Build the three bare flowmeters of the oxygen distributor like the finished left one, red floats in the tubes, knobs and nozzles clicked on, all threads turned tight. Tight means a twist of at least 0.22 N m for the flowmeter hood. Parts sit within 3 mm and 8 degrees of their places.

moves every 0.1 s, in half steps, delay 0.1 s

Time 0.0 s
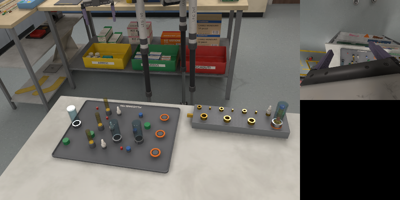C540 R434613525500600500599500513110e521573508

hold
B503500497
B513499491
B526498481
B540497471
B550496462
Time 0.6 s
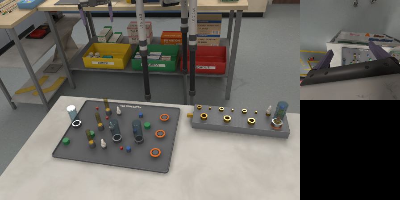C540 R430613522500600500599500510110e518573503

B559495456
B565494451
B569493449
B570493448
B568493450
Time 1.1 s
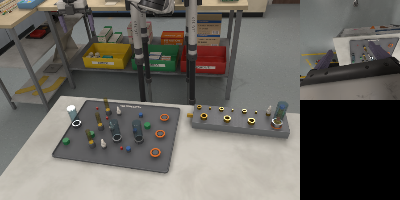C540 R411613504500600500600500494110e495573474

B562494453
B554495459
B544496467
B533498476
B520499485
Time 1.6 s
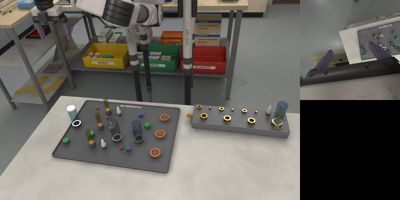C540 R391613492500600500598500480110e468573448

hold
hold
hold
hold
hold
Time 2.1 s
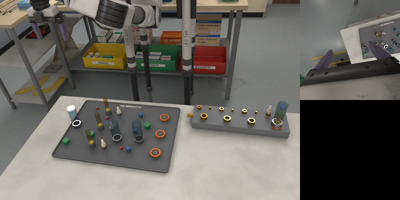C540 R388613491500600500598500478110e463573444

hold
hold
R510496497500494500500
R523496491500484500500
R548506480500464500500
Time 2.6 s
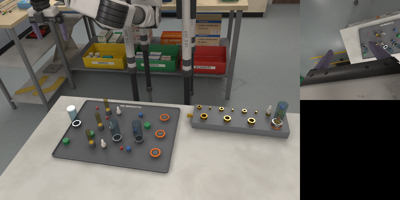C540 R389613491500600500598500481110e464573444

R571520471500448500460
R592536462500432500460
R604546459500422500460
R609554456500418500460e634516493
R611556456502418498466e630540494
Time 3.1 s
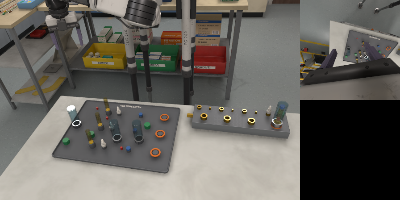C540 R410620482500600500595501533079e486572441

R609556456502418500500e631546504
R609556456500418500500
R610558458500418498500
R608558458500418498500
R607558456500420498500
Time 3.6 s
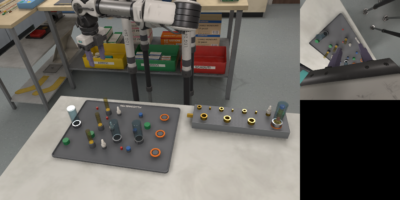C540 R437634472500600500550500586052e520580445

R607558456500420500500
R607558456500420500500
R607558456500418500500
R605560457500420500500
R606562459500420498500
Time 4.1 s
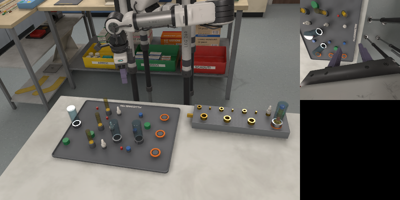C540 R464649461499600500482500598052e552586465

R604564459500422498500
R603566457500424498500
R600572459498426500500
R594576462498430500500
R573580471500444500500e526544549
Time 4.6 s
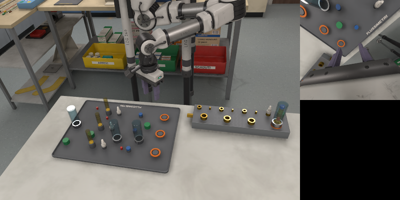C540 R490667451500600500425500566052e569593489

R550576478500462500500
R523562489500482498500
R507542495
R500520500
hold
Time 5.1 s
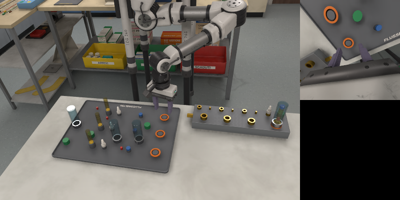C540 R499682447500600500412500547052e573602495

R500500500
hold
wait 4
R501504496
R503508494
R503514494
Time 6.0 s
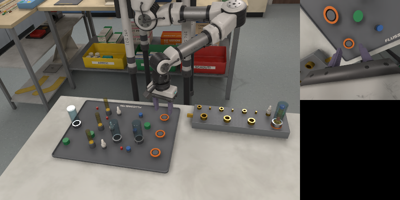C540 R499683447500600500412500547052e573602495

R501518496
R500526498
R500530498
R500530498
R500524500
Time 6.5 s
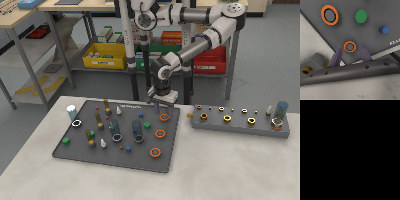C540 R500689446500600500412500547052e572605493

R500514500
hold
hold
R500500500498500500483
hold
hold
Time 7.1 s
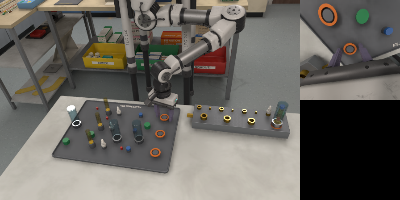C540 R500691446500600500412500547052e572607493

hold
hold
R500500500500500500495
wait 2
R500486500
R504470500500498500500
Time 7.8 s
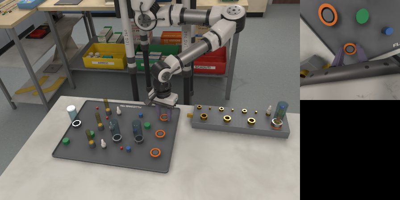C540 R500691446500600499412501547037e572607493

R524446495500494500500
R547432488502490500500
R580430480502484500500e517462568
R605442473500478502500
R621458469500474500500
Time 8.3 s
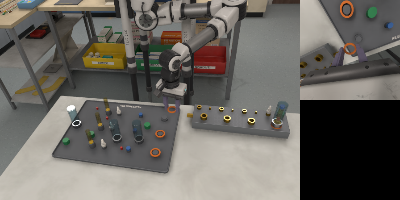C540 R511677443500600500408500540037e574599501

R627468466500474500500
R627476466500474498500
R629482466500472500500
R629486468500472498500
R631488467500474500500
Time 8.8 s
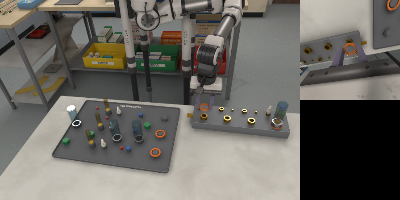C540 R543670435499600500402499517037e576595517

R631490465500474498500
R629494466500474498500
R623498466500474498500
R611504470500476498500e501522478
R582516478500482498500e501526480
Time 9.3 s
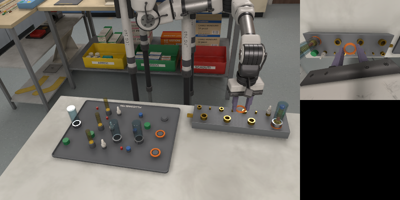C540 R575668427499600500400499495037e577596517

R553526485500490498500e500520488
R523530493
R508530497500498500500
R500520498
hold
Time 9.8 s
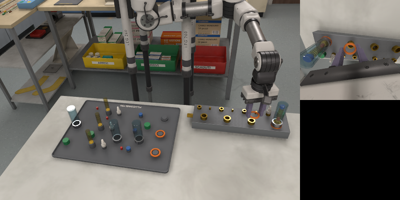C540 R584674425500600500401500488037e577601514

hold
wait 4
R497504504
R495508507
R497512506
R499516504498500500500
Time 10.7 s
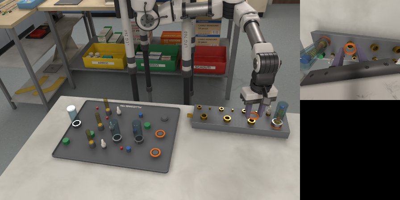C540 R584675425500600500401500488037e577602514

R498522502
R498526502
R500526500
R500522500
R500514498
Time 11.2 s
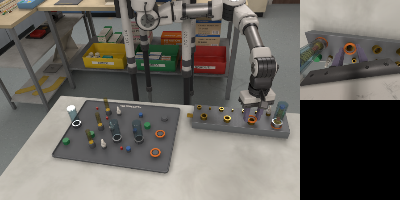C540 R583680426500600499401500488037e577605515

R500510500
hold
hold
hold
R500506500
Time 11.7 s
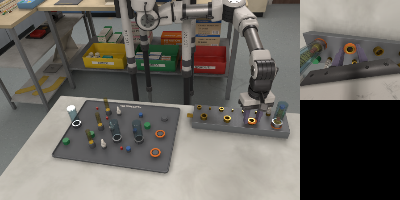C540 R583682426500600499401500488037e577606515

R500512500500500500510
R500512500
hold
hold
hold
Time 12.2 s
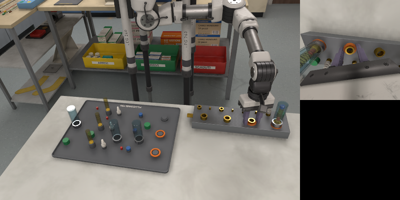C540 R583684426500600499401500488046e577606514

hold
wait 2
R502490500
R500472500
R498442500
R490422501
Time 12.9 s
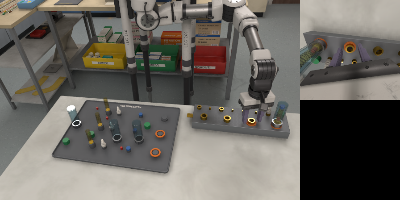C540 R583680426500600499401500488047e577605514

R470420500
R443438499502498500505
R409470497
R387496496500496500500
R372512496500496500500
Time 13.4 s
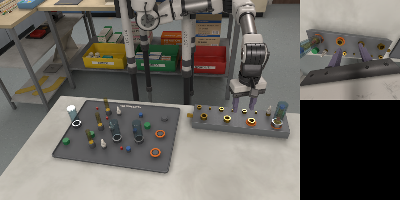C540 R570666426500600500401500487052e576596515

R371516496500496500500
R371518496500496502500e495508458
R371520496500496502500
R371520496500496502500
R371518496500496500500
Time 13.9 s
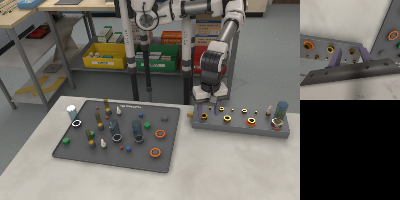C540 R538670424500600499401500483052e575596507

R371518498502496500500
R371518496502496502500
R374520496500496502500
R383524497500496502500
R409536499
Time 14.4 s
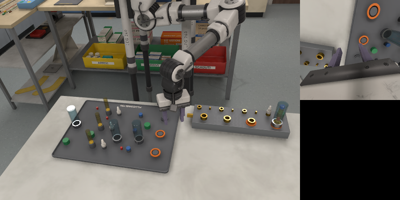C540 R506675423500600500402500479052e569597487

R439546500500498500500e478534452
R472546500
R490536499
R500520498
hold
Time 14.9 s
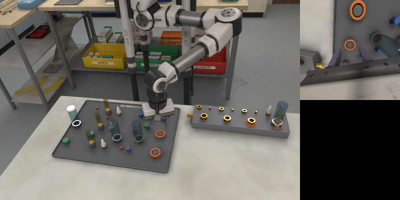C540 R495685423500600500402500478052e564603476

hold
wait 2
R500506500
R500514500498500500500
R500522500
R500524500
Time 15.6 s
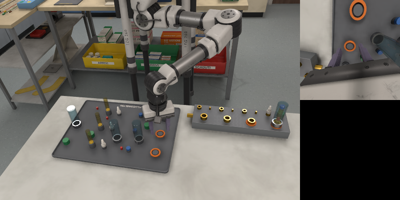C540 R495687423500600499402500478052e564604476

R500520500
R500514500
R500508500
hold
hold
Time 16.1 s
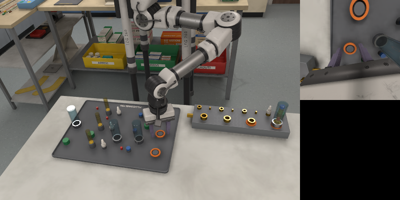C540 R495691422500600499402500478052e564606475

R500500500500500500482
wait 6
R500500500500500500495
hold
hold
R500486500
R500472500
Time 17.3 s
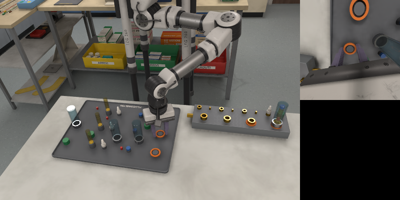C540 R495691422500600499402500478038e564606475

R504456501
R514450502
R547450504500502500500
R580456508
R608464513502504500500
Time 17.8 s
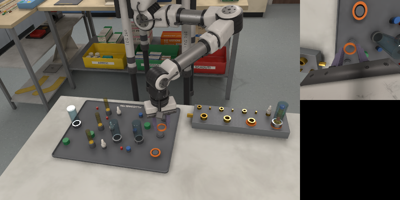C540 R498681423500600499402500479038e566600480

R623472515502504500500
R631476514500506500500
R633478514500506498500e528494593
R633480516e521496586
R631484516500504498500
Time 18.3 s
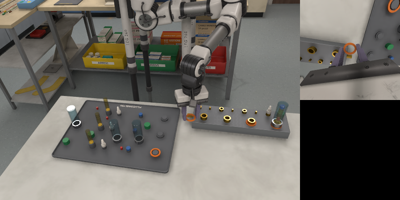C540 R528673427500600499402500483038e574596502

R627488514500504500500
R619494513500506500500
R590510509
R559524505
R527534503
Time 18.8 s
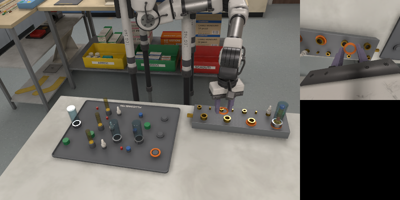C540 R558671430500600499401500486038e577596517

R508532501
R500522500
hold
hold
hold
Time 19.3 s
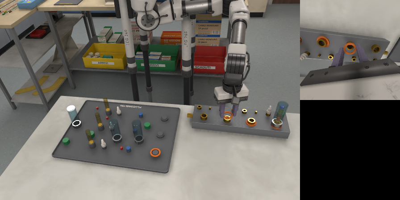C540 R562678431500600500401500486038e577599518

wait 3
R500504500
R500510500
R500516500
R500518500
R500518500
R500514500
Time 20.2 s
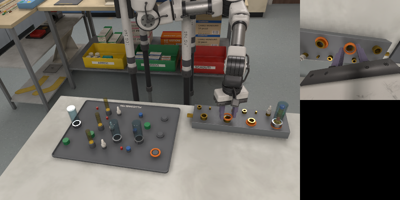C540 R562680431500600500401500486038e577600517

R500508500
hold
hold
R500504500
R500508500
R500510500
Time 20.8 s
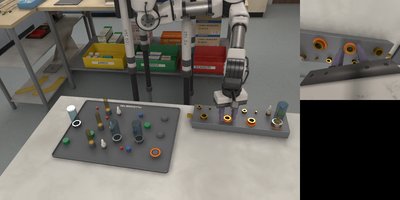C540 R562682431500600499401500486038e577601517

R500508500500500500510
R500506500500500500509
hold
hold
hold
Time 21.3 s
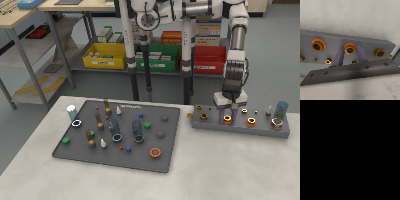C540 R562684431500600500401500486039e577602517

hold
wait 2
R500488500
R498470500
R498440498500502500500
R492420497500504500500
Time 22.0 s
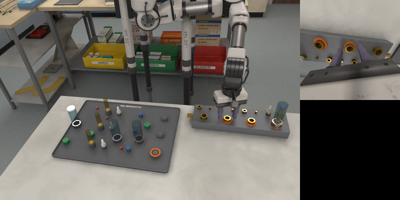C540 R561680431500600500401500486047e577601517

R470422486500514500500
R443442477502524500505
R413474463502536500500
R393500453500544500500
R381516448500550500500
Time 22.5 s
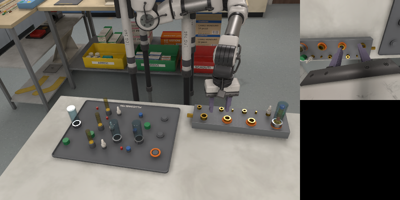C540 R549666425500600500400500506052e576593512

R379522449500552500500e478522402
R379522449500552500500e471522401
R378522447500550502500e465522402
R378520447500550500500e455518397
R379520449500550500500e449524400
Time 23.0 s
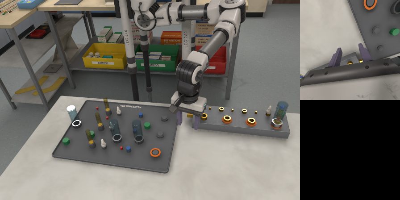C540 R518671412500600500412500548052e569597488

R383522448498550500500e441524403
R389528451498546502500
R413538463500536500500
R440548475500524500500
R472546487498512500500
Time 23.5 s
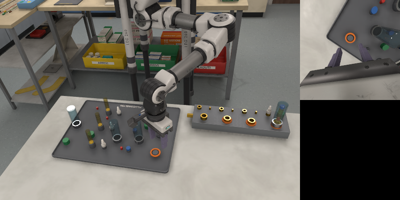C540 R492679400501600501436500577052e555603464

R491536495
R500520500
R500508500500500500500
hold
hold
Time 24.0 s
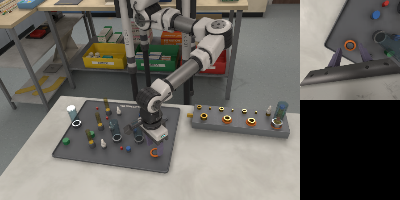C540 R490685399501600500439501579052e552607461

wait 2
R500506500
R500514502
R500522502502500502500
R500524500
R500522500
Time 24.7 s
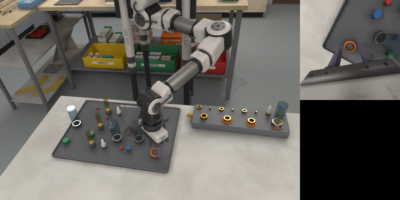C540 R490688399500600501439499579052e552608461

R500516500
hold
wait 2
R500500500500500500482
hold
hold
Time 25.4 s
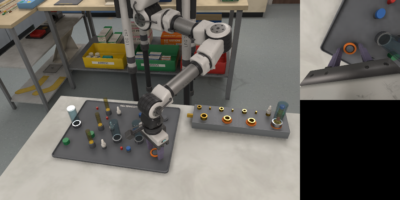C540 R490691399500600501439499579052e552610461

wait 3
R500500500500500500495
hold
hold
R500486500
R504470501
R517446510
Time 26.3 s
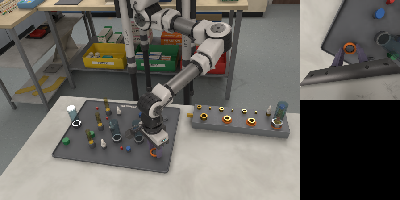C540 R490689399500600501439499579038e552610461

R535434526
R565438548
R589454565500500500500
R604468576
R609474579
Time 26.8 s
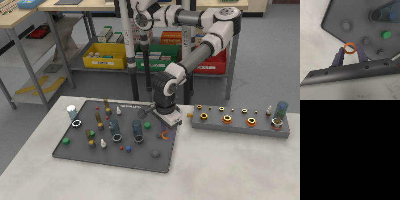C540 R504676410500600500439500579038e562601473

R609478579
R608478577e546486625
R604482574
R598488570500500498500
R575508553
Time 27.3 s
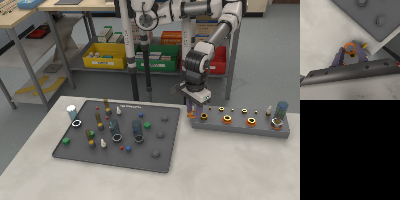C540 R531671429500600500439500579038e575596503

R549526536
R522538517
R509536505
R502522500
hold
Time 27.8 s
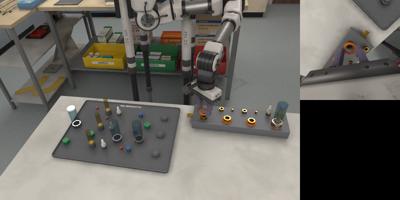C540 R540677436500600500439500579038e577598516

hold
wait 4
R500506498
R500510498500500502500
R500516498
R500518500
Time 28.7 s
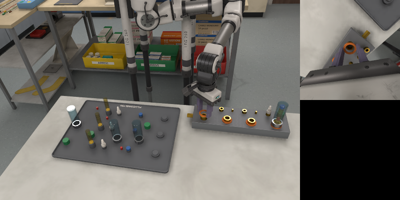C540 R540678436500600500439500579038e577599515

R500518500
R500514500
hold
hold
R500500500
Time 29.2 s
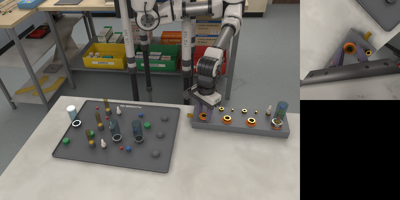C540 R540682436500600500439500579038e577601515

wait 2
R500504500
R500508500
R500510500
R500510500502500500510
hold
R500502500500500500500
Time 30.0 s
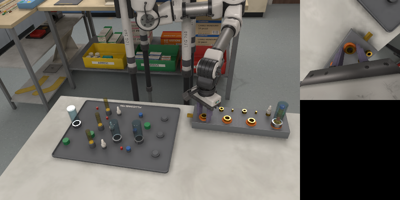C540 R540684436500600500439500579038e577602514

hold
hold
hold
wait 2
R500488500
R500470500
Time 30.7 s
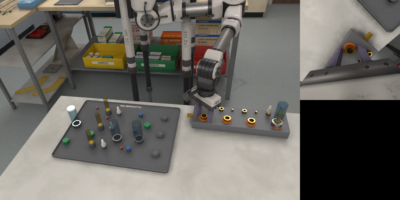C540 R540684436500600500439500579048e577602514

R496440502
R488418503500496500500
R465414508500488500500
R437426514500482500483
R404452522502472500500e493472473
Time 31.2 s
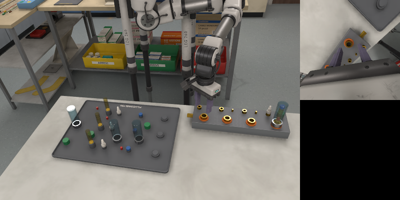C540 R537669436500600500436500577048e576594516

R382476527502466500500
R373490530500462500500
R371492532500462500500
R371492532500462502500
R371492530500462502500
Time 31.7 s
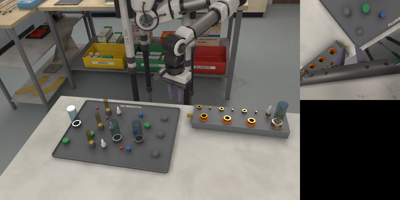C540 R509662443501600500417501556031e573587504

R371492528500460500500
R371490530500460500500
R371490532500462500500
R373490530500462502500e421500385
R373492530500460502500e411518382
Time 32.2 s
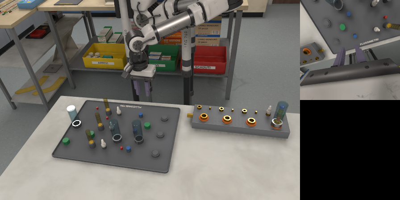C540 R476660450501600500404501527031e559580477

R373492528500460502500e400512390
R374496528500462500500
R382500527500464500500
R410518521500472500500
R441532513500482502500
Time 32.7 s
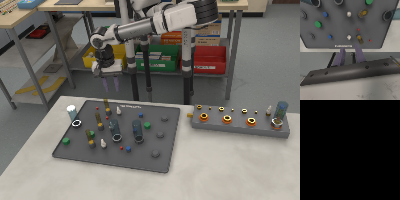C540 R445658457501600500400501495031e532579451

R474540505
R492534503
R500520500
R500508500
hold
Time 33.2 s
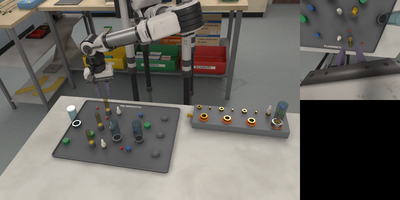C540 R437666459500600500401500487031e523582445

hold
hold
R498506500
R496514500
R496528500
R498536500
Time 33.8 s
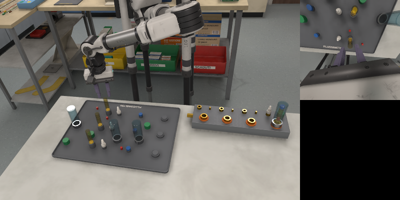C540 R437667459500600500401500487031e522583445

R500546502
R500548500
R500540500
R500526500
R500512500
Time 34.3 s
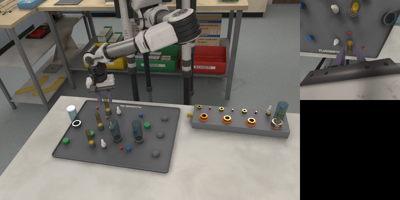C540 R437678459500600500401500487031e520588442

R500504500
hold
R500500500500500500483
R500500500
hold
hold
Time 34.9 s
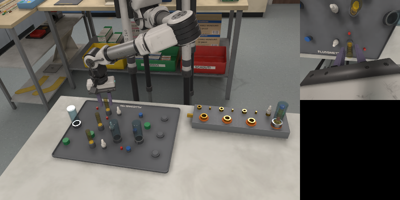C540 R437679459500600500401500487026e519589442

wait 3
R500500500500500500497
R500500500500500500497
R500500500500500500497
hold
hold
R500488500
R500472500
R500446500
R504426500
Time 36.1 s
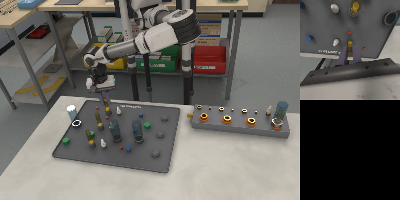C540 R437677459500600500401500487016e520588442

R524420495
R547428488
R580446480e597480562
R606464475e617494580
R622482473e627506597
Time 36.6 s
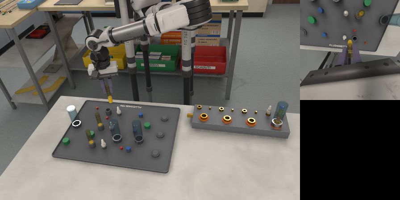C540 R445660457500600500401500487016e532578452

R626492472e616510606
R627496472e605514614
R625498470e591514616
R625498470e577518615
R625498470
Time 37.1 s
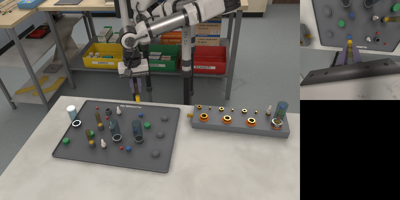C540 R476657450500600500401500487016e561581479

R627498470
R627498470
R625498470
R625498470498500498500
R625498470
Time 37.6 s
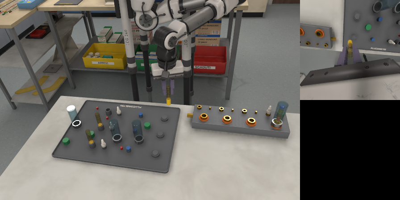C540 R508656443500600500401500487016e573586505

R625498468
R625498468
R627498470
R627496472
R625496470
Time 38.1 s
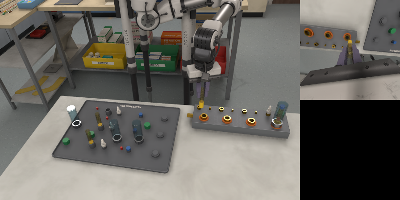C540 R540656436500600500401500487016e575589518

R625498470
R625502470e503518494
R621506471e504524483
R609512472
R582522480
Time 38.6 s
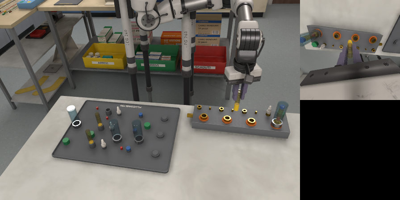C540 R571656429500600500401500487016e576593519

R553532485
R523536491
R507532495
R500520498
R498508500
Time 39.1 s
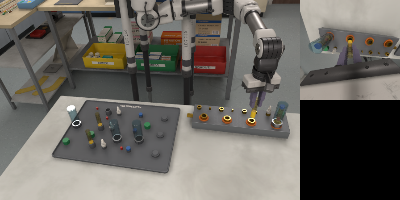C540 R584663426500600500401500487016e577598516

hold
hold
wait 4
R500504500
R500510500
R500516500
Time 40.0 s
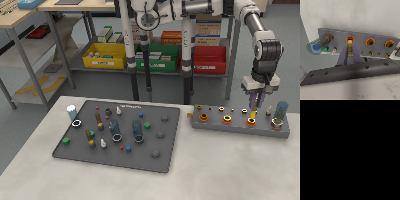C540 R583664426500600499401500487016e577598516

R500520500
R500518500
R500514500
hold
hold
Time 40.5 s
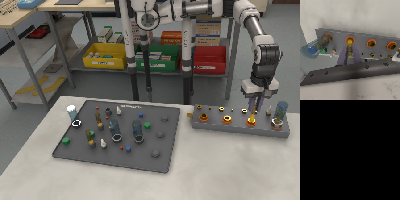C540 R583668426500600500401500487016e577600516

hold
R500504500
R500510500
R500512500
R500510500500500500511
R500506500
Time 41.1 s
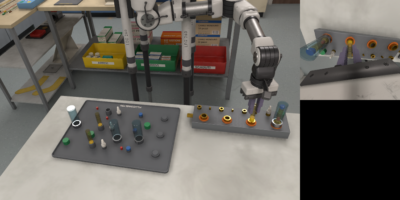C540 R584670426500600499401500487016e577601516

hold
hold
hold
hold
hold
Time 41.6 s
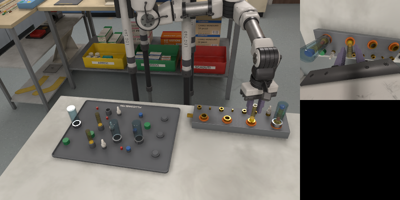C540 R584671426500600499401500487027e577602516

hold
hold
hold
R500486500
R500470500
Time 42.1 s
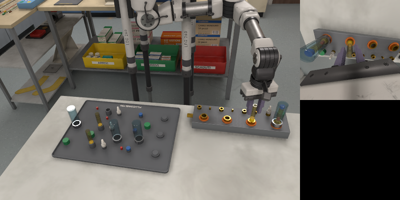C540 R584671426500600499401500487027e577602516

R500440500
R498418500
R484404500
R462410503
R428438505
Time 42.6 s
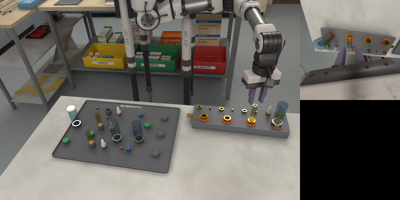C540 R582655426500600499401500487027e576594516

R400470508502500500503
R378496509
R370506510
R368510510
R368510510
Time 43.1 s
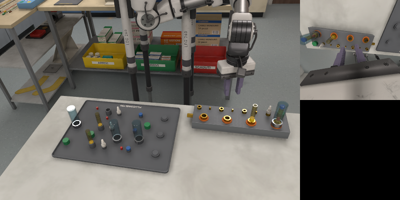C540 R558647428501600500401501487030e575587516

R368510508
R368510508500500502500
R368510508e487496441
R368510510
R368510510
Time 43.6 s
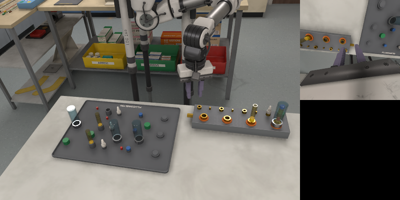C540 R525650430501600500401501487030e572584506

R368510508
R370510508
R370510508
R368510510
R368510510
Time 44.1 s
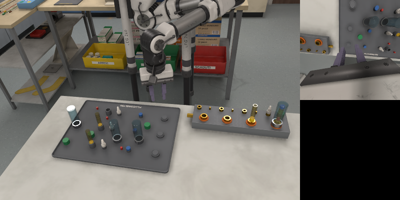C540 R492652432501600500401501487030e564581485

R368508510
R370508508e415500402
R370508508e408504407
R370512508
R372514510
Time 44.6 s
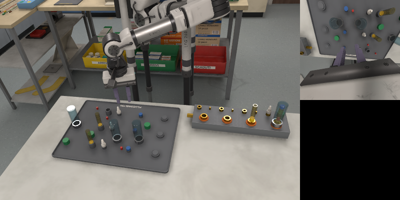C540 R459655434501600500401501487030e544579460

R380516509
R408528505
R438542504
R472544501
R490536501
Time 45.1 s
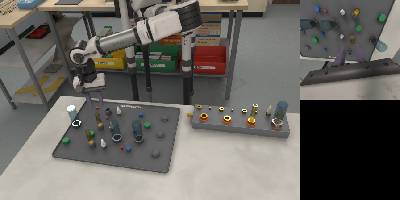C540 R433661436501600500401501487030e520582444

R500520500
hold
hold
hold
R500506500
R500516502
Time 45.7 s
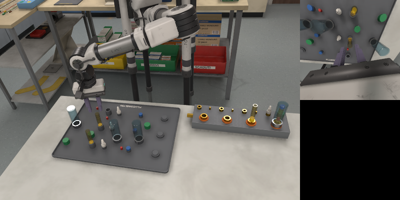C540 R432666436500600500401500487030e519584443

R500528502
R500536502
R502546500498500500500
R500548500
R500540500
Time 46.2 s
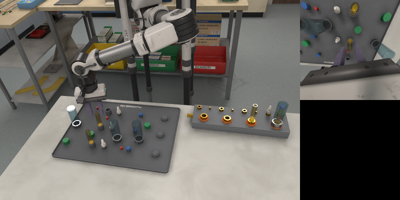C540 R432673436500600499401500487030e518587442

R500528500
R500514500
hold
hold
R500500500500500500484
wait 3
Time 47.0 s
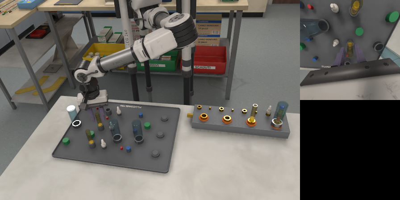C540 R432679436500600499401500487030e517591440

hold
hold
R500500500500500500496
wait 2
R500486500
R500470500
R500442500
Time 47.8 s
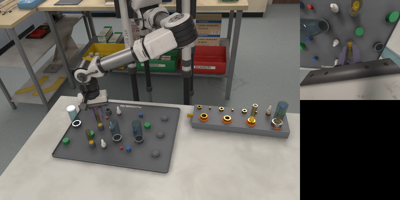C540 R432679436500600499401500487016e517590441

R504422500
R528418499
R556428497e565468538
R590448495
R614466494
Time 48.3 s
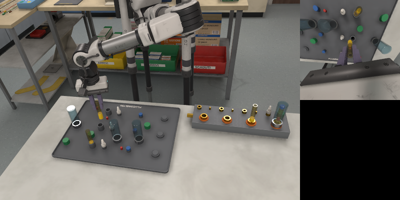C540 R437662436500600499401500487016e524581446

R630484494502500500500
R632492495
R632498495
R632498494
R632498494
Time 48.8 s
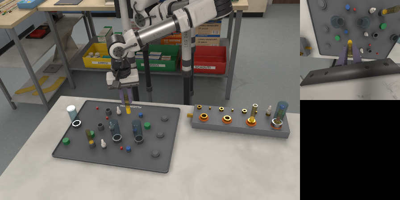C540 R468657434499600499401499487016e551580467

R634498493
R634498493e561516603
R634498493
R632496494
R632496494
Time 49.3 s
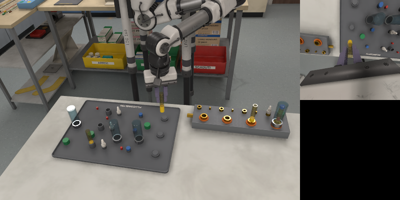C540 R502656433499600500401499487016e568583493

R632496494
R632498492
R632500492
R632500494
R628504494500500498500
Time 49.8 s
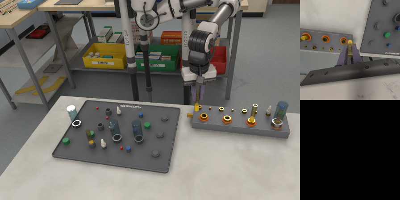C540 R535655432499600500401499487016e574586512

R620510495
R590522495
R558532497
R526536497
R510534499
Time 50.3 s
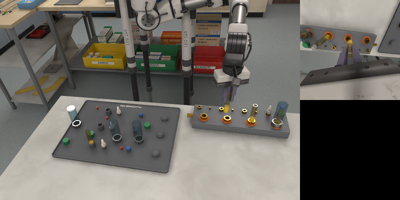C540 R560659431500600500401500487016e576590519

R500520500
hold
hold
R500500500
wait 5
R500504500
R500510500
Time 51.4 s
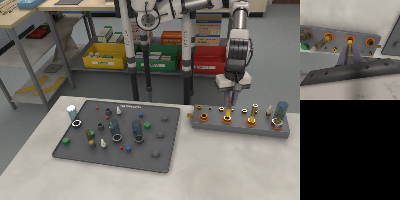C540 R562664431500600500401500487016e576592519

R500516500
R500518500
R500518500
R500514498
hold
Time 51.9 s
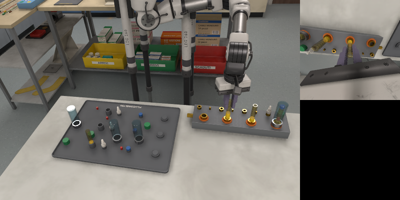C540 R562667431500600500401500487016e576594519

R500502500
hold
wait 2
R500504500
R500508500
R500512500
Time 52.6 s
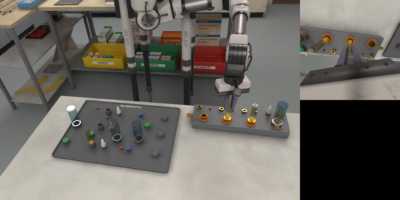C540 R562668431500600500401500487016e576594519

R500510500500500500511e502514502
Re502512502
hold
R500500500
hold
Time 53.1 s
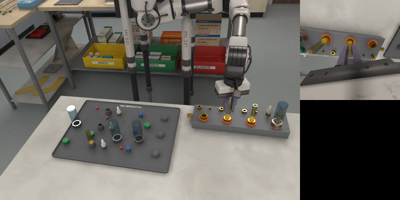C540 R562670431500600500401500487016e577596519

hold
hold
hold
hold
hold
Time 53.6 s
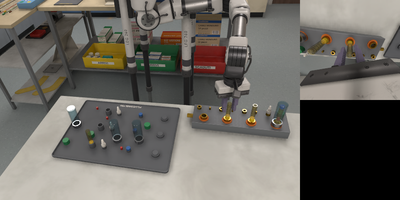C540 R562670431500600500401500487027e577597518

R500498500
R500488500
R500472500
R500442500
R498418500
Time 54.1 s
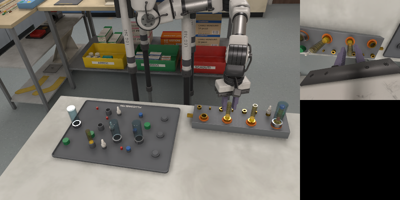C540 R562668431500600500401500487027e577595519

R486406498
R465412496
R432438490
R404468488502500500503
R383494484
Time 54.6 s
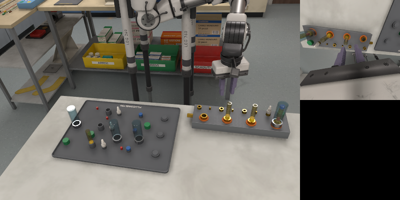C540 R555648430500600499401500487027e574585518

R375506483
R371512484
R371512484
R371512484
R371512484
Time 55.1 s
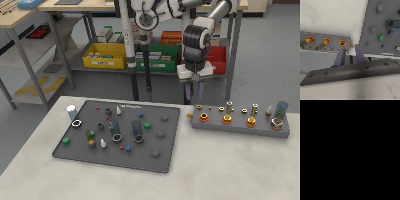C540 R524649426501600500401501487030e571581502

R371510484
R371510484
R371510484
R371512484
R371510484498500502500
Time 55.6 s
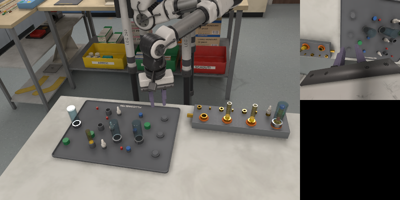C540 R492651421501600500401501487030e560578479

R373510484
R373510484e417510414
R373512482e409514417
R371510482e400514422
R373510484
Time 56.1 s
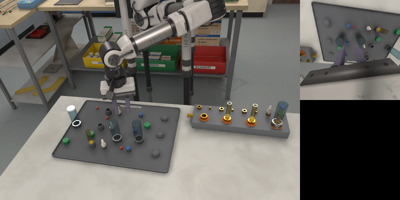C540 R460654417500600500401500487030e540580456

R375512485
R383518484
R410532487
R441544493
R473544497
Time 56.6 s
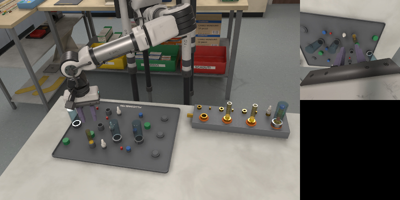C540 R430658413500600500401500487030e515584441

R492534499
R500520500
hold
hold
R502500500
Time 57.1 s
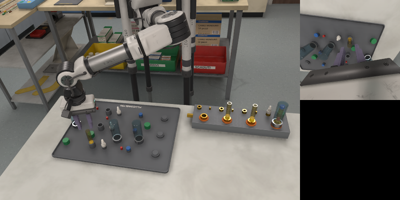C540 R427666413500600500401500487030e511587439

hold
hold
R500506500
R502514500
R502528500
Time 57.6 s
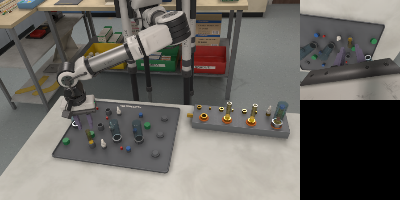C540 R427666413500600499401500487030e511588439

R500538500
R498546500
R500548500500500498500
R502540500
R500528500500500500500
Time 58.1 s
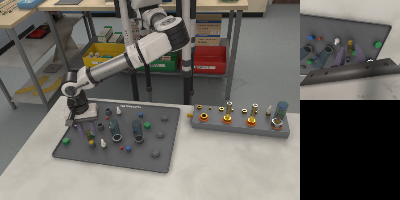C540 R427677413501600500401501487030e510592438

R500514500
hold
R500500500
R500500500500500500484
hold
hold
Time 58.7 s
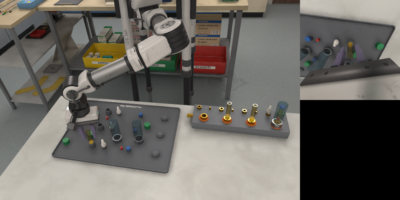C540 R427679412500600500401500487030e510594438

hold
hold
R500500500500500500496
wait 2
R500488500
R500472500
R500442500
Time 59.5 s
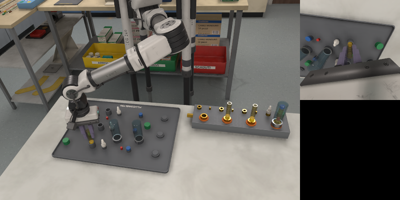C540 R427678412500600500401500487016e510594438

R502418500
R510396501
R523388505
R550394510e550454532
R576412515e577486535
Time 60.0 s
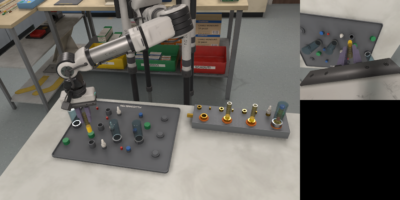C540 R430655413500600499401500487016e513583441

R601444520e598504542
R616474522e605504553
R624498525e605502563
R626510525
R624514525
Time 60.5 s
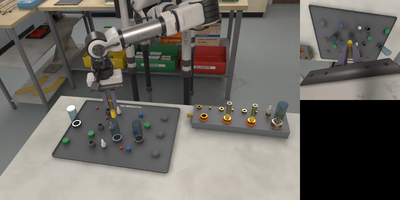C540 R457646419500600499401500487016e537581453

R624516525
R624514525
R624514525
R624514525
R624514525
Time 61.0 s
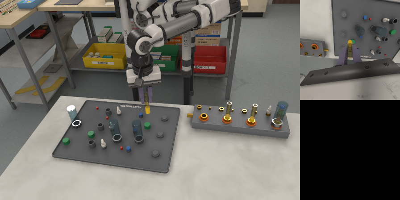C540 R488649425500600500401500487016e559583475

R624514523
R624512523e545524599
R622514523
R622516523
R618522524
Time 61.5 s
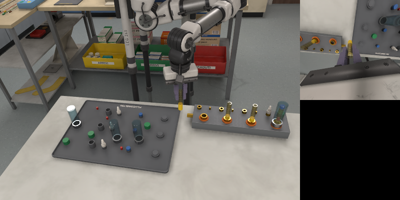C540 R519653431500600500401500487016e572589501

R608528523
R579534516
R549538508
R523538503
R508532501
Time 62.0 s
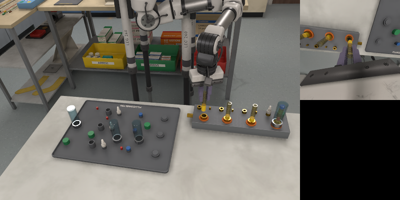C540 R539661435500600500401500487016e576594517

R500518500
hold
hold
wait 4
R500506500
R498512500
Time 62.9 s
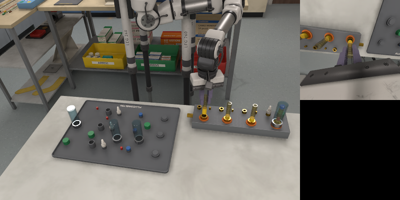C540 R540664435500600500401500487016e577596517

R498518500
R500518500
R500516500
R500514500
hold
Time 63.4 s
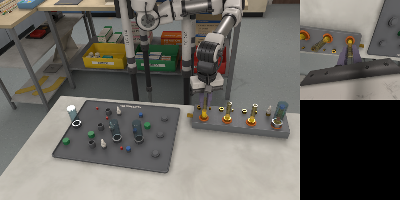C540 R540667435500600500401500487016e577598517

hold
hold
R500504500
R500508500
R500512500
R500510500500500500511
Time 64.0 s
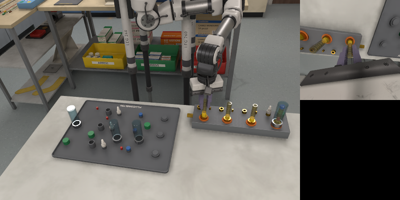C540 R540669436500600500401500487016e577599517

hold
hold
hold
hold
hold
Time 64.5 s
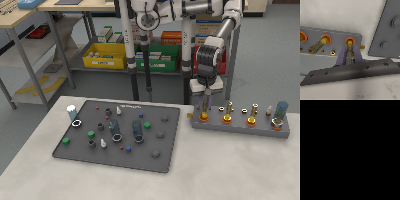C540 R540671436500600500401500487027e577599517

hold
hold
hold
hold
hold
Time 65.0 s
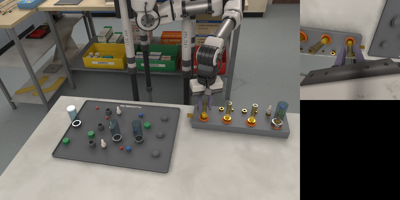C540 R540671436500600500401500487027e577599517

hold
hold
R500488500
R500472500
R502442500
R498418502
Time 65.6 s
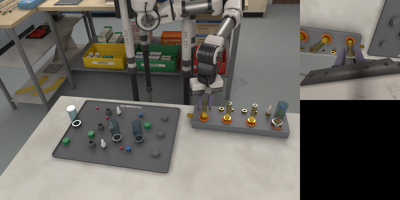C540 R539668436500600500401500487027e577598517

R486408504
R468418506
R438450508
R411482513502500500495e493486463
R389510516
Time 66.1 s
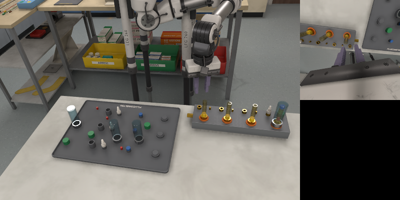C540 R534649437500600500401500487027e575588517

R379524517500500500500
R375532520
R373532520
R375530520
R375530518
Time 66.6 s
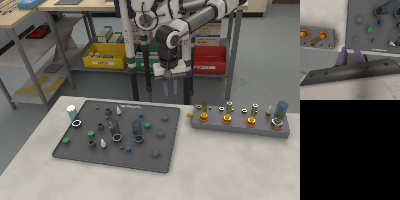C540 R504655441501600500401501486022e571586499

R375530520
R375530520e437510383
R375530518
R375530518
R375530518
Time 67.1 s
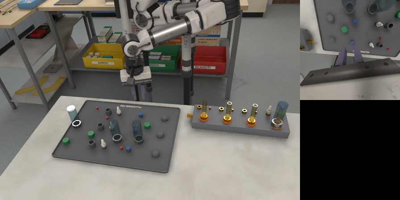C540 R473662445501600500401501487022e557587471

R375532520
R381540517498502502500
R391550516
R421566512
R455574508
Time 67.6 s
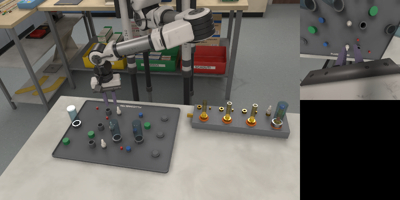C540 R443672449501600499401500487022e530591446

R482564502
R494542501
R500520500
hold
hold
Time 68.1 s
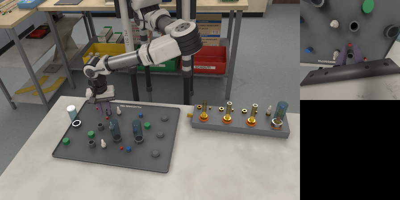C540 R436685450500600499401500487022e521598441

hold
R500506500
R500514500
R502522500
R502526500
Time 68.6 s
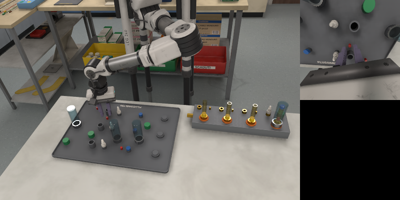C540 R436687450500600499401500487022e521599441

R500522500
R498518500
hold
hold
hold
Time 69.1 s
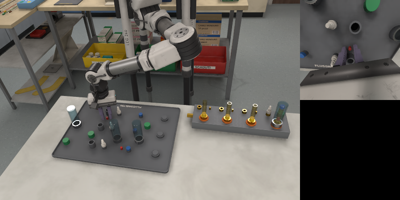C540 R436691450500600499401500487022e521602440

R500500500502500500487
hold
hold
hold
R500500500498500500497
hold
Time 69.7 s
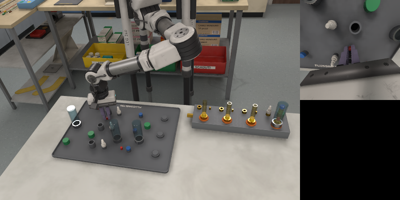C540 R436691450500600500401500487009e521602440

hold
hold
R500486500
R502468500e511490505
R514442498e524472513
R530424494
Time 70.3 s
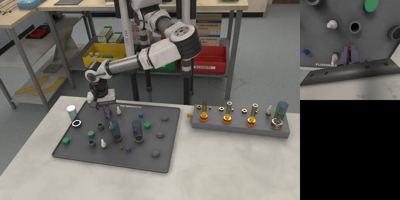C540 R436688450500600499401500487009e521601441

R563418488
R593426484
R617440481
R624452478
R628462478e611480613
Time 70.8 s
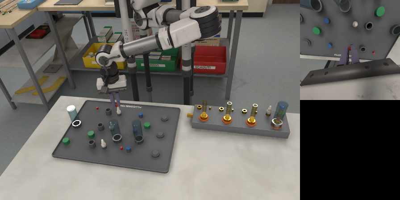C540 R454670447500600499401500487009e541589454

R628468478e597490617
R630472478e586496620
R630474478
R630478478
R630478476
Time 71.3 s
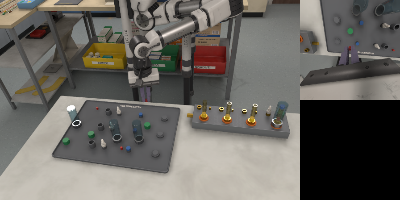C540 R486662442500600499401500487009e565586483

R630478476
R632478477
R632478477
R630478476
R630478476
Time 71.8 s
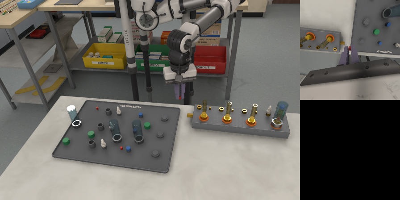C540 R519656437500600499401500487009e573586508

R630480476
R632480477
R632480477e504512520
R632482477
R630484476
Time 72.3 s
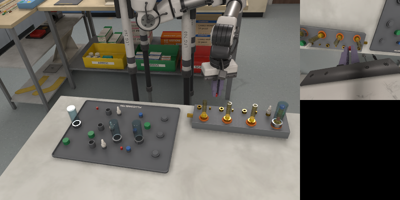C540 R552651431499600500401499487009e575588519

R624490476
R612496478
R583508484
R551518490
R524528495
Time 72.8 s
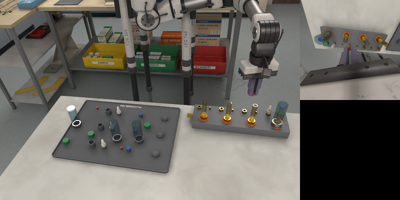C540 R581649427499600500401499487009e576591517

R508530497
R500520498
R498508498
hold
hold
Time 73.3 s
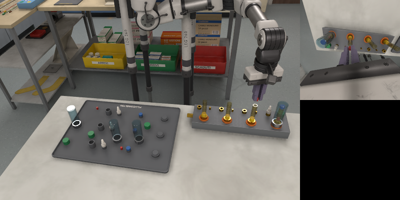C540 R584654426500600500401500487009e576593516

hold
R500508500
R500518500
R498526500
R498526500
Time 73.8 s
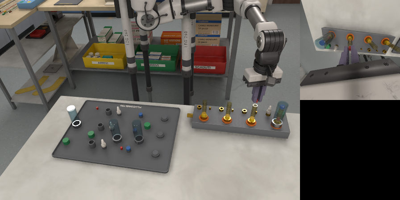C540 R584657426500600500401500487009e576594516

R500522500
R502518500
R500512500
hold
R500500500
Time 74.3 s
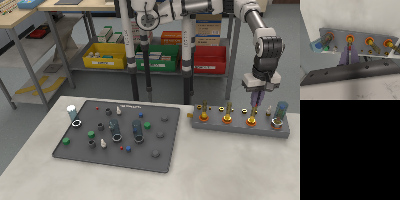C540 R583661426500600500401500487009e577596516

hold
hold
R500500500500500500508
hold
hold
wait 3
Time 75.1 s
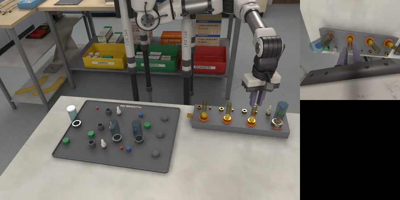C540 R584661426500600500401500487017e577596516

R498494500
R492484503
R473474507
R443470515
R414476523500500500506
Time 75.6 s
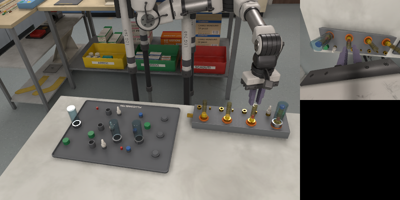C540 R582658427500600500401500487017e576595517

R393484530
R379496533
R375502534
R375508534e498494496
R375510534e499498488
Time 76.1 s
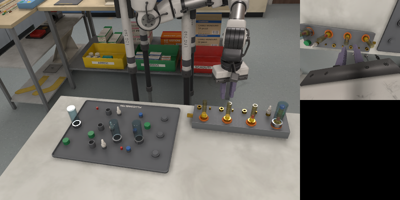C540 R555655433501600499401500487023e576590521

R375514532
R375514532
R375516534
R375516534
R377516534
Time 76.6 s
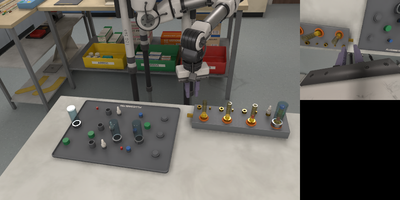C540 R524658441501600499401501487023e575588515

R377514534
R377514534
R377516534e464500394
R377516534e455504385
R377516534
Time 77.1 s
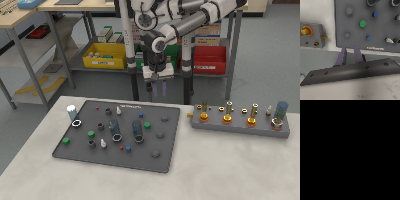C540 R493662449501600499401501487023e570586494

R377514532
R377514532
R377516532
R377518534
R377522532
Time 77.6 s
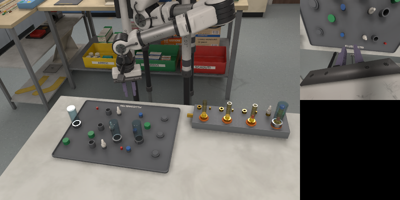C540 R462666457501600499401501487023e550586463

R379524533
R381530531e361534419
R385538531e361538435
R403548526
R430554519
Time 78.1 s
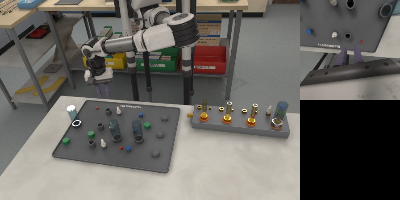C540 R432673465501600499401500487023e515592440

R459552511500498502500
R482544504
R496528500
hold
hold
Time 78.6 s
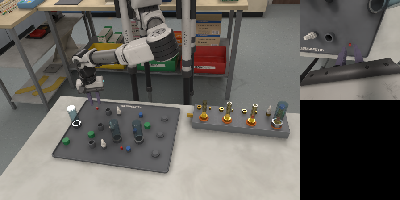C540 R422685468500600500401500486023e502599435

R500500500
R500500500
R500502500
R500506500
R500514502
R500522502
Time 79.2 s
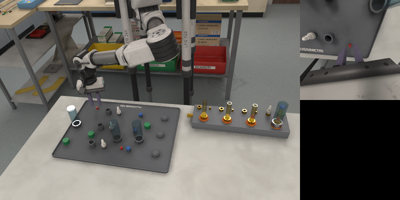C540 R422686468500600499401500486023e502599435

R500526502
R500522500
R500516500
R500508498
hold
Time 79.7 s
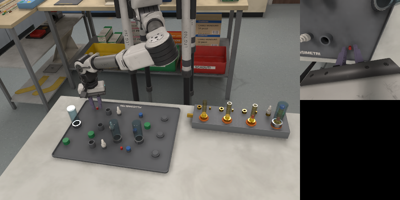C540 R422691468500600499401500486023e501602435

hold
R500500500500500500486
hold
hold
hold
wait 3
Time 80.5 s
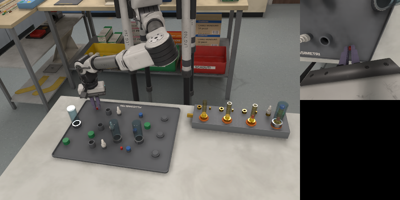C540 R422691468500600499401500486009e501603435

hold
R502488500
R508472497
R525452493
R547438488
R574432481
R597436474
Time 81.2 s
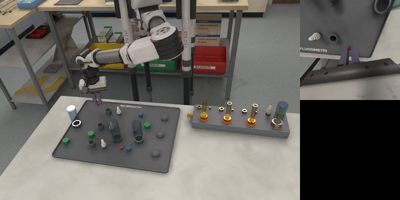C540 R427683467500600499401500486009e507597437

R611446470
R617454469
R617462467
R619466467
R621470467e616488619
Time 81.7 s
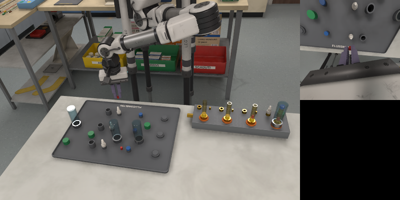C540 R454669459499600499401499486009e541586455

R623472466e604494626
R621474467e586496626
R621474467e568496625
R621474467e558500622
R623474466
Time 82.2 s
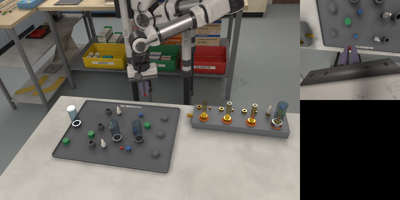C540 R484662451500600500401499486009e565584486

R623474464
R621476465
R621476465
R623474466
R623474466
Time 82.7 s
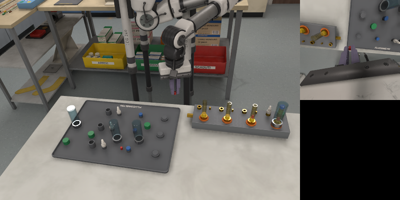C540 R515656443499600500401499486009e573585511

R623476466
R623480464
R621482465
R613486468
R599494473
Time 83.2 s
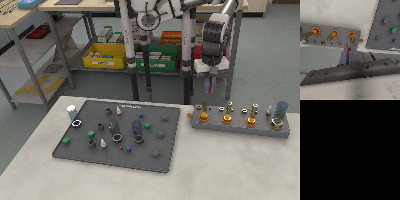C540 R545650435499600500401499486009e575586520

R572506481
R543518487
R517526494
R504528498
R500520500
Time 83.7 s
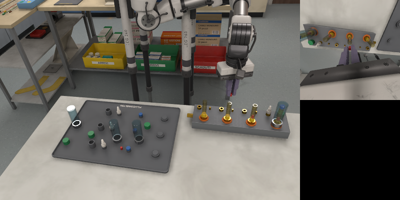C540 R562652431499600500401499486009e575589520

hold
hold
hold
R500508500500500498500
R500516498
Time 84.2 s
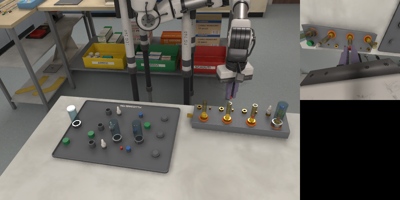C540 R562654431500600500401500486009e576590520

R498524498
R500526500e504520500
R500524502
R500520500
R500512500
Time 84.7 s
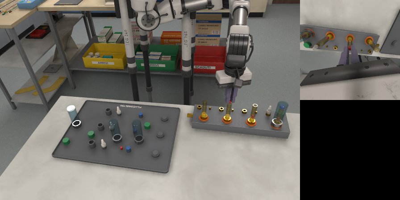C540 R562660431501600500401501486009e576593520

hold
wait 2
R500498500500500500507
hold
R500500500
hold
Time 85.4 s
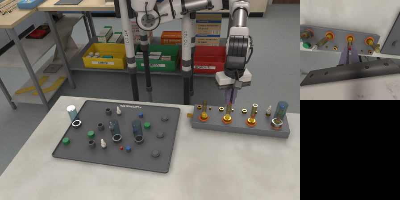C540 R562661431501600500401501486015e576594519

hold
hold
R498494500
R492482501
R472474505
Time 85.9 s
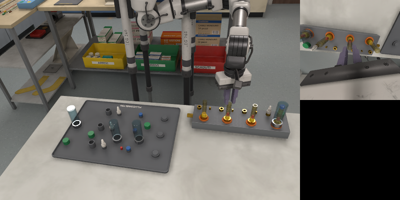C540 R561660431501600500401501486016e576594519

R441472515
R410478523500500500512
R389488528
R377500530
R373508530
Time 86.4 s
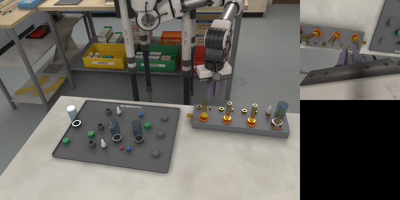C540 R542655435501600500401501486022e575589519

R373512530
R375516532
R375520530e490502433
R375524530
R375528530
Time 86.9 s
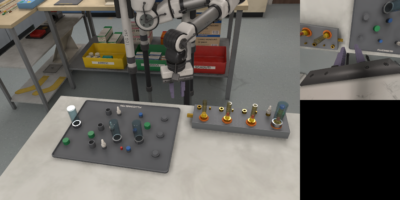C540 R511659443501600499401501486028e573586508

R377532530500502502500
R381542529
R387554528500500502500
R404566524
R432576517
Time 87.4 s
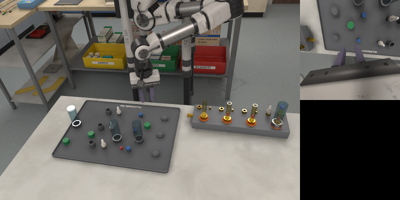C540 R481670450501600500401501487028e564588481

R463572509
R484556504500500502500
R498532500
hold
hold
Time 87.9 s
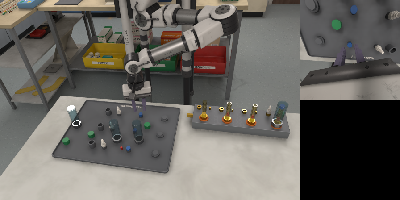C540 R474684451500600500401500487028e558597468

R500500500
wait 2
R500506500
R502514500
R502522498
R500526498
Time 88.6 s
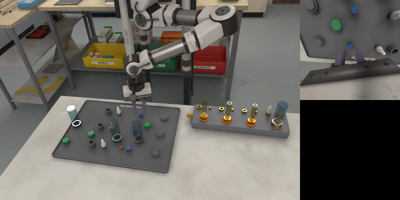C540 R474685451500600500401500487028e558598468

R500522500
R500518500
hold
R500504500
hold
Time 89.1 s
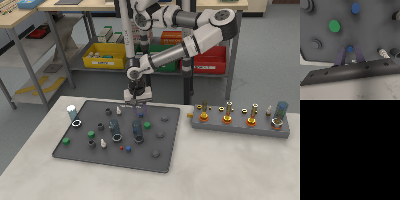C540 R474690451500600500401500487028e557601467

R500500502500500500486
hold
hold
hold
R500500500500500500497
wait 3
R500488500
R500470500
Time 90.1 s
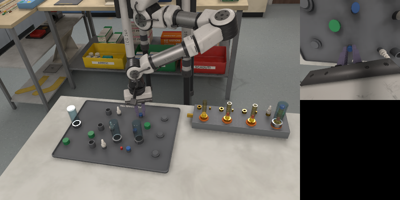C540 R474690451500600500401500487016e557601467

R506444497e510472519
R516426496
R543416489
R572418483
R598430476
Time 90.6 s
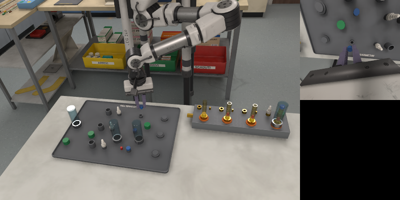C540 R477676450500600499401500487016e561592474

R612444474
R619454471
R621460471e531494603
R621466471e523500590
R623470470e516504577
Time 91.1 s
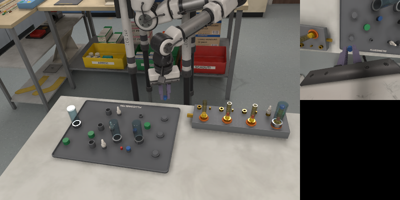C540 R505661444500600500401500487016e572585502

R625474470
R625474470
R623474470
R623476468
R623478468
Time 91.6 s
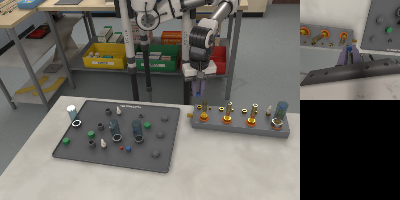C540 R536654437499600500401499487016e575586518

R625478470
R625478470
R623482470
R615488471
R602494475
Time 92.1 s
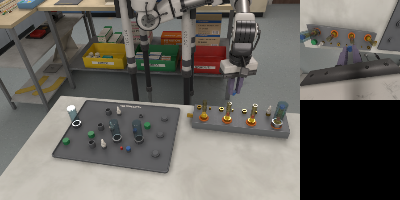C540 R567649430499600500401499487016e575588520

R574506481
R545518488
R519528494
R506528497
R498518498
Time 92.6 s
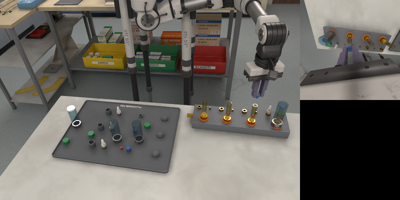C540 R584651426499600500401499487016e576591516

R498508500
hold
R500500500
hold
R500504498
R500512500
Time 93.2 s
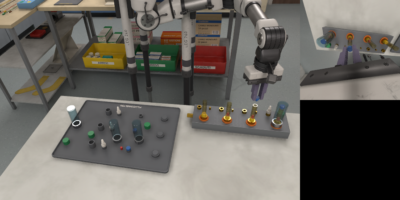C540 R584653426500600500401500487016e576592516

R500520500500500498500
R500524500
R500524500500500500492
R500522500
R500516500
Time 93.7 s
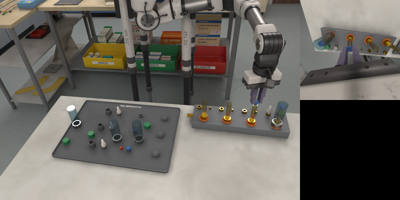C540 R584658426500600500401500487016e576594516

hold
hold
hold
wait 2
R500508500
R500514500
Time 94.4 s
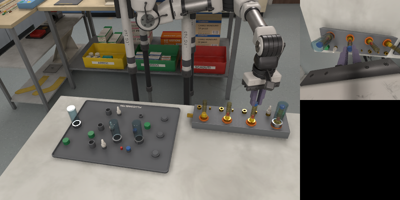C540 R583660426500600500401500487014e576595516

R500522500
R500524500
R500524500
hold
hold
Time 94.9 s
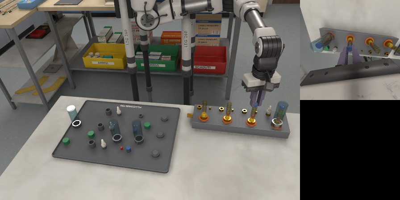C540 R584661426501600499401500487014e576595516

R500516500
R500510500
R500506500
R498502502500500500512
R498500502
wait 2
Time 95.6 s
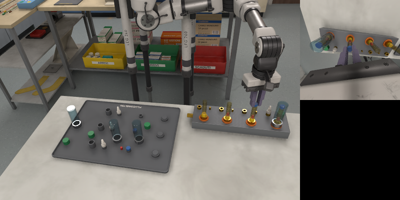C540 R583661426501600499401500487020e576595516

hold
hold
R500486500
R494472501500502500500
R472450501500508500500
R444442505500516500514
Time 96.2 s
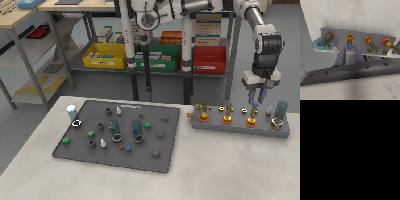C540 R583657426500600499401500488026e576594516

R408452507500526500500
R385476512502534500500e498490502
R369498512502540500500e499498494
R367514513500540500500
R367524515500540502500
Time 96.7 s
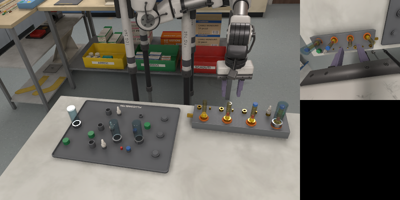C540 R557650428501600500401501514040e575589517

R367530515500538502500
R369534512502538502500
R371538512500538502500
R371538512500538502500
R371540512500538500500
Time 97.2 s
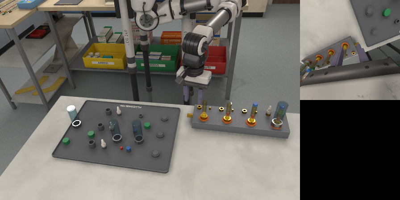C540 R524658431500600500411501546040e574590507

R372542512500538500500
R374548512500538502500
R378552511500536502500e466536404
R385558512500534500500
R408566509500526500500
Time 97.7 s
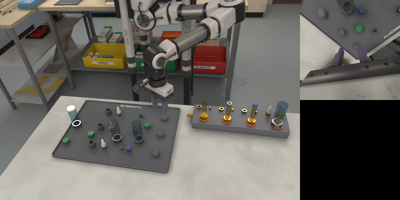C540 R493670434500600500430501571040e568595486

R436568506500520502500
R468558502
R488540501
R500522500
hold
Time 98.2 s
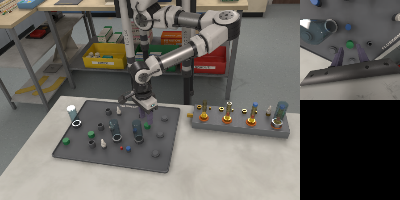C540 R481683435500600500439500579040e561604472

hold
hold
R500506500500500498500
R502514500
R502524500
R500528500
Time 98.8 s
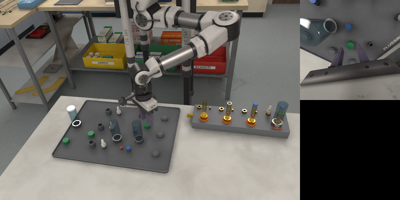C540 R482685435501600500439501579040e561605471

R500528500
R498522500
R500512500
R500504500
hold
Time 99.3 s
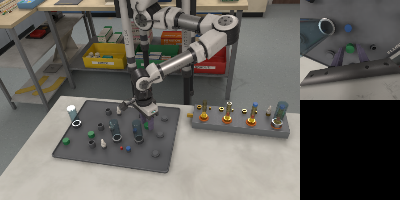C540 R482691435501600500439501579040e560608471

R500500500500500500483
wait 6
R500500500500500500497
hold
hold
R500486500
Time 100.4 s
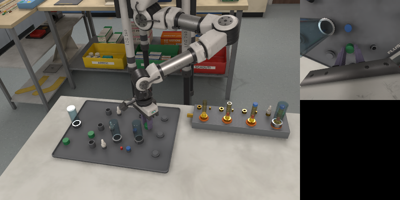C540 R482691435501600500439501579025e560608471

R502470500
R508442499
R518420500
R538402501
R559396503e535450568
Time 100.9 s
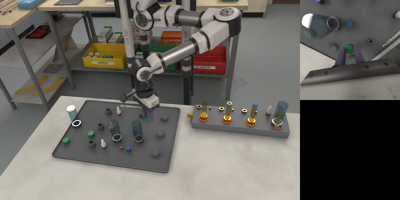C540 R484678435501600500439501579025e562601473

R581404502
R599420502
R613440502
R621456503
R625470502
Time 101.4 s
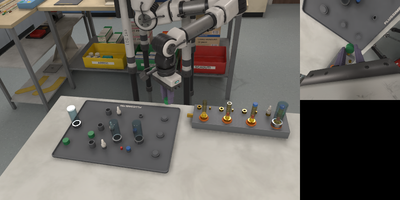C540 R507658436500600500439500579025e571591495

R627480502
R629488502
R629492504
R631496504
R629500504
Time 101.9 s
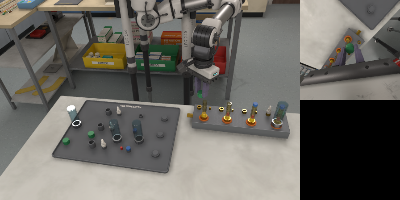C540 R539653437500600500439500579025e576591517

R629504502
R629508502
R629514502
R628524504
R619542503
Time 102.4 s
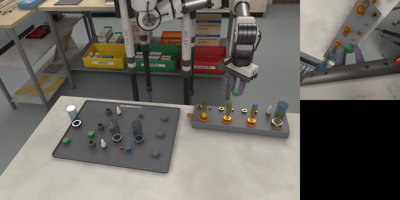C540 R571655438500600500439500579025e577595527

R607558503
R577576500
R546582498e503550496
R518568498
R504546498
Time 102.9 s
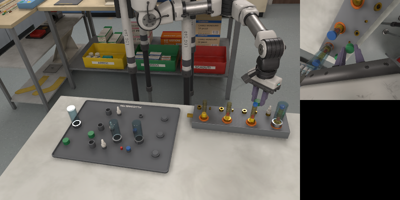C540 R592672439500600500439500579025e578604527

R500520498
R498508500
hold
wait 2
R500504500498500502500
R500510500
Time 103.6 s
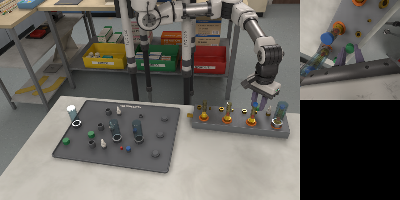C540 R592676439500600500439500579025e578607527

R500516500
R500518500498500500490
R500516500498500500490
R500512500500500500490
hold
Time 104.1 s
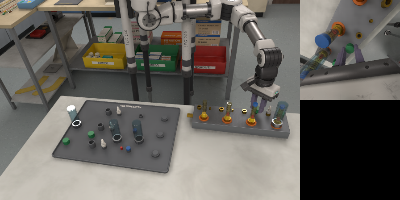C540 R592679439499600498439501579025e578610528

R500504500
hold
hold
hold
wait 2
R500506500
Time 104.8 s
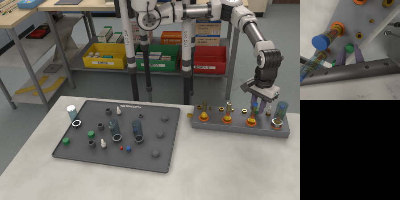C540 R592680439499600499439500579025e578610528

R500514500
R500522500
R500526500
R500530500
R500536500
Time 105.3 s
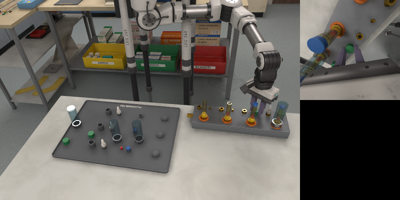C540 R592682439500600498439501579025e578611527

R500538500
hold
hold
hold
hold
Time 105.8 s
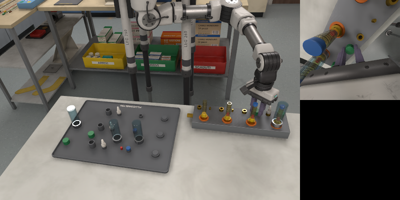C540 R592683438500600498439501579025e578612527

R500520500
R500512500
R500506500
R500500500500500500510
hold
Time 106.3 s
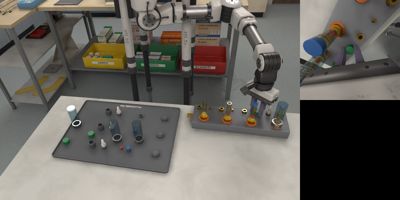C540 R592683438499600499439501579025e578612527

hold
hold
hold
hold
R498498500
R498488500
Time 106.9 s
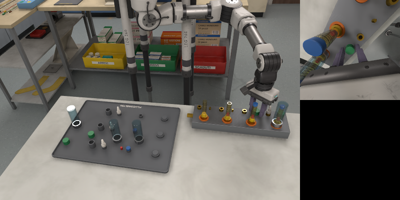C540 R592683438499600499439501579035e578611527

R500480502
R502474502
R500476500
R500484498
R500494500
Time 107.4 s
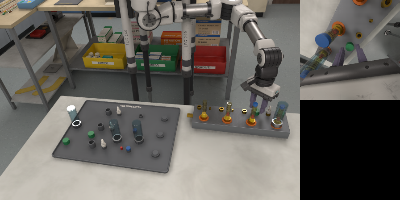C540 R592678439499600498439501579035e578609528

hold
R500500500500500500475
R500500500
hold
hold
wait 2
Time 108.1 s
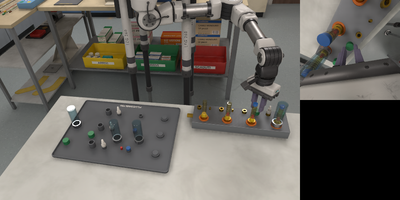C540 R592678439499600498439501579016e578609528

R500502500
R500508500
R500516500
R500522500
R500526500
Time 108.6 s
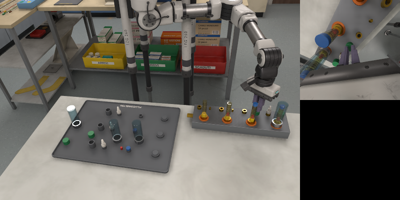C540 R592679439499600499439501579009e578609528

R500536500
R500542500
hold
hold
R500530500
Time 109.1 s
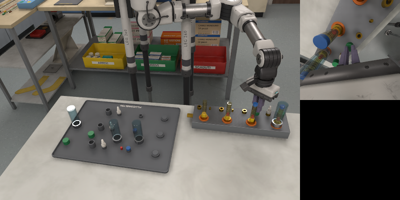C540 R592679439500600498439501579009e578610527

R500518500
R500506500
R500496500500500500526
R502494500
hold
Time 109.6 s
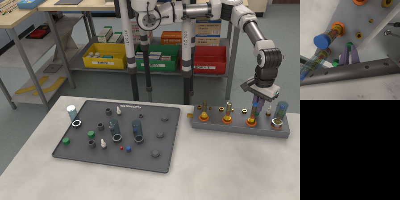C540 R592679439499600499439500579009e578609528

R500498500
hold
hold
R500502500
R500506500
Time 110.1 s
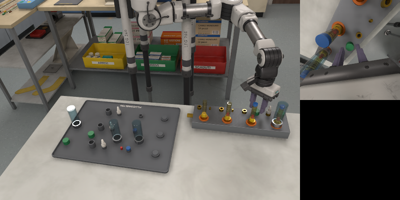C540 R592679439500600499439501579035e578609528

R500512500
R500516500
R500516500
R500512500
hold
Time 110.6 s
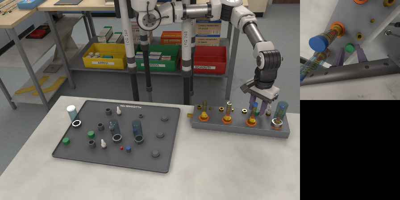C540 R592682439500600499439501579035e578610528

hold
R500500500500500500484
hold
hold
hold
hold
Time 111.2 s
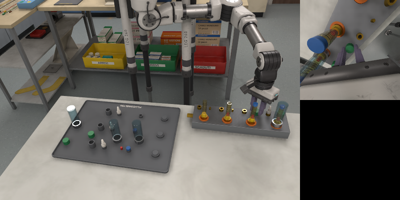C540 R592682439500600499439501579025e578610527

hold
R500500500500500500492
R500498500
R500496500
hold
hold
R500500500
hold
hold
hold
R500500500500500500510
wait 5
R500494500
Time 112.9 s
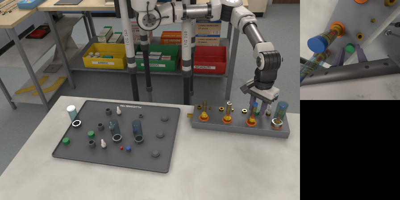C540 R592682439500600499439501579035e578610527

R500482500
R500460502
R500432502
R494406501
R480388499
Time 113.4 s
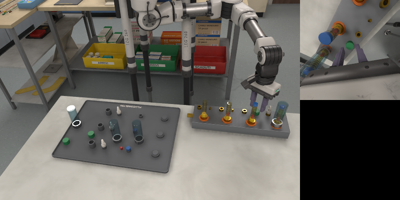C540 R592674439500600499439501579035e578606528

R457386497500498500500
R429402495500496500500
R401430494502496500505
R382462493502496502500
R372486490500494502500
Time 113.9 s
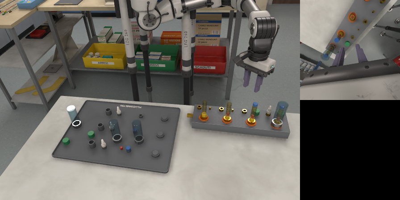C540 R579650438500600499437501578035e576593529

R370500490500494502500
R368504492500494500500
R368506492500494500500
R368508492500494502500
R370508490500494502500
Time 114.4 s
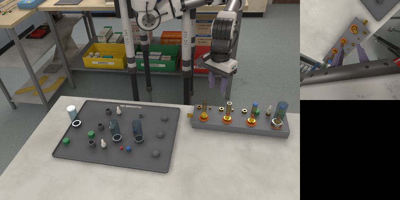C540 R546649435501600499433501575040e575588521

R370506492500494502500
R368506492500494500500
R368506492500494500500e476492406
R370508490e469492399
R370506490500494502500
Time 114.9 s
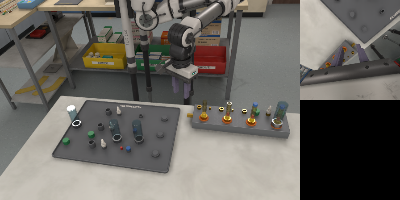C540 R514650433501600499430501571040e572584502

R370506492500494502500
R370506492500494502500
R370508490500494500500
R370506490500494500500
R370506492500494500500
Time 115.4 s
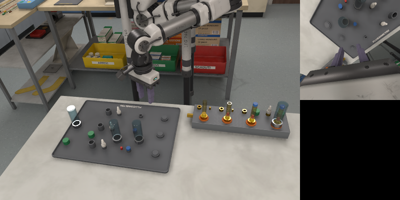C540 R481652430500600499426501568040e558581475

R370506492500494502500
R370506490500494502500
R370510490
R372522492500496500500
R380540493500494500500
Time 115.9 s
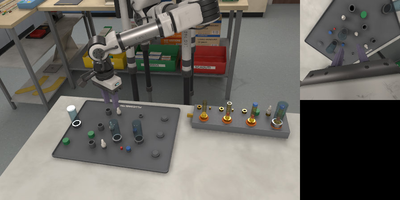C540 R448654428500600500423500564040e534580452

R396568493
R421588494498496502500
R449598496
R473588497
R490568499
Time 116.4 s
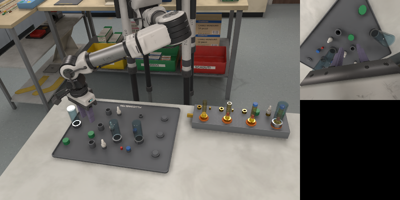C540 R425671426501600500421501561040e511589439

R498546500
R500534500
R502526500500500500500
hold
hold
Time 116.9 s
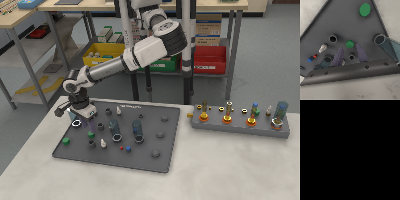C540 R423683426500600500421500561040e508595437

R500500500
hold
hold
R500506500
R500512498
R500522498
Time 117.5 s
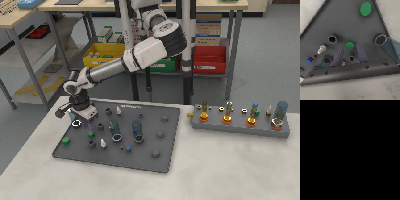C540 R424684426500600500421500561040e508596437

R500528500
R500528502
R500524500
R500514500
hold
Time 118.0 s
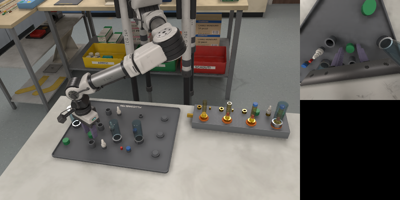C540 R424691426500600500421500561040e507599436

R500500500
R500500500500500500483
hold
hold
hold
hold
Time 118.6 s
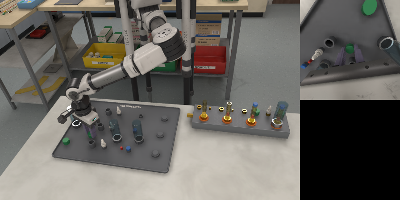C540 R424691426500600500421500561025e507600436

hold
R500486500e506500501
R500468500
R500440500
R506416499
R524394501
R549388504500502500500
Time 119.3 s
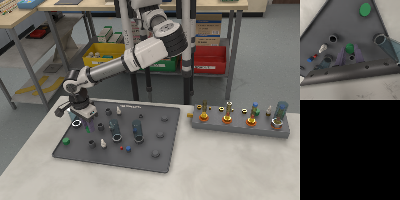C540 R424680426500600500421500561025e509595437

R578402508500504500500
R598422512500506500500
R617442514502506500500
R623456513502506500500
R629470514502506498500
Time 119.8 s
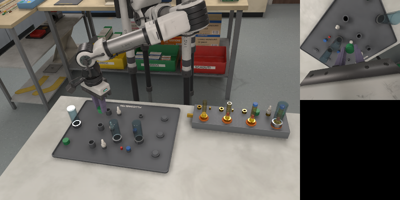C540 R443658429500600499423500564025e530581449

R631480514500506498500
R631486514500506500500
R631490514500508500500
R631492516502508500500e584514608
R631494516502506498500e576518611
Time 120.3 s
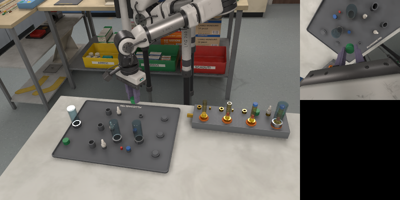C540 R476652432499600499427500568025e556579473

R631494514500506498500
R631492514500506498500
R631492514500506500500
R631492514500506500500
R633496514500508500500
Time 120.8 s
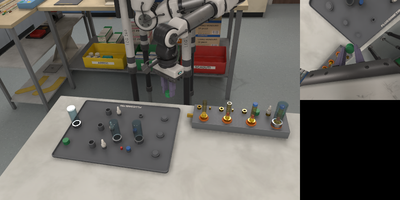C540 R509650436500600499431500572025e571584501

R633496514502508498500
R633502514502506498500
R630508512500506498500
R629520514500506500500
R625532513500508500500
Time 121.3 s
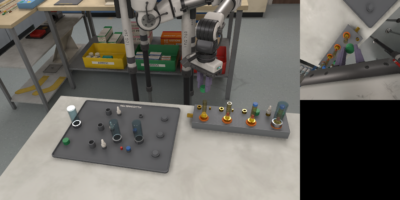C540 R542650440500600500435500576025e576589524

R614554512500506498500
R600576510500506498500
R567590508
R537592503
R512572500
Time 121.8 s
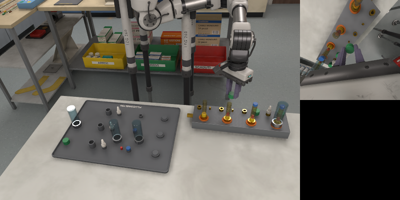C540 R568665443500600500439500579025e577598533

R504548498
R500522498
hold
hold
hold
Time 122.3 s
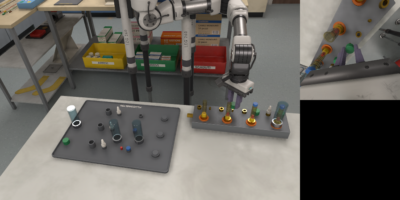C540 R570676443500600500439500579025e577604532

hold
R500504500
R500510500
R500516500
R500518500
R500516500
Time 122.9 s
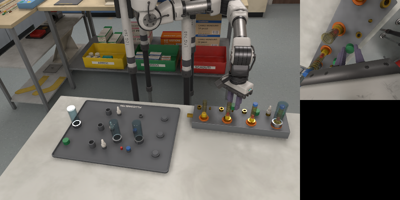C540 R570678443500600500439500579025e577604532

R500512500
R500508500
hold
hold
hold
R500506500
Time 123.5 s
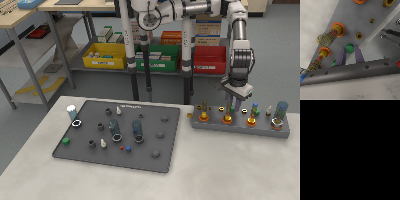C540 R570680443500600500439500579025e577606532

R500510500500500500510
R500510500
hold
hold
hold
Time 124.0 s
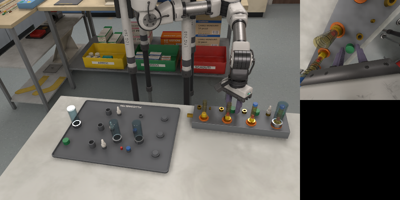C540 R570682443500600500439500579035e577607532

hold
R500498500
R500492500
R500484500
R500480500
R500482500
R500490500
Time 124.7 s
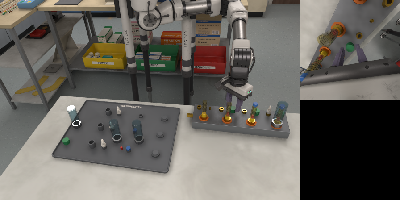C540 R570679443500600500439500579035e577605532

R500496500
hold
R500500500500500500475
hold
hold
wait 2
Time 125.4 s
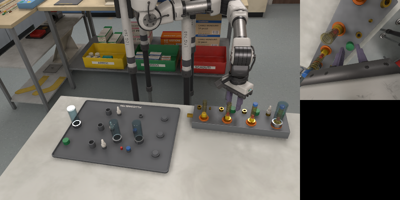C540 R570678443500600500439500579032e577604532

hold
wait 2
R500504500
R500512500
R500520500
R500526500
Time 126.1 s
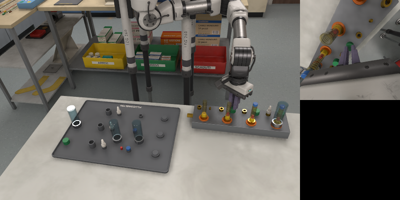C540 R570679443500600500439500579010e577605532

R498534500
R498542500
R498544500
hold
hold
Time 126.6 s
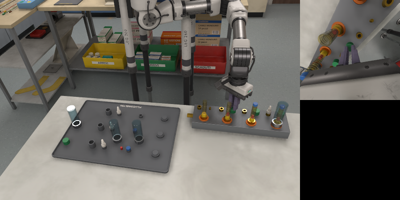C540 R570679443501600499439501579010e577605532

R498532500
R498520500
R498508500e500510502
R498496500500500500525
R498494500
R500496500
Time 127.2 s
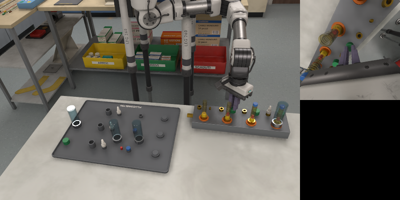C540 R570679443500600500439500579010e577606532

hold
hold
hold
hold
R500506500
R500512500
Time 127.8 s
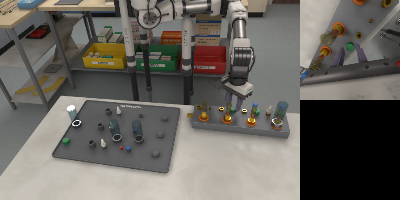C540 R570679443500600500439500579035e577606532

R500518500
R500516500
R500510500
hold
hold
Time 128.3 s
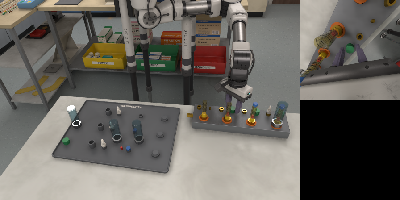C540 R570682443500600500439500579035e577607532

R500500500500500500484
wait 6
R500500500500500500492
hold
R500498500
hold
hold
R500494500500500500511
hold
hold
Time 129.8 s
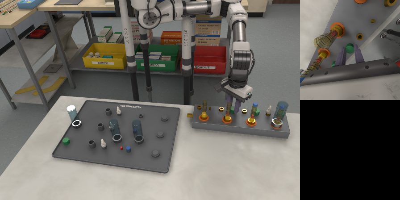C540 R570682443500600500439500579025e577607532

hold
hold
hold
R500496500
R498482502
R492456501500498500500
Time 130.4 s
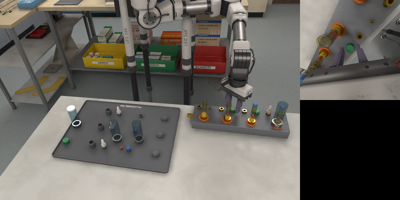C540 R570680443500600500439500579036e577607532

R480430502500496500500
R456412505500492500500
R429412509500486500500
R401428512500480500491
R383450515500476500500
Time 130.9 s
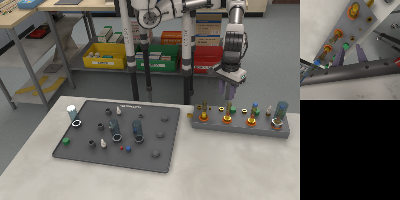C540 R559662444501600500433501575036e577597533

R371472516500472502500
R367488515500472502500
R367500515500472502500
R367510515500472502500e497490430
R367514517500472502500e496498418
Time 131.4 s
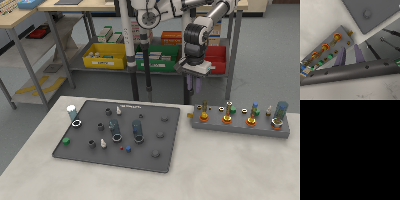C540 R527657448501600500418501557027e576590525

R367516517500472502500
R369518516500472502500
R369518514500472502500
R369518514500472500500
R369518514500472500500
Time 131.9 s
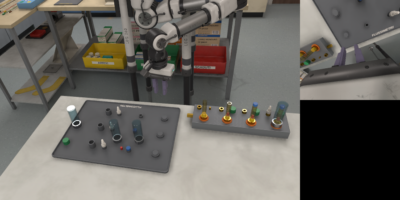C540 R494661451500600499407500536027e572588500

R369522516500472502500
R369522514500472502500e410512358
R373524514500472502500e395518366
R379528513500474500500e390520379
R401532512500478500500
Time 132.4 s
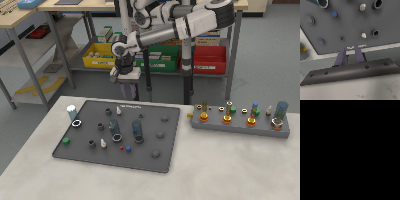C540 R462667455501600500401501513027e552588464

R433534508500486502500
R464532504498492502500
R486532502
R496526500
hold
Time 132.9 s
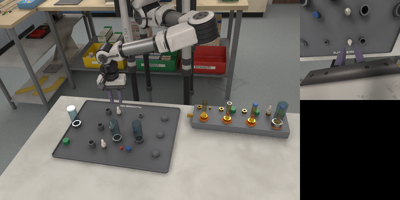C540 R449675456500600499400500504027e536593449

hold
hold
R500506500502500500500
R502514500
R500524500
R500528498
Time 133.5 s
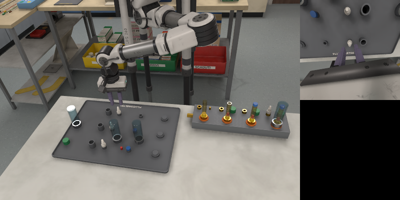C540 R449678456500600500400500504027e536595448

R500532500
R500532500
R500528500
R500522500
hold
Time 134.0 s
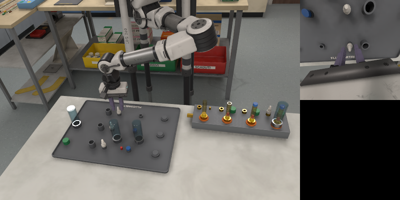C540 R449685456500600500400500504027e535599447

hold
R500500500
R500500500500500500483
hold
hold
hold
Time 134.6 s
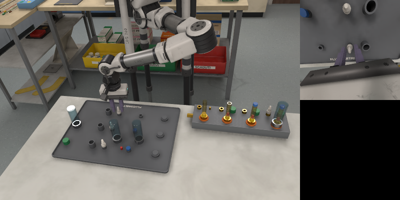C540 R449686456500600500400500504018e534600447

hold
hold
R500500500500500500497
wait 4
R500502500
hold
hold
R500488500
R500474500
R504456500
R510448499
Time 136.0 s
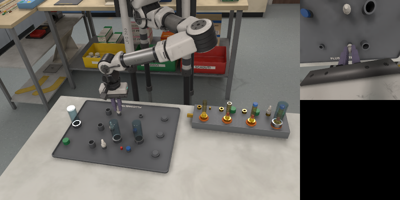C540 R449684456500600500400500504011e535599447

R538450495
R567460492
R601470487
R621478485
R631486484
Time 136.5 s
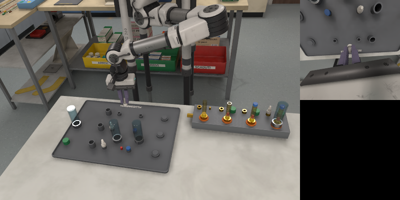C540 R461673455500600500400500504011e548591459

R631490484e592486638
R631490484e576490640
R633490483
R633490483
R633490481
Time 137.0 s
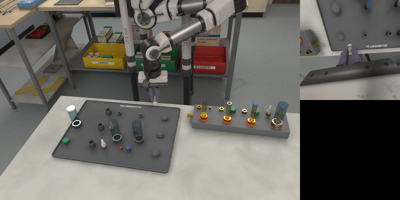C540 R494670451500600500400500504011e570587494

R633490481
R633490481
R633490483
R633490483
R633490483
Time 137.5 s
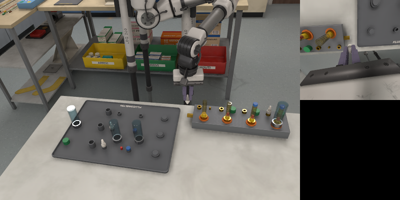C540 R528667447500600500400500504011e575585520

R631490484e501510542
R633490481e504518532
R631492482e502514520
R627496482e503514508
R619504485e504518500
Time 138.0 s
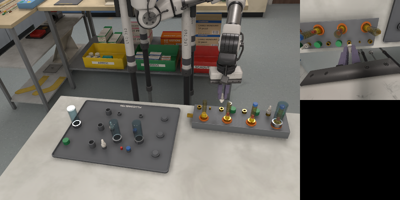C540 R561665443499600500400499504011e576588530

R591516489e504518498
R560530493
R526534495
R508532497498500498500
R500520498
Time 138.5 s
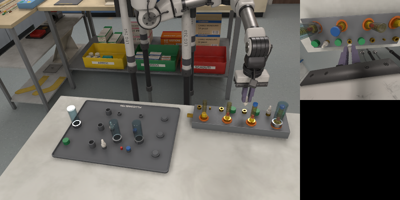C540 R581670441500600501400500504011e576592529

hold
hold
hold
R500506500500500500495
R500512500
R500520500
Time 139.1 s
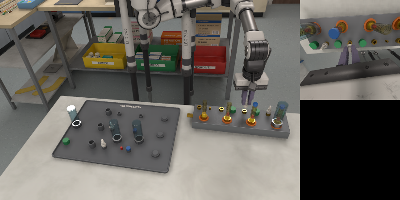C540 R581672441500600499400500504011e577594529

R500522500
R500522500
R500518500
hold
R500510500
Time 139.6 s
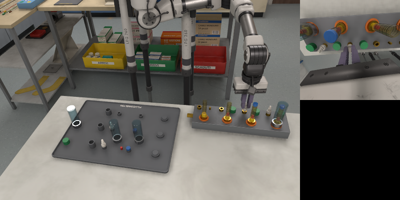C540 R581676441500600499400500504011e577596528

R500510500502500500500
hold
hold
R500518500
R500526500
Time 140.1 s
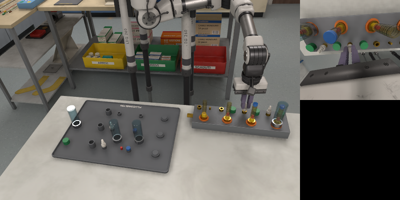C540 R581677441501600500400501504011e577596528

R500534500
R500536500
R500534500
R500532500
hold
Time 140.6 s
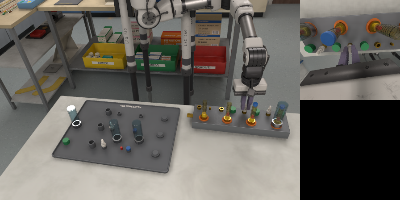C540 R581678441501600500400501504011e577597528

hold
R500524500
R500514500
R500506500
R500498500
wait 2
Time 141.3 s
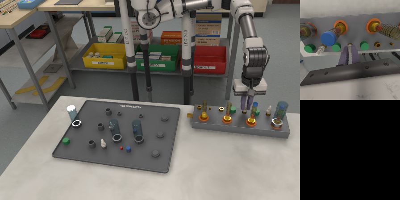C540 R581678441501600500400501504011e577597528

R500496500500500500511
hold
hold
hold
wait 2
R500500500
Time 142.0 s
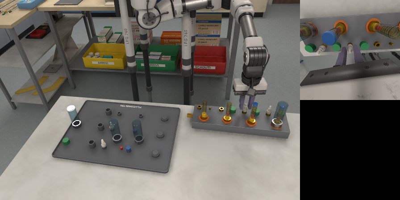C540 R581678441501600500400501504022e577596528

R500490500
R500474500
R498446500
R492424501
R472418500
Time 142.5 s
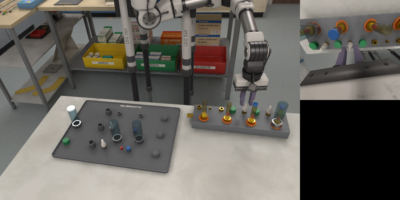C540 R581670441501600500400501504022e577593528

R443428499
R411452495
R388474494500500500504
R374490494
R372494496e498488466
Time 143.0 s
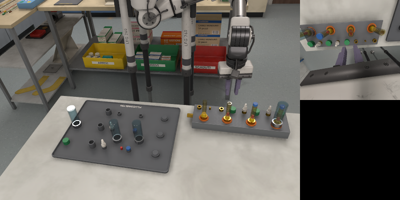C540 R562657440501600500400501504022e575583528

R372496496
R374496494500500502500
R374496494
R374494494
R372494494
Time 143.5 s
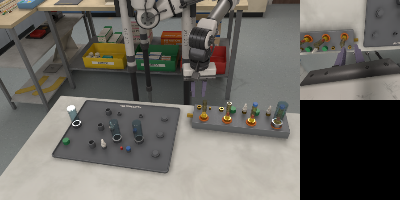C540 R530656438501600500400501504026e573580517

R372496494e481494412
R372496494e484522405
R374496494e475528396
R374494494
R374494494
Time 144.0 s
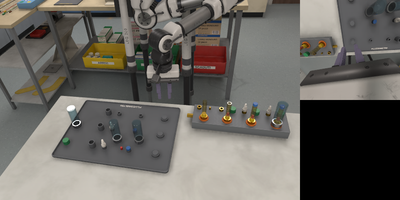C540 R498655436501600500400501504026e569581494

R374494494
R374496494
R374496494
R374498494
R378504495
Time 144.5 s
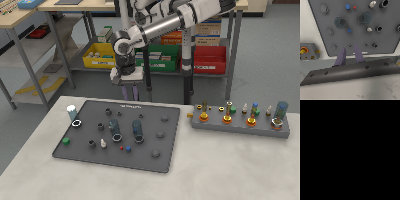C540 R466653434501600500400501504026e552577467

R389516496
R415544497
R445574497
R473590497
R492588499
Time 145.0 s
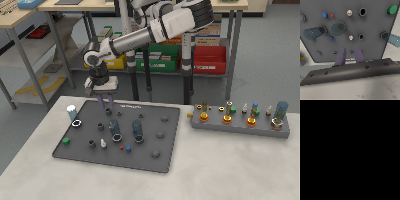C540 R445664433501600500400501504026e531580449

R500568500
R500544502
R500520500
hold
hold
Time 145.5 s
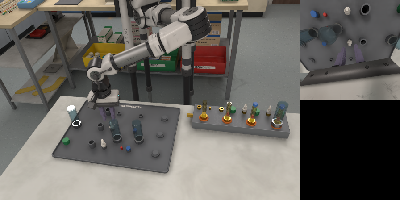C540 R444677433500600500400500504026e528588446

R502500500
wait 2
R500506500
R500514500
R502524500
R500528500
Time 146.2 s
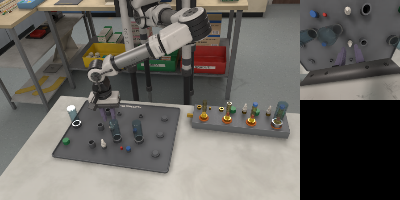C540 R444678433500600500400500504026e528589445

R500532500e499526494
R500534500
R500528500
R498520500
R500510500
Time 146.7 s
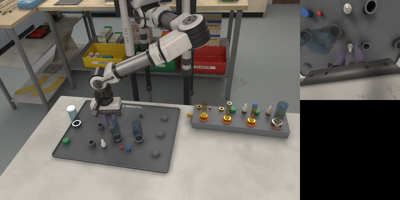C540 R444686433500600500400500504026e528594444

hold
hold
R500500500500500500484
hold
hold
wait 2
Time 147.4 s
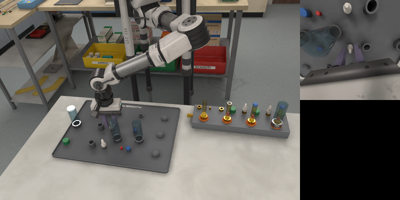C540 R445687433500600500400500504022e527595444

hold
hold
R500500500500500500497
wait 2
R500488500
R500470500
R500442500
R504418501
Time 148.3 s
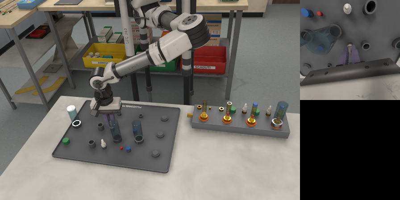C540 R445684433500600500400500504011e528593444

R516396500
R534386502
R559392507
R580404510e583478568
R600426510e600510578
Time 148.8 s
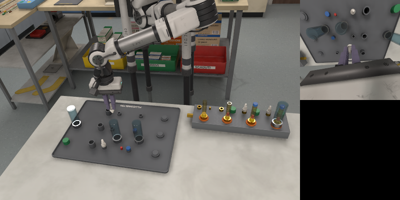C540 R451660434500600499400500504011e536579453

R614444510e600514590
R624464511e594506603
R627476514
R629490514
R629498514
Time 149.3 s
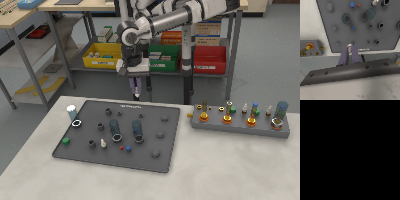C540 R479646437500600499400500504011e560580477

R629502512
R629504512
R629508512
R629510514
R627512512e516508599
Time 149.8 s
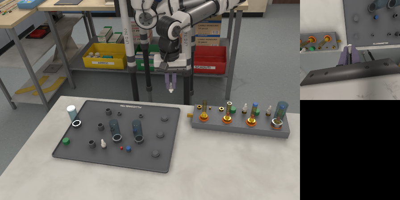C540 R511647440500600500400500504011e573586506

R627516512
R625524513
R623536513
R616550510
R604566509
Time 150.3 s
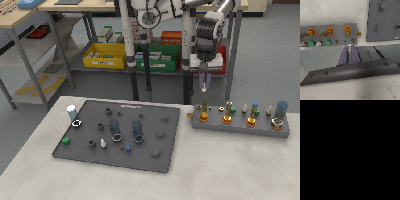C540 R542652444500600500400500504011e576590528

R573580507
R543584505
R516568500
R504544500
R500520498
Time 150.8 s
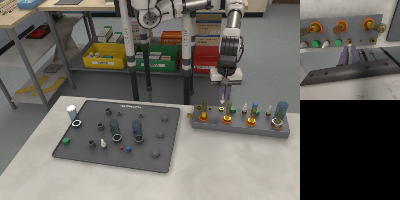C540 R559670446500600500400500504011e577600533

hold
hold
hold
R498504500500500500495
R500510500
R500518500
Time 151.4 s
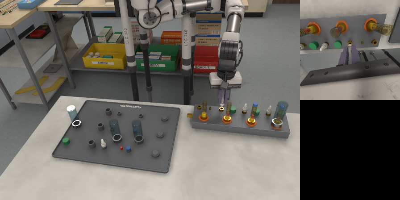C540 R559673446500600500400500504011e577601533

R500520500
R498522500
R500518500
R500512500
hold
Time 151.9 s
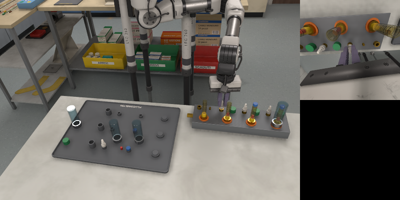C540 R559677446500600500400500504011e577603533

hold
R500516500
R500526500
R498532500
R498534500500500500500
R498532500
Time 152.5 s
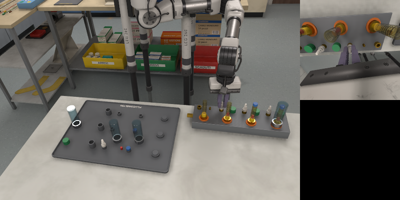C540 R559678446501600500400501504011e577604532

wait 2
R500522500
R500514500
R500506500
R498498500
R498496500
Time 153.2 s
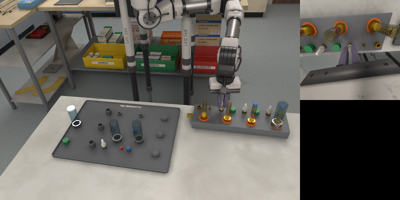C540 R559678446501600499400501504011e577604533

hold
hold
R500500500500500500500
hold
hold
hold
R500500500500500500511
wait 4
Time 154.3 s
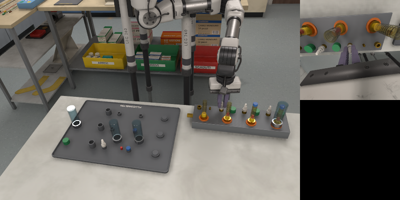C540 R559678446501600500400501504011e577604533

hold
R500494500
R498482500
R498462500
R496436500
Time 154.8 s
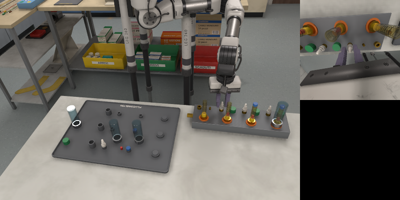C540 R559677446501600500400501504022e577603533

R488412498500494500500
R469398492500488500500
R444402487500478502500
R415422478500468502500
R392450473500460500526
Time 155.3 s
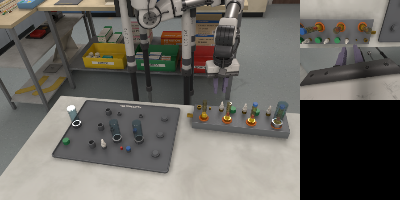C540 R553656444501600499400501496022e576592531

R379478471502456500500
R375496471500454502500
R375504471500452502500
R375506471500452502500
R375506471500452500500e470482391
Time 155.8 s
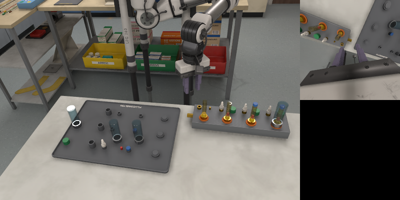C540 R524650437500600500408500460043e574583512

R375508471500452500500
R375506469500452500500
R375506469498452502500
R375506469498454502500e442516388
R375506471500454500500e438526389
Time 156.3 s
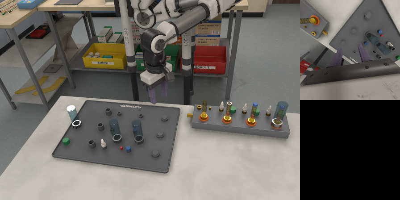C540 R493651429501600500432500427048e563577484

R375508469500452500500
R377510469500452500500
R384516472498456502500
R398522476498462502500
R429532483498472500500
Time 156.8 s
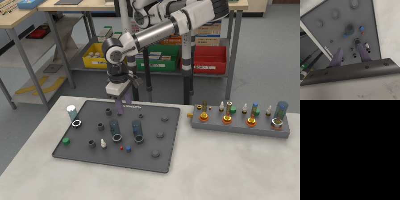C540 R462654422500600500465500406048e543579458

R458536489500482500500
R483536496
R496528499
hold
hold
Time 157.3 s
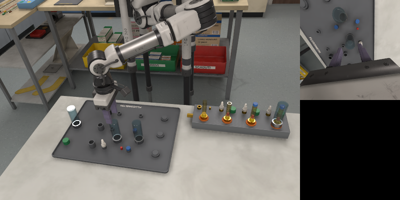C540 R452662419501600500479500402048e533582450

hold
R500500500
hold
R500506500
R498514500
R498528500
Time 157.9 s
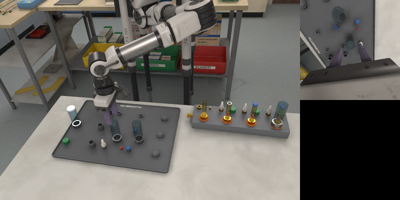C540 R451663419500600500479500402048e533583450

R498540500
R500552500
R500558500
R500552500
R500538500
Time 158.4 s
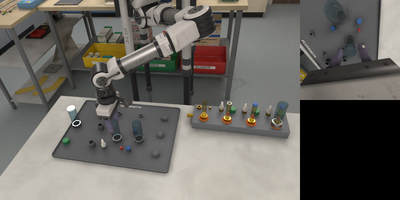C540 R451675419500600500479500402048e532588448

R500520500
hold
hold
R500500500500500500483
hold
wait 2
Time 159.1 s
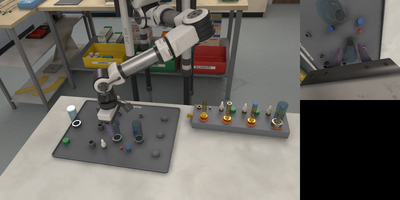C540 R451678419500600500479500402048e532591447

hold
R500500500500500502495
hold
R500500500500500500500
hold
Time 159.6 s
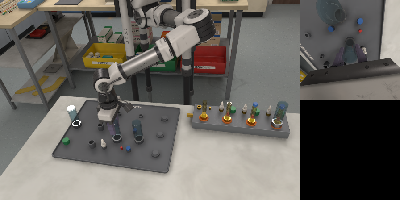C540 R451678419500600500479500402034e532591447

hold
hold
R500486500
R500468500
R500438500e507472511
R502412500e510462517
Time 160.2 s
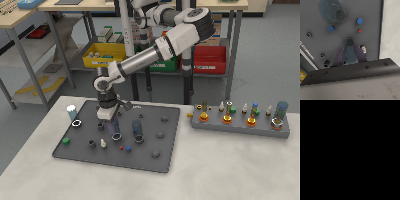C540 R451676419500600500479500402034e532589447

R508388499500498500500e515448524
R518376500500496500500e520440534
R540380501500490500500e534440546
R567394504502482500500e553470554
R597420504502474500500e574498563
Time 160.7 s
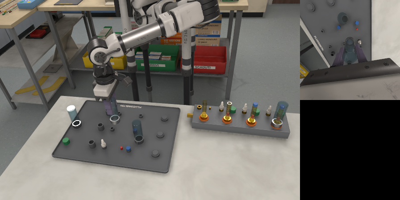C540 R455649419500600499482499402034e537577455

R617448503500468500500e582506574
R629474504500466498500e581498587
R632488506500464498500e574498592
R634494507502464500500
R634494505502464500500
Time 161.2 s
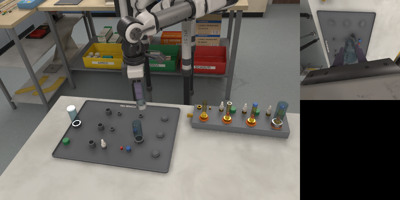C540 R483636421500600499508499400034e556576474

R634494505500466500500
R632496506500466498500
R632496506500464498500
R634494505500464500500e528508575
R634494505500464500500e525512569
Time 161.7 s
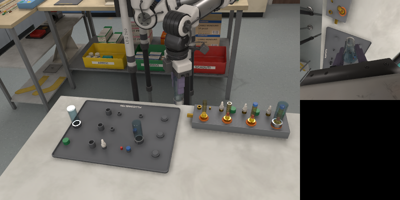C540 R516635422500600500538500408034e568576497

R634494505500464500500e518510560
R633494503500464498500e513506553
R634496505500466498500
R634496505500466498500
R632498506500464500500
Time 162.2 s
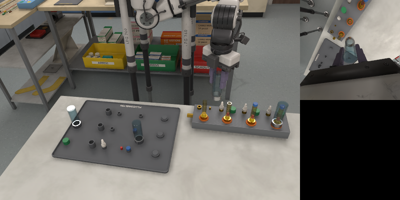C540 R550634424500600500564500424034e572579512

R628500504500466500500
R620508505500468498500
R591520503500476498500
R559530501500484498500
R526536499
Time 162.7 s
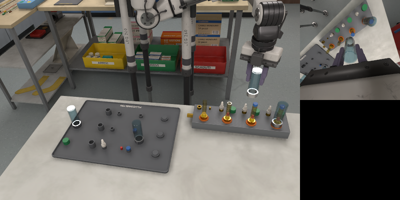C540 R580635426500600500583500444034e574581516

R508532499
R500520500500500500500
hold
hold
R498500500
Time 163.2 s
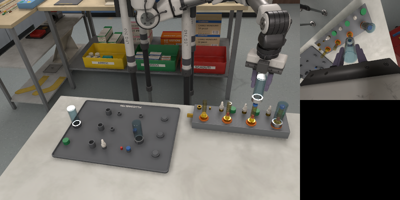C540 R584641426500600500585500447034e574584516

hold
R500502500
R500506500502500502500
R500518500
R500530498
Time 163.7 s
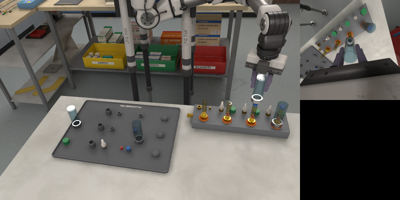C540 R583642426500600501585501447034e574584515

R500550498
R500568500
R500580502
R500578500e508546501
R498566500
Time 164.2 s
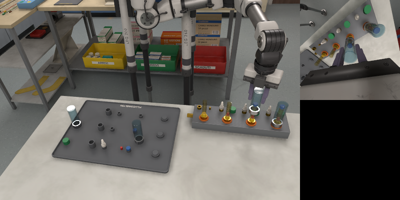C540 R584657426499600501585501447034e576590515

R498550500
R500532500
R500520500
R500512500500516500500
R500506500500544500500
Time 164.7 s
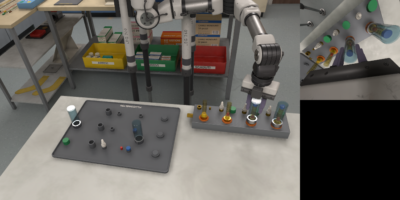C540 R583667426500600501584500446034e577597514

R500504502500578500500
R500504502500606502500
R502504500500622502500
R502504500500628502500
R502504500500630502500
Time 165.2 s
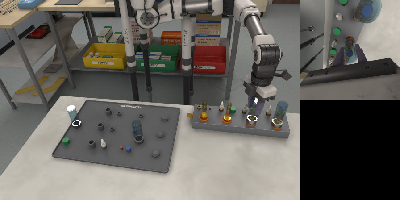C540 R583667426500600501522501402034e577598515

R502504500500630502500
R502504498500630502500
R502504498500630502500
R502504498500632502500e502518500
R502504498500632502500
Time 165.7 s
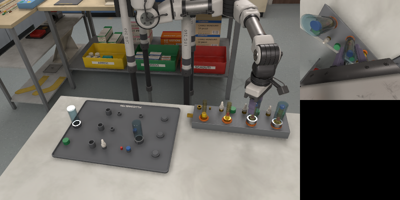C540 R583667426500600500423501437034e577600515

R500504498500630502500
R500504496500630502500
R500504496500630502500
R500504496500630502500
R500504496500630502500
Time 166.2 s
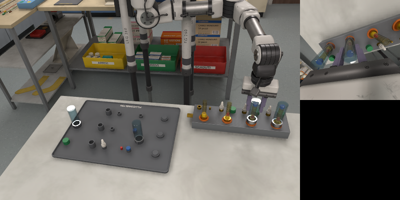C540 R584668426500600500409500541034e577602516

R498504496500632502500
R498504496500632502500
R498504498500632502500
R498504498500630502500e500510500
R496504499500630502500
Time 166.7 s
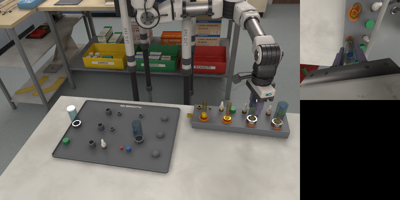C540 R584668426500600500496500600034e577603515

R496504499500630502500
R496504500500632502500
R498504500500620502500
R498504500500602502500
R498504500500570500500
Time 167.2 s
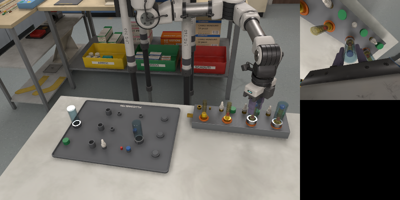C540 R584668426500600500585500553034e577604515

R498504500500536500500
hold
hold
R500500500500500500500
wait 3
R500500500500472500511
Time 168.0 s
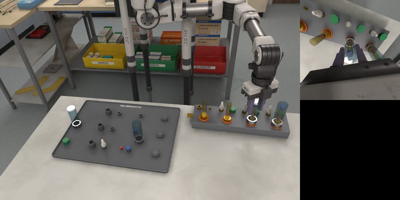C540 R584668426500600500595500532034e577604515

R498502500502442500500
R498502500502408500500
R498502500502390500500
R500498500500378500500
R500498500500376500500
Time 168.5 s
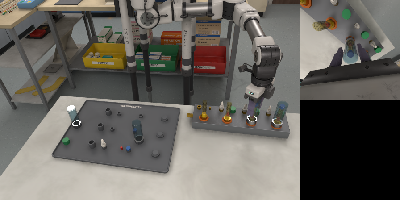C540 R583668426500600501564499577045e577603515

R502500502500376500500
R500500500500376500500
R500500500500376500500
R500500500500376500500e500498500
R500500500502376500500
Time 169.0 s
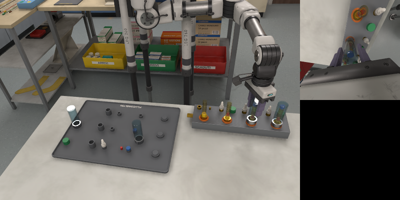C540 R583668426499600500464499593045e577601515

R500500500502376500500
R500500500500376500500
R500500500500376498500e500498502
R500500500502376498500
R500500500502378500500
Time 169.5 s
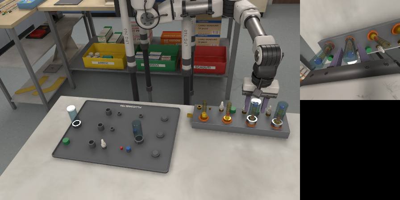C540 R584668426499600500401499514045e577600515

R500500500500376500500
R500500502500376500500
R500500500500376500500
R500500500500376500500
R500500500502376498500
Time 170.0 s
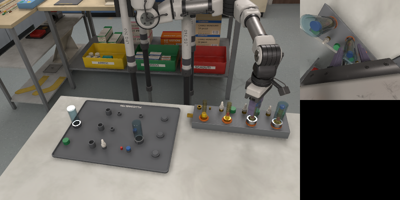C540 R583668426499600500440500420045e577598515

R500500500502376498500e500496496
R500500500502376500500
R500500500500376500500
R500500500500376500500
R500500500500380500500
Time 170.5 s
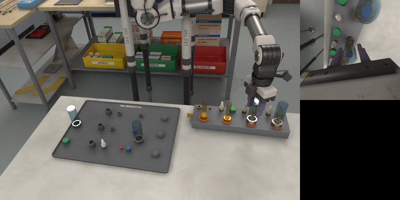C540 R584668426499600501541501409045e577596514

R500500500502396500500
R500500500502422500485
R500500500500480500500
R500500500500538500500
R500500500500588500500
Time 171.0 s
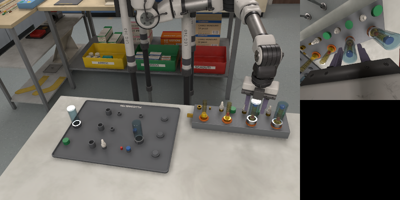C540 R583668426499600501591501459045e576594514

R500500498498612500500
R502502500498622500500
R502502500500624502500
R502502500500626502495
R502502498500626502500
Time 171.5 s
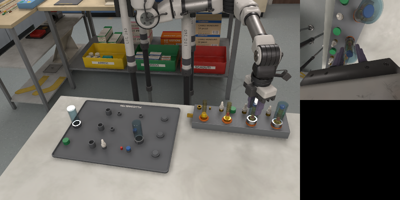C540 R583668426500600501524501403034e577596514

R502502498500624502500
R502502498498624502500e502520502
R502502498500626502500
R502502498500626502500
R501502496500626502500
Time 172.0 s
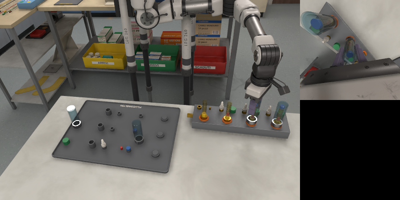C540 R583668426500600501426501432034e577599515

R501502496500624502500
R500502496500624502500
R500502496500626502500
R500502496500626502500
R500502496500626502500
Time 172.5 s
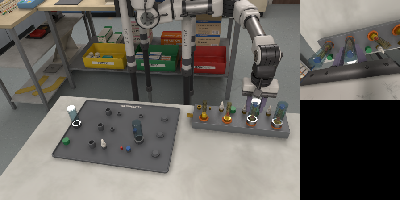C540 R584668426500600501405500532034e577600515

R500502496500626502500
R498502496500626502500
R498502496500624502500
R498502498500624502500e502514498
R498502498500626502500
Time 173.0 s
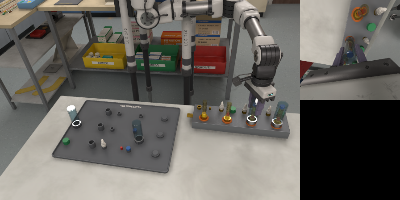C540 R584668426500600500483500599034e577602515

R498502498500626502500
R498502498500626502500
R498502498502622502500
R498502500502606502500
R498502500502584502500
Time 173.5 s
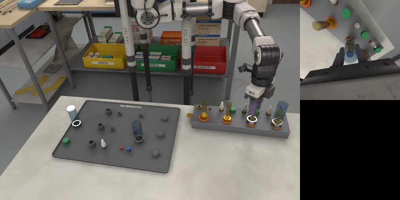C540 R584668426500600500578500563034e577603515

R498502500502550502500
hold
hold
hold
R500500500502470502511
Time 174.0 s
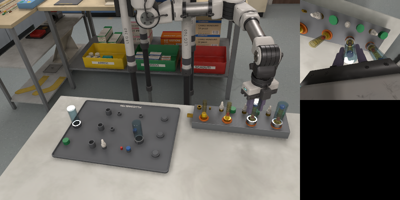C540 R584668426500600500596500528034e577604515

R500500500502440502500
R500498500502408502500
R498498500502388502500e500504498
R500498500502376500500
R500498500502376500500
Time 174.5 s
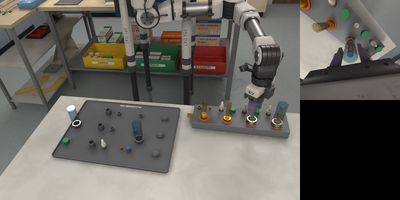C540 R583668426499600500567500574045e577603515

R500498500500376500500
R500500500500376500500
R500500502500374500500
R500500500502374500500
R500500500502376500500
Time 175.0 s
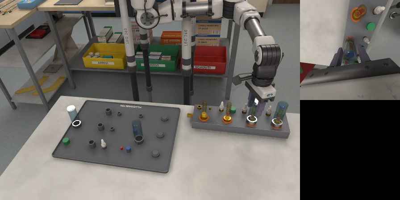C540 R583668426499600500467499594045e577602515

R500500498500376500500
R500500500500376498500
R500500502500374498500
R500500500502374500500e500500498
R500500500500376500500
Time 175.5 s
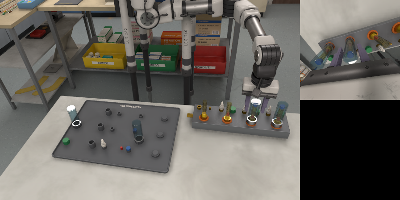C540 R583668426500600501401500516045e577600515

R500500500500376500500
R500500502502376500500
R500500500502374500500
R500500498500376500500
R500500500500376498500
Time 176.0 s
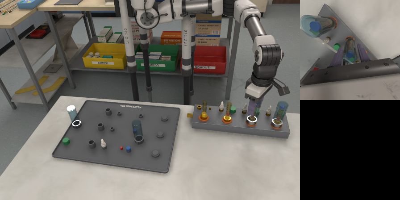C540 R583668426499600501439500421045e577599514

R500500502502376498500
R500500500502374500500
R500500498500374500500e500496496
R500500500500374500500
R500500502502378500500
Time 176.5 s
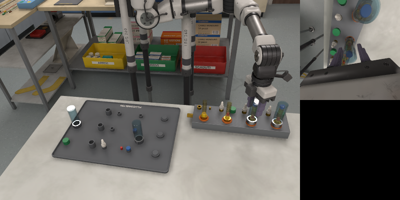C540 R583668425499600501540501409045e577596514

R500500502502394500500
R500500500500422500485
R500500498500480500500
R500500500500538500500
R500500500500588500500
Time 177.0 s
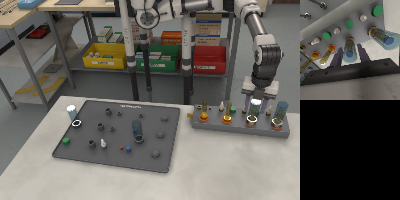C540 R583668426499600501591501459045e576594514

R500500500498612500500
R502502500498622500500
R502502500498624502494
R502502500500626502500
R502500498500626502500
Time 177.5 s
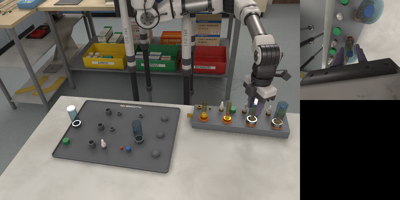C540 R583668426500600501525501403034e577596514

R502502498500624502500e502520500
R502502498500624502500
R502502498500624502500
R502502498500626502500
R501502496500626502500
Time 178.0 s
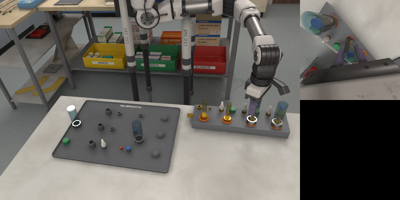C540 R583668426500600501427501432034e577599515

R501502496500624502500
R500502496500624502500
R500502496500624502500
R500502496500626502500
R500502496500626502500
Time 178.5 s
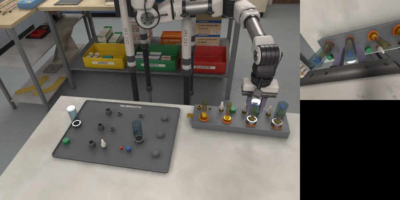C540 R584668426500600500405500532034e577600515

R500502496500626502500
R498502496500624502500
R498502496500624502500e501514496
R498502498500624502500
R498502498502626502500
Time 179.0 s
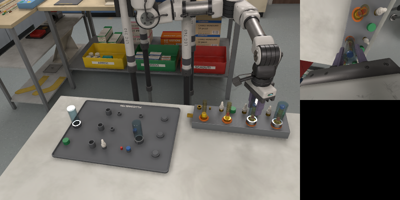C540 R584668426500600500482500598034e577602515

R498502498502626502500
R498502498502626502500
R498502498502622502500
R498502500502606502500
R498502500502584502500
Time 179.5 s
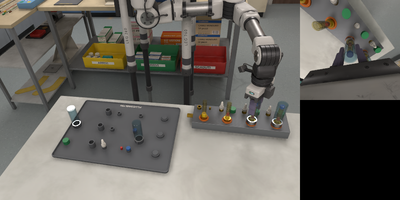C540 R584668426500600500578500563034e577603515

R498502500502548502500
R500502500502520502500
hold
hold
R500500500502472502510
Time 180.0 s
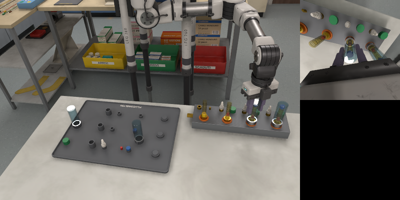C540 R584668426500600500596500528034e577604515

R500500500502440502500
R500498500502408502500e500504498
R500498500502390500500
R498498500502380500500
R498498500502376500500
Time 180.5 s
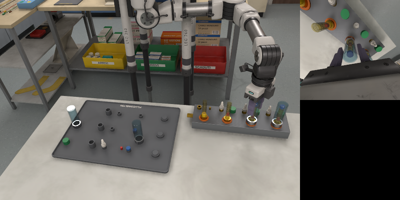C540 R584668426500600500567500574044e577604515

R500498500500376500500
R500500500500376500500
R500500502500378500500
R500500500500378500500
R500500500500376500500
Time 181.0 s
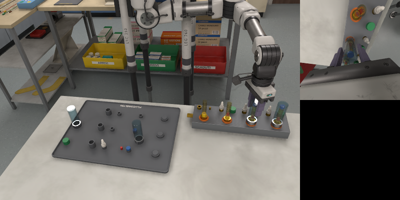C540 R583668426499600501468499595044e577602515

R500500500500376500500
R500500500502376500500
R500500500502378500500e500498496
R500500500502378500500
R500500500500376498500
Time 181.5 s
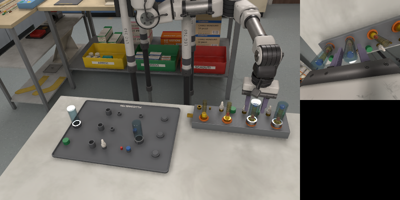C540 R583668426499600501402499519044e577600514

R502500500500376498500
R500500500500376500500
R500500500500378500500
R500500500502378500500
R500500500502378500500e500498496
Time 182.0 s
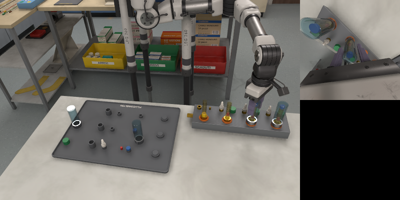C540 R584668426499600500435500424044e577598515

R500500500502380500500
R500500500500394498500
R500500500500422498486
R500500500500480500500
R500500500500540502500
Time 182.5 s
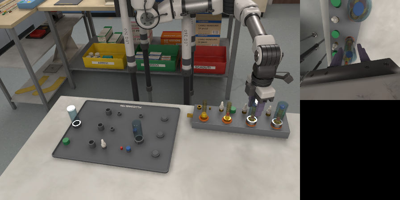C540 R583668426500600501522501402044e577597514

R500500500500590500500
R500500498498616500500
R500500498498626500500
R500500498500628500494
R500500498500630502500
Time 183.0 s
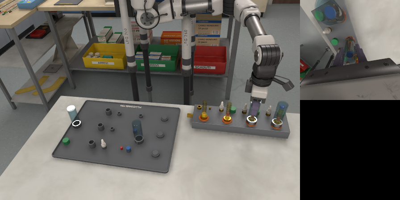C540 R583668426500600501455500410034e577598515

R500500498500630502500
R500500498498628502500
R500500498498628502500
R500500498500628502500
R500500498500628502500
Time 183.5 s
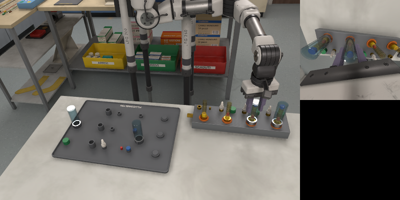C540 R584668426500600501400500499034e577600515

R500500498500628502500
R500500498500630502500e502516500
R500500498500630502500
R500500498500628504500
R500500498500628504500
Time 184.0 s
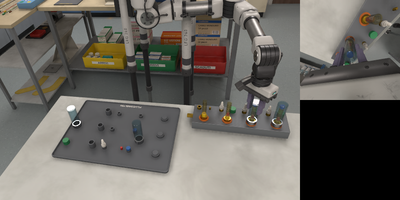C540 R584668426501600500453500588034e577602515

R500500498500628502500
R500500498500630502500
R498500498500628500500
R498502498500612500500
R498502500500588500500
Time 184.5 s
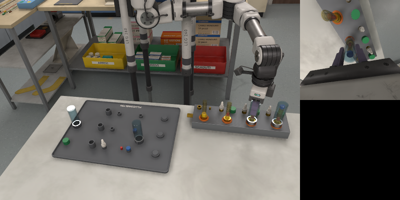C540 R584668426499600500555500583035e577603515

R500502498500554500500
hold
R498500500500506500500
hold
hold
R498500500500502500510
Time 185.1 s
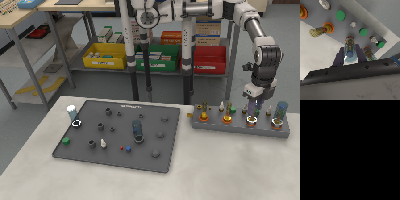C540 R584668426500600501584500555034e577603515

hold
hold
hold
R502494500
R502482500
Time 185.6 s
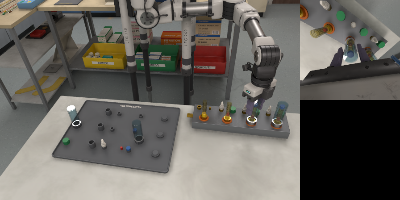C540 R583668426500600501584500554044e577603515

R500456500
R500428500
R492408499500492500500
R478404499500480500500
R455422494500460500500
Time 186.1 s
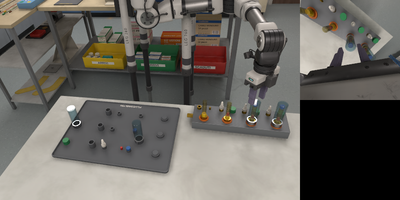C540 R582653425500600501582500557044e577597515

R434450490500442500500
R418476488500428500478
R410492487500420500500
R408500487500416500500
R408504487500416502500
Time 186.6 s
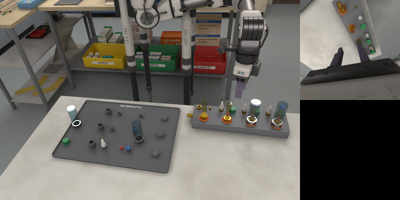C540 R564644423500600500540500592040e575588513

R408502487500416502500
R406502488500416502500
R406502488500416500500
R408504487500416500500
R408502487500416500500
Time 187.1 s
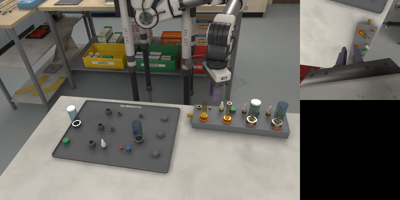C540 R541644419500600500470500595022e572582505

R408502487500416500500e478480452
R406502488500416500500e483504448
R408502487500416500500e481506446
R407502485500416500500e475492445
R408502487500416500500e475502443
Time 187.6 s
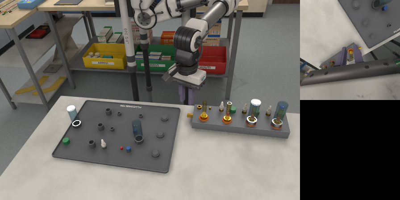C540 R518645416500600501415500552022e567579492

R408500487498416500500e472504441
R408502487498416500500e466500440
R407502485500416500500e464506436
R406502488500416500500e460508435
R407502485500416500500
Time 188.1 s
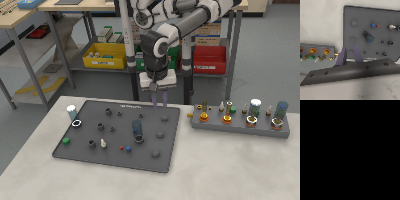C540 R495645413500600500401500483022e559578477

R408502487498416500500e448492440
R408502487498416500500e450508440
R408502487500416500500e444506440
R410508487500416500500
R414518487498420500500
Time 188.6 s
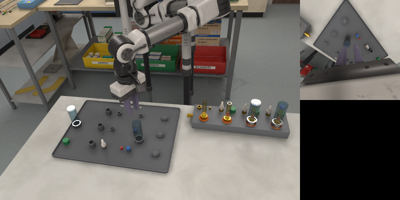C540 R471646409501600500437501422022e546579462

R426540489498432500500
R444570491500450502500
R465600496500468502500
R486618498
R496620500
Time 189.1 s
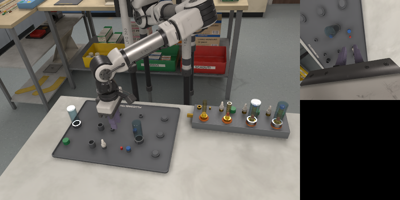C540 R457662407500600500478500402022e533581451

R500610500
R500588500
R500560500
R500532500
R500512500
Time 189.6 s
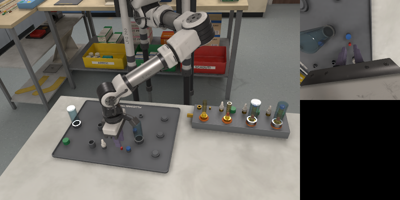C540 R457684407500600500478500402022e531593446

hold
hold
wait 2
R500508502e500512498
R502514502
R502522500
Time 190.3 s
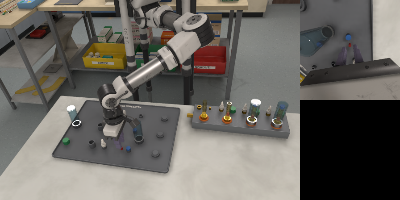C540 R457686407500600500478500402022e531594446

R500524498
R498524500
R500518500
hold
R500502500
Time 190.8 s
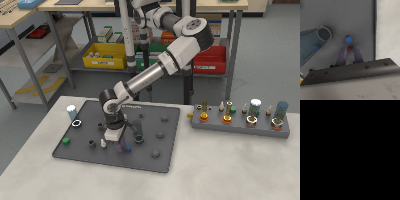C540 R457691407500600500478500402022e531598445

hold
R500500500500500500487
hold
hold
hold
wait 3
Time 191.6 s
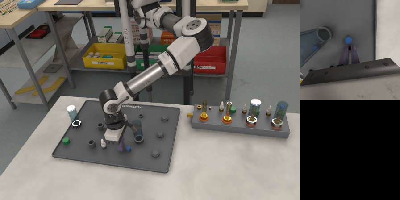C540 R457691407500600500478500402009e531598445

hold
R500488500
R500472500
R500442500
R502416502
R510392503500504500500
R523382507502508500500
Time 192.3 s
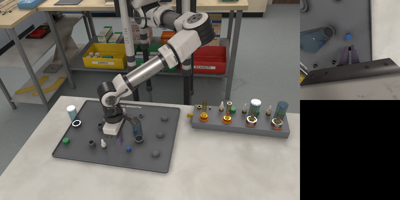C540 R457681407500600500478500402009e532592447

R542382515502518500500
R561392523500526500500
R584412528500536500500e569464570
R601430534502542500500
R614452538502548500500
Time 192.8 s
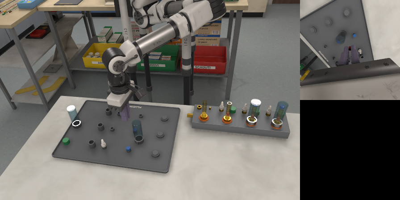C540 R469653411500600499462499408009e543578459

R618468540500550500500
R620484541500552500500
R622492541502552498500
R624498541502552498500
R624500541502552500500
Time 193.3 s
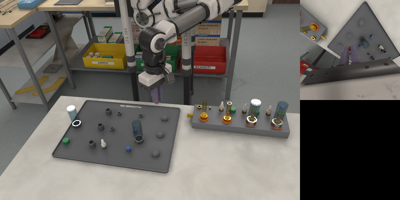C540 R498646421500600500427500432009e563578483

R622504541500552500500
R622506541500552500500e539536604
R614512540500550500500e530538595
R603516535502546500500e522534582
R576524525500534498500
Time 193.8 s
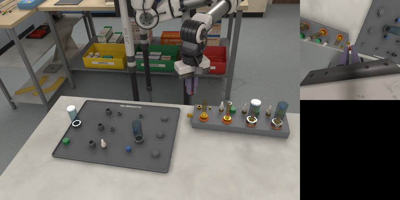C540 R528647432500600500405500470009e574586510

R546528514500520498500
R521532505500510498500
R508530501
R500520500
hold
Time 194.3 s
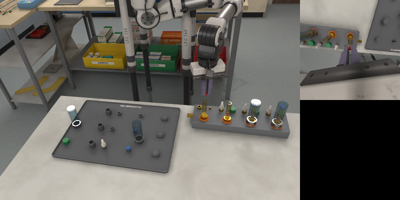C540 R540653436500600500401500487009e576591518

hold
hold
R500508500
R498518500
R498524500500500502500
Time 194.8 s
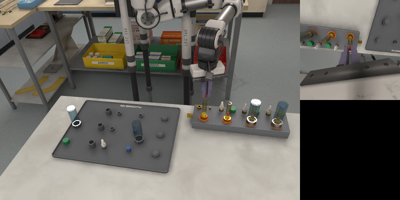C540 R540655436501600500401501487009e576592518

R498526500
R500524500
R500520500
hold
R500504500
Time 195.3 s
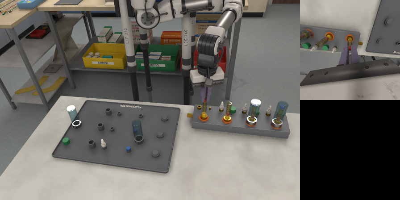C540 R539661436500600500401500487009e577595517

hold
hold
R500500500500500500507
hold
hold
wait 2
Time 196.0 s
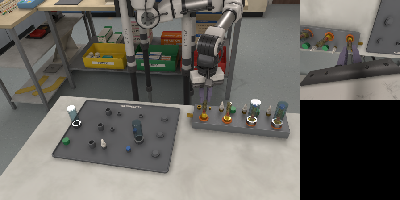C540 R539661436500600500401500487016e577595517

hold
R498494500
R494484499
R473476497
R445474495
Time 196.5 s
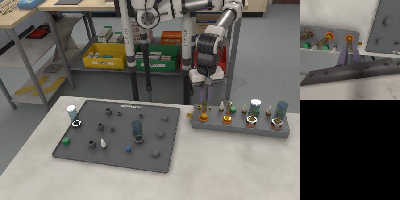C540 R539659435500600500401500487016e577594517

R412480493500500500512
R390488490
R378496491
R374498490e474492405
R374498490500500500500e467494399
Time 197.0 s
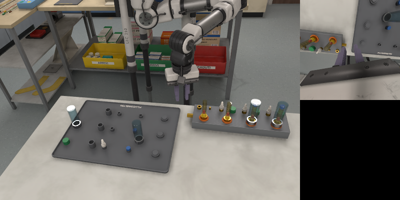C540 R514656433500600500401500487028e574590504

R374496490e456496393
R376496489
R374498490
R384508490
R398526491
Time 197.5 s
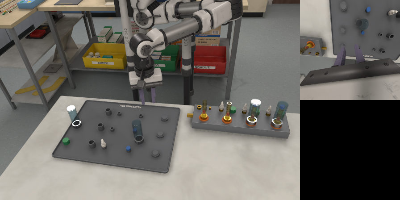C540 R483655430501600500401501487028e562588477

R425556493
R453588496
R480604499
R494602499
R500580500
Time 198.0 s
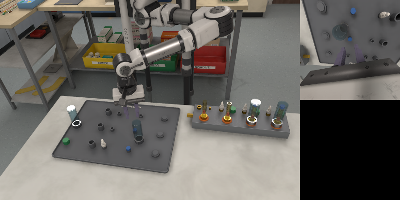C540 R469673429501600500401501487028e551595461

R500554500
R500530500
hold
hold
hold
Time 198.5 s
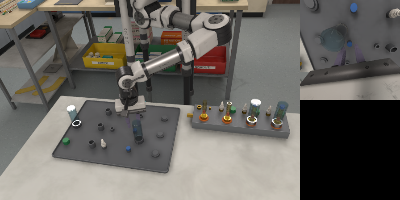C540 R469684429500600500401500487028e550601459

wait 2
R500508500
R500516500
R500522500
R500524500
R500522500
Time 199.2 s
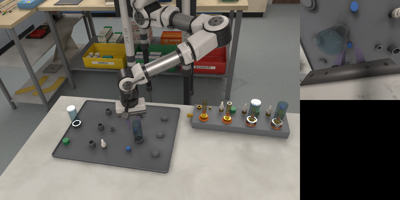C540 R469687429500600500401500487028e550603459

R500518500
R500510500
R500504500
hold
R500500500500500500486
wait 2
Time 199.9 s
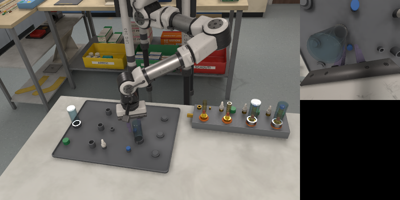C540 R469690429500600500401500487028e550605459

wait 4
R500500500500500500497
hold
hold
R500486500
R500470500
R502440500e507474509
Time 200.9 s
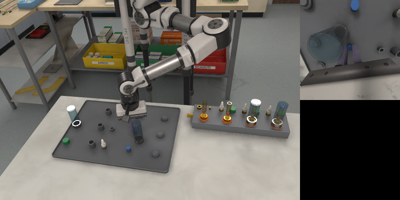C540 R469689429500600500401500487016e550604459

R506416501
R520392499
R534384502
R559388501
R579400502
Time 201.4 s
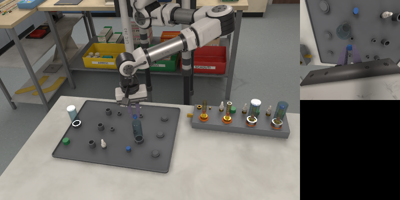C540 R472667429500600499401500487016e554593464

R601420501e556474590
R615438502
R625458502
R629470502
R629482502
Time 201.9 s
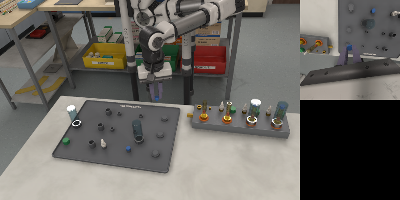C540 R497648430500600499401500487016e567586487

R631490502
R631496504
R633500503
R631502502
R631504502
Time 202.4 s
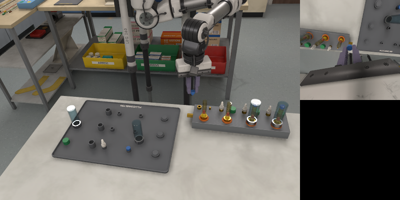C540 R530646431500600500401500487016e575588509

R625506502
R611512502
R581520502
R550526500
R524530499
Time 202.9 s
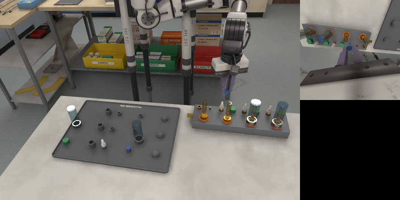C540 R559648432500600500401500487016e576592520

R508530499
R500520500
hold
hold
hold
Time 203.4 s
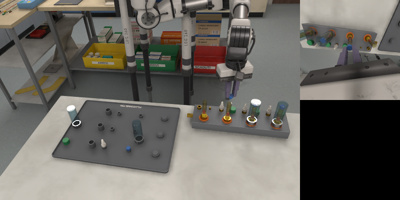C540 R562654432500600500401500487016e577595521

R500508500
R500518500e502516500
R498524500
R498526500500500500492
R500522500
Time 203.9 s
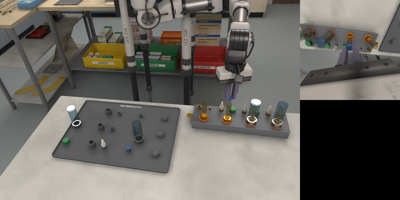C540 R561657432500600500401500487016e577597521

R500518500
R500510500
hold
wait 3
R500508500
R500514500
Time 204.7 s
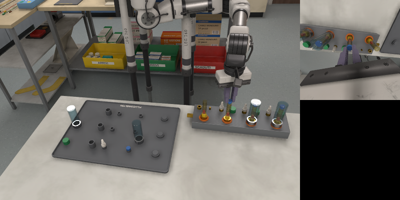C540 R561660432500600500401500487014e577599521

R500520500
R500522500
R500522500
hold
hold
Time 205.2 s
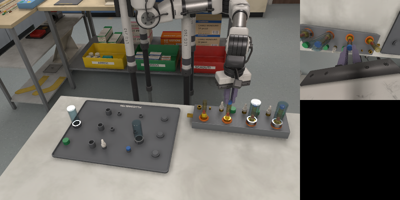C540 R561661432500600499401500487014e577599521

R500514500
R500510500
R500506500
R500502500500500500512
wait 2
R500502500
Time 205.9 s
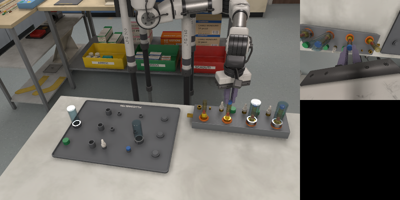C540 R561661432500600499401500487021e577599521

hold
R500498500
hold
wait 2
R500488500
R498472500500502500500
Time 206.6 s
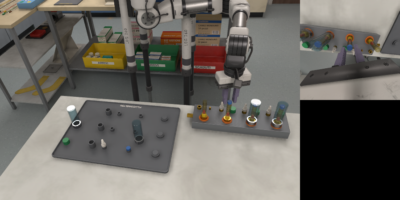C540 R561661432500600499401500487026e577599521

R490448497500512500500
R477434493500524500500
R456438487500544500500
R437458484502562500500
R427482481502576500500
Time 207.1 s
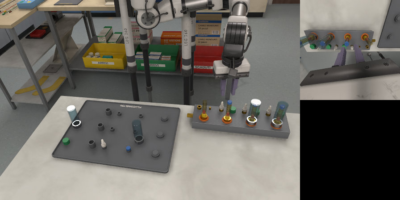C540 R557649431500600499400500503026e577593519

R421496478500582500503
R419502478500584500500
R417502478500584500500
R419504478500584500500
R419504478500584500500
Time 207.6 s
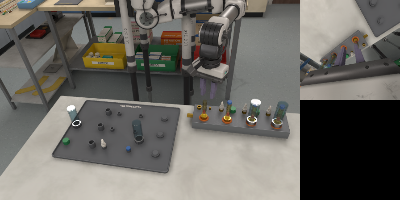C540 R538647425500600500425500566029e575593507

R419504478500584500500
R419502478500584500500e482516436
R419502478500584500500
R419504478500584500500
R419504478500584500500
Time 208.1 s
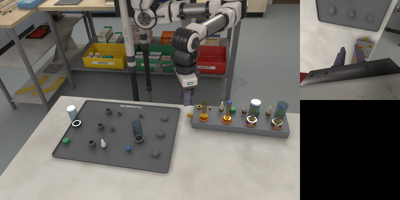C540 R517648420500600500488500599029e571596491

R419504478500584500500
R419502478500584500500
R419502478500584500500
R419502478500584500500
R417504478500584500500
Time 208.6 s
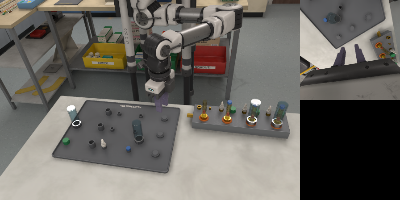C540 R497648414500600500557500582029e563598475

R419504478500584500500
R419504478500584500500
R419506478500584500500
R421514478500582500500
R431534480500574500500
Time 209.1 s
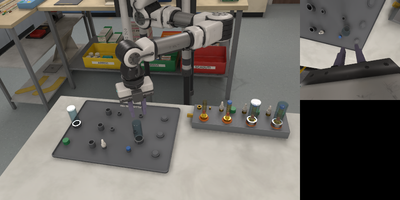C540 R476649408500600500597500523029e550599459

R444556485500560500500
R465588490500538500500
R483612494500518500500
R496618499e498568500
R498604500
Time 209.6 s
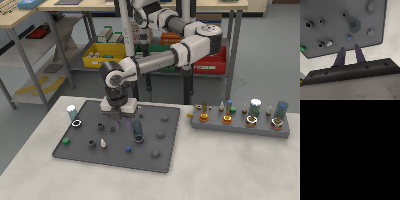C540 R464666405501600500598499479029e541608451

R498576502
R500548500
R500520500
hold
R500500500
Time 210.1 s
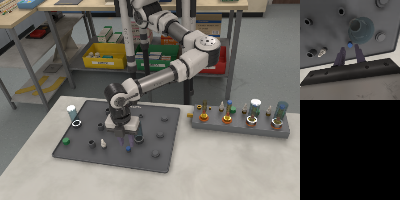C540 R464684405501600500598499479029e540617451

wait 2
R500506500
R500514500500500502500
R500522500
R502526500
R500524500
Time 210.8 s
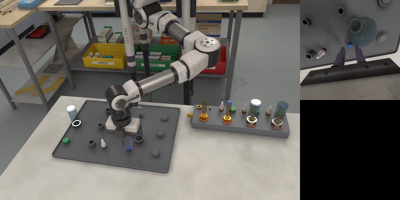C540 R464686405500600500598500479029e540619452

R500518500
hold
hold
R500500500
R500500500500500500484
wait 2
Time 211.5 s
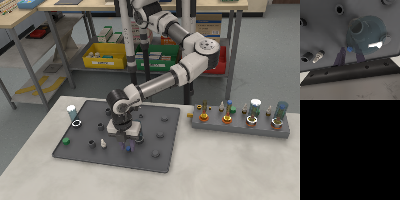C540 R464690405500600500598500479029e540620452

hold
hold
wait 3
R500488500
R500470500
R500440500
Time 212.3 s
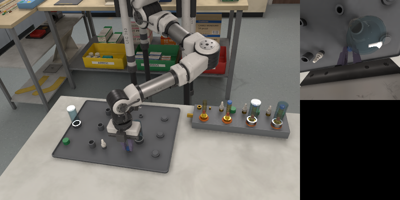C540 R464689405500600500598500479016e540620452

R502414500
R504392500500496500500e506448499
R508386503500488500500e508446503
R521400509500470500500e518458512
R538424515500450500500e529464523
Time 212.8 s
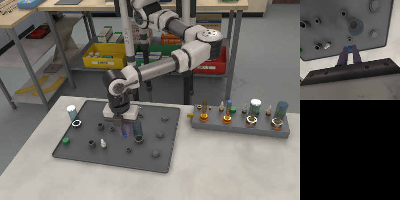C540 R465668405500600500598500482016e542609452

R553452522502432500500e540476533
R560470525502422500500
R564482524500418500500
R564488524500416500500
R564490526500416500500
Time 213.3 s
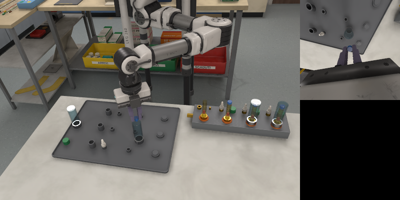C540 R477655410500600500593500537016e552603460

R562490527502416500500
R564490526502416500500
R564490524502416500500
R564488524500416498500
R562488525500416498500
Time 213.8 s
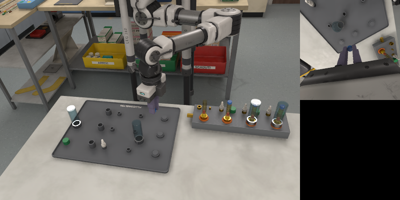C540 R493652417500600500544500590016e562600474

R562490525500416500500e532492559
R562490527500416500500e530496559
R564490526500416500500
R564488526500416500500
R564490524500416500500
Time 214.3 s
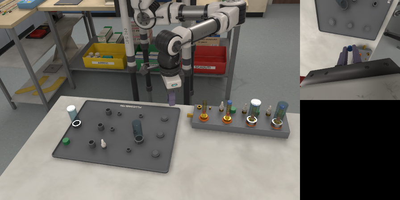C540 R508650423500600500474500596016e570598488

R562490525502418500500
R562490525502418500500
R564490524500416500500
R564490524500416498500
R562492525500416498500
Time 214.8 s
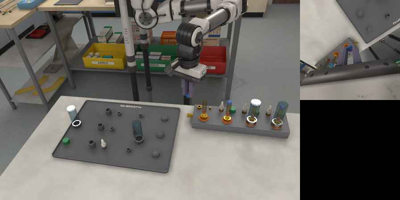C540 R524647429500600500416500555016e575594504

R559496523500422500500
R553504522500430500500
R540518517500446500500
R528530511500464500500
R513534504500482500500
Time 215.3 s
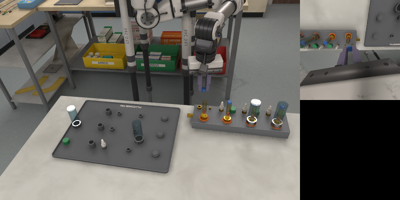C540 R538647435500600500400500495016e576591516

R504532501
R500520502
R500508500
hold
hold
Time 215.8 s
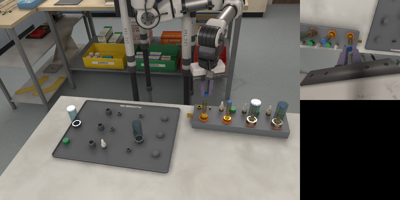C540 R540653436500600500401500487016e577594518

R498508500
R498516500498500500500
R498524500
R500526500500500500492
R500522500e502516498
R500518500e502516500
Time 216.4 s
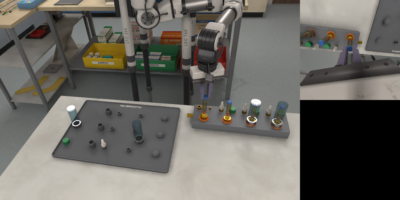C540 R539657436500600500401500487016e577596518

R500510500
hold
hold
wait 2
R500508500
R500514500
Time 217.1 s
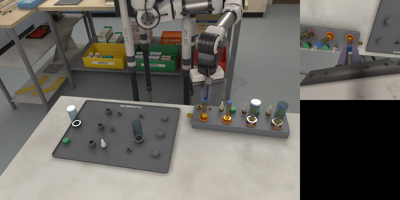C540 R539660436500600500401500487014e577598518

R500520500
R500520500
R500518500
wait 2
R500514500
R500510500
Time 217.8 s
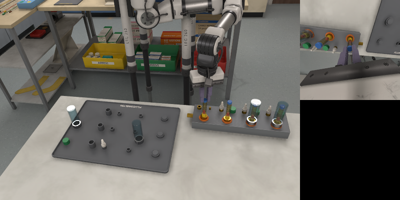C540 R539661436500600499401500487014e577598517

R500506500
R500502500500500500512
hold
hold
hold
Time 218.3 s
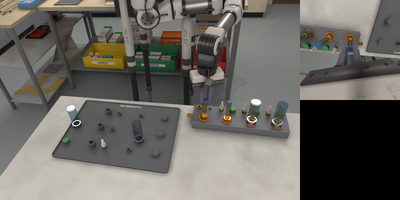C540 R540661436500600500401500487025e577598518

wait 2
R498486500
R492472499
R471458498500506500500
R447458495500512500514
R412474491500520500500
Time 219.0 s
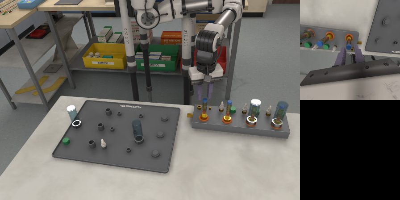C540 R537656435500600499401500488026e577596517

R385496486500524500500
R369512484500528500500
R369518484500528500500
R369518486500528500500e464508390
R369518486500528502500e454510387
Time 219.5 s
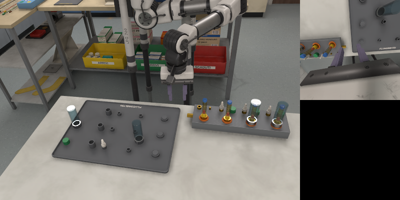C540 R510655432501600499400501509040e573593497

R367518484500528502500e443510384
R369518484500528500500e431508384
R369518484500528500500
R369518486500528500500
R369516484500528502500
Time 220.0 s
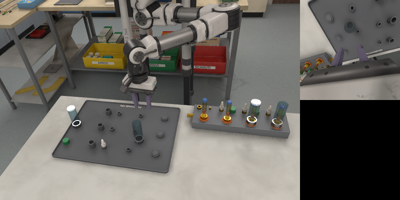C540 R477659428501600500405501533040e557595468

R367516484500528502500
R369518484500528502500
R367518484498530500500
R369518484498530500500
R367516484500528500500
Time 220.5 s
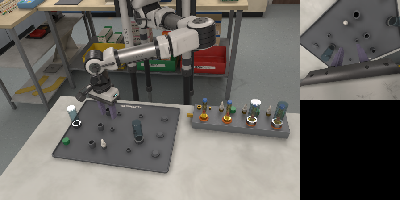C540 R444664424501600500416500555040e531598445

R369516484500528502500e377526455
R369518484500528502500
R375528485498526502500
R385538486498524500500
R416558490498518500500
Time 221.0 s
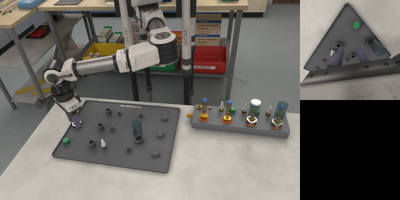C540 R411669420500600500432500573040e500603434

R449570492498512502500
R481564494
R496544497
R500522500500500500500
hold
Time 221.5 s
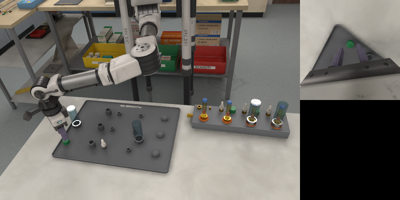C540 R399683419500600500439500579040e487610434

hold
R502500498
hold
R500504500
R500510502
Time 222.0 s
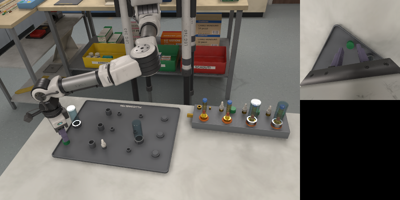C540 R399684418500600500439500579040e487611434

R500520502
R500526500
R500528500
R500524500
R500516500
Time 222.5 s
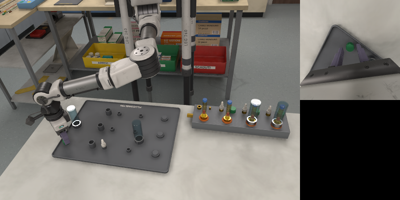C540 R399689419500600500439500579040e486613434

R500508500
hold
hold
R500500500500500500483
hold
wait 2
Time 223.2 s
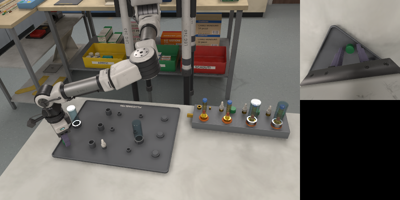C540 R399691419500600500439501579040e486614434

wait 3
R500500500500500500497
hold
hold
R502488502
R504470501
R519444504
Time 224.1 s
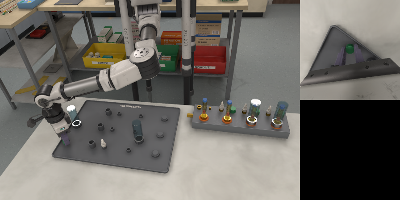C540 R399690419500600500439500579025e486614434

R539424507
R568416514
R593420517
R609432521
R618442522e621468529
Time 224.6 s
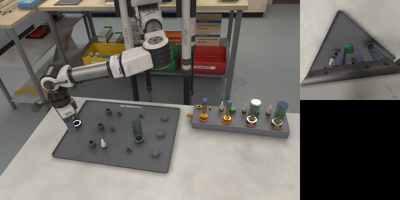C540 R411673421500600499439501579025e500604434

R622452523e620480537
R626458525e619478548
R626464525e620480558
R628470524
R628472524
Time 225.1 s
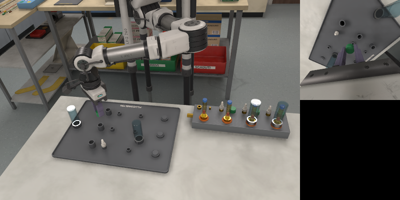C540 R441661427500600499439501579025e530597445

R630472524
R628472524
R628472524
R628472524
R628472524
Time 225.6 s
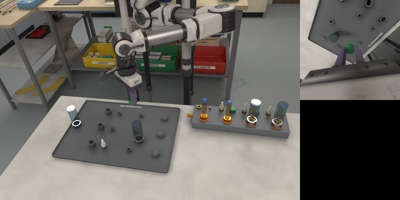C540 R473654433500600499439500579025e557594468

R628472524e568506623
R628472524
R628476524
R628480524
R628492524
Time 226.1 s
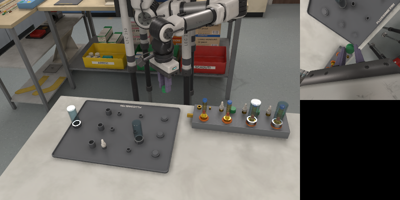C540 R505647440500600499439500579025e573595499

R628502524
R626524523
R618546522
R599574518
R574596515
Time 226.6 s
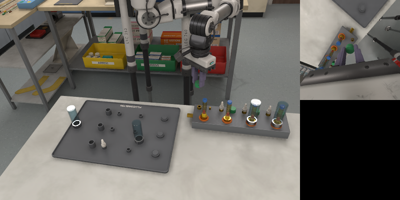C540 R537650446499600500439500579025e578601526

R545606508
R523600503e496556513
R508576499
R500548500
R500522500
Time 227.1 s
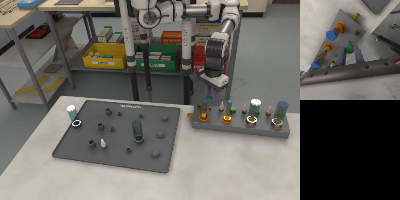C540 R548673448500600500439500579025e577614534

hold
hold
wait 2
R500504500
R500510500
R500516500
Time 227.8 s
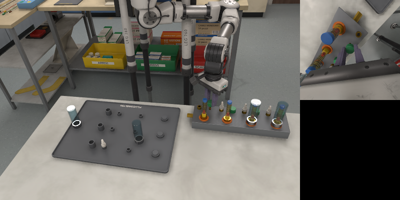C540 R548676448500600500439500579025e577615534

R500518500
R498518500
R498514500
R500508500
hold
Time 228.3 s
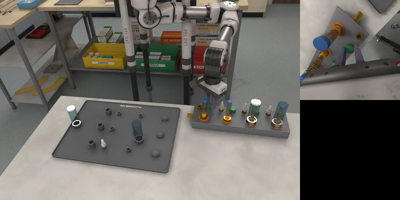C540 R548680448500600500439500579025e577617534

hold
hold
R500506500
R500510500502500500510
R500510500
hold
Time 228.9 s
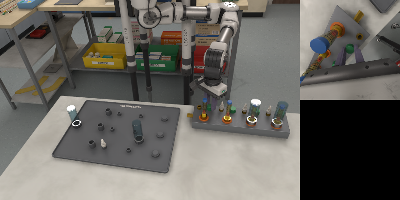C540 R548682448500600501439500579025e577618533

hold
hold
hold
R500498500
R500492500
R500484500
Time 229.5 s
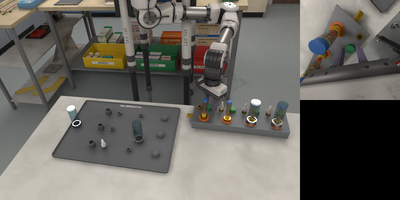C540 R548682448500600501439499579035e577618533

R500480500
R500482500
R500488500
hold
hold
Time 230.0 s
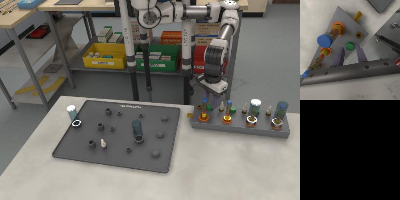C540 R548678448500600501439500579035e577616533

R500500498500500500475
hold
hold
hold
hold
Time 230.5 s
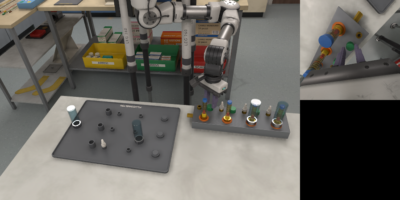C540 R548678448500600501439499579021e577616533

hold
R500502500
R500508500
R500514500
R500520500
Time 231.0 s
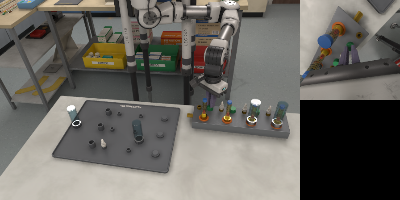C540 R548679448500600501439500579010e577616533

R500524500
R500530500
R500536500
hold
hold
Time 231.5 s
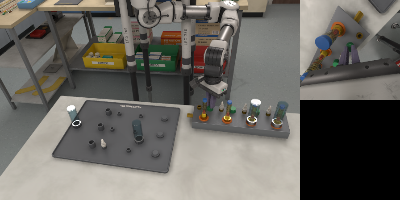C540 R548680448500600500439500579010e577616533

R500526500
R500516500
R500504500e500506504
R500496500500500500525
R500494500
hold
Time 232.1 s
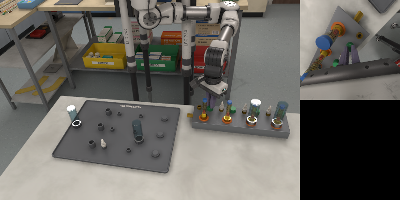C540 R548679448500600501439500579010e577617533

hold
hold
hold
hold
R500506500
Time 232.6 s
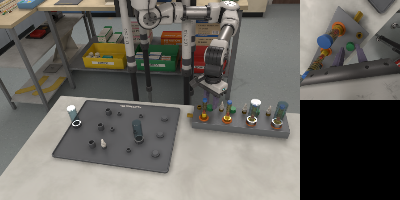C540 R548679448500600500439500579035e577616533

R500512500
R500518500
R500516500
R500510500
hold
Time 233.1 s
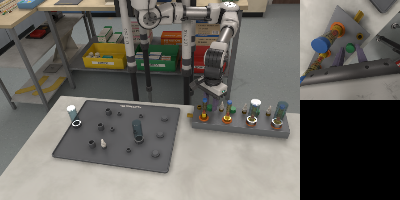C540 R548682448500600501439500579035e577618533

hold
R500500500500500500484
hold
hold
hold
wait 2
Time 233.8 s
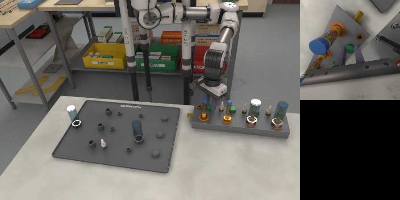C540 R548682448500600501439500579025e577618533

hold
R500498500500500500492
hold
hold
R502496500500500500511
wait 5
R498494500
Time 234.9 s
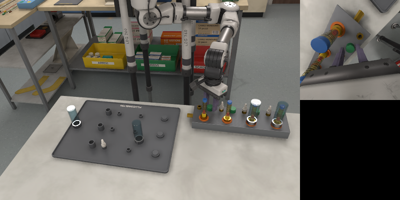C540 R548681448500600501439500579036e577617533

R498482500
R500458500
R500432500
R498406500e502458498
R492392497500498500500
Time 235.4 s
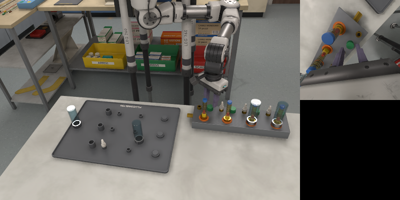C540 R548674448500600500439500579036e577613533

R473402491500492500500
R445428481500486500500
R416462470500482500491
R395490463500476500500
R382508460500472500500
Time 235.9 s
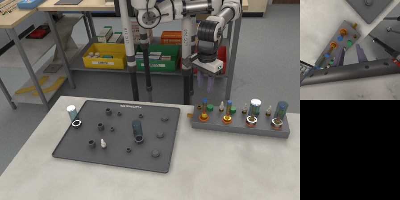C540 R538653445500600500433500574036e578603525

R378512459500472500500
R376512459500472502500
R376512459500472502500
R378514457498470502500
R378514457498472500500e446500378
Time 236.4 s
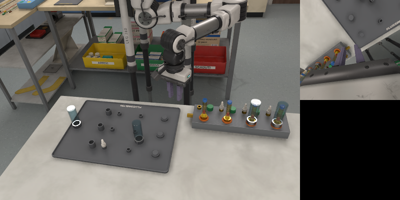C540 R508655434500600501417500556027e573600496

R378512457498472500500e436502379
R378510457500472500500e427500384
R378510457500470500500e418500389
R378514459500470500500
R378512459498472502500
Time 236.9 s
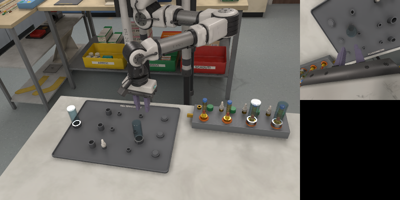C540 R477659423501600501406501534027e556600466

R380514459498472502500
R382518458498472500500
R388526460498474500500
R409544469498480500500
R441564479498486502500
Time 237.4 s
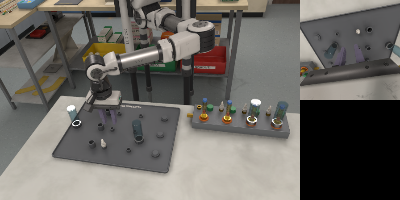C540 R448663413501600500401501511027e531601445

R470568490
R491554495
R500530498500500500500
R502512502
hold
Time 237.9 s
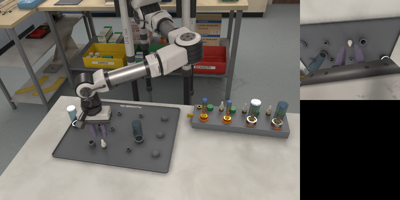C540 R439676410500600500400500504027e523607441

hold
hold
R500506500
R500514502
R500524502
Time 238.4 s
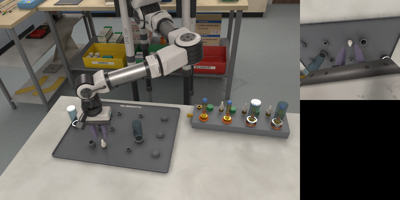C540 R440677410500600500400500504027e523607441

R500530500
R500534500
R500534500
R500528500
R500520500
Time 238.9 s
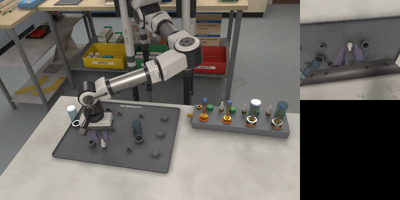C540 R440685410500600500400500504027e523611441

R500510500
R500504500
hold
R500500500500500500483
hold
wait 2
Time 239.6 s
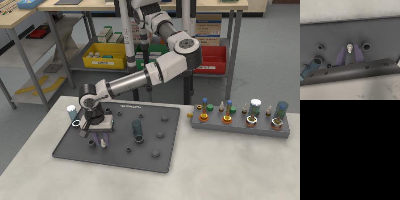C540 R440687410500600500400500504027e523612441

hold
hold
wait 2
R500488500500500500497
R500472500
R502444502e506478503
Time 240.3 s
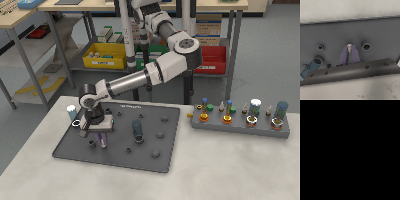C540 R440686410500600500400500504011e523612441

R506420503e513466504
R521398507e526452511
R540394515
R568406528
R589428537
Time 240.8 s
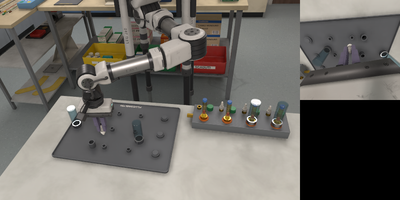C540 R443666412500600500400500504011e528603443

R606452543
R613472546
R619490548
R619500550e595510597
R619508550
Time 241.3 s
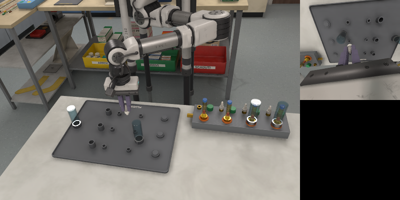C540 R469654422500600499400500504011e551596460

R617514548
R617518548
R617520548
R617520548
R617520546
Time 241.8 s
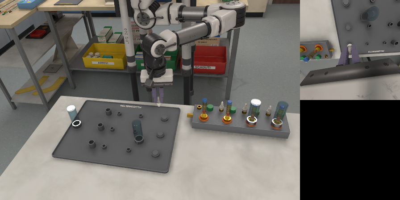C540 R498658435500600500400500504011e571600489

R617522546
R615524546
R606528543e512522615
R596530538
R568532528
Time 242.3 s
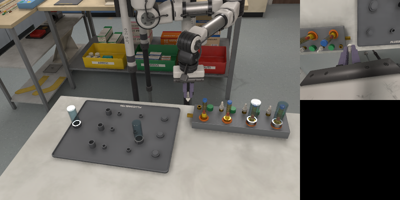C540 R527663446500600500400500504011e578604521

R542534517
R517534506
R506530501
R500518500
hold
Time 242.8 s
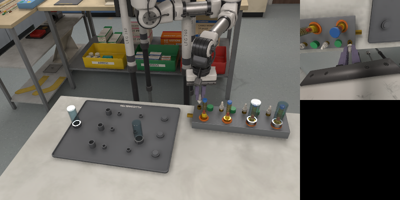C540 R537672451500600500400500504011e577608531

hold
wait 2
R500504500500500500495
R500510500
R500518500
R500520500
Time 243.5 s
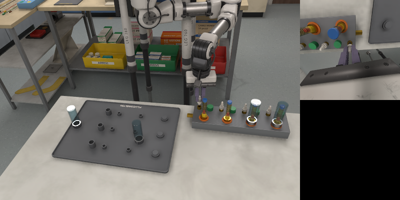C540 R537673451500600500400500504011e577609531

R500522500
R500518500
R500512500
hold
R500510500
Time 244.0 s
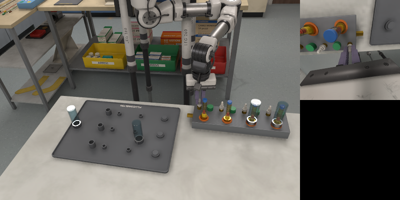C540 R537677451500600500400501504011e577611531

hold
hold
R500518500
R500526500
R500532500
R500536500
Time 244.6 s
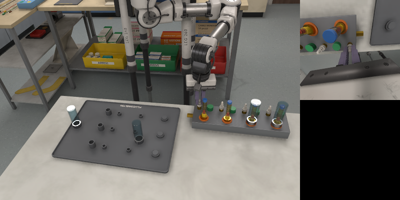C540 R537677451501600499400501505011e577611531

R500534500
R500528500
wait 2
R500520500
R500512500
R500504500
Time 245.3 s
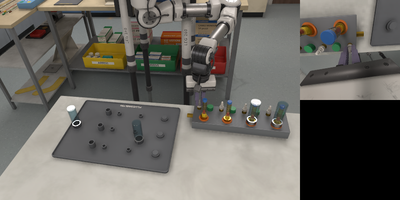C540 R537679451500600499400501505011e577612531

R500498500
R500496500
hold
hold
R500500500
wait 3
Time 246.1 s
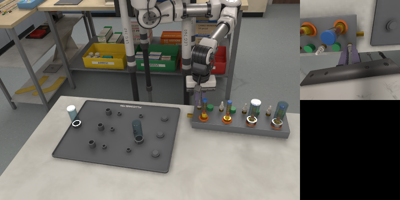C540 R537679451500600500400500504011e577611531

R500500500500500500511
hold
hold
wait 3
R500494500
R500482500
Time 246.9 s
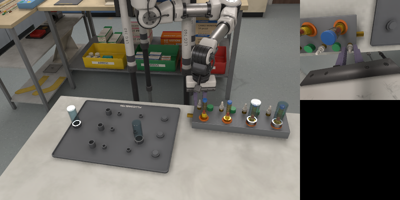C540 R537678451500600500400500504022e577611531

R498462500
R498436500500498500500
R489418495500490500500
R470418484500476500500
R442432469500460500500
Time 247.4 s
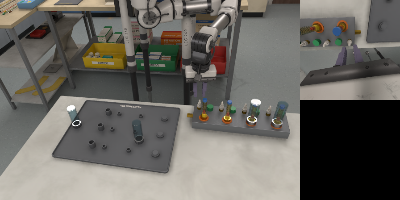C540 R536664450500600500400500500022e578605531

R416456454500440500500
R399478446500428500526
R390490443500420500500
R388492441500420500500
R388492441500418502500e460484370
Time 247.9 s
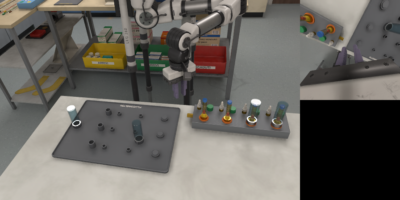C540 R513656438501600500415501447022e576596507

R388492441498418502500e450486375
R390492441498418500500
R392494441500420500500
R396498444500424502500
R409508451498434502500
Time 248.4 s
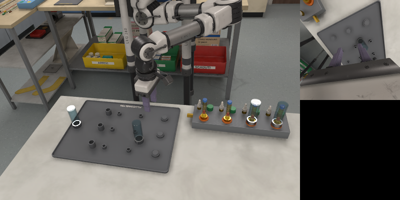C540 R485654423501600501468501405048e562591475

R435524466498452500500
R463536480500472500500
R485538492500488500500
R496530499
hold
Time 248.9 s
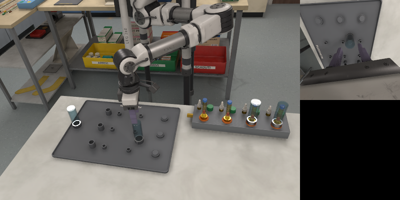C540 R474661416501600500498500400048e551592461

hold
hold
R500508500
R500516500
R500532500
R500544500498500500500
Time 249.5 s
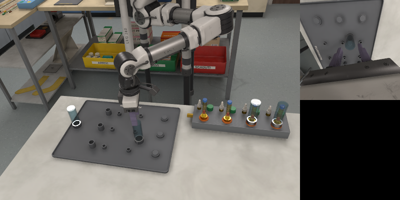C540 R473663417501600500498500400048e551593461

R500554500
R500556500e501536496
R500548500
R500536500
R500518500
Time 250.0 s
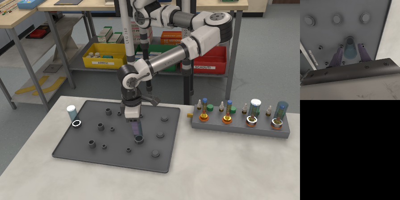C540 R474676417500600499498499400048e551600460

hold
R500500500
R500500500500500500483
hold
hold
hold
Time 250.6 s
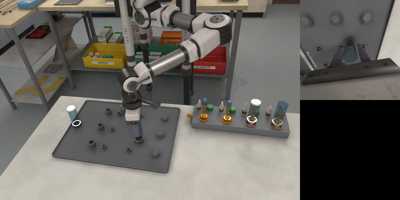C540 R474678417500600499498499400038e551602460

R500500500500500500495
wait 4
R500502498
hold
hold
hold
R502488500
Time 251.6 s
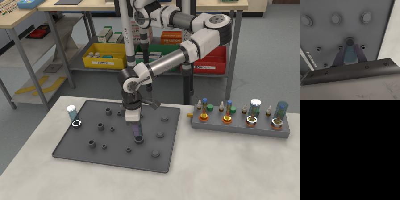C540 R473678417501600500498500400034e551602459

R504472500500498500500
R516446502500494500500
R533426506500490500500
R562414510500486502500
R586414513500480500500
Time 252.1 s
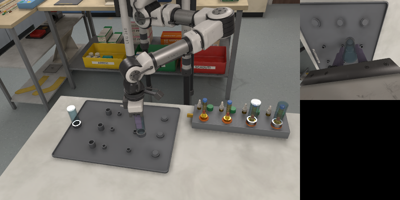C540 R478667417500600499502499400034e553596463

R603424515500474500500
R611434516502470500500
R615446518502470500500e548480593
R619452517502470500500
R621458519500470500500
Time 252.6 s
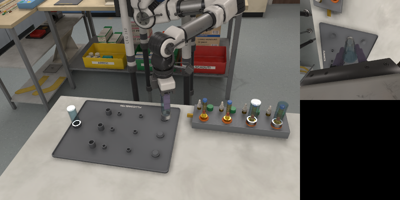C540 R504649421500600500525500403034e566587484

R625462519500468500500
R625464519500468498500
R625466517502468498500
R625468517500468500500e513494571
R623472519500468500500e510500563
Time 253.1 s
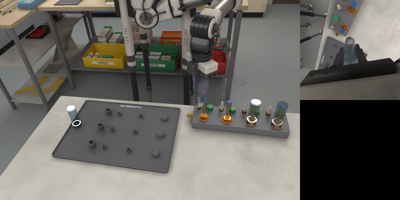C540 R536640426500600500551500414034e573583507

R617478520500470500500
R603486515500474498500
R574500511500480498500
R545514506500488498500
R520526501
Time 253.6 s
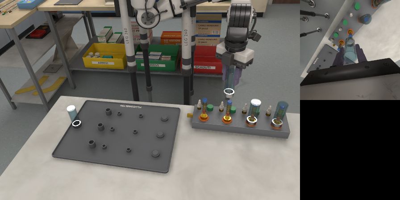C540 R560637430500600499568500427034e575583519

R506528501
R500518500
hold
hold
hold
R498506500502500502500
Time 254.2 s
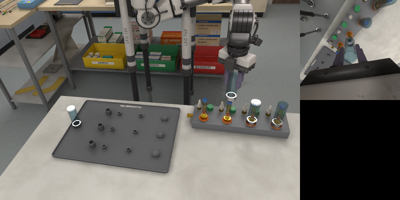C540 R562641431500600499569499428034e575585520

R498512500
R498524500
R500538500
R500560500
R500576500
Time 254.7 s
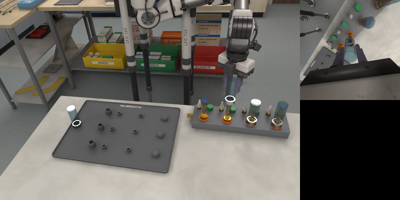C540 R562647431500600501569501428034e576587519

R500580498
R500574500
R500558500e504534498
R500540500e504528500
R500526500
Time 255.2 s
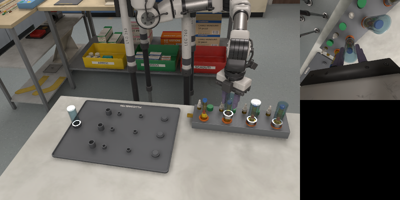C540 R562665431500600501569501428034e577596519

R500516500500504500500
R498508500500528500500
R500504500500560502500
R500504500500594502500
R500504500500616502500
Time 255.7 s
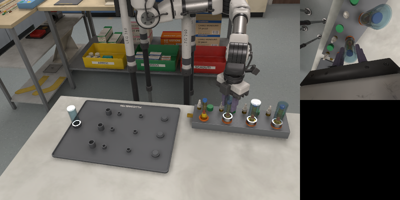C540 R561667431500600500548500412034e577599519

R502504500500628502500
R502504500500630502500
R502504500500630502500
R502504500500630502500e500514500
R502504498500632502500
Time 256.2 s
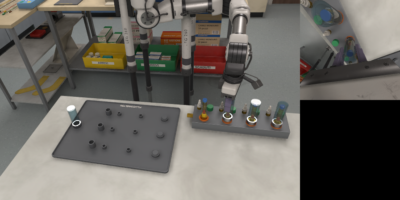C540 R561667431500600500445500416034e577600519

R500504498500632502500
R500504498500630502500
R500504498500630502500
R500504498500630502500
R500504498500630502500
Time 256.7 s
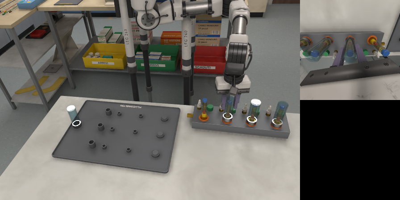C540 R562667431500600500401500512034e577602519

R500504498500630502500
R500504498500632502500
R498504498500632502500
R498504498500630502500
R498504498500630502500
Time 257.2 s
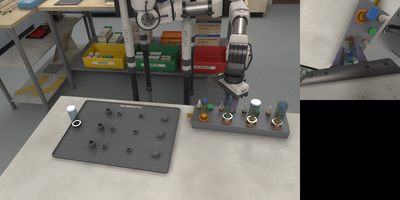C540 R562667431500600500466500594034e577602519

R498504498500630502500
R498504500500632502500
R498504500500632502500
R498504500500632502500
R498504500500626502500
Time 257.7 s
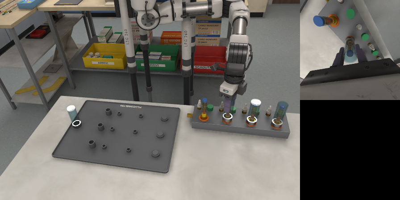C540 R562667431500600500569500572034e578603519

R498504500500610500500
R498504500500588500500
R500504500500552502500
R500504500500522500500
hold
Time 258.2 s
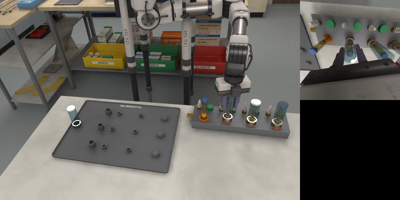C540 R562667430500600500600500508034e578604519

hold
R500500500
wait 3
R500504500500472500511
R500506500500440500500
R500506500500408502500
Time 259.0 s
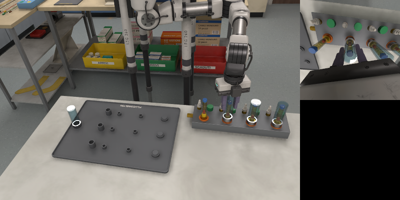C540 R562667430500600500598500519034e578604519

R500504500502390500500
R500498500502378500500
R500498500500376500500
R500500500500376500500
R500500500500376500500e500502500
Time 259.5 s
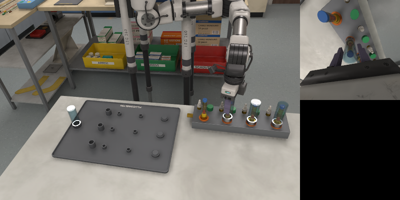C540 R562668431499600500540500591045e577602519

R500500500500376500500
R500500500500376500500
R500500500502376500500
R500500500502376500500
R500500500500376500500
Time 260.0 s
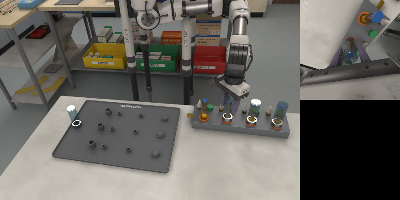C540 R562668430499600501440499580045e577601519

R500500500500376500500
R500500500500376500500
R500500500502376500500
R500500500502376500500e500496498
R500500500502376500500
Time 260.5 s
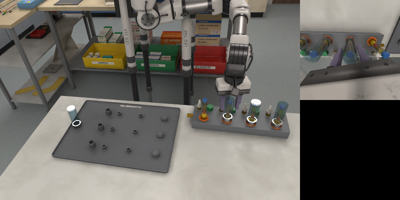C540 R562668430499600501401499486045e577598519

R500500500500376498500
R500500500500376498500
R500500500500376500500
R500500500500376500500
R500500500502376500500
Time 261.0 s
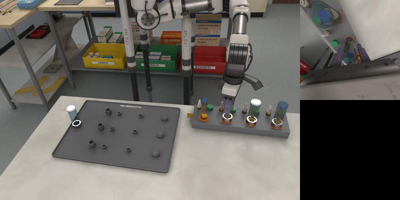C540 R562668430499600500465500406045e577596518

R498500500502378500500e497488494
R500500500500376500500
R500500500500380500500
R500500500500394500500
R500500500502422500485e500496498
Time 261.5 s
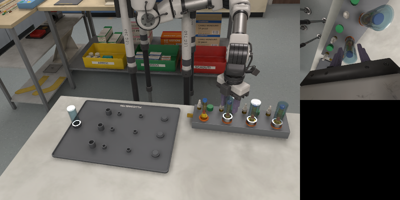C540 R562668431500600500563500422045e576592518

R500500500500480500500
R500500500500540500500
R500500500500588500500
R500500500500612500500
R500500500500622500500
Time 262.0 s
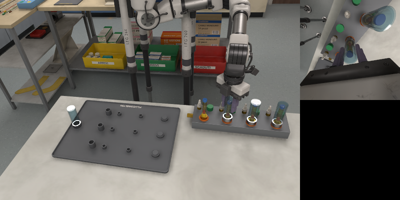C540 R561668431500600500550501413034e576593518

R500500500500624500494
R502500498500624500500
R502500498498624502500e502518502
R500500498498624502500
R500500498498626502500
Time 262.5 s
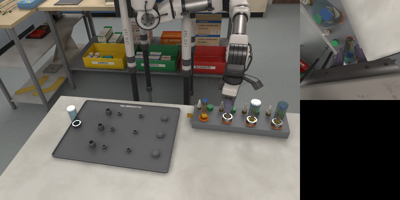C540 R562668431500600501449500414034e577596518

R500500498498626502500
R500500498498626502500
R500500498498624502500
R500500498498624502500
R500500498498624502500e502520504
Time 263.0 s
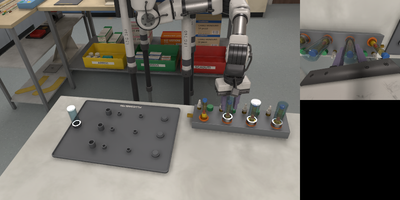C540 R562668431500600501400500504034e577598518

R500500498500626502500
R500500498500626502500
R500500498500626502500
R500500498500624502500
R500500498500624502500
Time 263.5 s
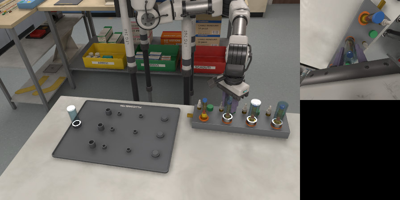C540 R562668431501600500456500590034e577601519

R500500498500624502500
R500500498500626502500
R500500498500626502500
R500500498500624502500e500510496
R500500500500624502500
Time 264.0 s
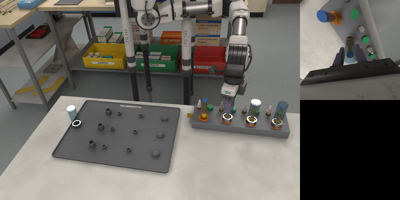C540 R562668431500600500558500582034e577602519

R500500500500622502500
R500500500502606502500
R500500500502584502500
R500500500500548502500
R500500500500520500500
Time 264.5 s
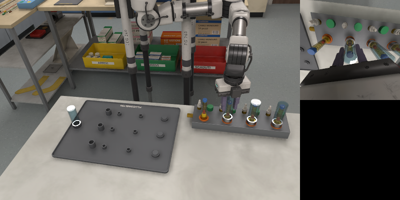C540 R562668431500600500600500507034e578603519

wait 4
R500498500
hold
R500496500
hold
hold
R500496500502470500510
R500496500502440502500
R500494500500408500500e500498496
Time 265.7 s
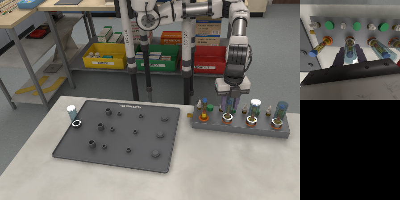C540 R562668431500600500600500509034e577603519

R500494500500388500500
R500496500500378502500
R500500500502376502500
R500500500502374502500
R500500500502374500500
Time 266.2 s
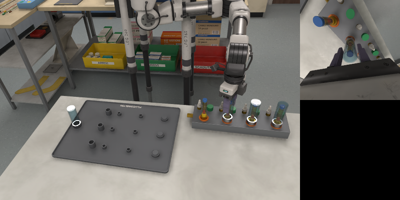C540 R562667430500600500553500585044e577602519

R500500500500376500500e500498502
R498500500500376500500
R498500500500376500500
R500500500502374500500
R500500500502374500500
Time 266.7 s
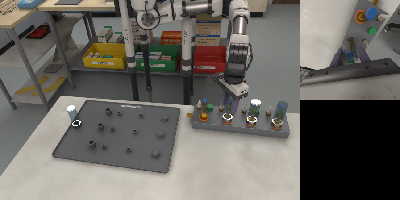C540 R561667430499600500450500587044e577600519

R500500500502374500500
R500500500500376500500e500496502
R500500500500376498500
R500500500500376498500
R500500500502376500500
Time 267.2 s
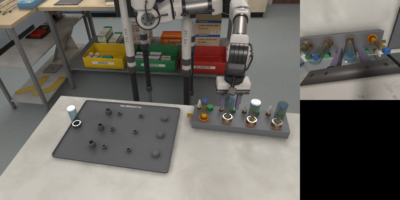C540 R562667430499600500400499498044e577598519

R500500500500376500500
R500500500500374500500
R500500500500374500500
R500500500502374500500
R500500500502376500500e498490498
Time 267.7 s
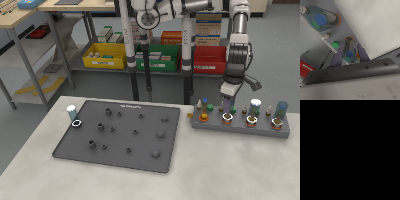C540 R562667430499600500455500411044e577595518

R500500500502376500500
R500500502500376500500
R500498500500378500500
R500500500500394500500
R500500498502422500486e500496498
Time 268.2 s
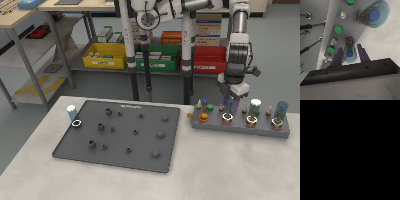C540 R562667431499600500556501417044e576591518

R500500500502480500500
R500500500500538500500
R500500500498586500500
R500500502498612500500
R502500500500622500500
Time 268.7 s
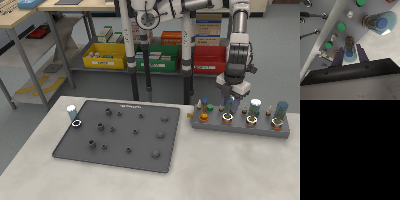C540 R561667431499600500559501419034e576592518

R502502500500624500500
R502500500498624500494
R502500498498626500500
R502500498498626500500
R502500498498624500500e502518502
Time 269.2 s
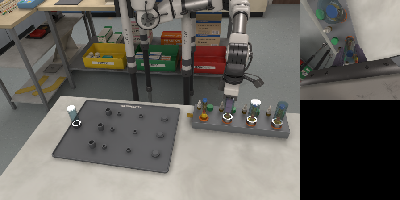C540 R561667431500600501459501409034e577595518

R502500498498624502500
R500502498498624502500
R500502498498626502500
R500502498498626502500
R500502498498626502500
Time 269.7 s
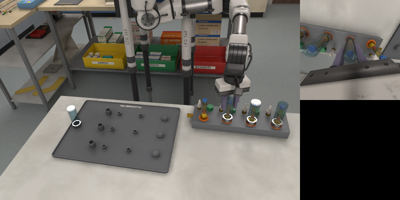C540 R562668431500600501400500493034e577598518

R500502498498624502500
R500502498500624502500e502520504
R500502498500624502500
R500502498500626504500
R498502498500626504500
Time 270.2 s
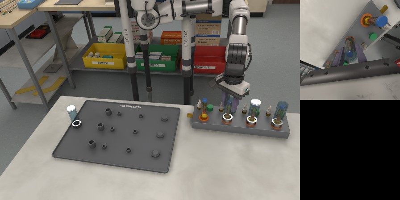C540 R562668431501600500446500584034e577601519

R498502498500624502500
R498502498500624502500
R498502498500624502500
R498502500500626502500
R500502500500626502500
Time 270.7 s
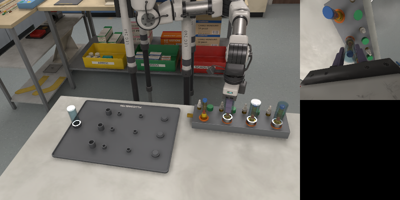C540 R562668431500600500548500588034e577602519

R500502500500622502500
R500502500502606502500
R500502500502584502500
R500502500502548502500
hold
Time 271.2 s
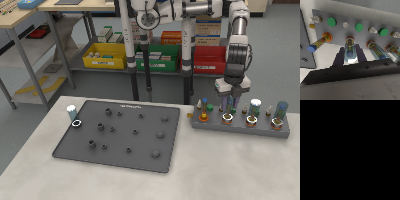C540 R562668430500600500599500513034e577603519

hold
hold
R500500500502472502510e500504496
R500500500502442502500
R500498500502410502500
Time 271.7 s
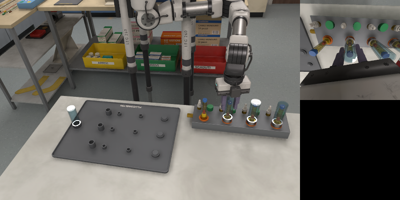C540 R562668430500600500599500510034e577603519

R500498500502390502500
R500498500502380500500e500496496
R500498500500378500500
R500498500500376500500
R500500500500376500500
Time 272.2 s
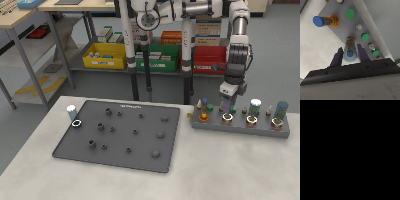C540 R562667430500600500553500585044e577602519

R500500500502378500500
R498500500502378500500e500496496
R500500500500378500500
R500500500500378500500
R500502502500376500500
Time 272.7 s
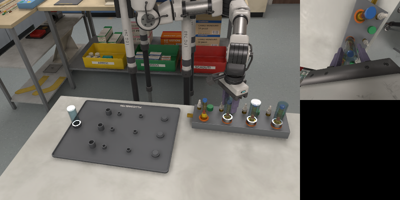C540 R562667430500600500453499588044e577600519

R500500500502376500500
R500500500500378500500e500496502
R500498498500378500500
R500500500500378500500
R500500500502376500500
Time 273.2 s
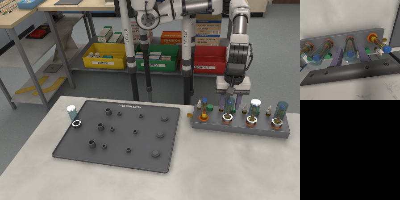C540 R562667430499600500400499502044e577599519

R500500500502376500500
R500500500502378500500
R500500500500378498500
R500500500500380498500
R498500500500396500500e498492498
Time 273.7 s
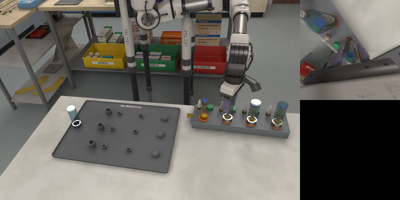C540 R562667430499600500449500414044e577595518

R500500500500422500486
R500500500500482500500
R500500500500540500500
R500502500500588500500
R500502498500614500500
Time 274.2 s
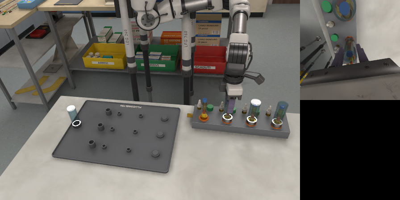C540 R561667431500600500486500401034e576594518

R500502498500626500500
R500502498500628500494e505522505
R500502498498628502500
R500502498498628502500
R500502498498628502500
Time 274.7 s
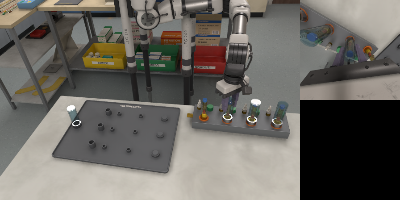C540 R562667431500600501408500461034e577597518

R500502498498626502500
R500502498500626502500
R500502498500628502500
R500502498500628502500
R500502498500628502500e500514500
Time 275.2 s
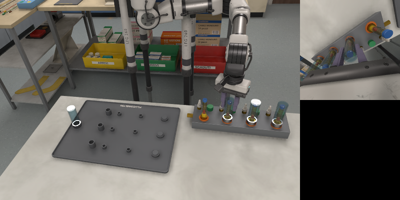C540 R562668431501600500422500563034e577599519

R500502498500628502500
R500502498500628502500
R500502498500628502500
R500502498500626502500
R500502500500628502500
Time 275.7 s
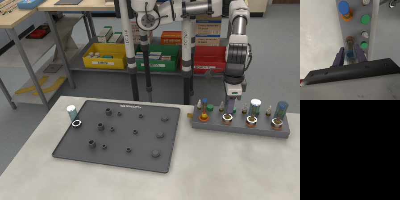C540 R562668431501600500520500598034e577601519

R500502498500626502500
R498502500500612500500
R500500498498588500500
R500500498498554500500
R500500500500524500500
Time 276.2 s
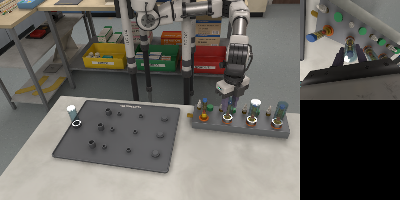C540 R562668431500600501591500541035e577603519

hold
hold
R500500500500502500510
hold
hold
hold
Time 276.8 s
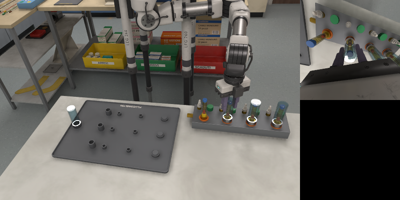C540 R562668430500600501595500532034e577603519

hold
hold
R500498500
R500488500
R500472500
R500444500
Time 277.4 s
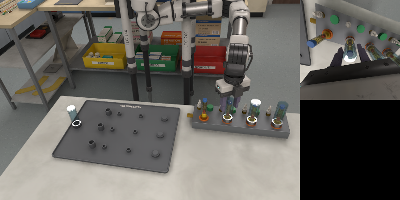C540 R562667430500600501595500531044e577602519

R498422500
R492416501500494500500
R478430503500484500500
R450460504500466500500
R422486506500448500504
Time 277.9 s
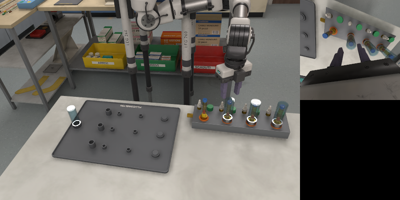C540 R560650431500600500593500536044e576594519

R398500509500432500500
R386502510500422502500
R380504511500416502500
R380506511500416502500
R380506511500416500500
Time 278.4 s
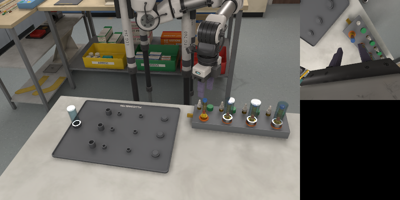C540 R535649433500600500559500581048e574587514

R380504509500416500500
R378504509500416500500e477480428
R380504509500416502500e476494422
R380504511500414502500e471500417
R380504511500414502500e465504410
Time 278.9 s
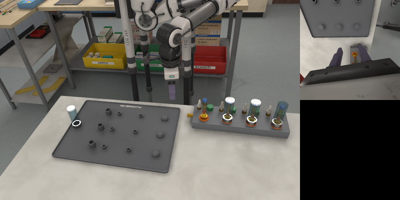C540 R505650435500600500492500600048e569580497

R378504511500416500500e454496405
R380504509500416500500e447508400
R380504509500414500500e435500401
R380504509500414502500e429510402
R380504509500416500500e422506405
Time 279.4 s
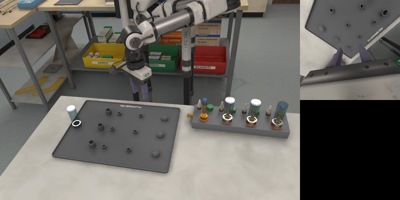C540 R475651437500600500428500569048e557580473

R380504511500416500500e408496413
R380504509498416500500e405504417
R380504509498414500500e400506424
R380504509500414502500e389502433
R380504511500416502500e385484448
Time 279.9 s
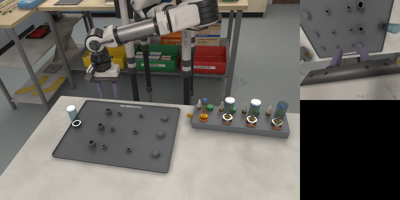C540 R445652439500600500400500504048e533581451

R380504511500416500500e385506450
R380504509498416500500e388516456
R388506508498420500500e391512467
R400508508498430500500
R428524507500448502500
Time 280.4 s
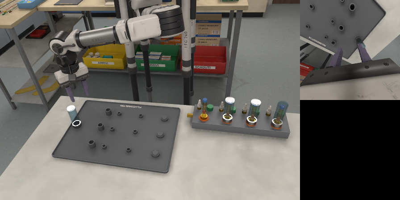C540 R415653441501600500422500437048e504582439

R454540504500468502500
R480546501500484502500
R492536501
R500520500
R502508500
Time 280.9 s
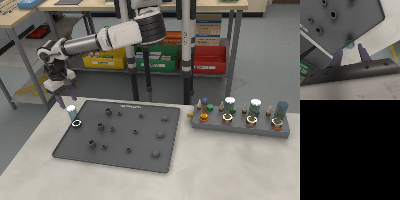C540 R404661442500600500442500419048e493585437

hold
hold
hold
R500506500
R500516502
R498532502
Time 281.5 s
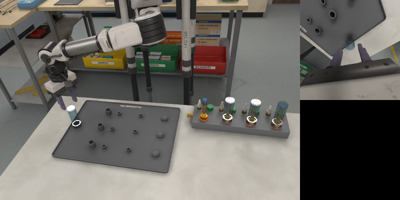C540 R404663442500600500441500419048e493585437

R498542502
R500554500
R502556500
R500550500
R500534500
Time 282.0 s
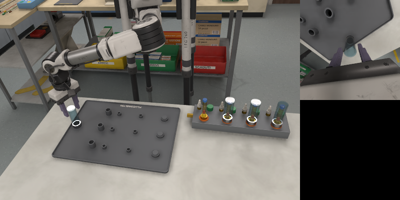C540 R404674443500600500441500419048e491591436

R500518500
R500506500
hold
R500500500500500498483
hold
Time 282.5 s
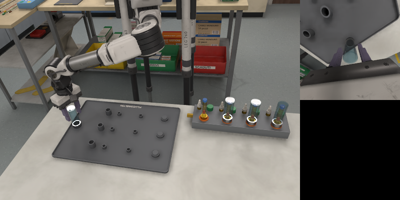C540 R404678443500600500441500419048e490593435

hold
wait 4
R500500500500500500495
hold
hold
R502488500
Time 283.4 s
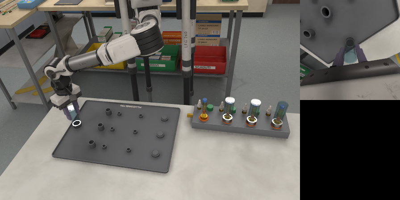C540 R404678443501600499441500419034e490593435

R506472499500498500500
R526448499500494500500
R552432498500488500500
R584428494500480500500
R604434493500474500500e613458532
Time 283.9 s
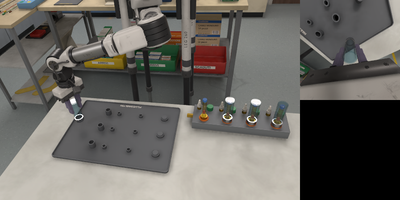C540 R411668442500600499446500416034e496587437

R618444493500472500500
R624452495502470500500
R626460494502470500500
R628464492502470500500
R628468492500470498500e622508575
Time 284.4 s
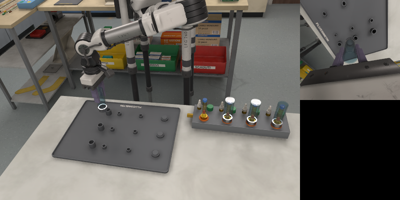C540 R441655441500600500469499405034e526577449

R630470492500468498500e619526580
R628472492500468500500e610522591
R630472492502468500500
R628472494502468498500
R628472492500470498500
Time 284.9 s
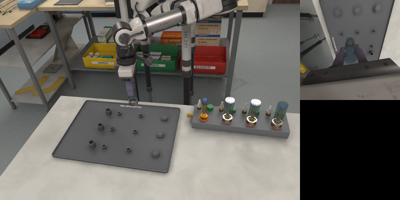C540 R474647439500600500495500400034e554579471

R628472492500470498500
R630472492500468500500e552506610
R630472492500468500500e541508604
R630474492500470500500e530508595
R628476492500470498500e521504586
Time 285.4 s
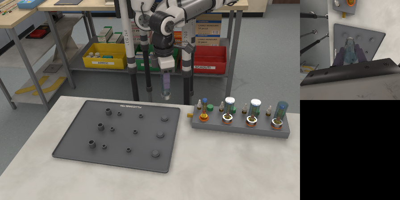C540 R506640438500600500522500402034e569579499

R626478492500468498500
R620484493500470500500
R610490492500474500500
R580504494500482500500
R550516496500488498500
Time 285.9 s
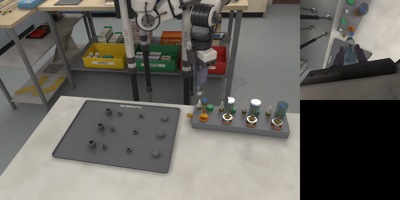C540 R536636436499600500545500411034e573581517

R520526499
R506528499
R498520500
hold
R500500500
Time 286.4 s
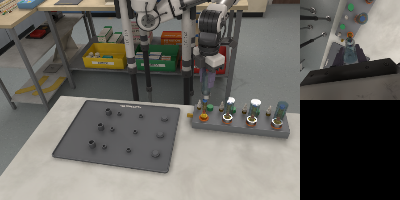C540 R540641436500600500548500412034e574583519

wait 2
R500504500
R500510500
R498524500
R498538500
R500560500e507530493
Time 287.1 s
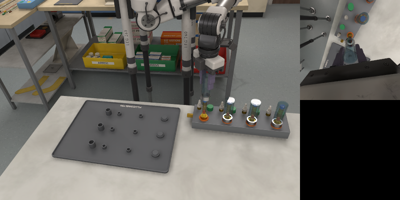C540 R540645436500600500548500412034e574584519

R500574498e509540489
R500580500e509542491
R500574500500500500500e507536493
R500558500
R498540500
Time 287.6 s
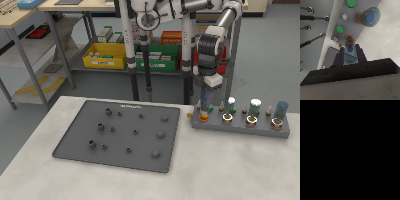C540 R540662436500600500548500412034e576592518

R500524500
R500516500500504500500
R500508500500528500500
R500504502500560500500
R500504502500594500500
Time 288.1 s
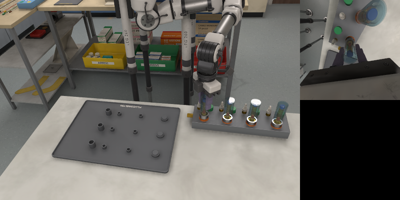C540 R540667435500600500538500407034e576595517

R500504502500616500500
R500504502500626500500e502518502
R500504502500628500500
R502504502500630500500
R500504502500630500500
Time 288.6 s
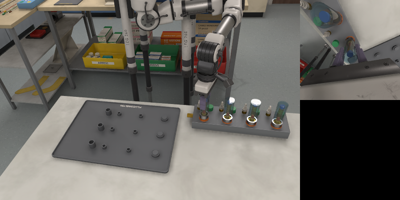C540 R540667436500600500443500418034e577598517

R500504502500630500500
R500504502500630500500
R500504502500630500500e502518504
R500504502500630500500
R502504502500630500500
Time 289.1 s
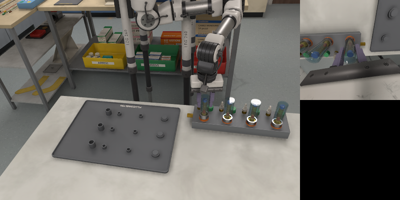C540 R540667436500600500401500514034e577600517

R500504502500630500500
R500504502500630500500
R500504502500630500500
R500504502500630500500e500514500
R500504502500630500500
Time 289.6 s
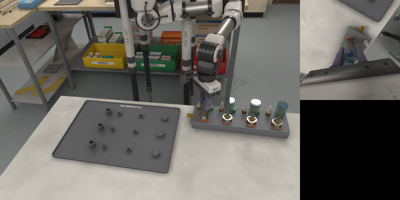C540 R540667436500600500468500595034e577601517

R500504502500630500500
R500504502500630500500
R500504502500630500500
R500504502500630500500
R500504502500630500500
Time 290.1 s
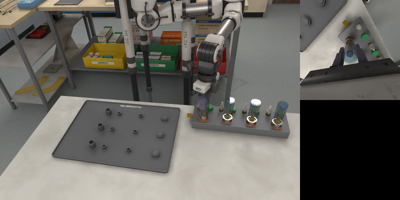C540 R540668436500600500570500571034e577603517

R500504502500626500500e500512500
R500504502500610500500
R500504502500588500500
R500504502500552500500
R500502502500522500500
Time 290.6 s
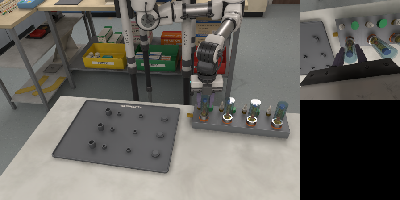C540 R540668436500600500599500488034e577604517

hold
hold
R500500500
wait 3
R500500500500472500510
R500502502500440500500
R500502502500408500500
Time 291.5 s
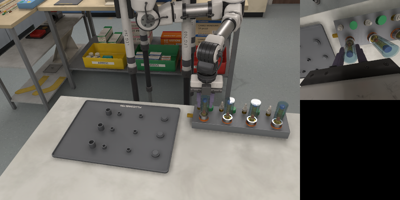C540 R540668436500600500599500489034e577604517

R500502502500390500500
R500500500500380500500
R500498500500378500500
R500498500500376500500e500500500
R500500500500376500500
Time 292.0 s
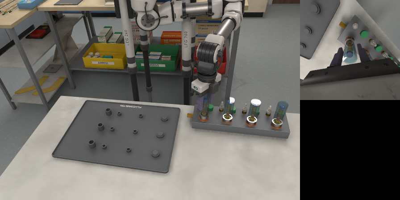C540 R540668436500600500569500572044e577603517

R500500500500376500500
R500500500500376500500
R500500500500376500500
R500500500500378500500
R500500500500378500500e500498500
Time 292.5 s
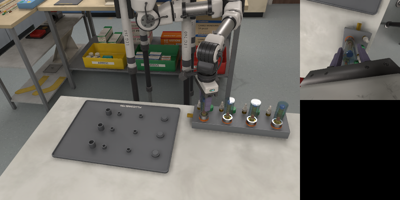C540 R540668436500600500470500595044e577601517

R500500500500376500500
R500500500500376500500
R500500500500376500500
R500500500500376500500
R500500500500376498500e500496500
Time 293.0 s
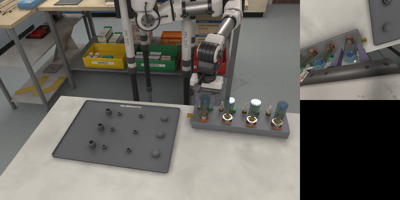C540 R540668436500600501402500521044e577600517

R500500500500378498500
R500500500500378500500
R500500500500376500500
R500500500500376500500
R500500500500376500500
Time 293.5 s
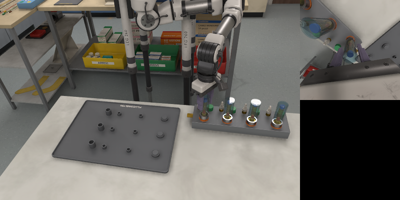C540 R540668436500600500434500425044e577598517

R500500500500378500500e500496502
R500500500500376500500
R500500500500380500500
R500500500500396500500
R500500500500422500486
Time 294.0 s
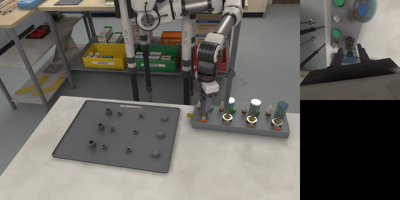C540 R540668436500600500533500406044e577596517

R500500500500480500500
R500500500500538500500
R500500500500588500500
R498500500500612500500
R498500500500624500500e502516500
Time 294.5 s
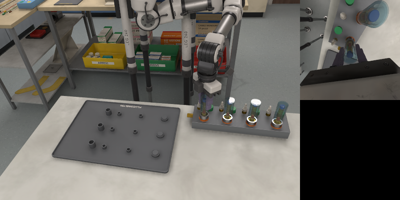C540 R540668436500600500537500407034e576595517

R498500500500626500494
R498500502500626500500
R498500502500626500500
R498500502500626500500
R498500502500626500500
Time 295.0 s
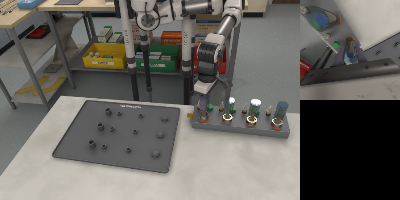C540 R540668435500600500437500423034e577598517

R498500502500626500500e502516502
R500500502500626500500
R500500502500624500500
R500500502500624500500
R500500502500626500500
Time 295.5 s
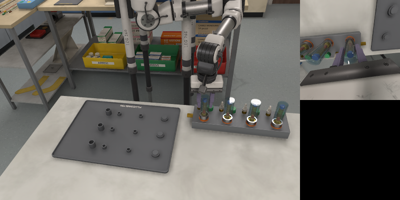C540 R540668435500600500402500519034e577600517

R500502502500626500500
R500502502500626500500
R500502502500624500500e503514506
R502502502500624500500
R502502502500626500500
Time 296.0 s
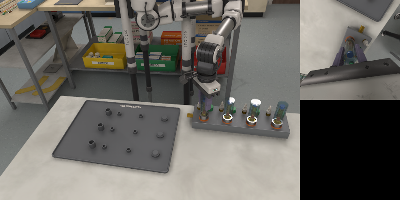C540 R539668435500600500469500595034e577602517

R502502502500626500500
R502502502500624500500
R502502500500624500500e500510500
R502502500500624500500
R502502500500626500500
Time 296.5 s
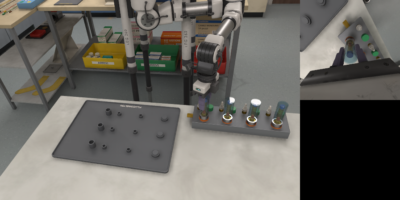C540 R539668436500600500569500573034e577603517

R502502500500622500500
R502502500500606500500
R500502500500584500500
R500502500500548500500
R500502500500520500500
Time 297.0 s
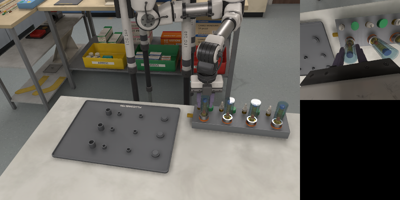C540 R540668436500600500599500487034e577604517

hold
hold
R500500500500470500510e500504500
R500500500500438500500
R500498500500406500500
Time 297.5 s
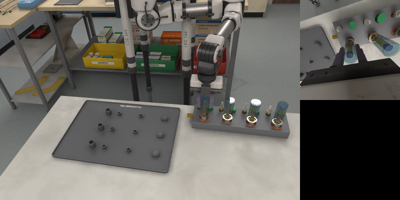C540 R540668436500600500599500483034e577604517

R500498500500388500500
R500498500500378500500
R500498500500376500500e500498500
R500498500500376500500
R500500500500376500500
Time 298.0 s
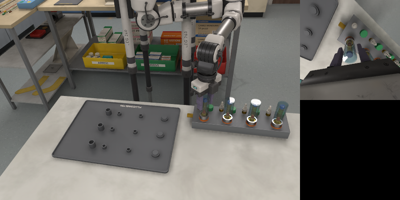C540 R540668436500600500572500569044e577603517

R500500500500374500500
R500500500500374500500
R500500500500376500500e500498500
R500500500500376500500
R500500498500374500500
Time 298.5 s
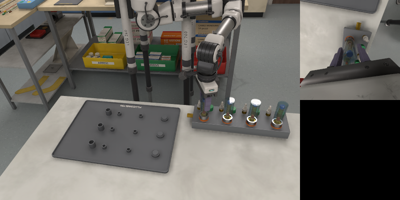C540 R540668436501600500474500596044e577601517

R500500498500374500500
R500500500498376500500
R500500500498376500500
R500500502500376500500e500498502
R500500500500374500500
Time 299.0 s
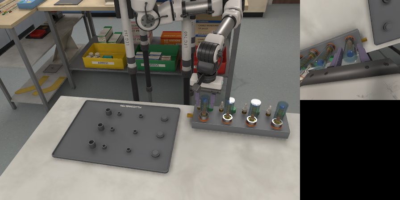C540 R540668436500600500403500523044e577599517

R500500500500374500500
R500500500500376500500
R500500500500376500500
R500500500500376500500
R500500500500374500500e498494496
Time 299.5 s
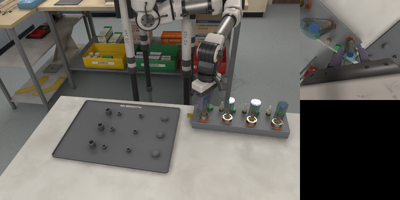C540 R540668436500600500433500426044e577597517

R500500500500374500500
R500500500500374500500
R500500500500378500500
R500500500500396500500
R500500500500422500486
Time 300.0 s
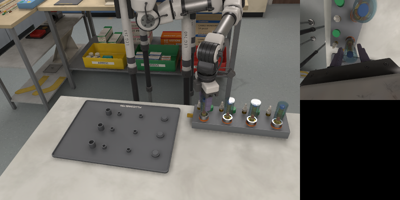C540 R540668436500600500534500406044e576594517

R500500500500480500500e500502498
R500500500500538500500
R500500500500586500500
R500500500500612500500
R498500500500622500500
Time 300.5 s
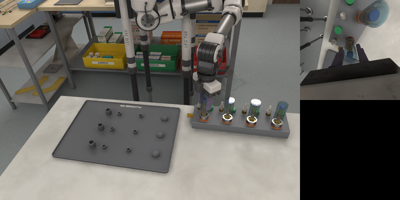C540 R540668436500600500537500407034e576594517

R498500502500624500500e502518500
R500500502500624500494
R500500502500626500500
R500500502500626500500
R498500502500626500500
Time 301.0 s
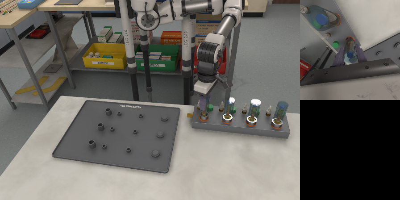C540 R540668435500600500437500422034e577598517

R498500502500624500500
R500500502500624500500
R500500502500624500500e502516504
R500502502500626500500
R500500502500626500500
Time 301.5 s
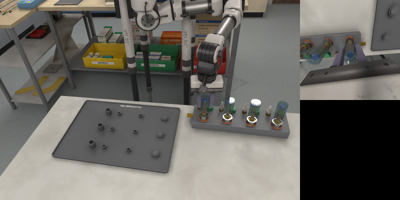C540 R540668435500600500402500518034e577600517

R500500502500624500500
R500500502500624500500
R500502502500624500500
R502502502500626500500
R502502502500626500500e500514500
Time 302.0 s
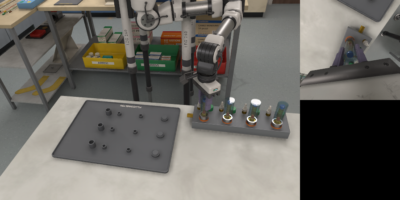C540 R539668435500600500468500595034e577601517

R502502502500624500500
R502502502500624500500
R502502500500624500500
R502502500500626500500
R502502500500626500500
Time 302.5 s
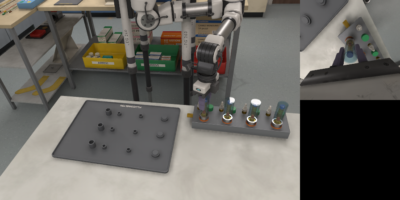C540 R539668436500600500568500573034e577603517

R500502500500622500500
R500502500500604500500
R500502500500584500500e500512498
R500502500500550500500
hold
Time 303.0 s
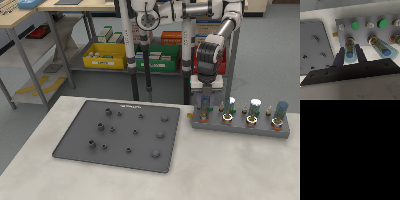C540 R540668436500600500599500488034e577604517

hold
hold
R500500500500472500510
R500500500500440500500
R500498500500408500500
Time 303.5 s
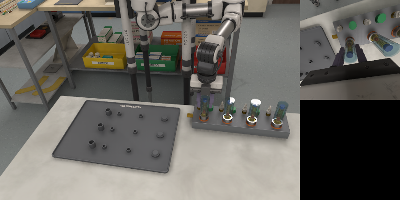C540 R540668436500600500599500484034e577605517

R500498500500388500500
R500498500500378500500
R500498500500376500500
R500498500500376500500
R500500500500376500500e500498500
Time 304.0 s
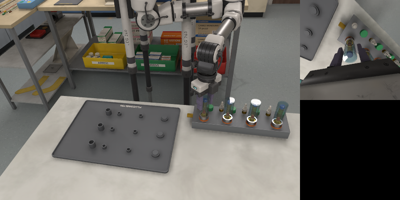C540 R540668436500600500572500569044e577603517

R500500500500376500500
R500500500500378500500
R500500500500378500500
R500500500500376500500
R500500500500376500500
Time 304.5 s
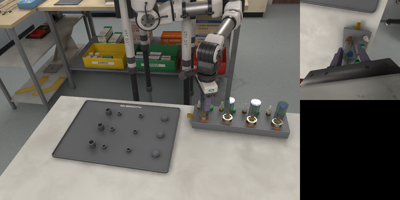C540 R540668436500600500475500597044e577601517

R500500500500376500500e500498502
R500500500500376500500
R500500500500376500500
R500500500500376500500
R500500500500378500500
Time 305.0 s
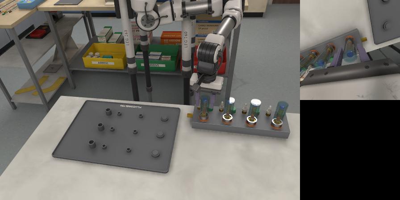C540 R540668436500600501403500525044e577599517

R500500500500378498500e500496500
R500500500500376498500
R500500500500376500500
R500500500500380500500
R500500500500396500500
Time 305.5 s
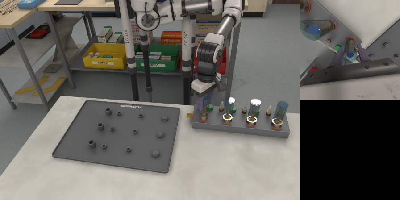C540 R540668436500600500431500428044e577597517

R500500500500422500486
R500500500500480500500
R500500500500540500500
R500500500500590500500
R500500502500614500500
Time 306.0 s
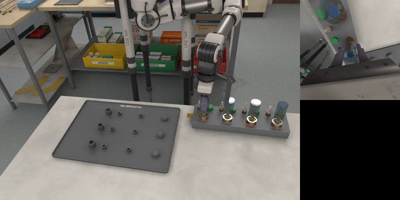C540 R540668435500600500465500406034e577596517

R500500502500626500500e502518502
R500500502500628500494
R500500502500628500500
R500500502500628500500
R500500502500628500500
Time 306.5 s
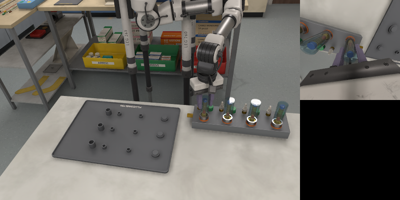C540 R540668435500600500402500482034e577599517

R500500502500628500500
R500500502500628500500
R500500502500628500500
R500500502500628500500e502516504
R500500502500628500500
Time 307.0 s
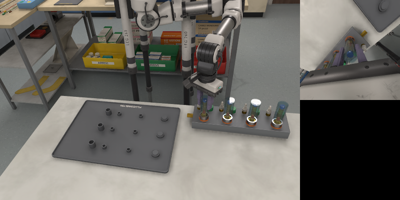C540 R540668435500600500439500580034e577600517

R500500502500628500500
R500500502500628500500
R500500502500628500500
R500500502500630500500
R500500502500630500500e500508502
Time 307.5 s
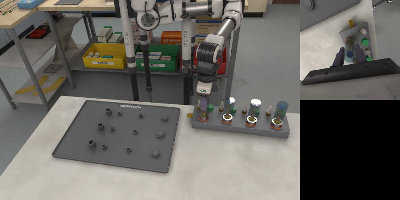C540 R540668436500600500543500590034e577602517

R500500500500626500500
R500500500500610500500
R502502500500590500500
R500502500500552500500
R500502502500524500500
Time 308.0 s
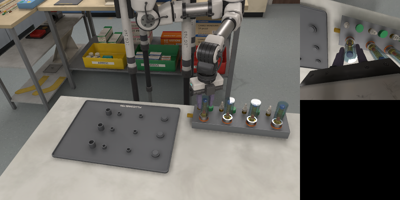C540 R540668436500600500599500517034e577603517

hold
hold
R500500500500502500510
hold
hold
hold
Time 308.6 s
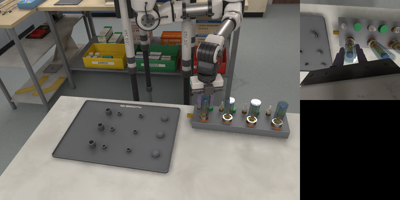C540 R540668436500600500600500508034e577603517

hold
hold
hold
R500490500
R500474500
R500448500
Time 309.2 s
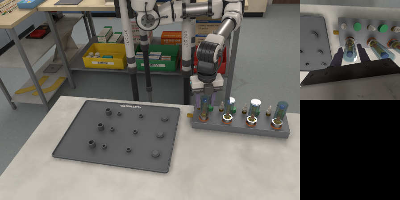C540 R540667436500600500600500507044e577603517

R500426502
R503412510
R507414523
R509426543
R513442557
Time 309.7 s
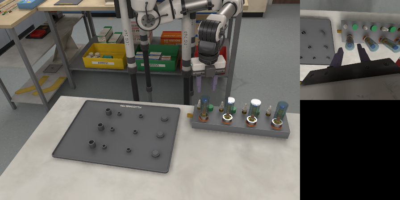C540 R540648439500600500600500507044e577594520

R512462551
R508478535
R504490516
hold
R500500500
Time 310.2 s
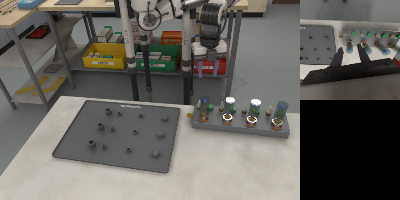C540 R542641448500600500600500507044e576591531

hold
hold
hold
hold
hold
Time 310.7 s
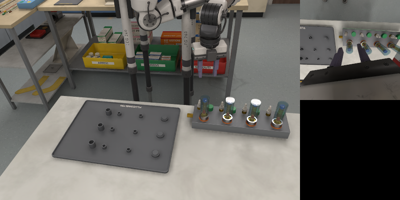C540 R542641448500600500600500507044e576591531

hold
hold
hold
hold
hold
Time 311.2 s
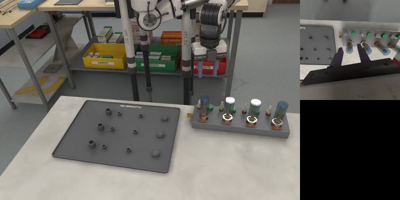C540 R542641448500600500600500507044e576591531

done
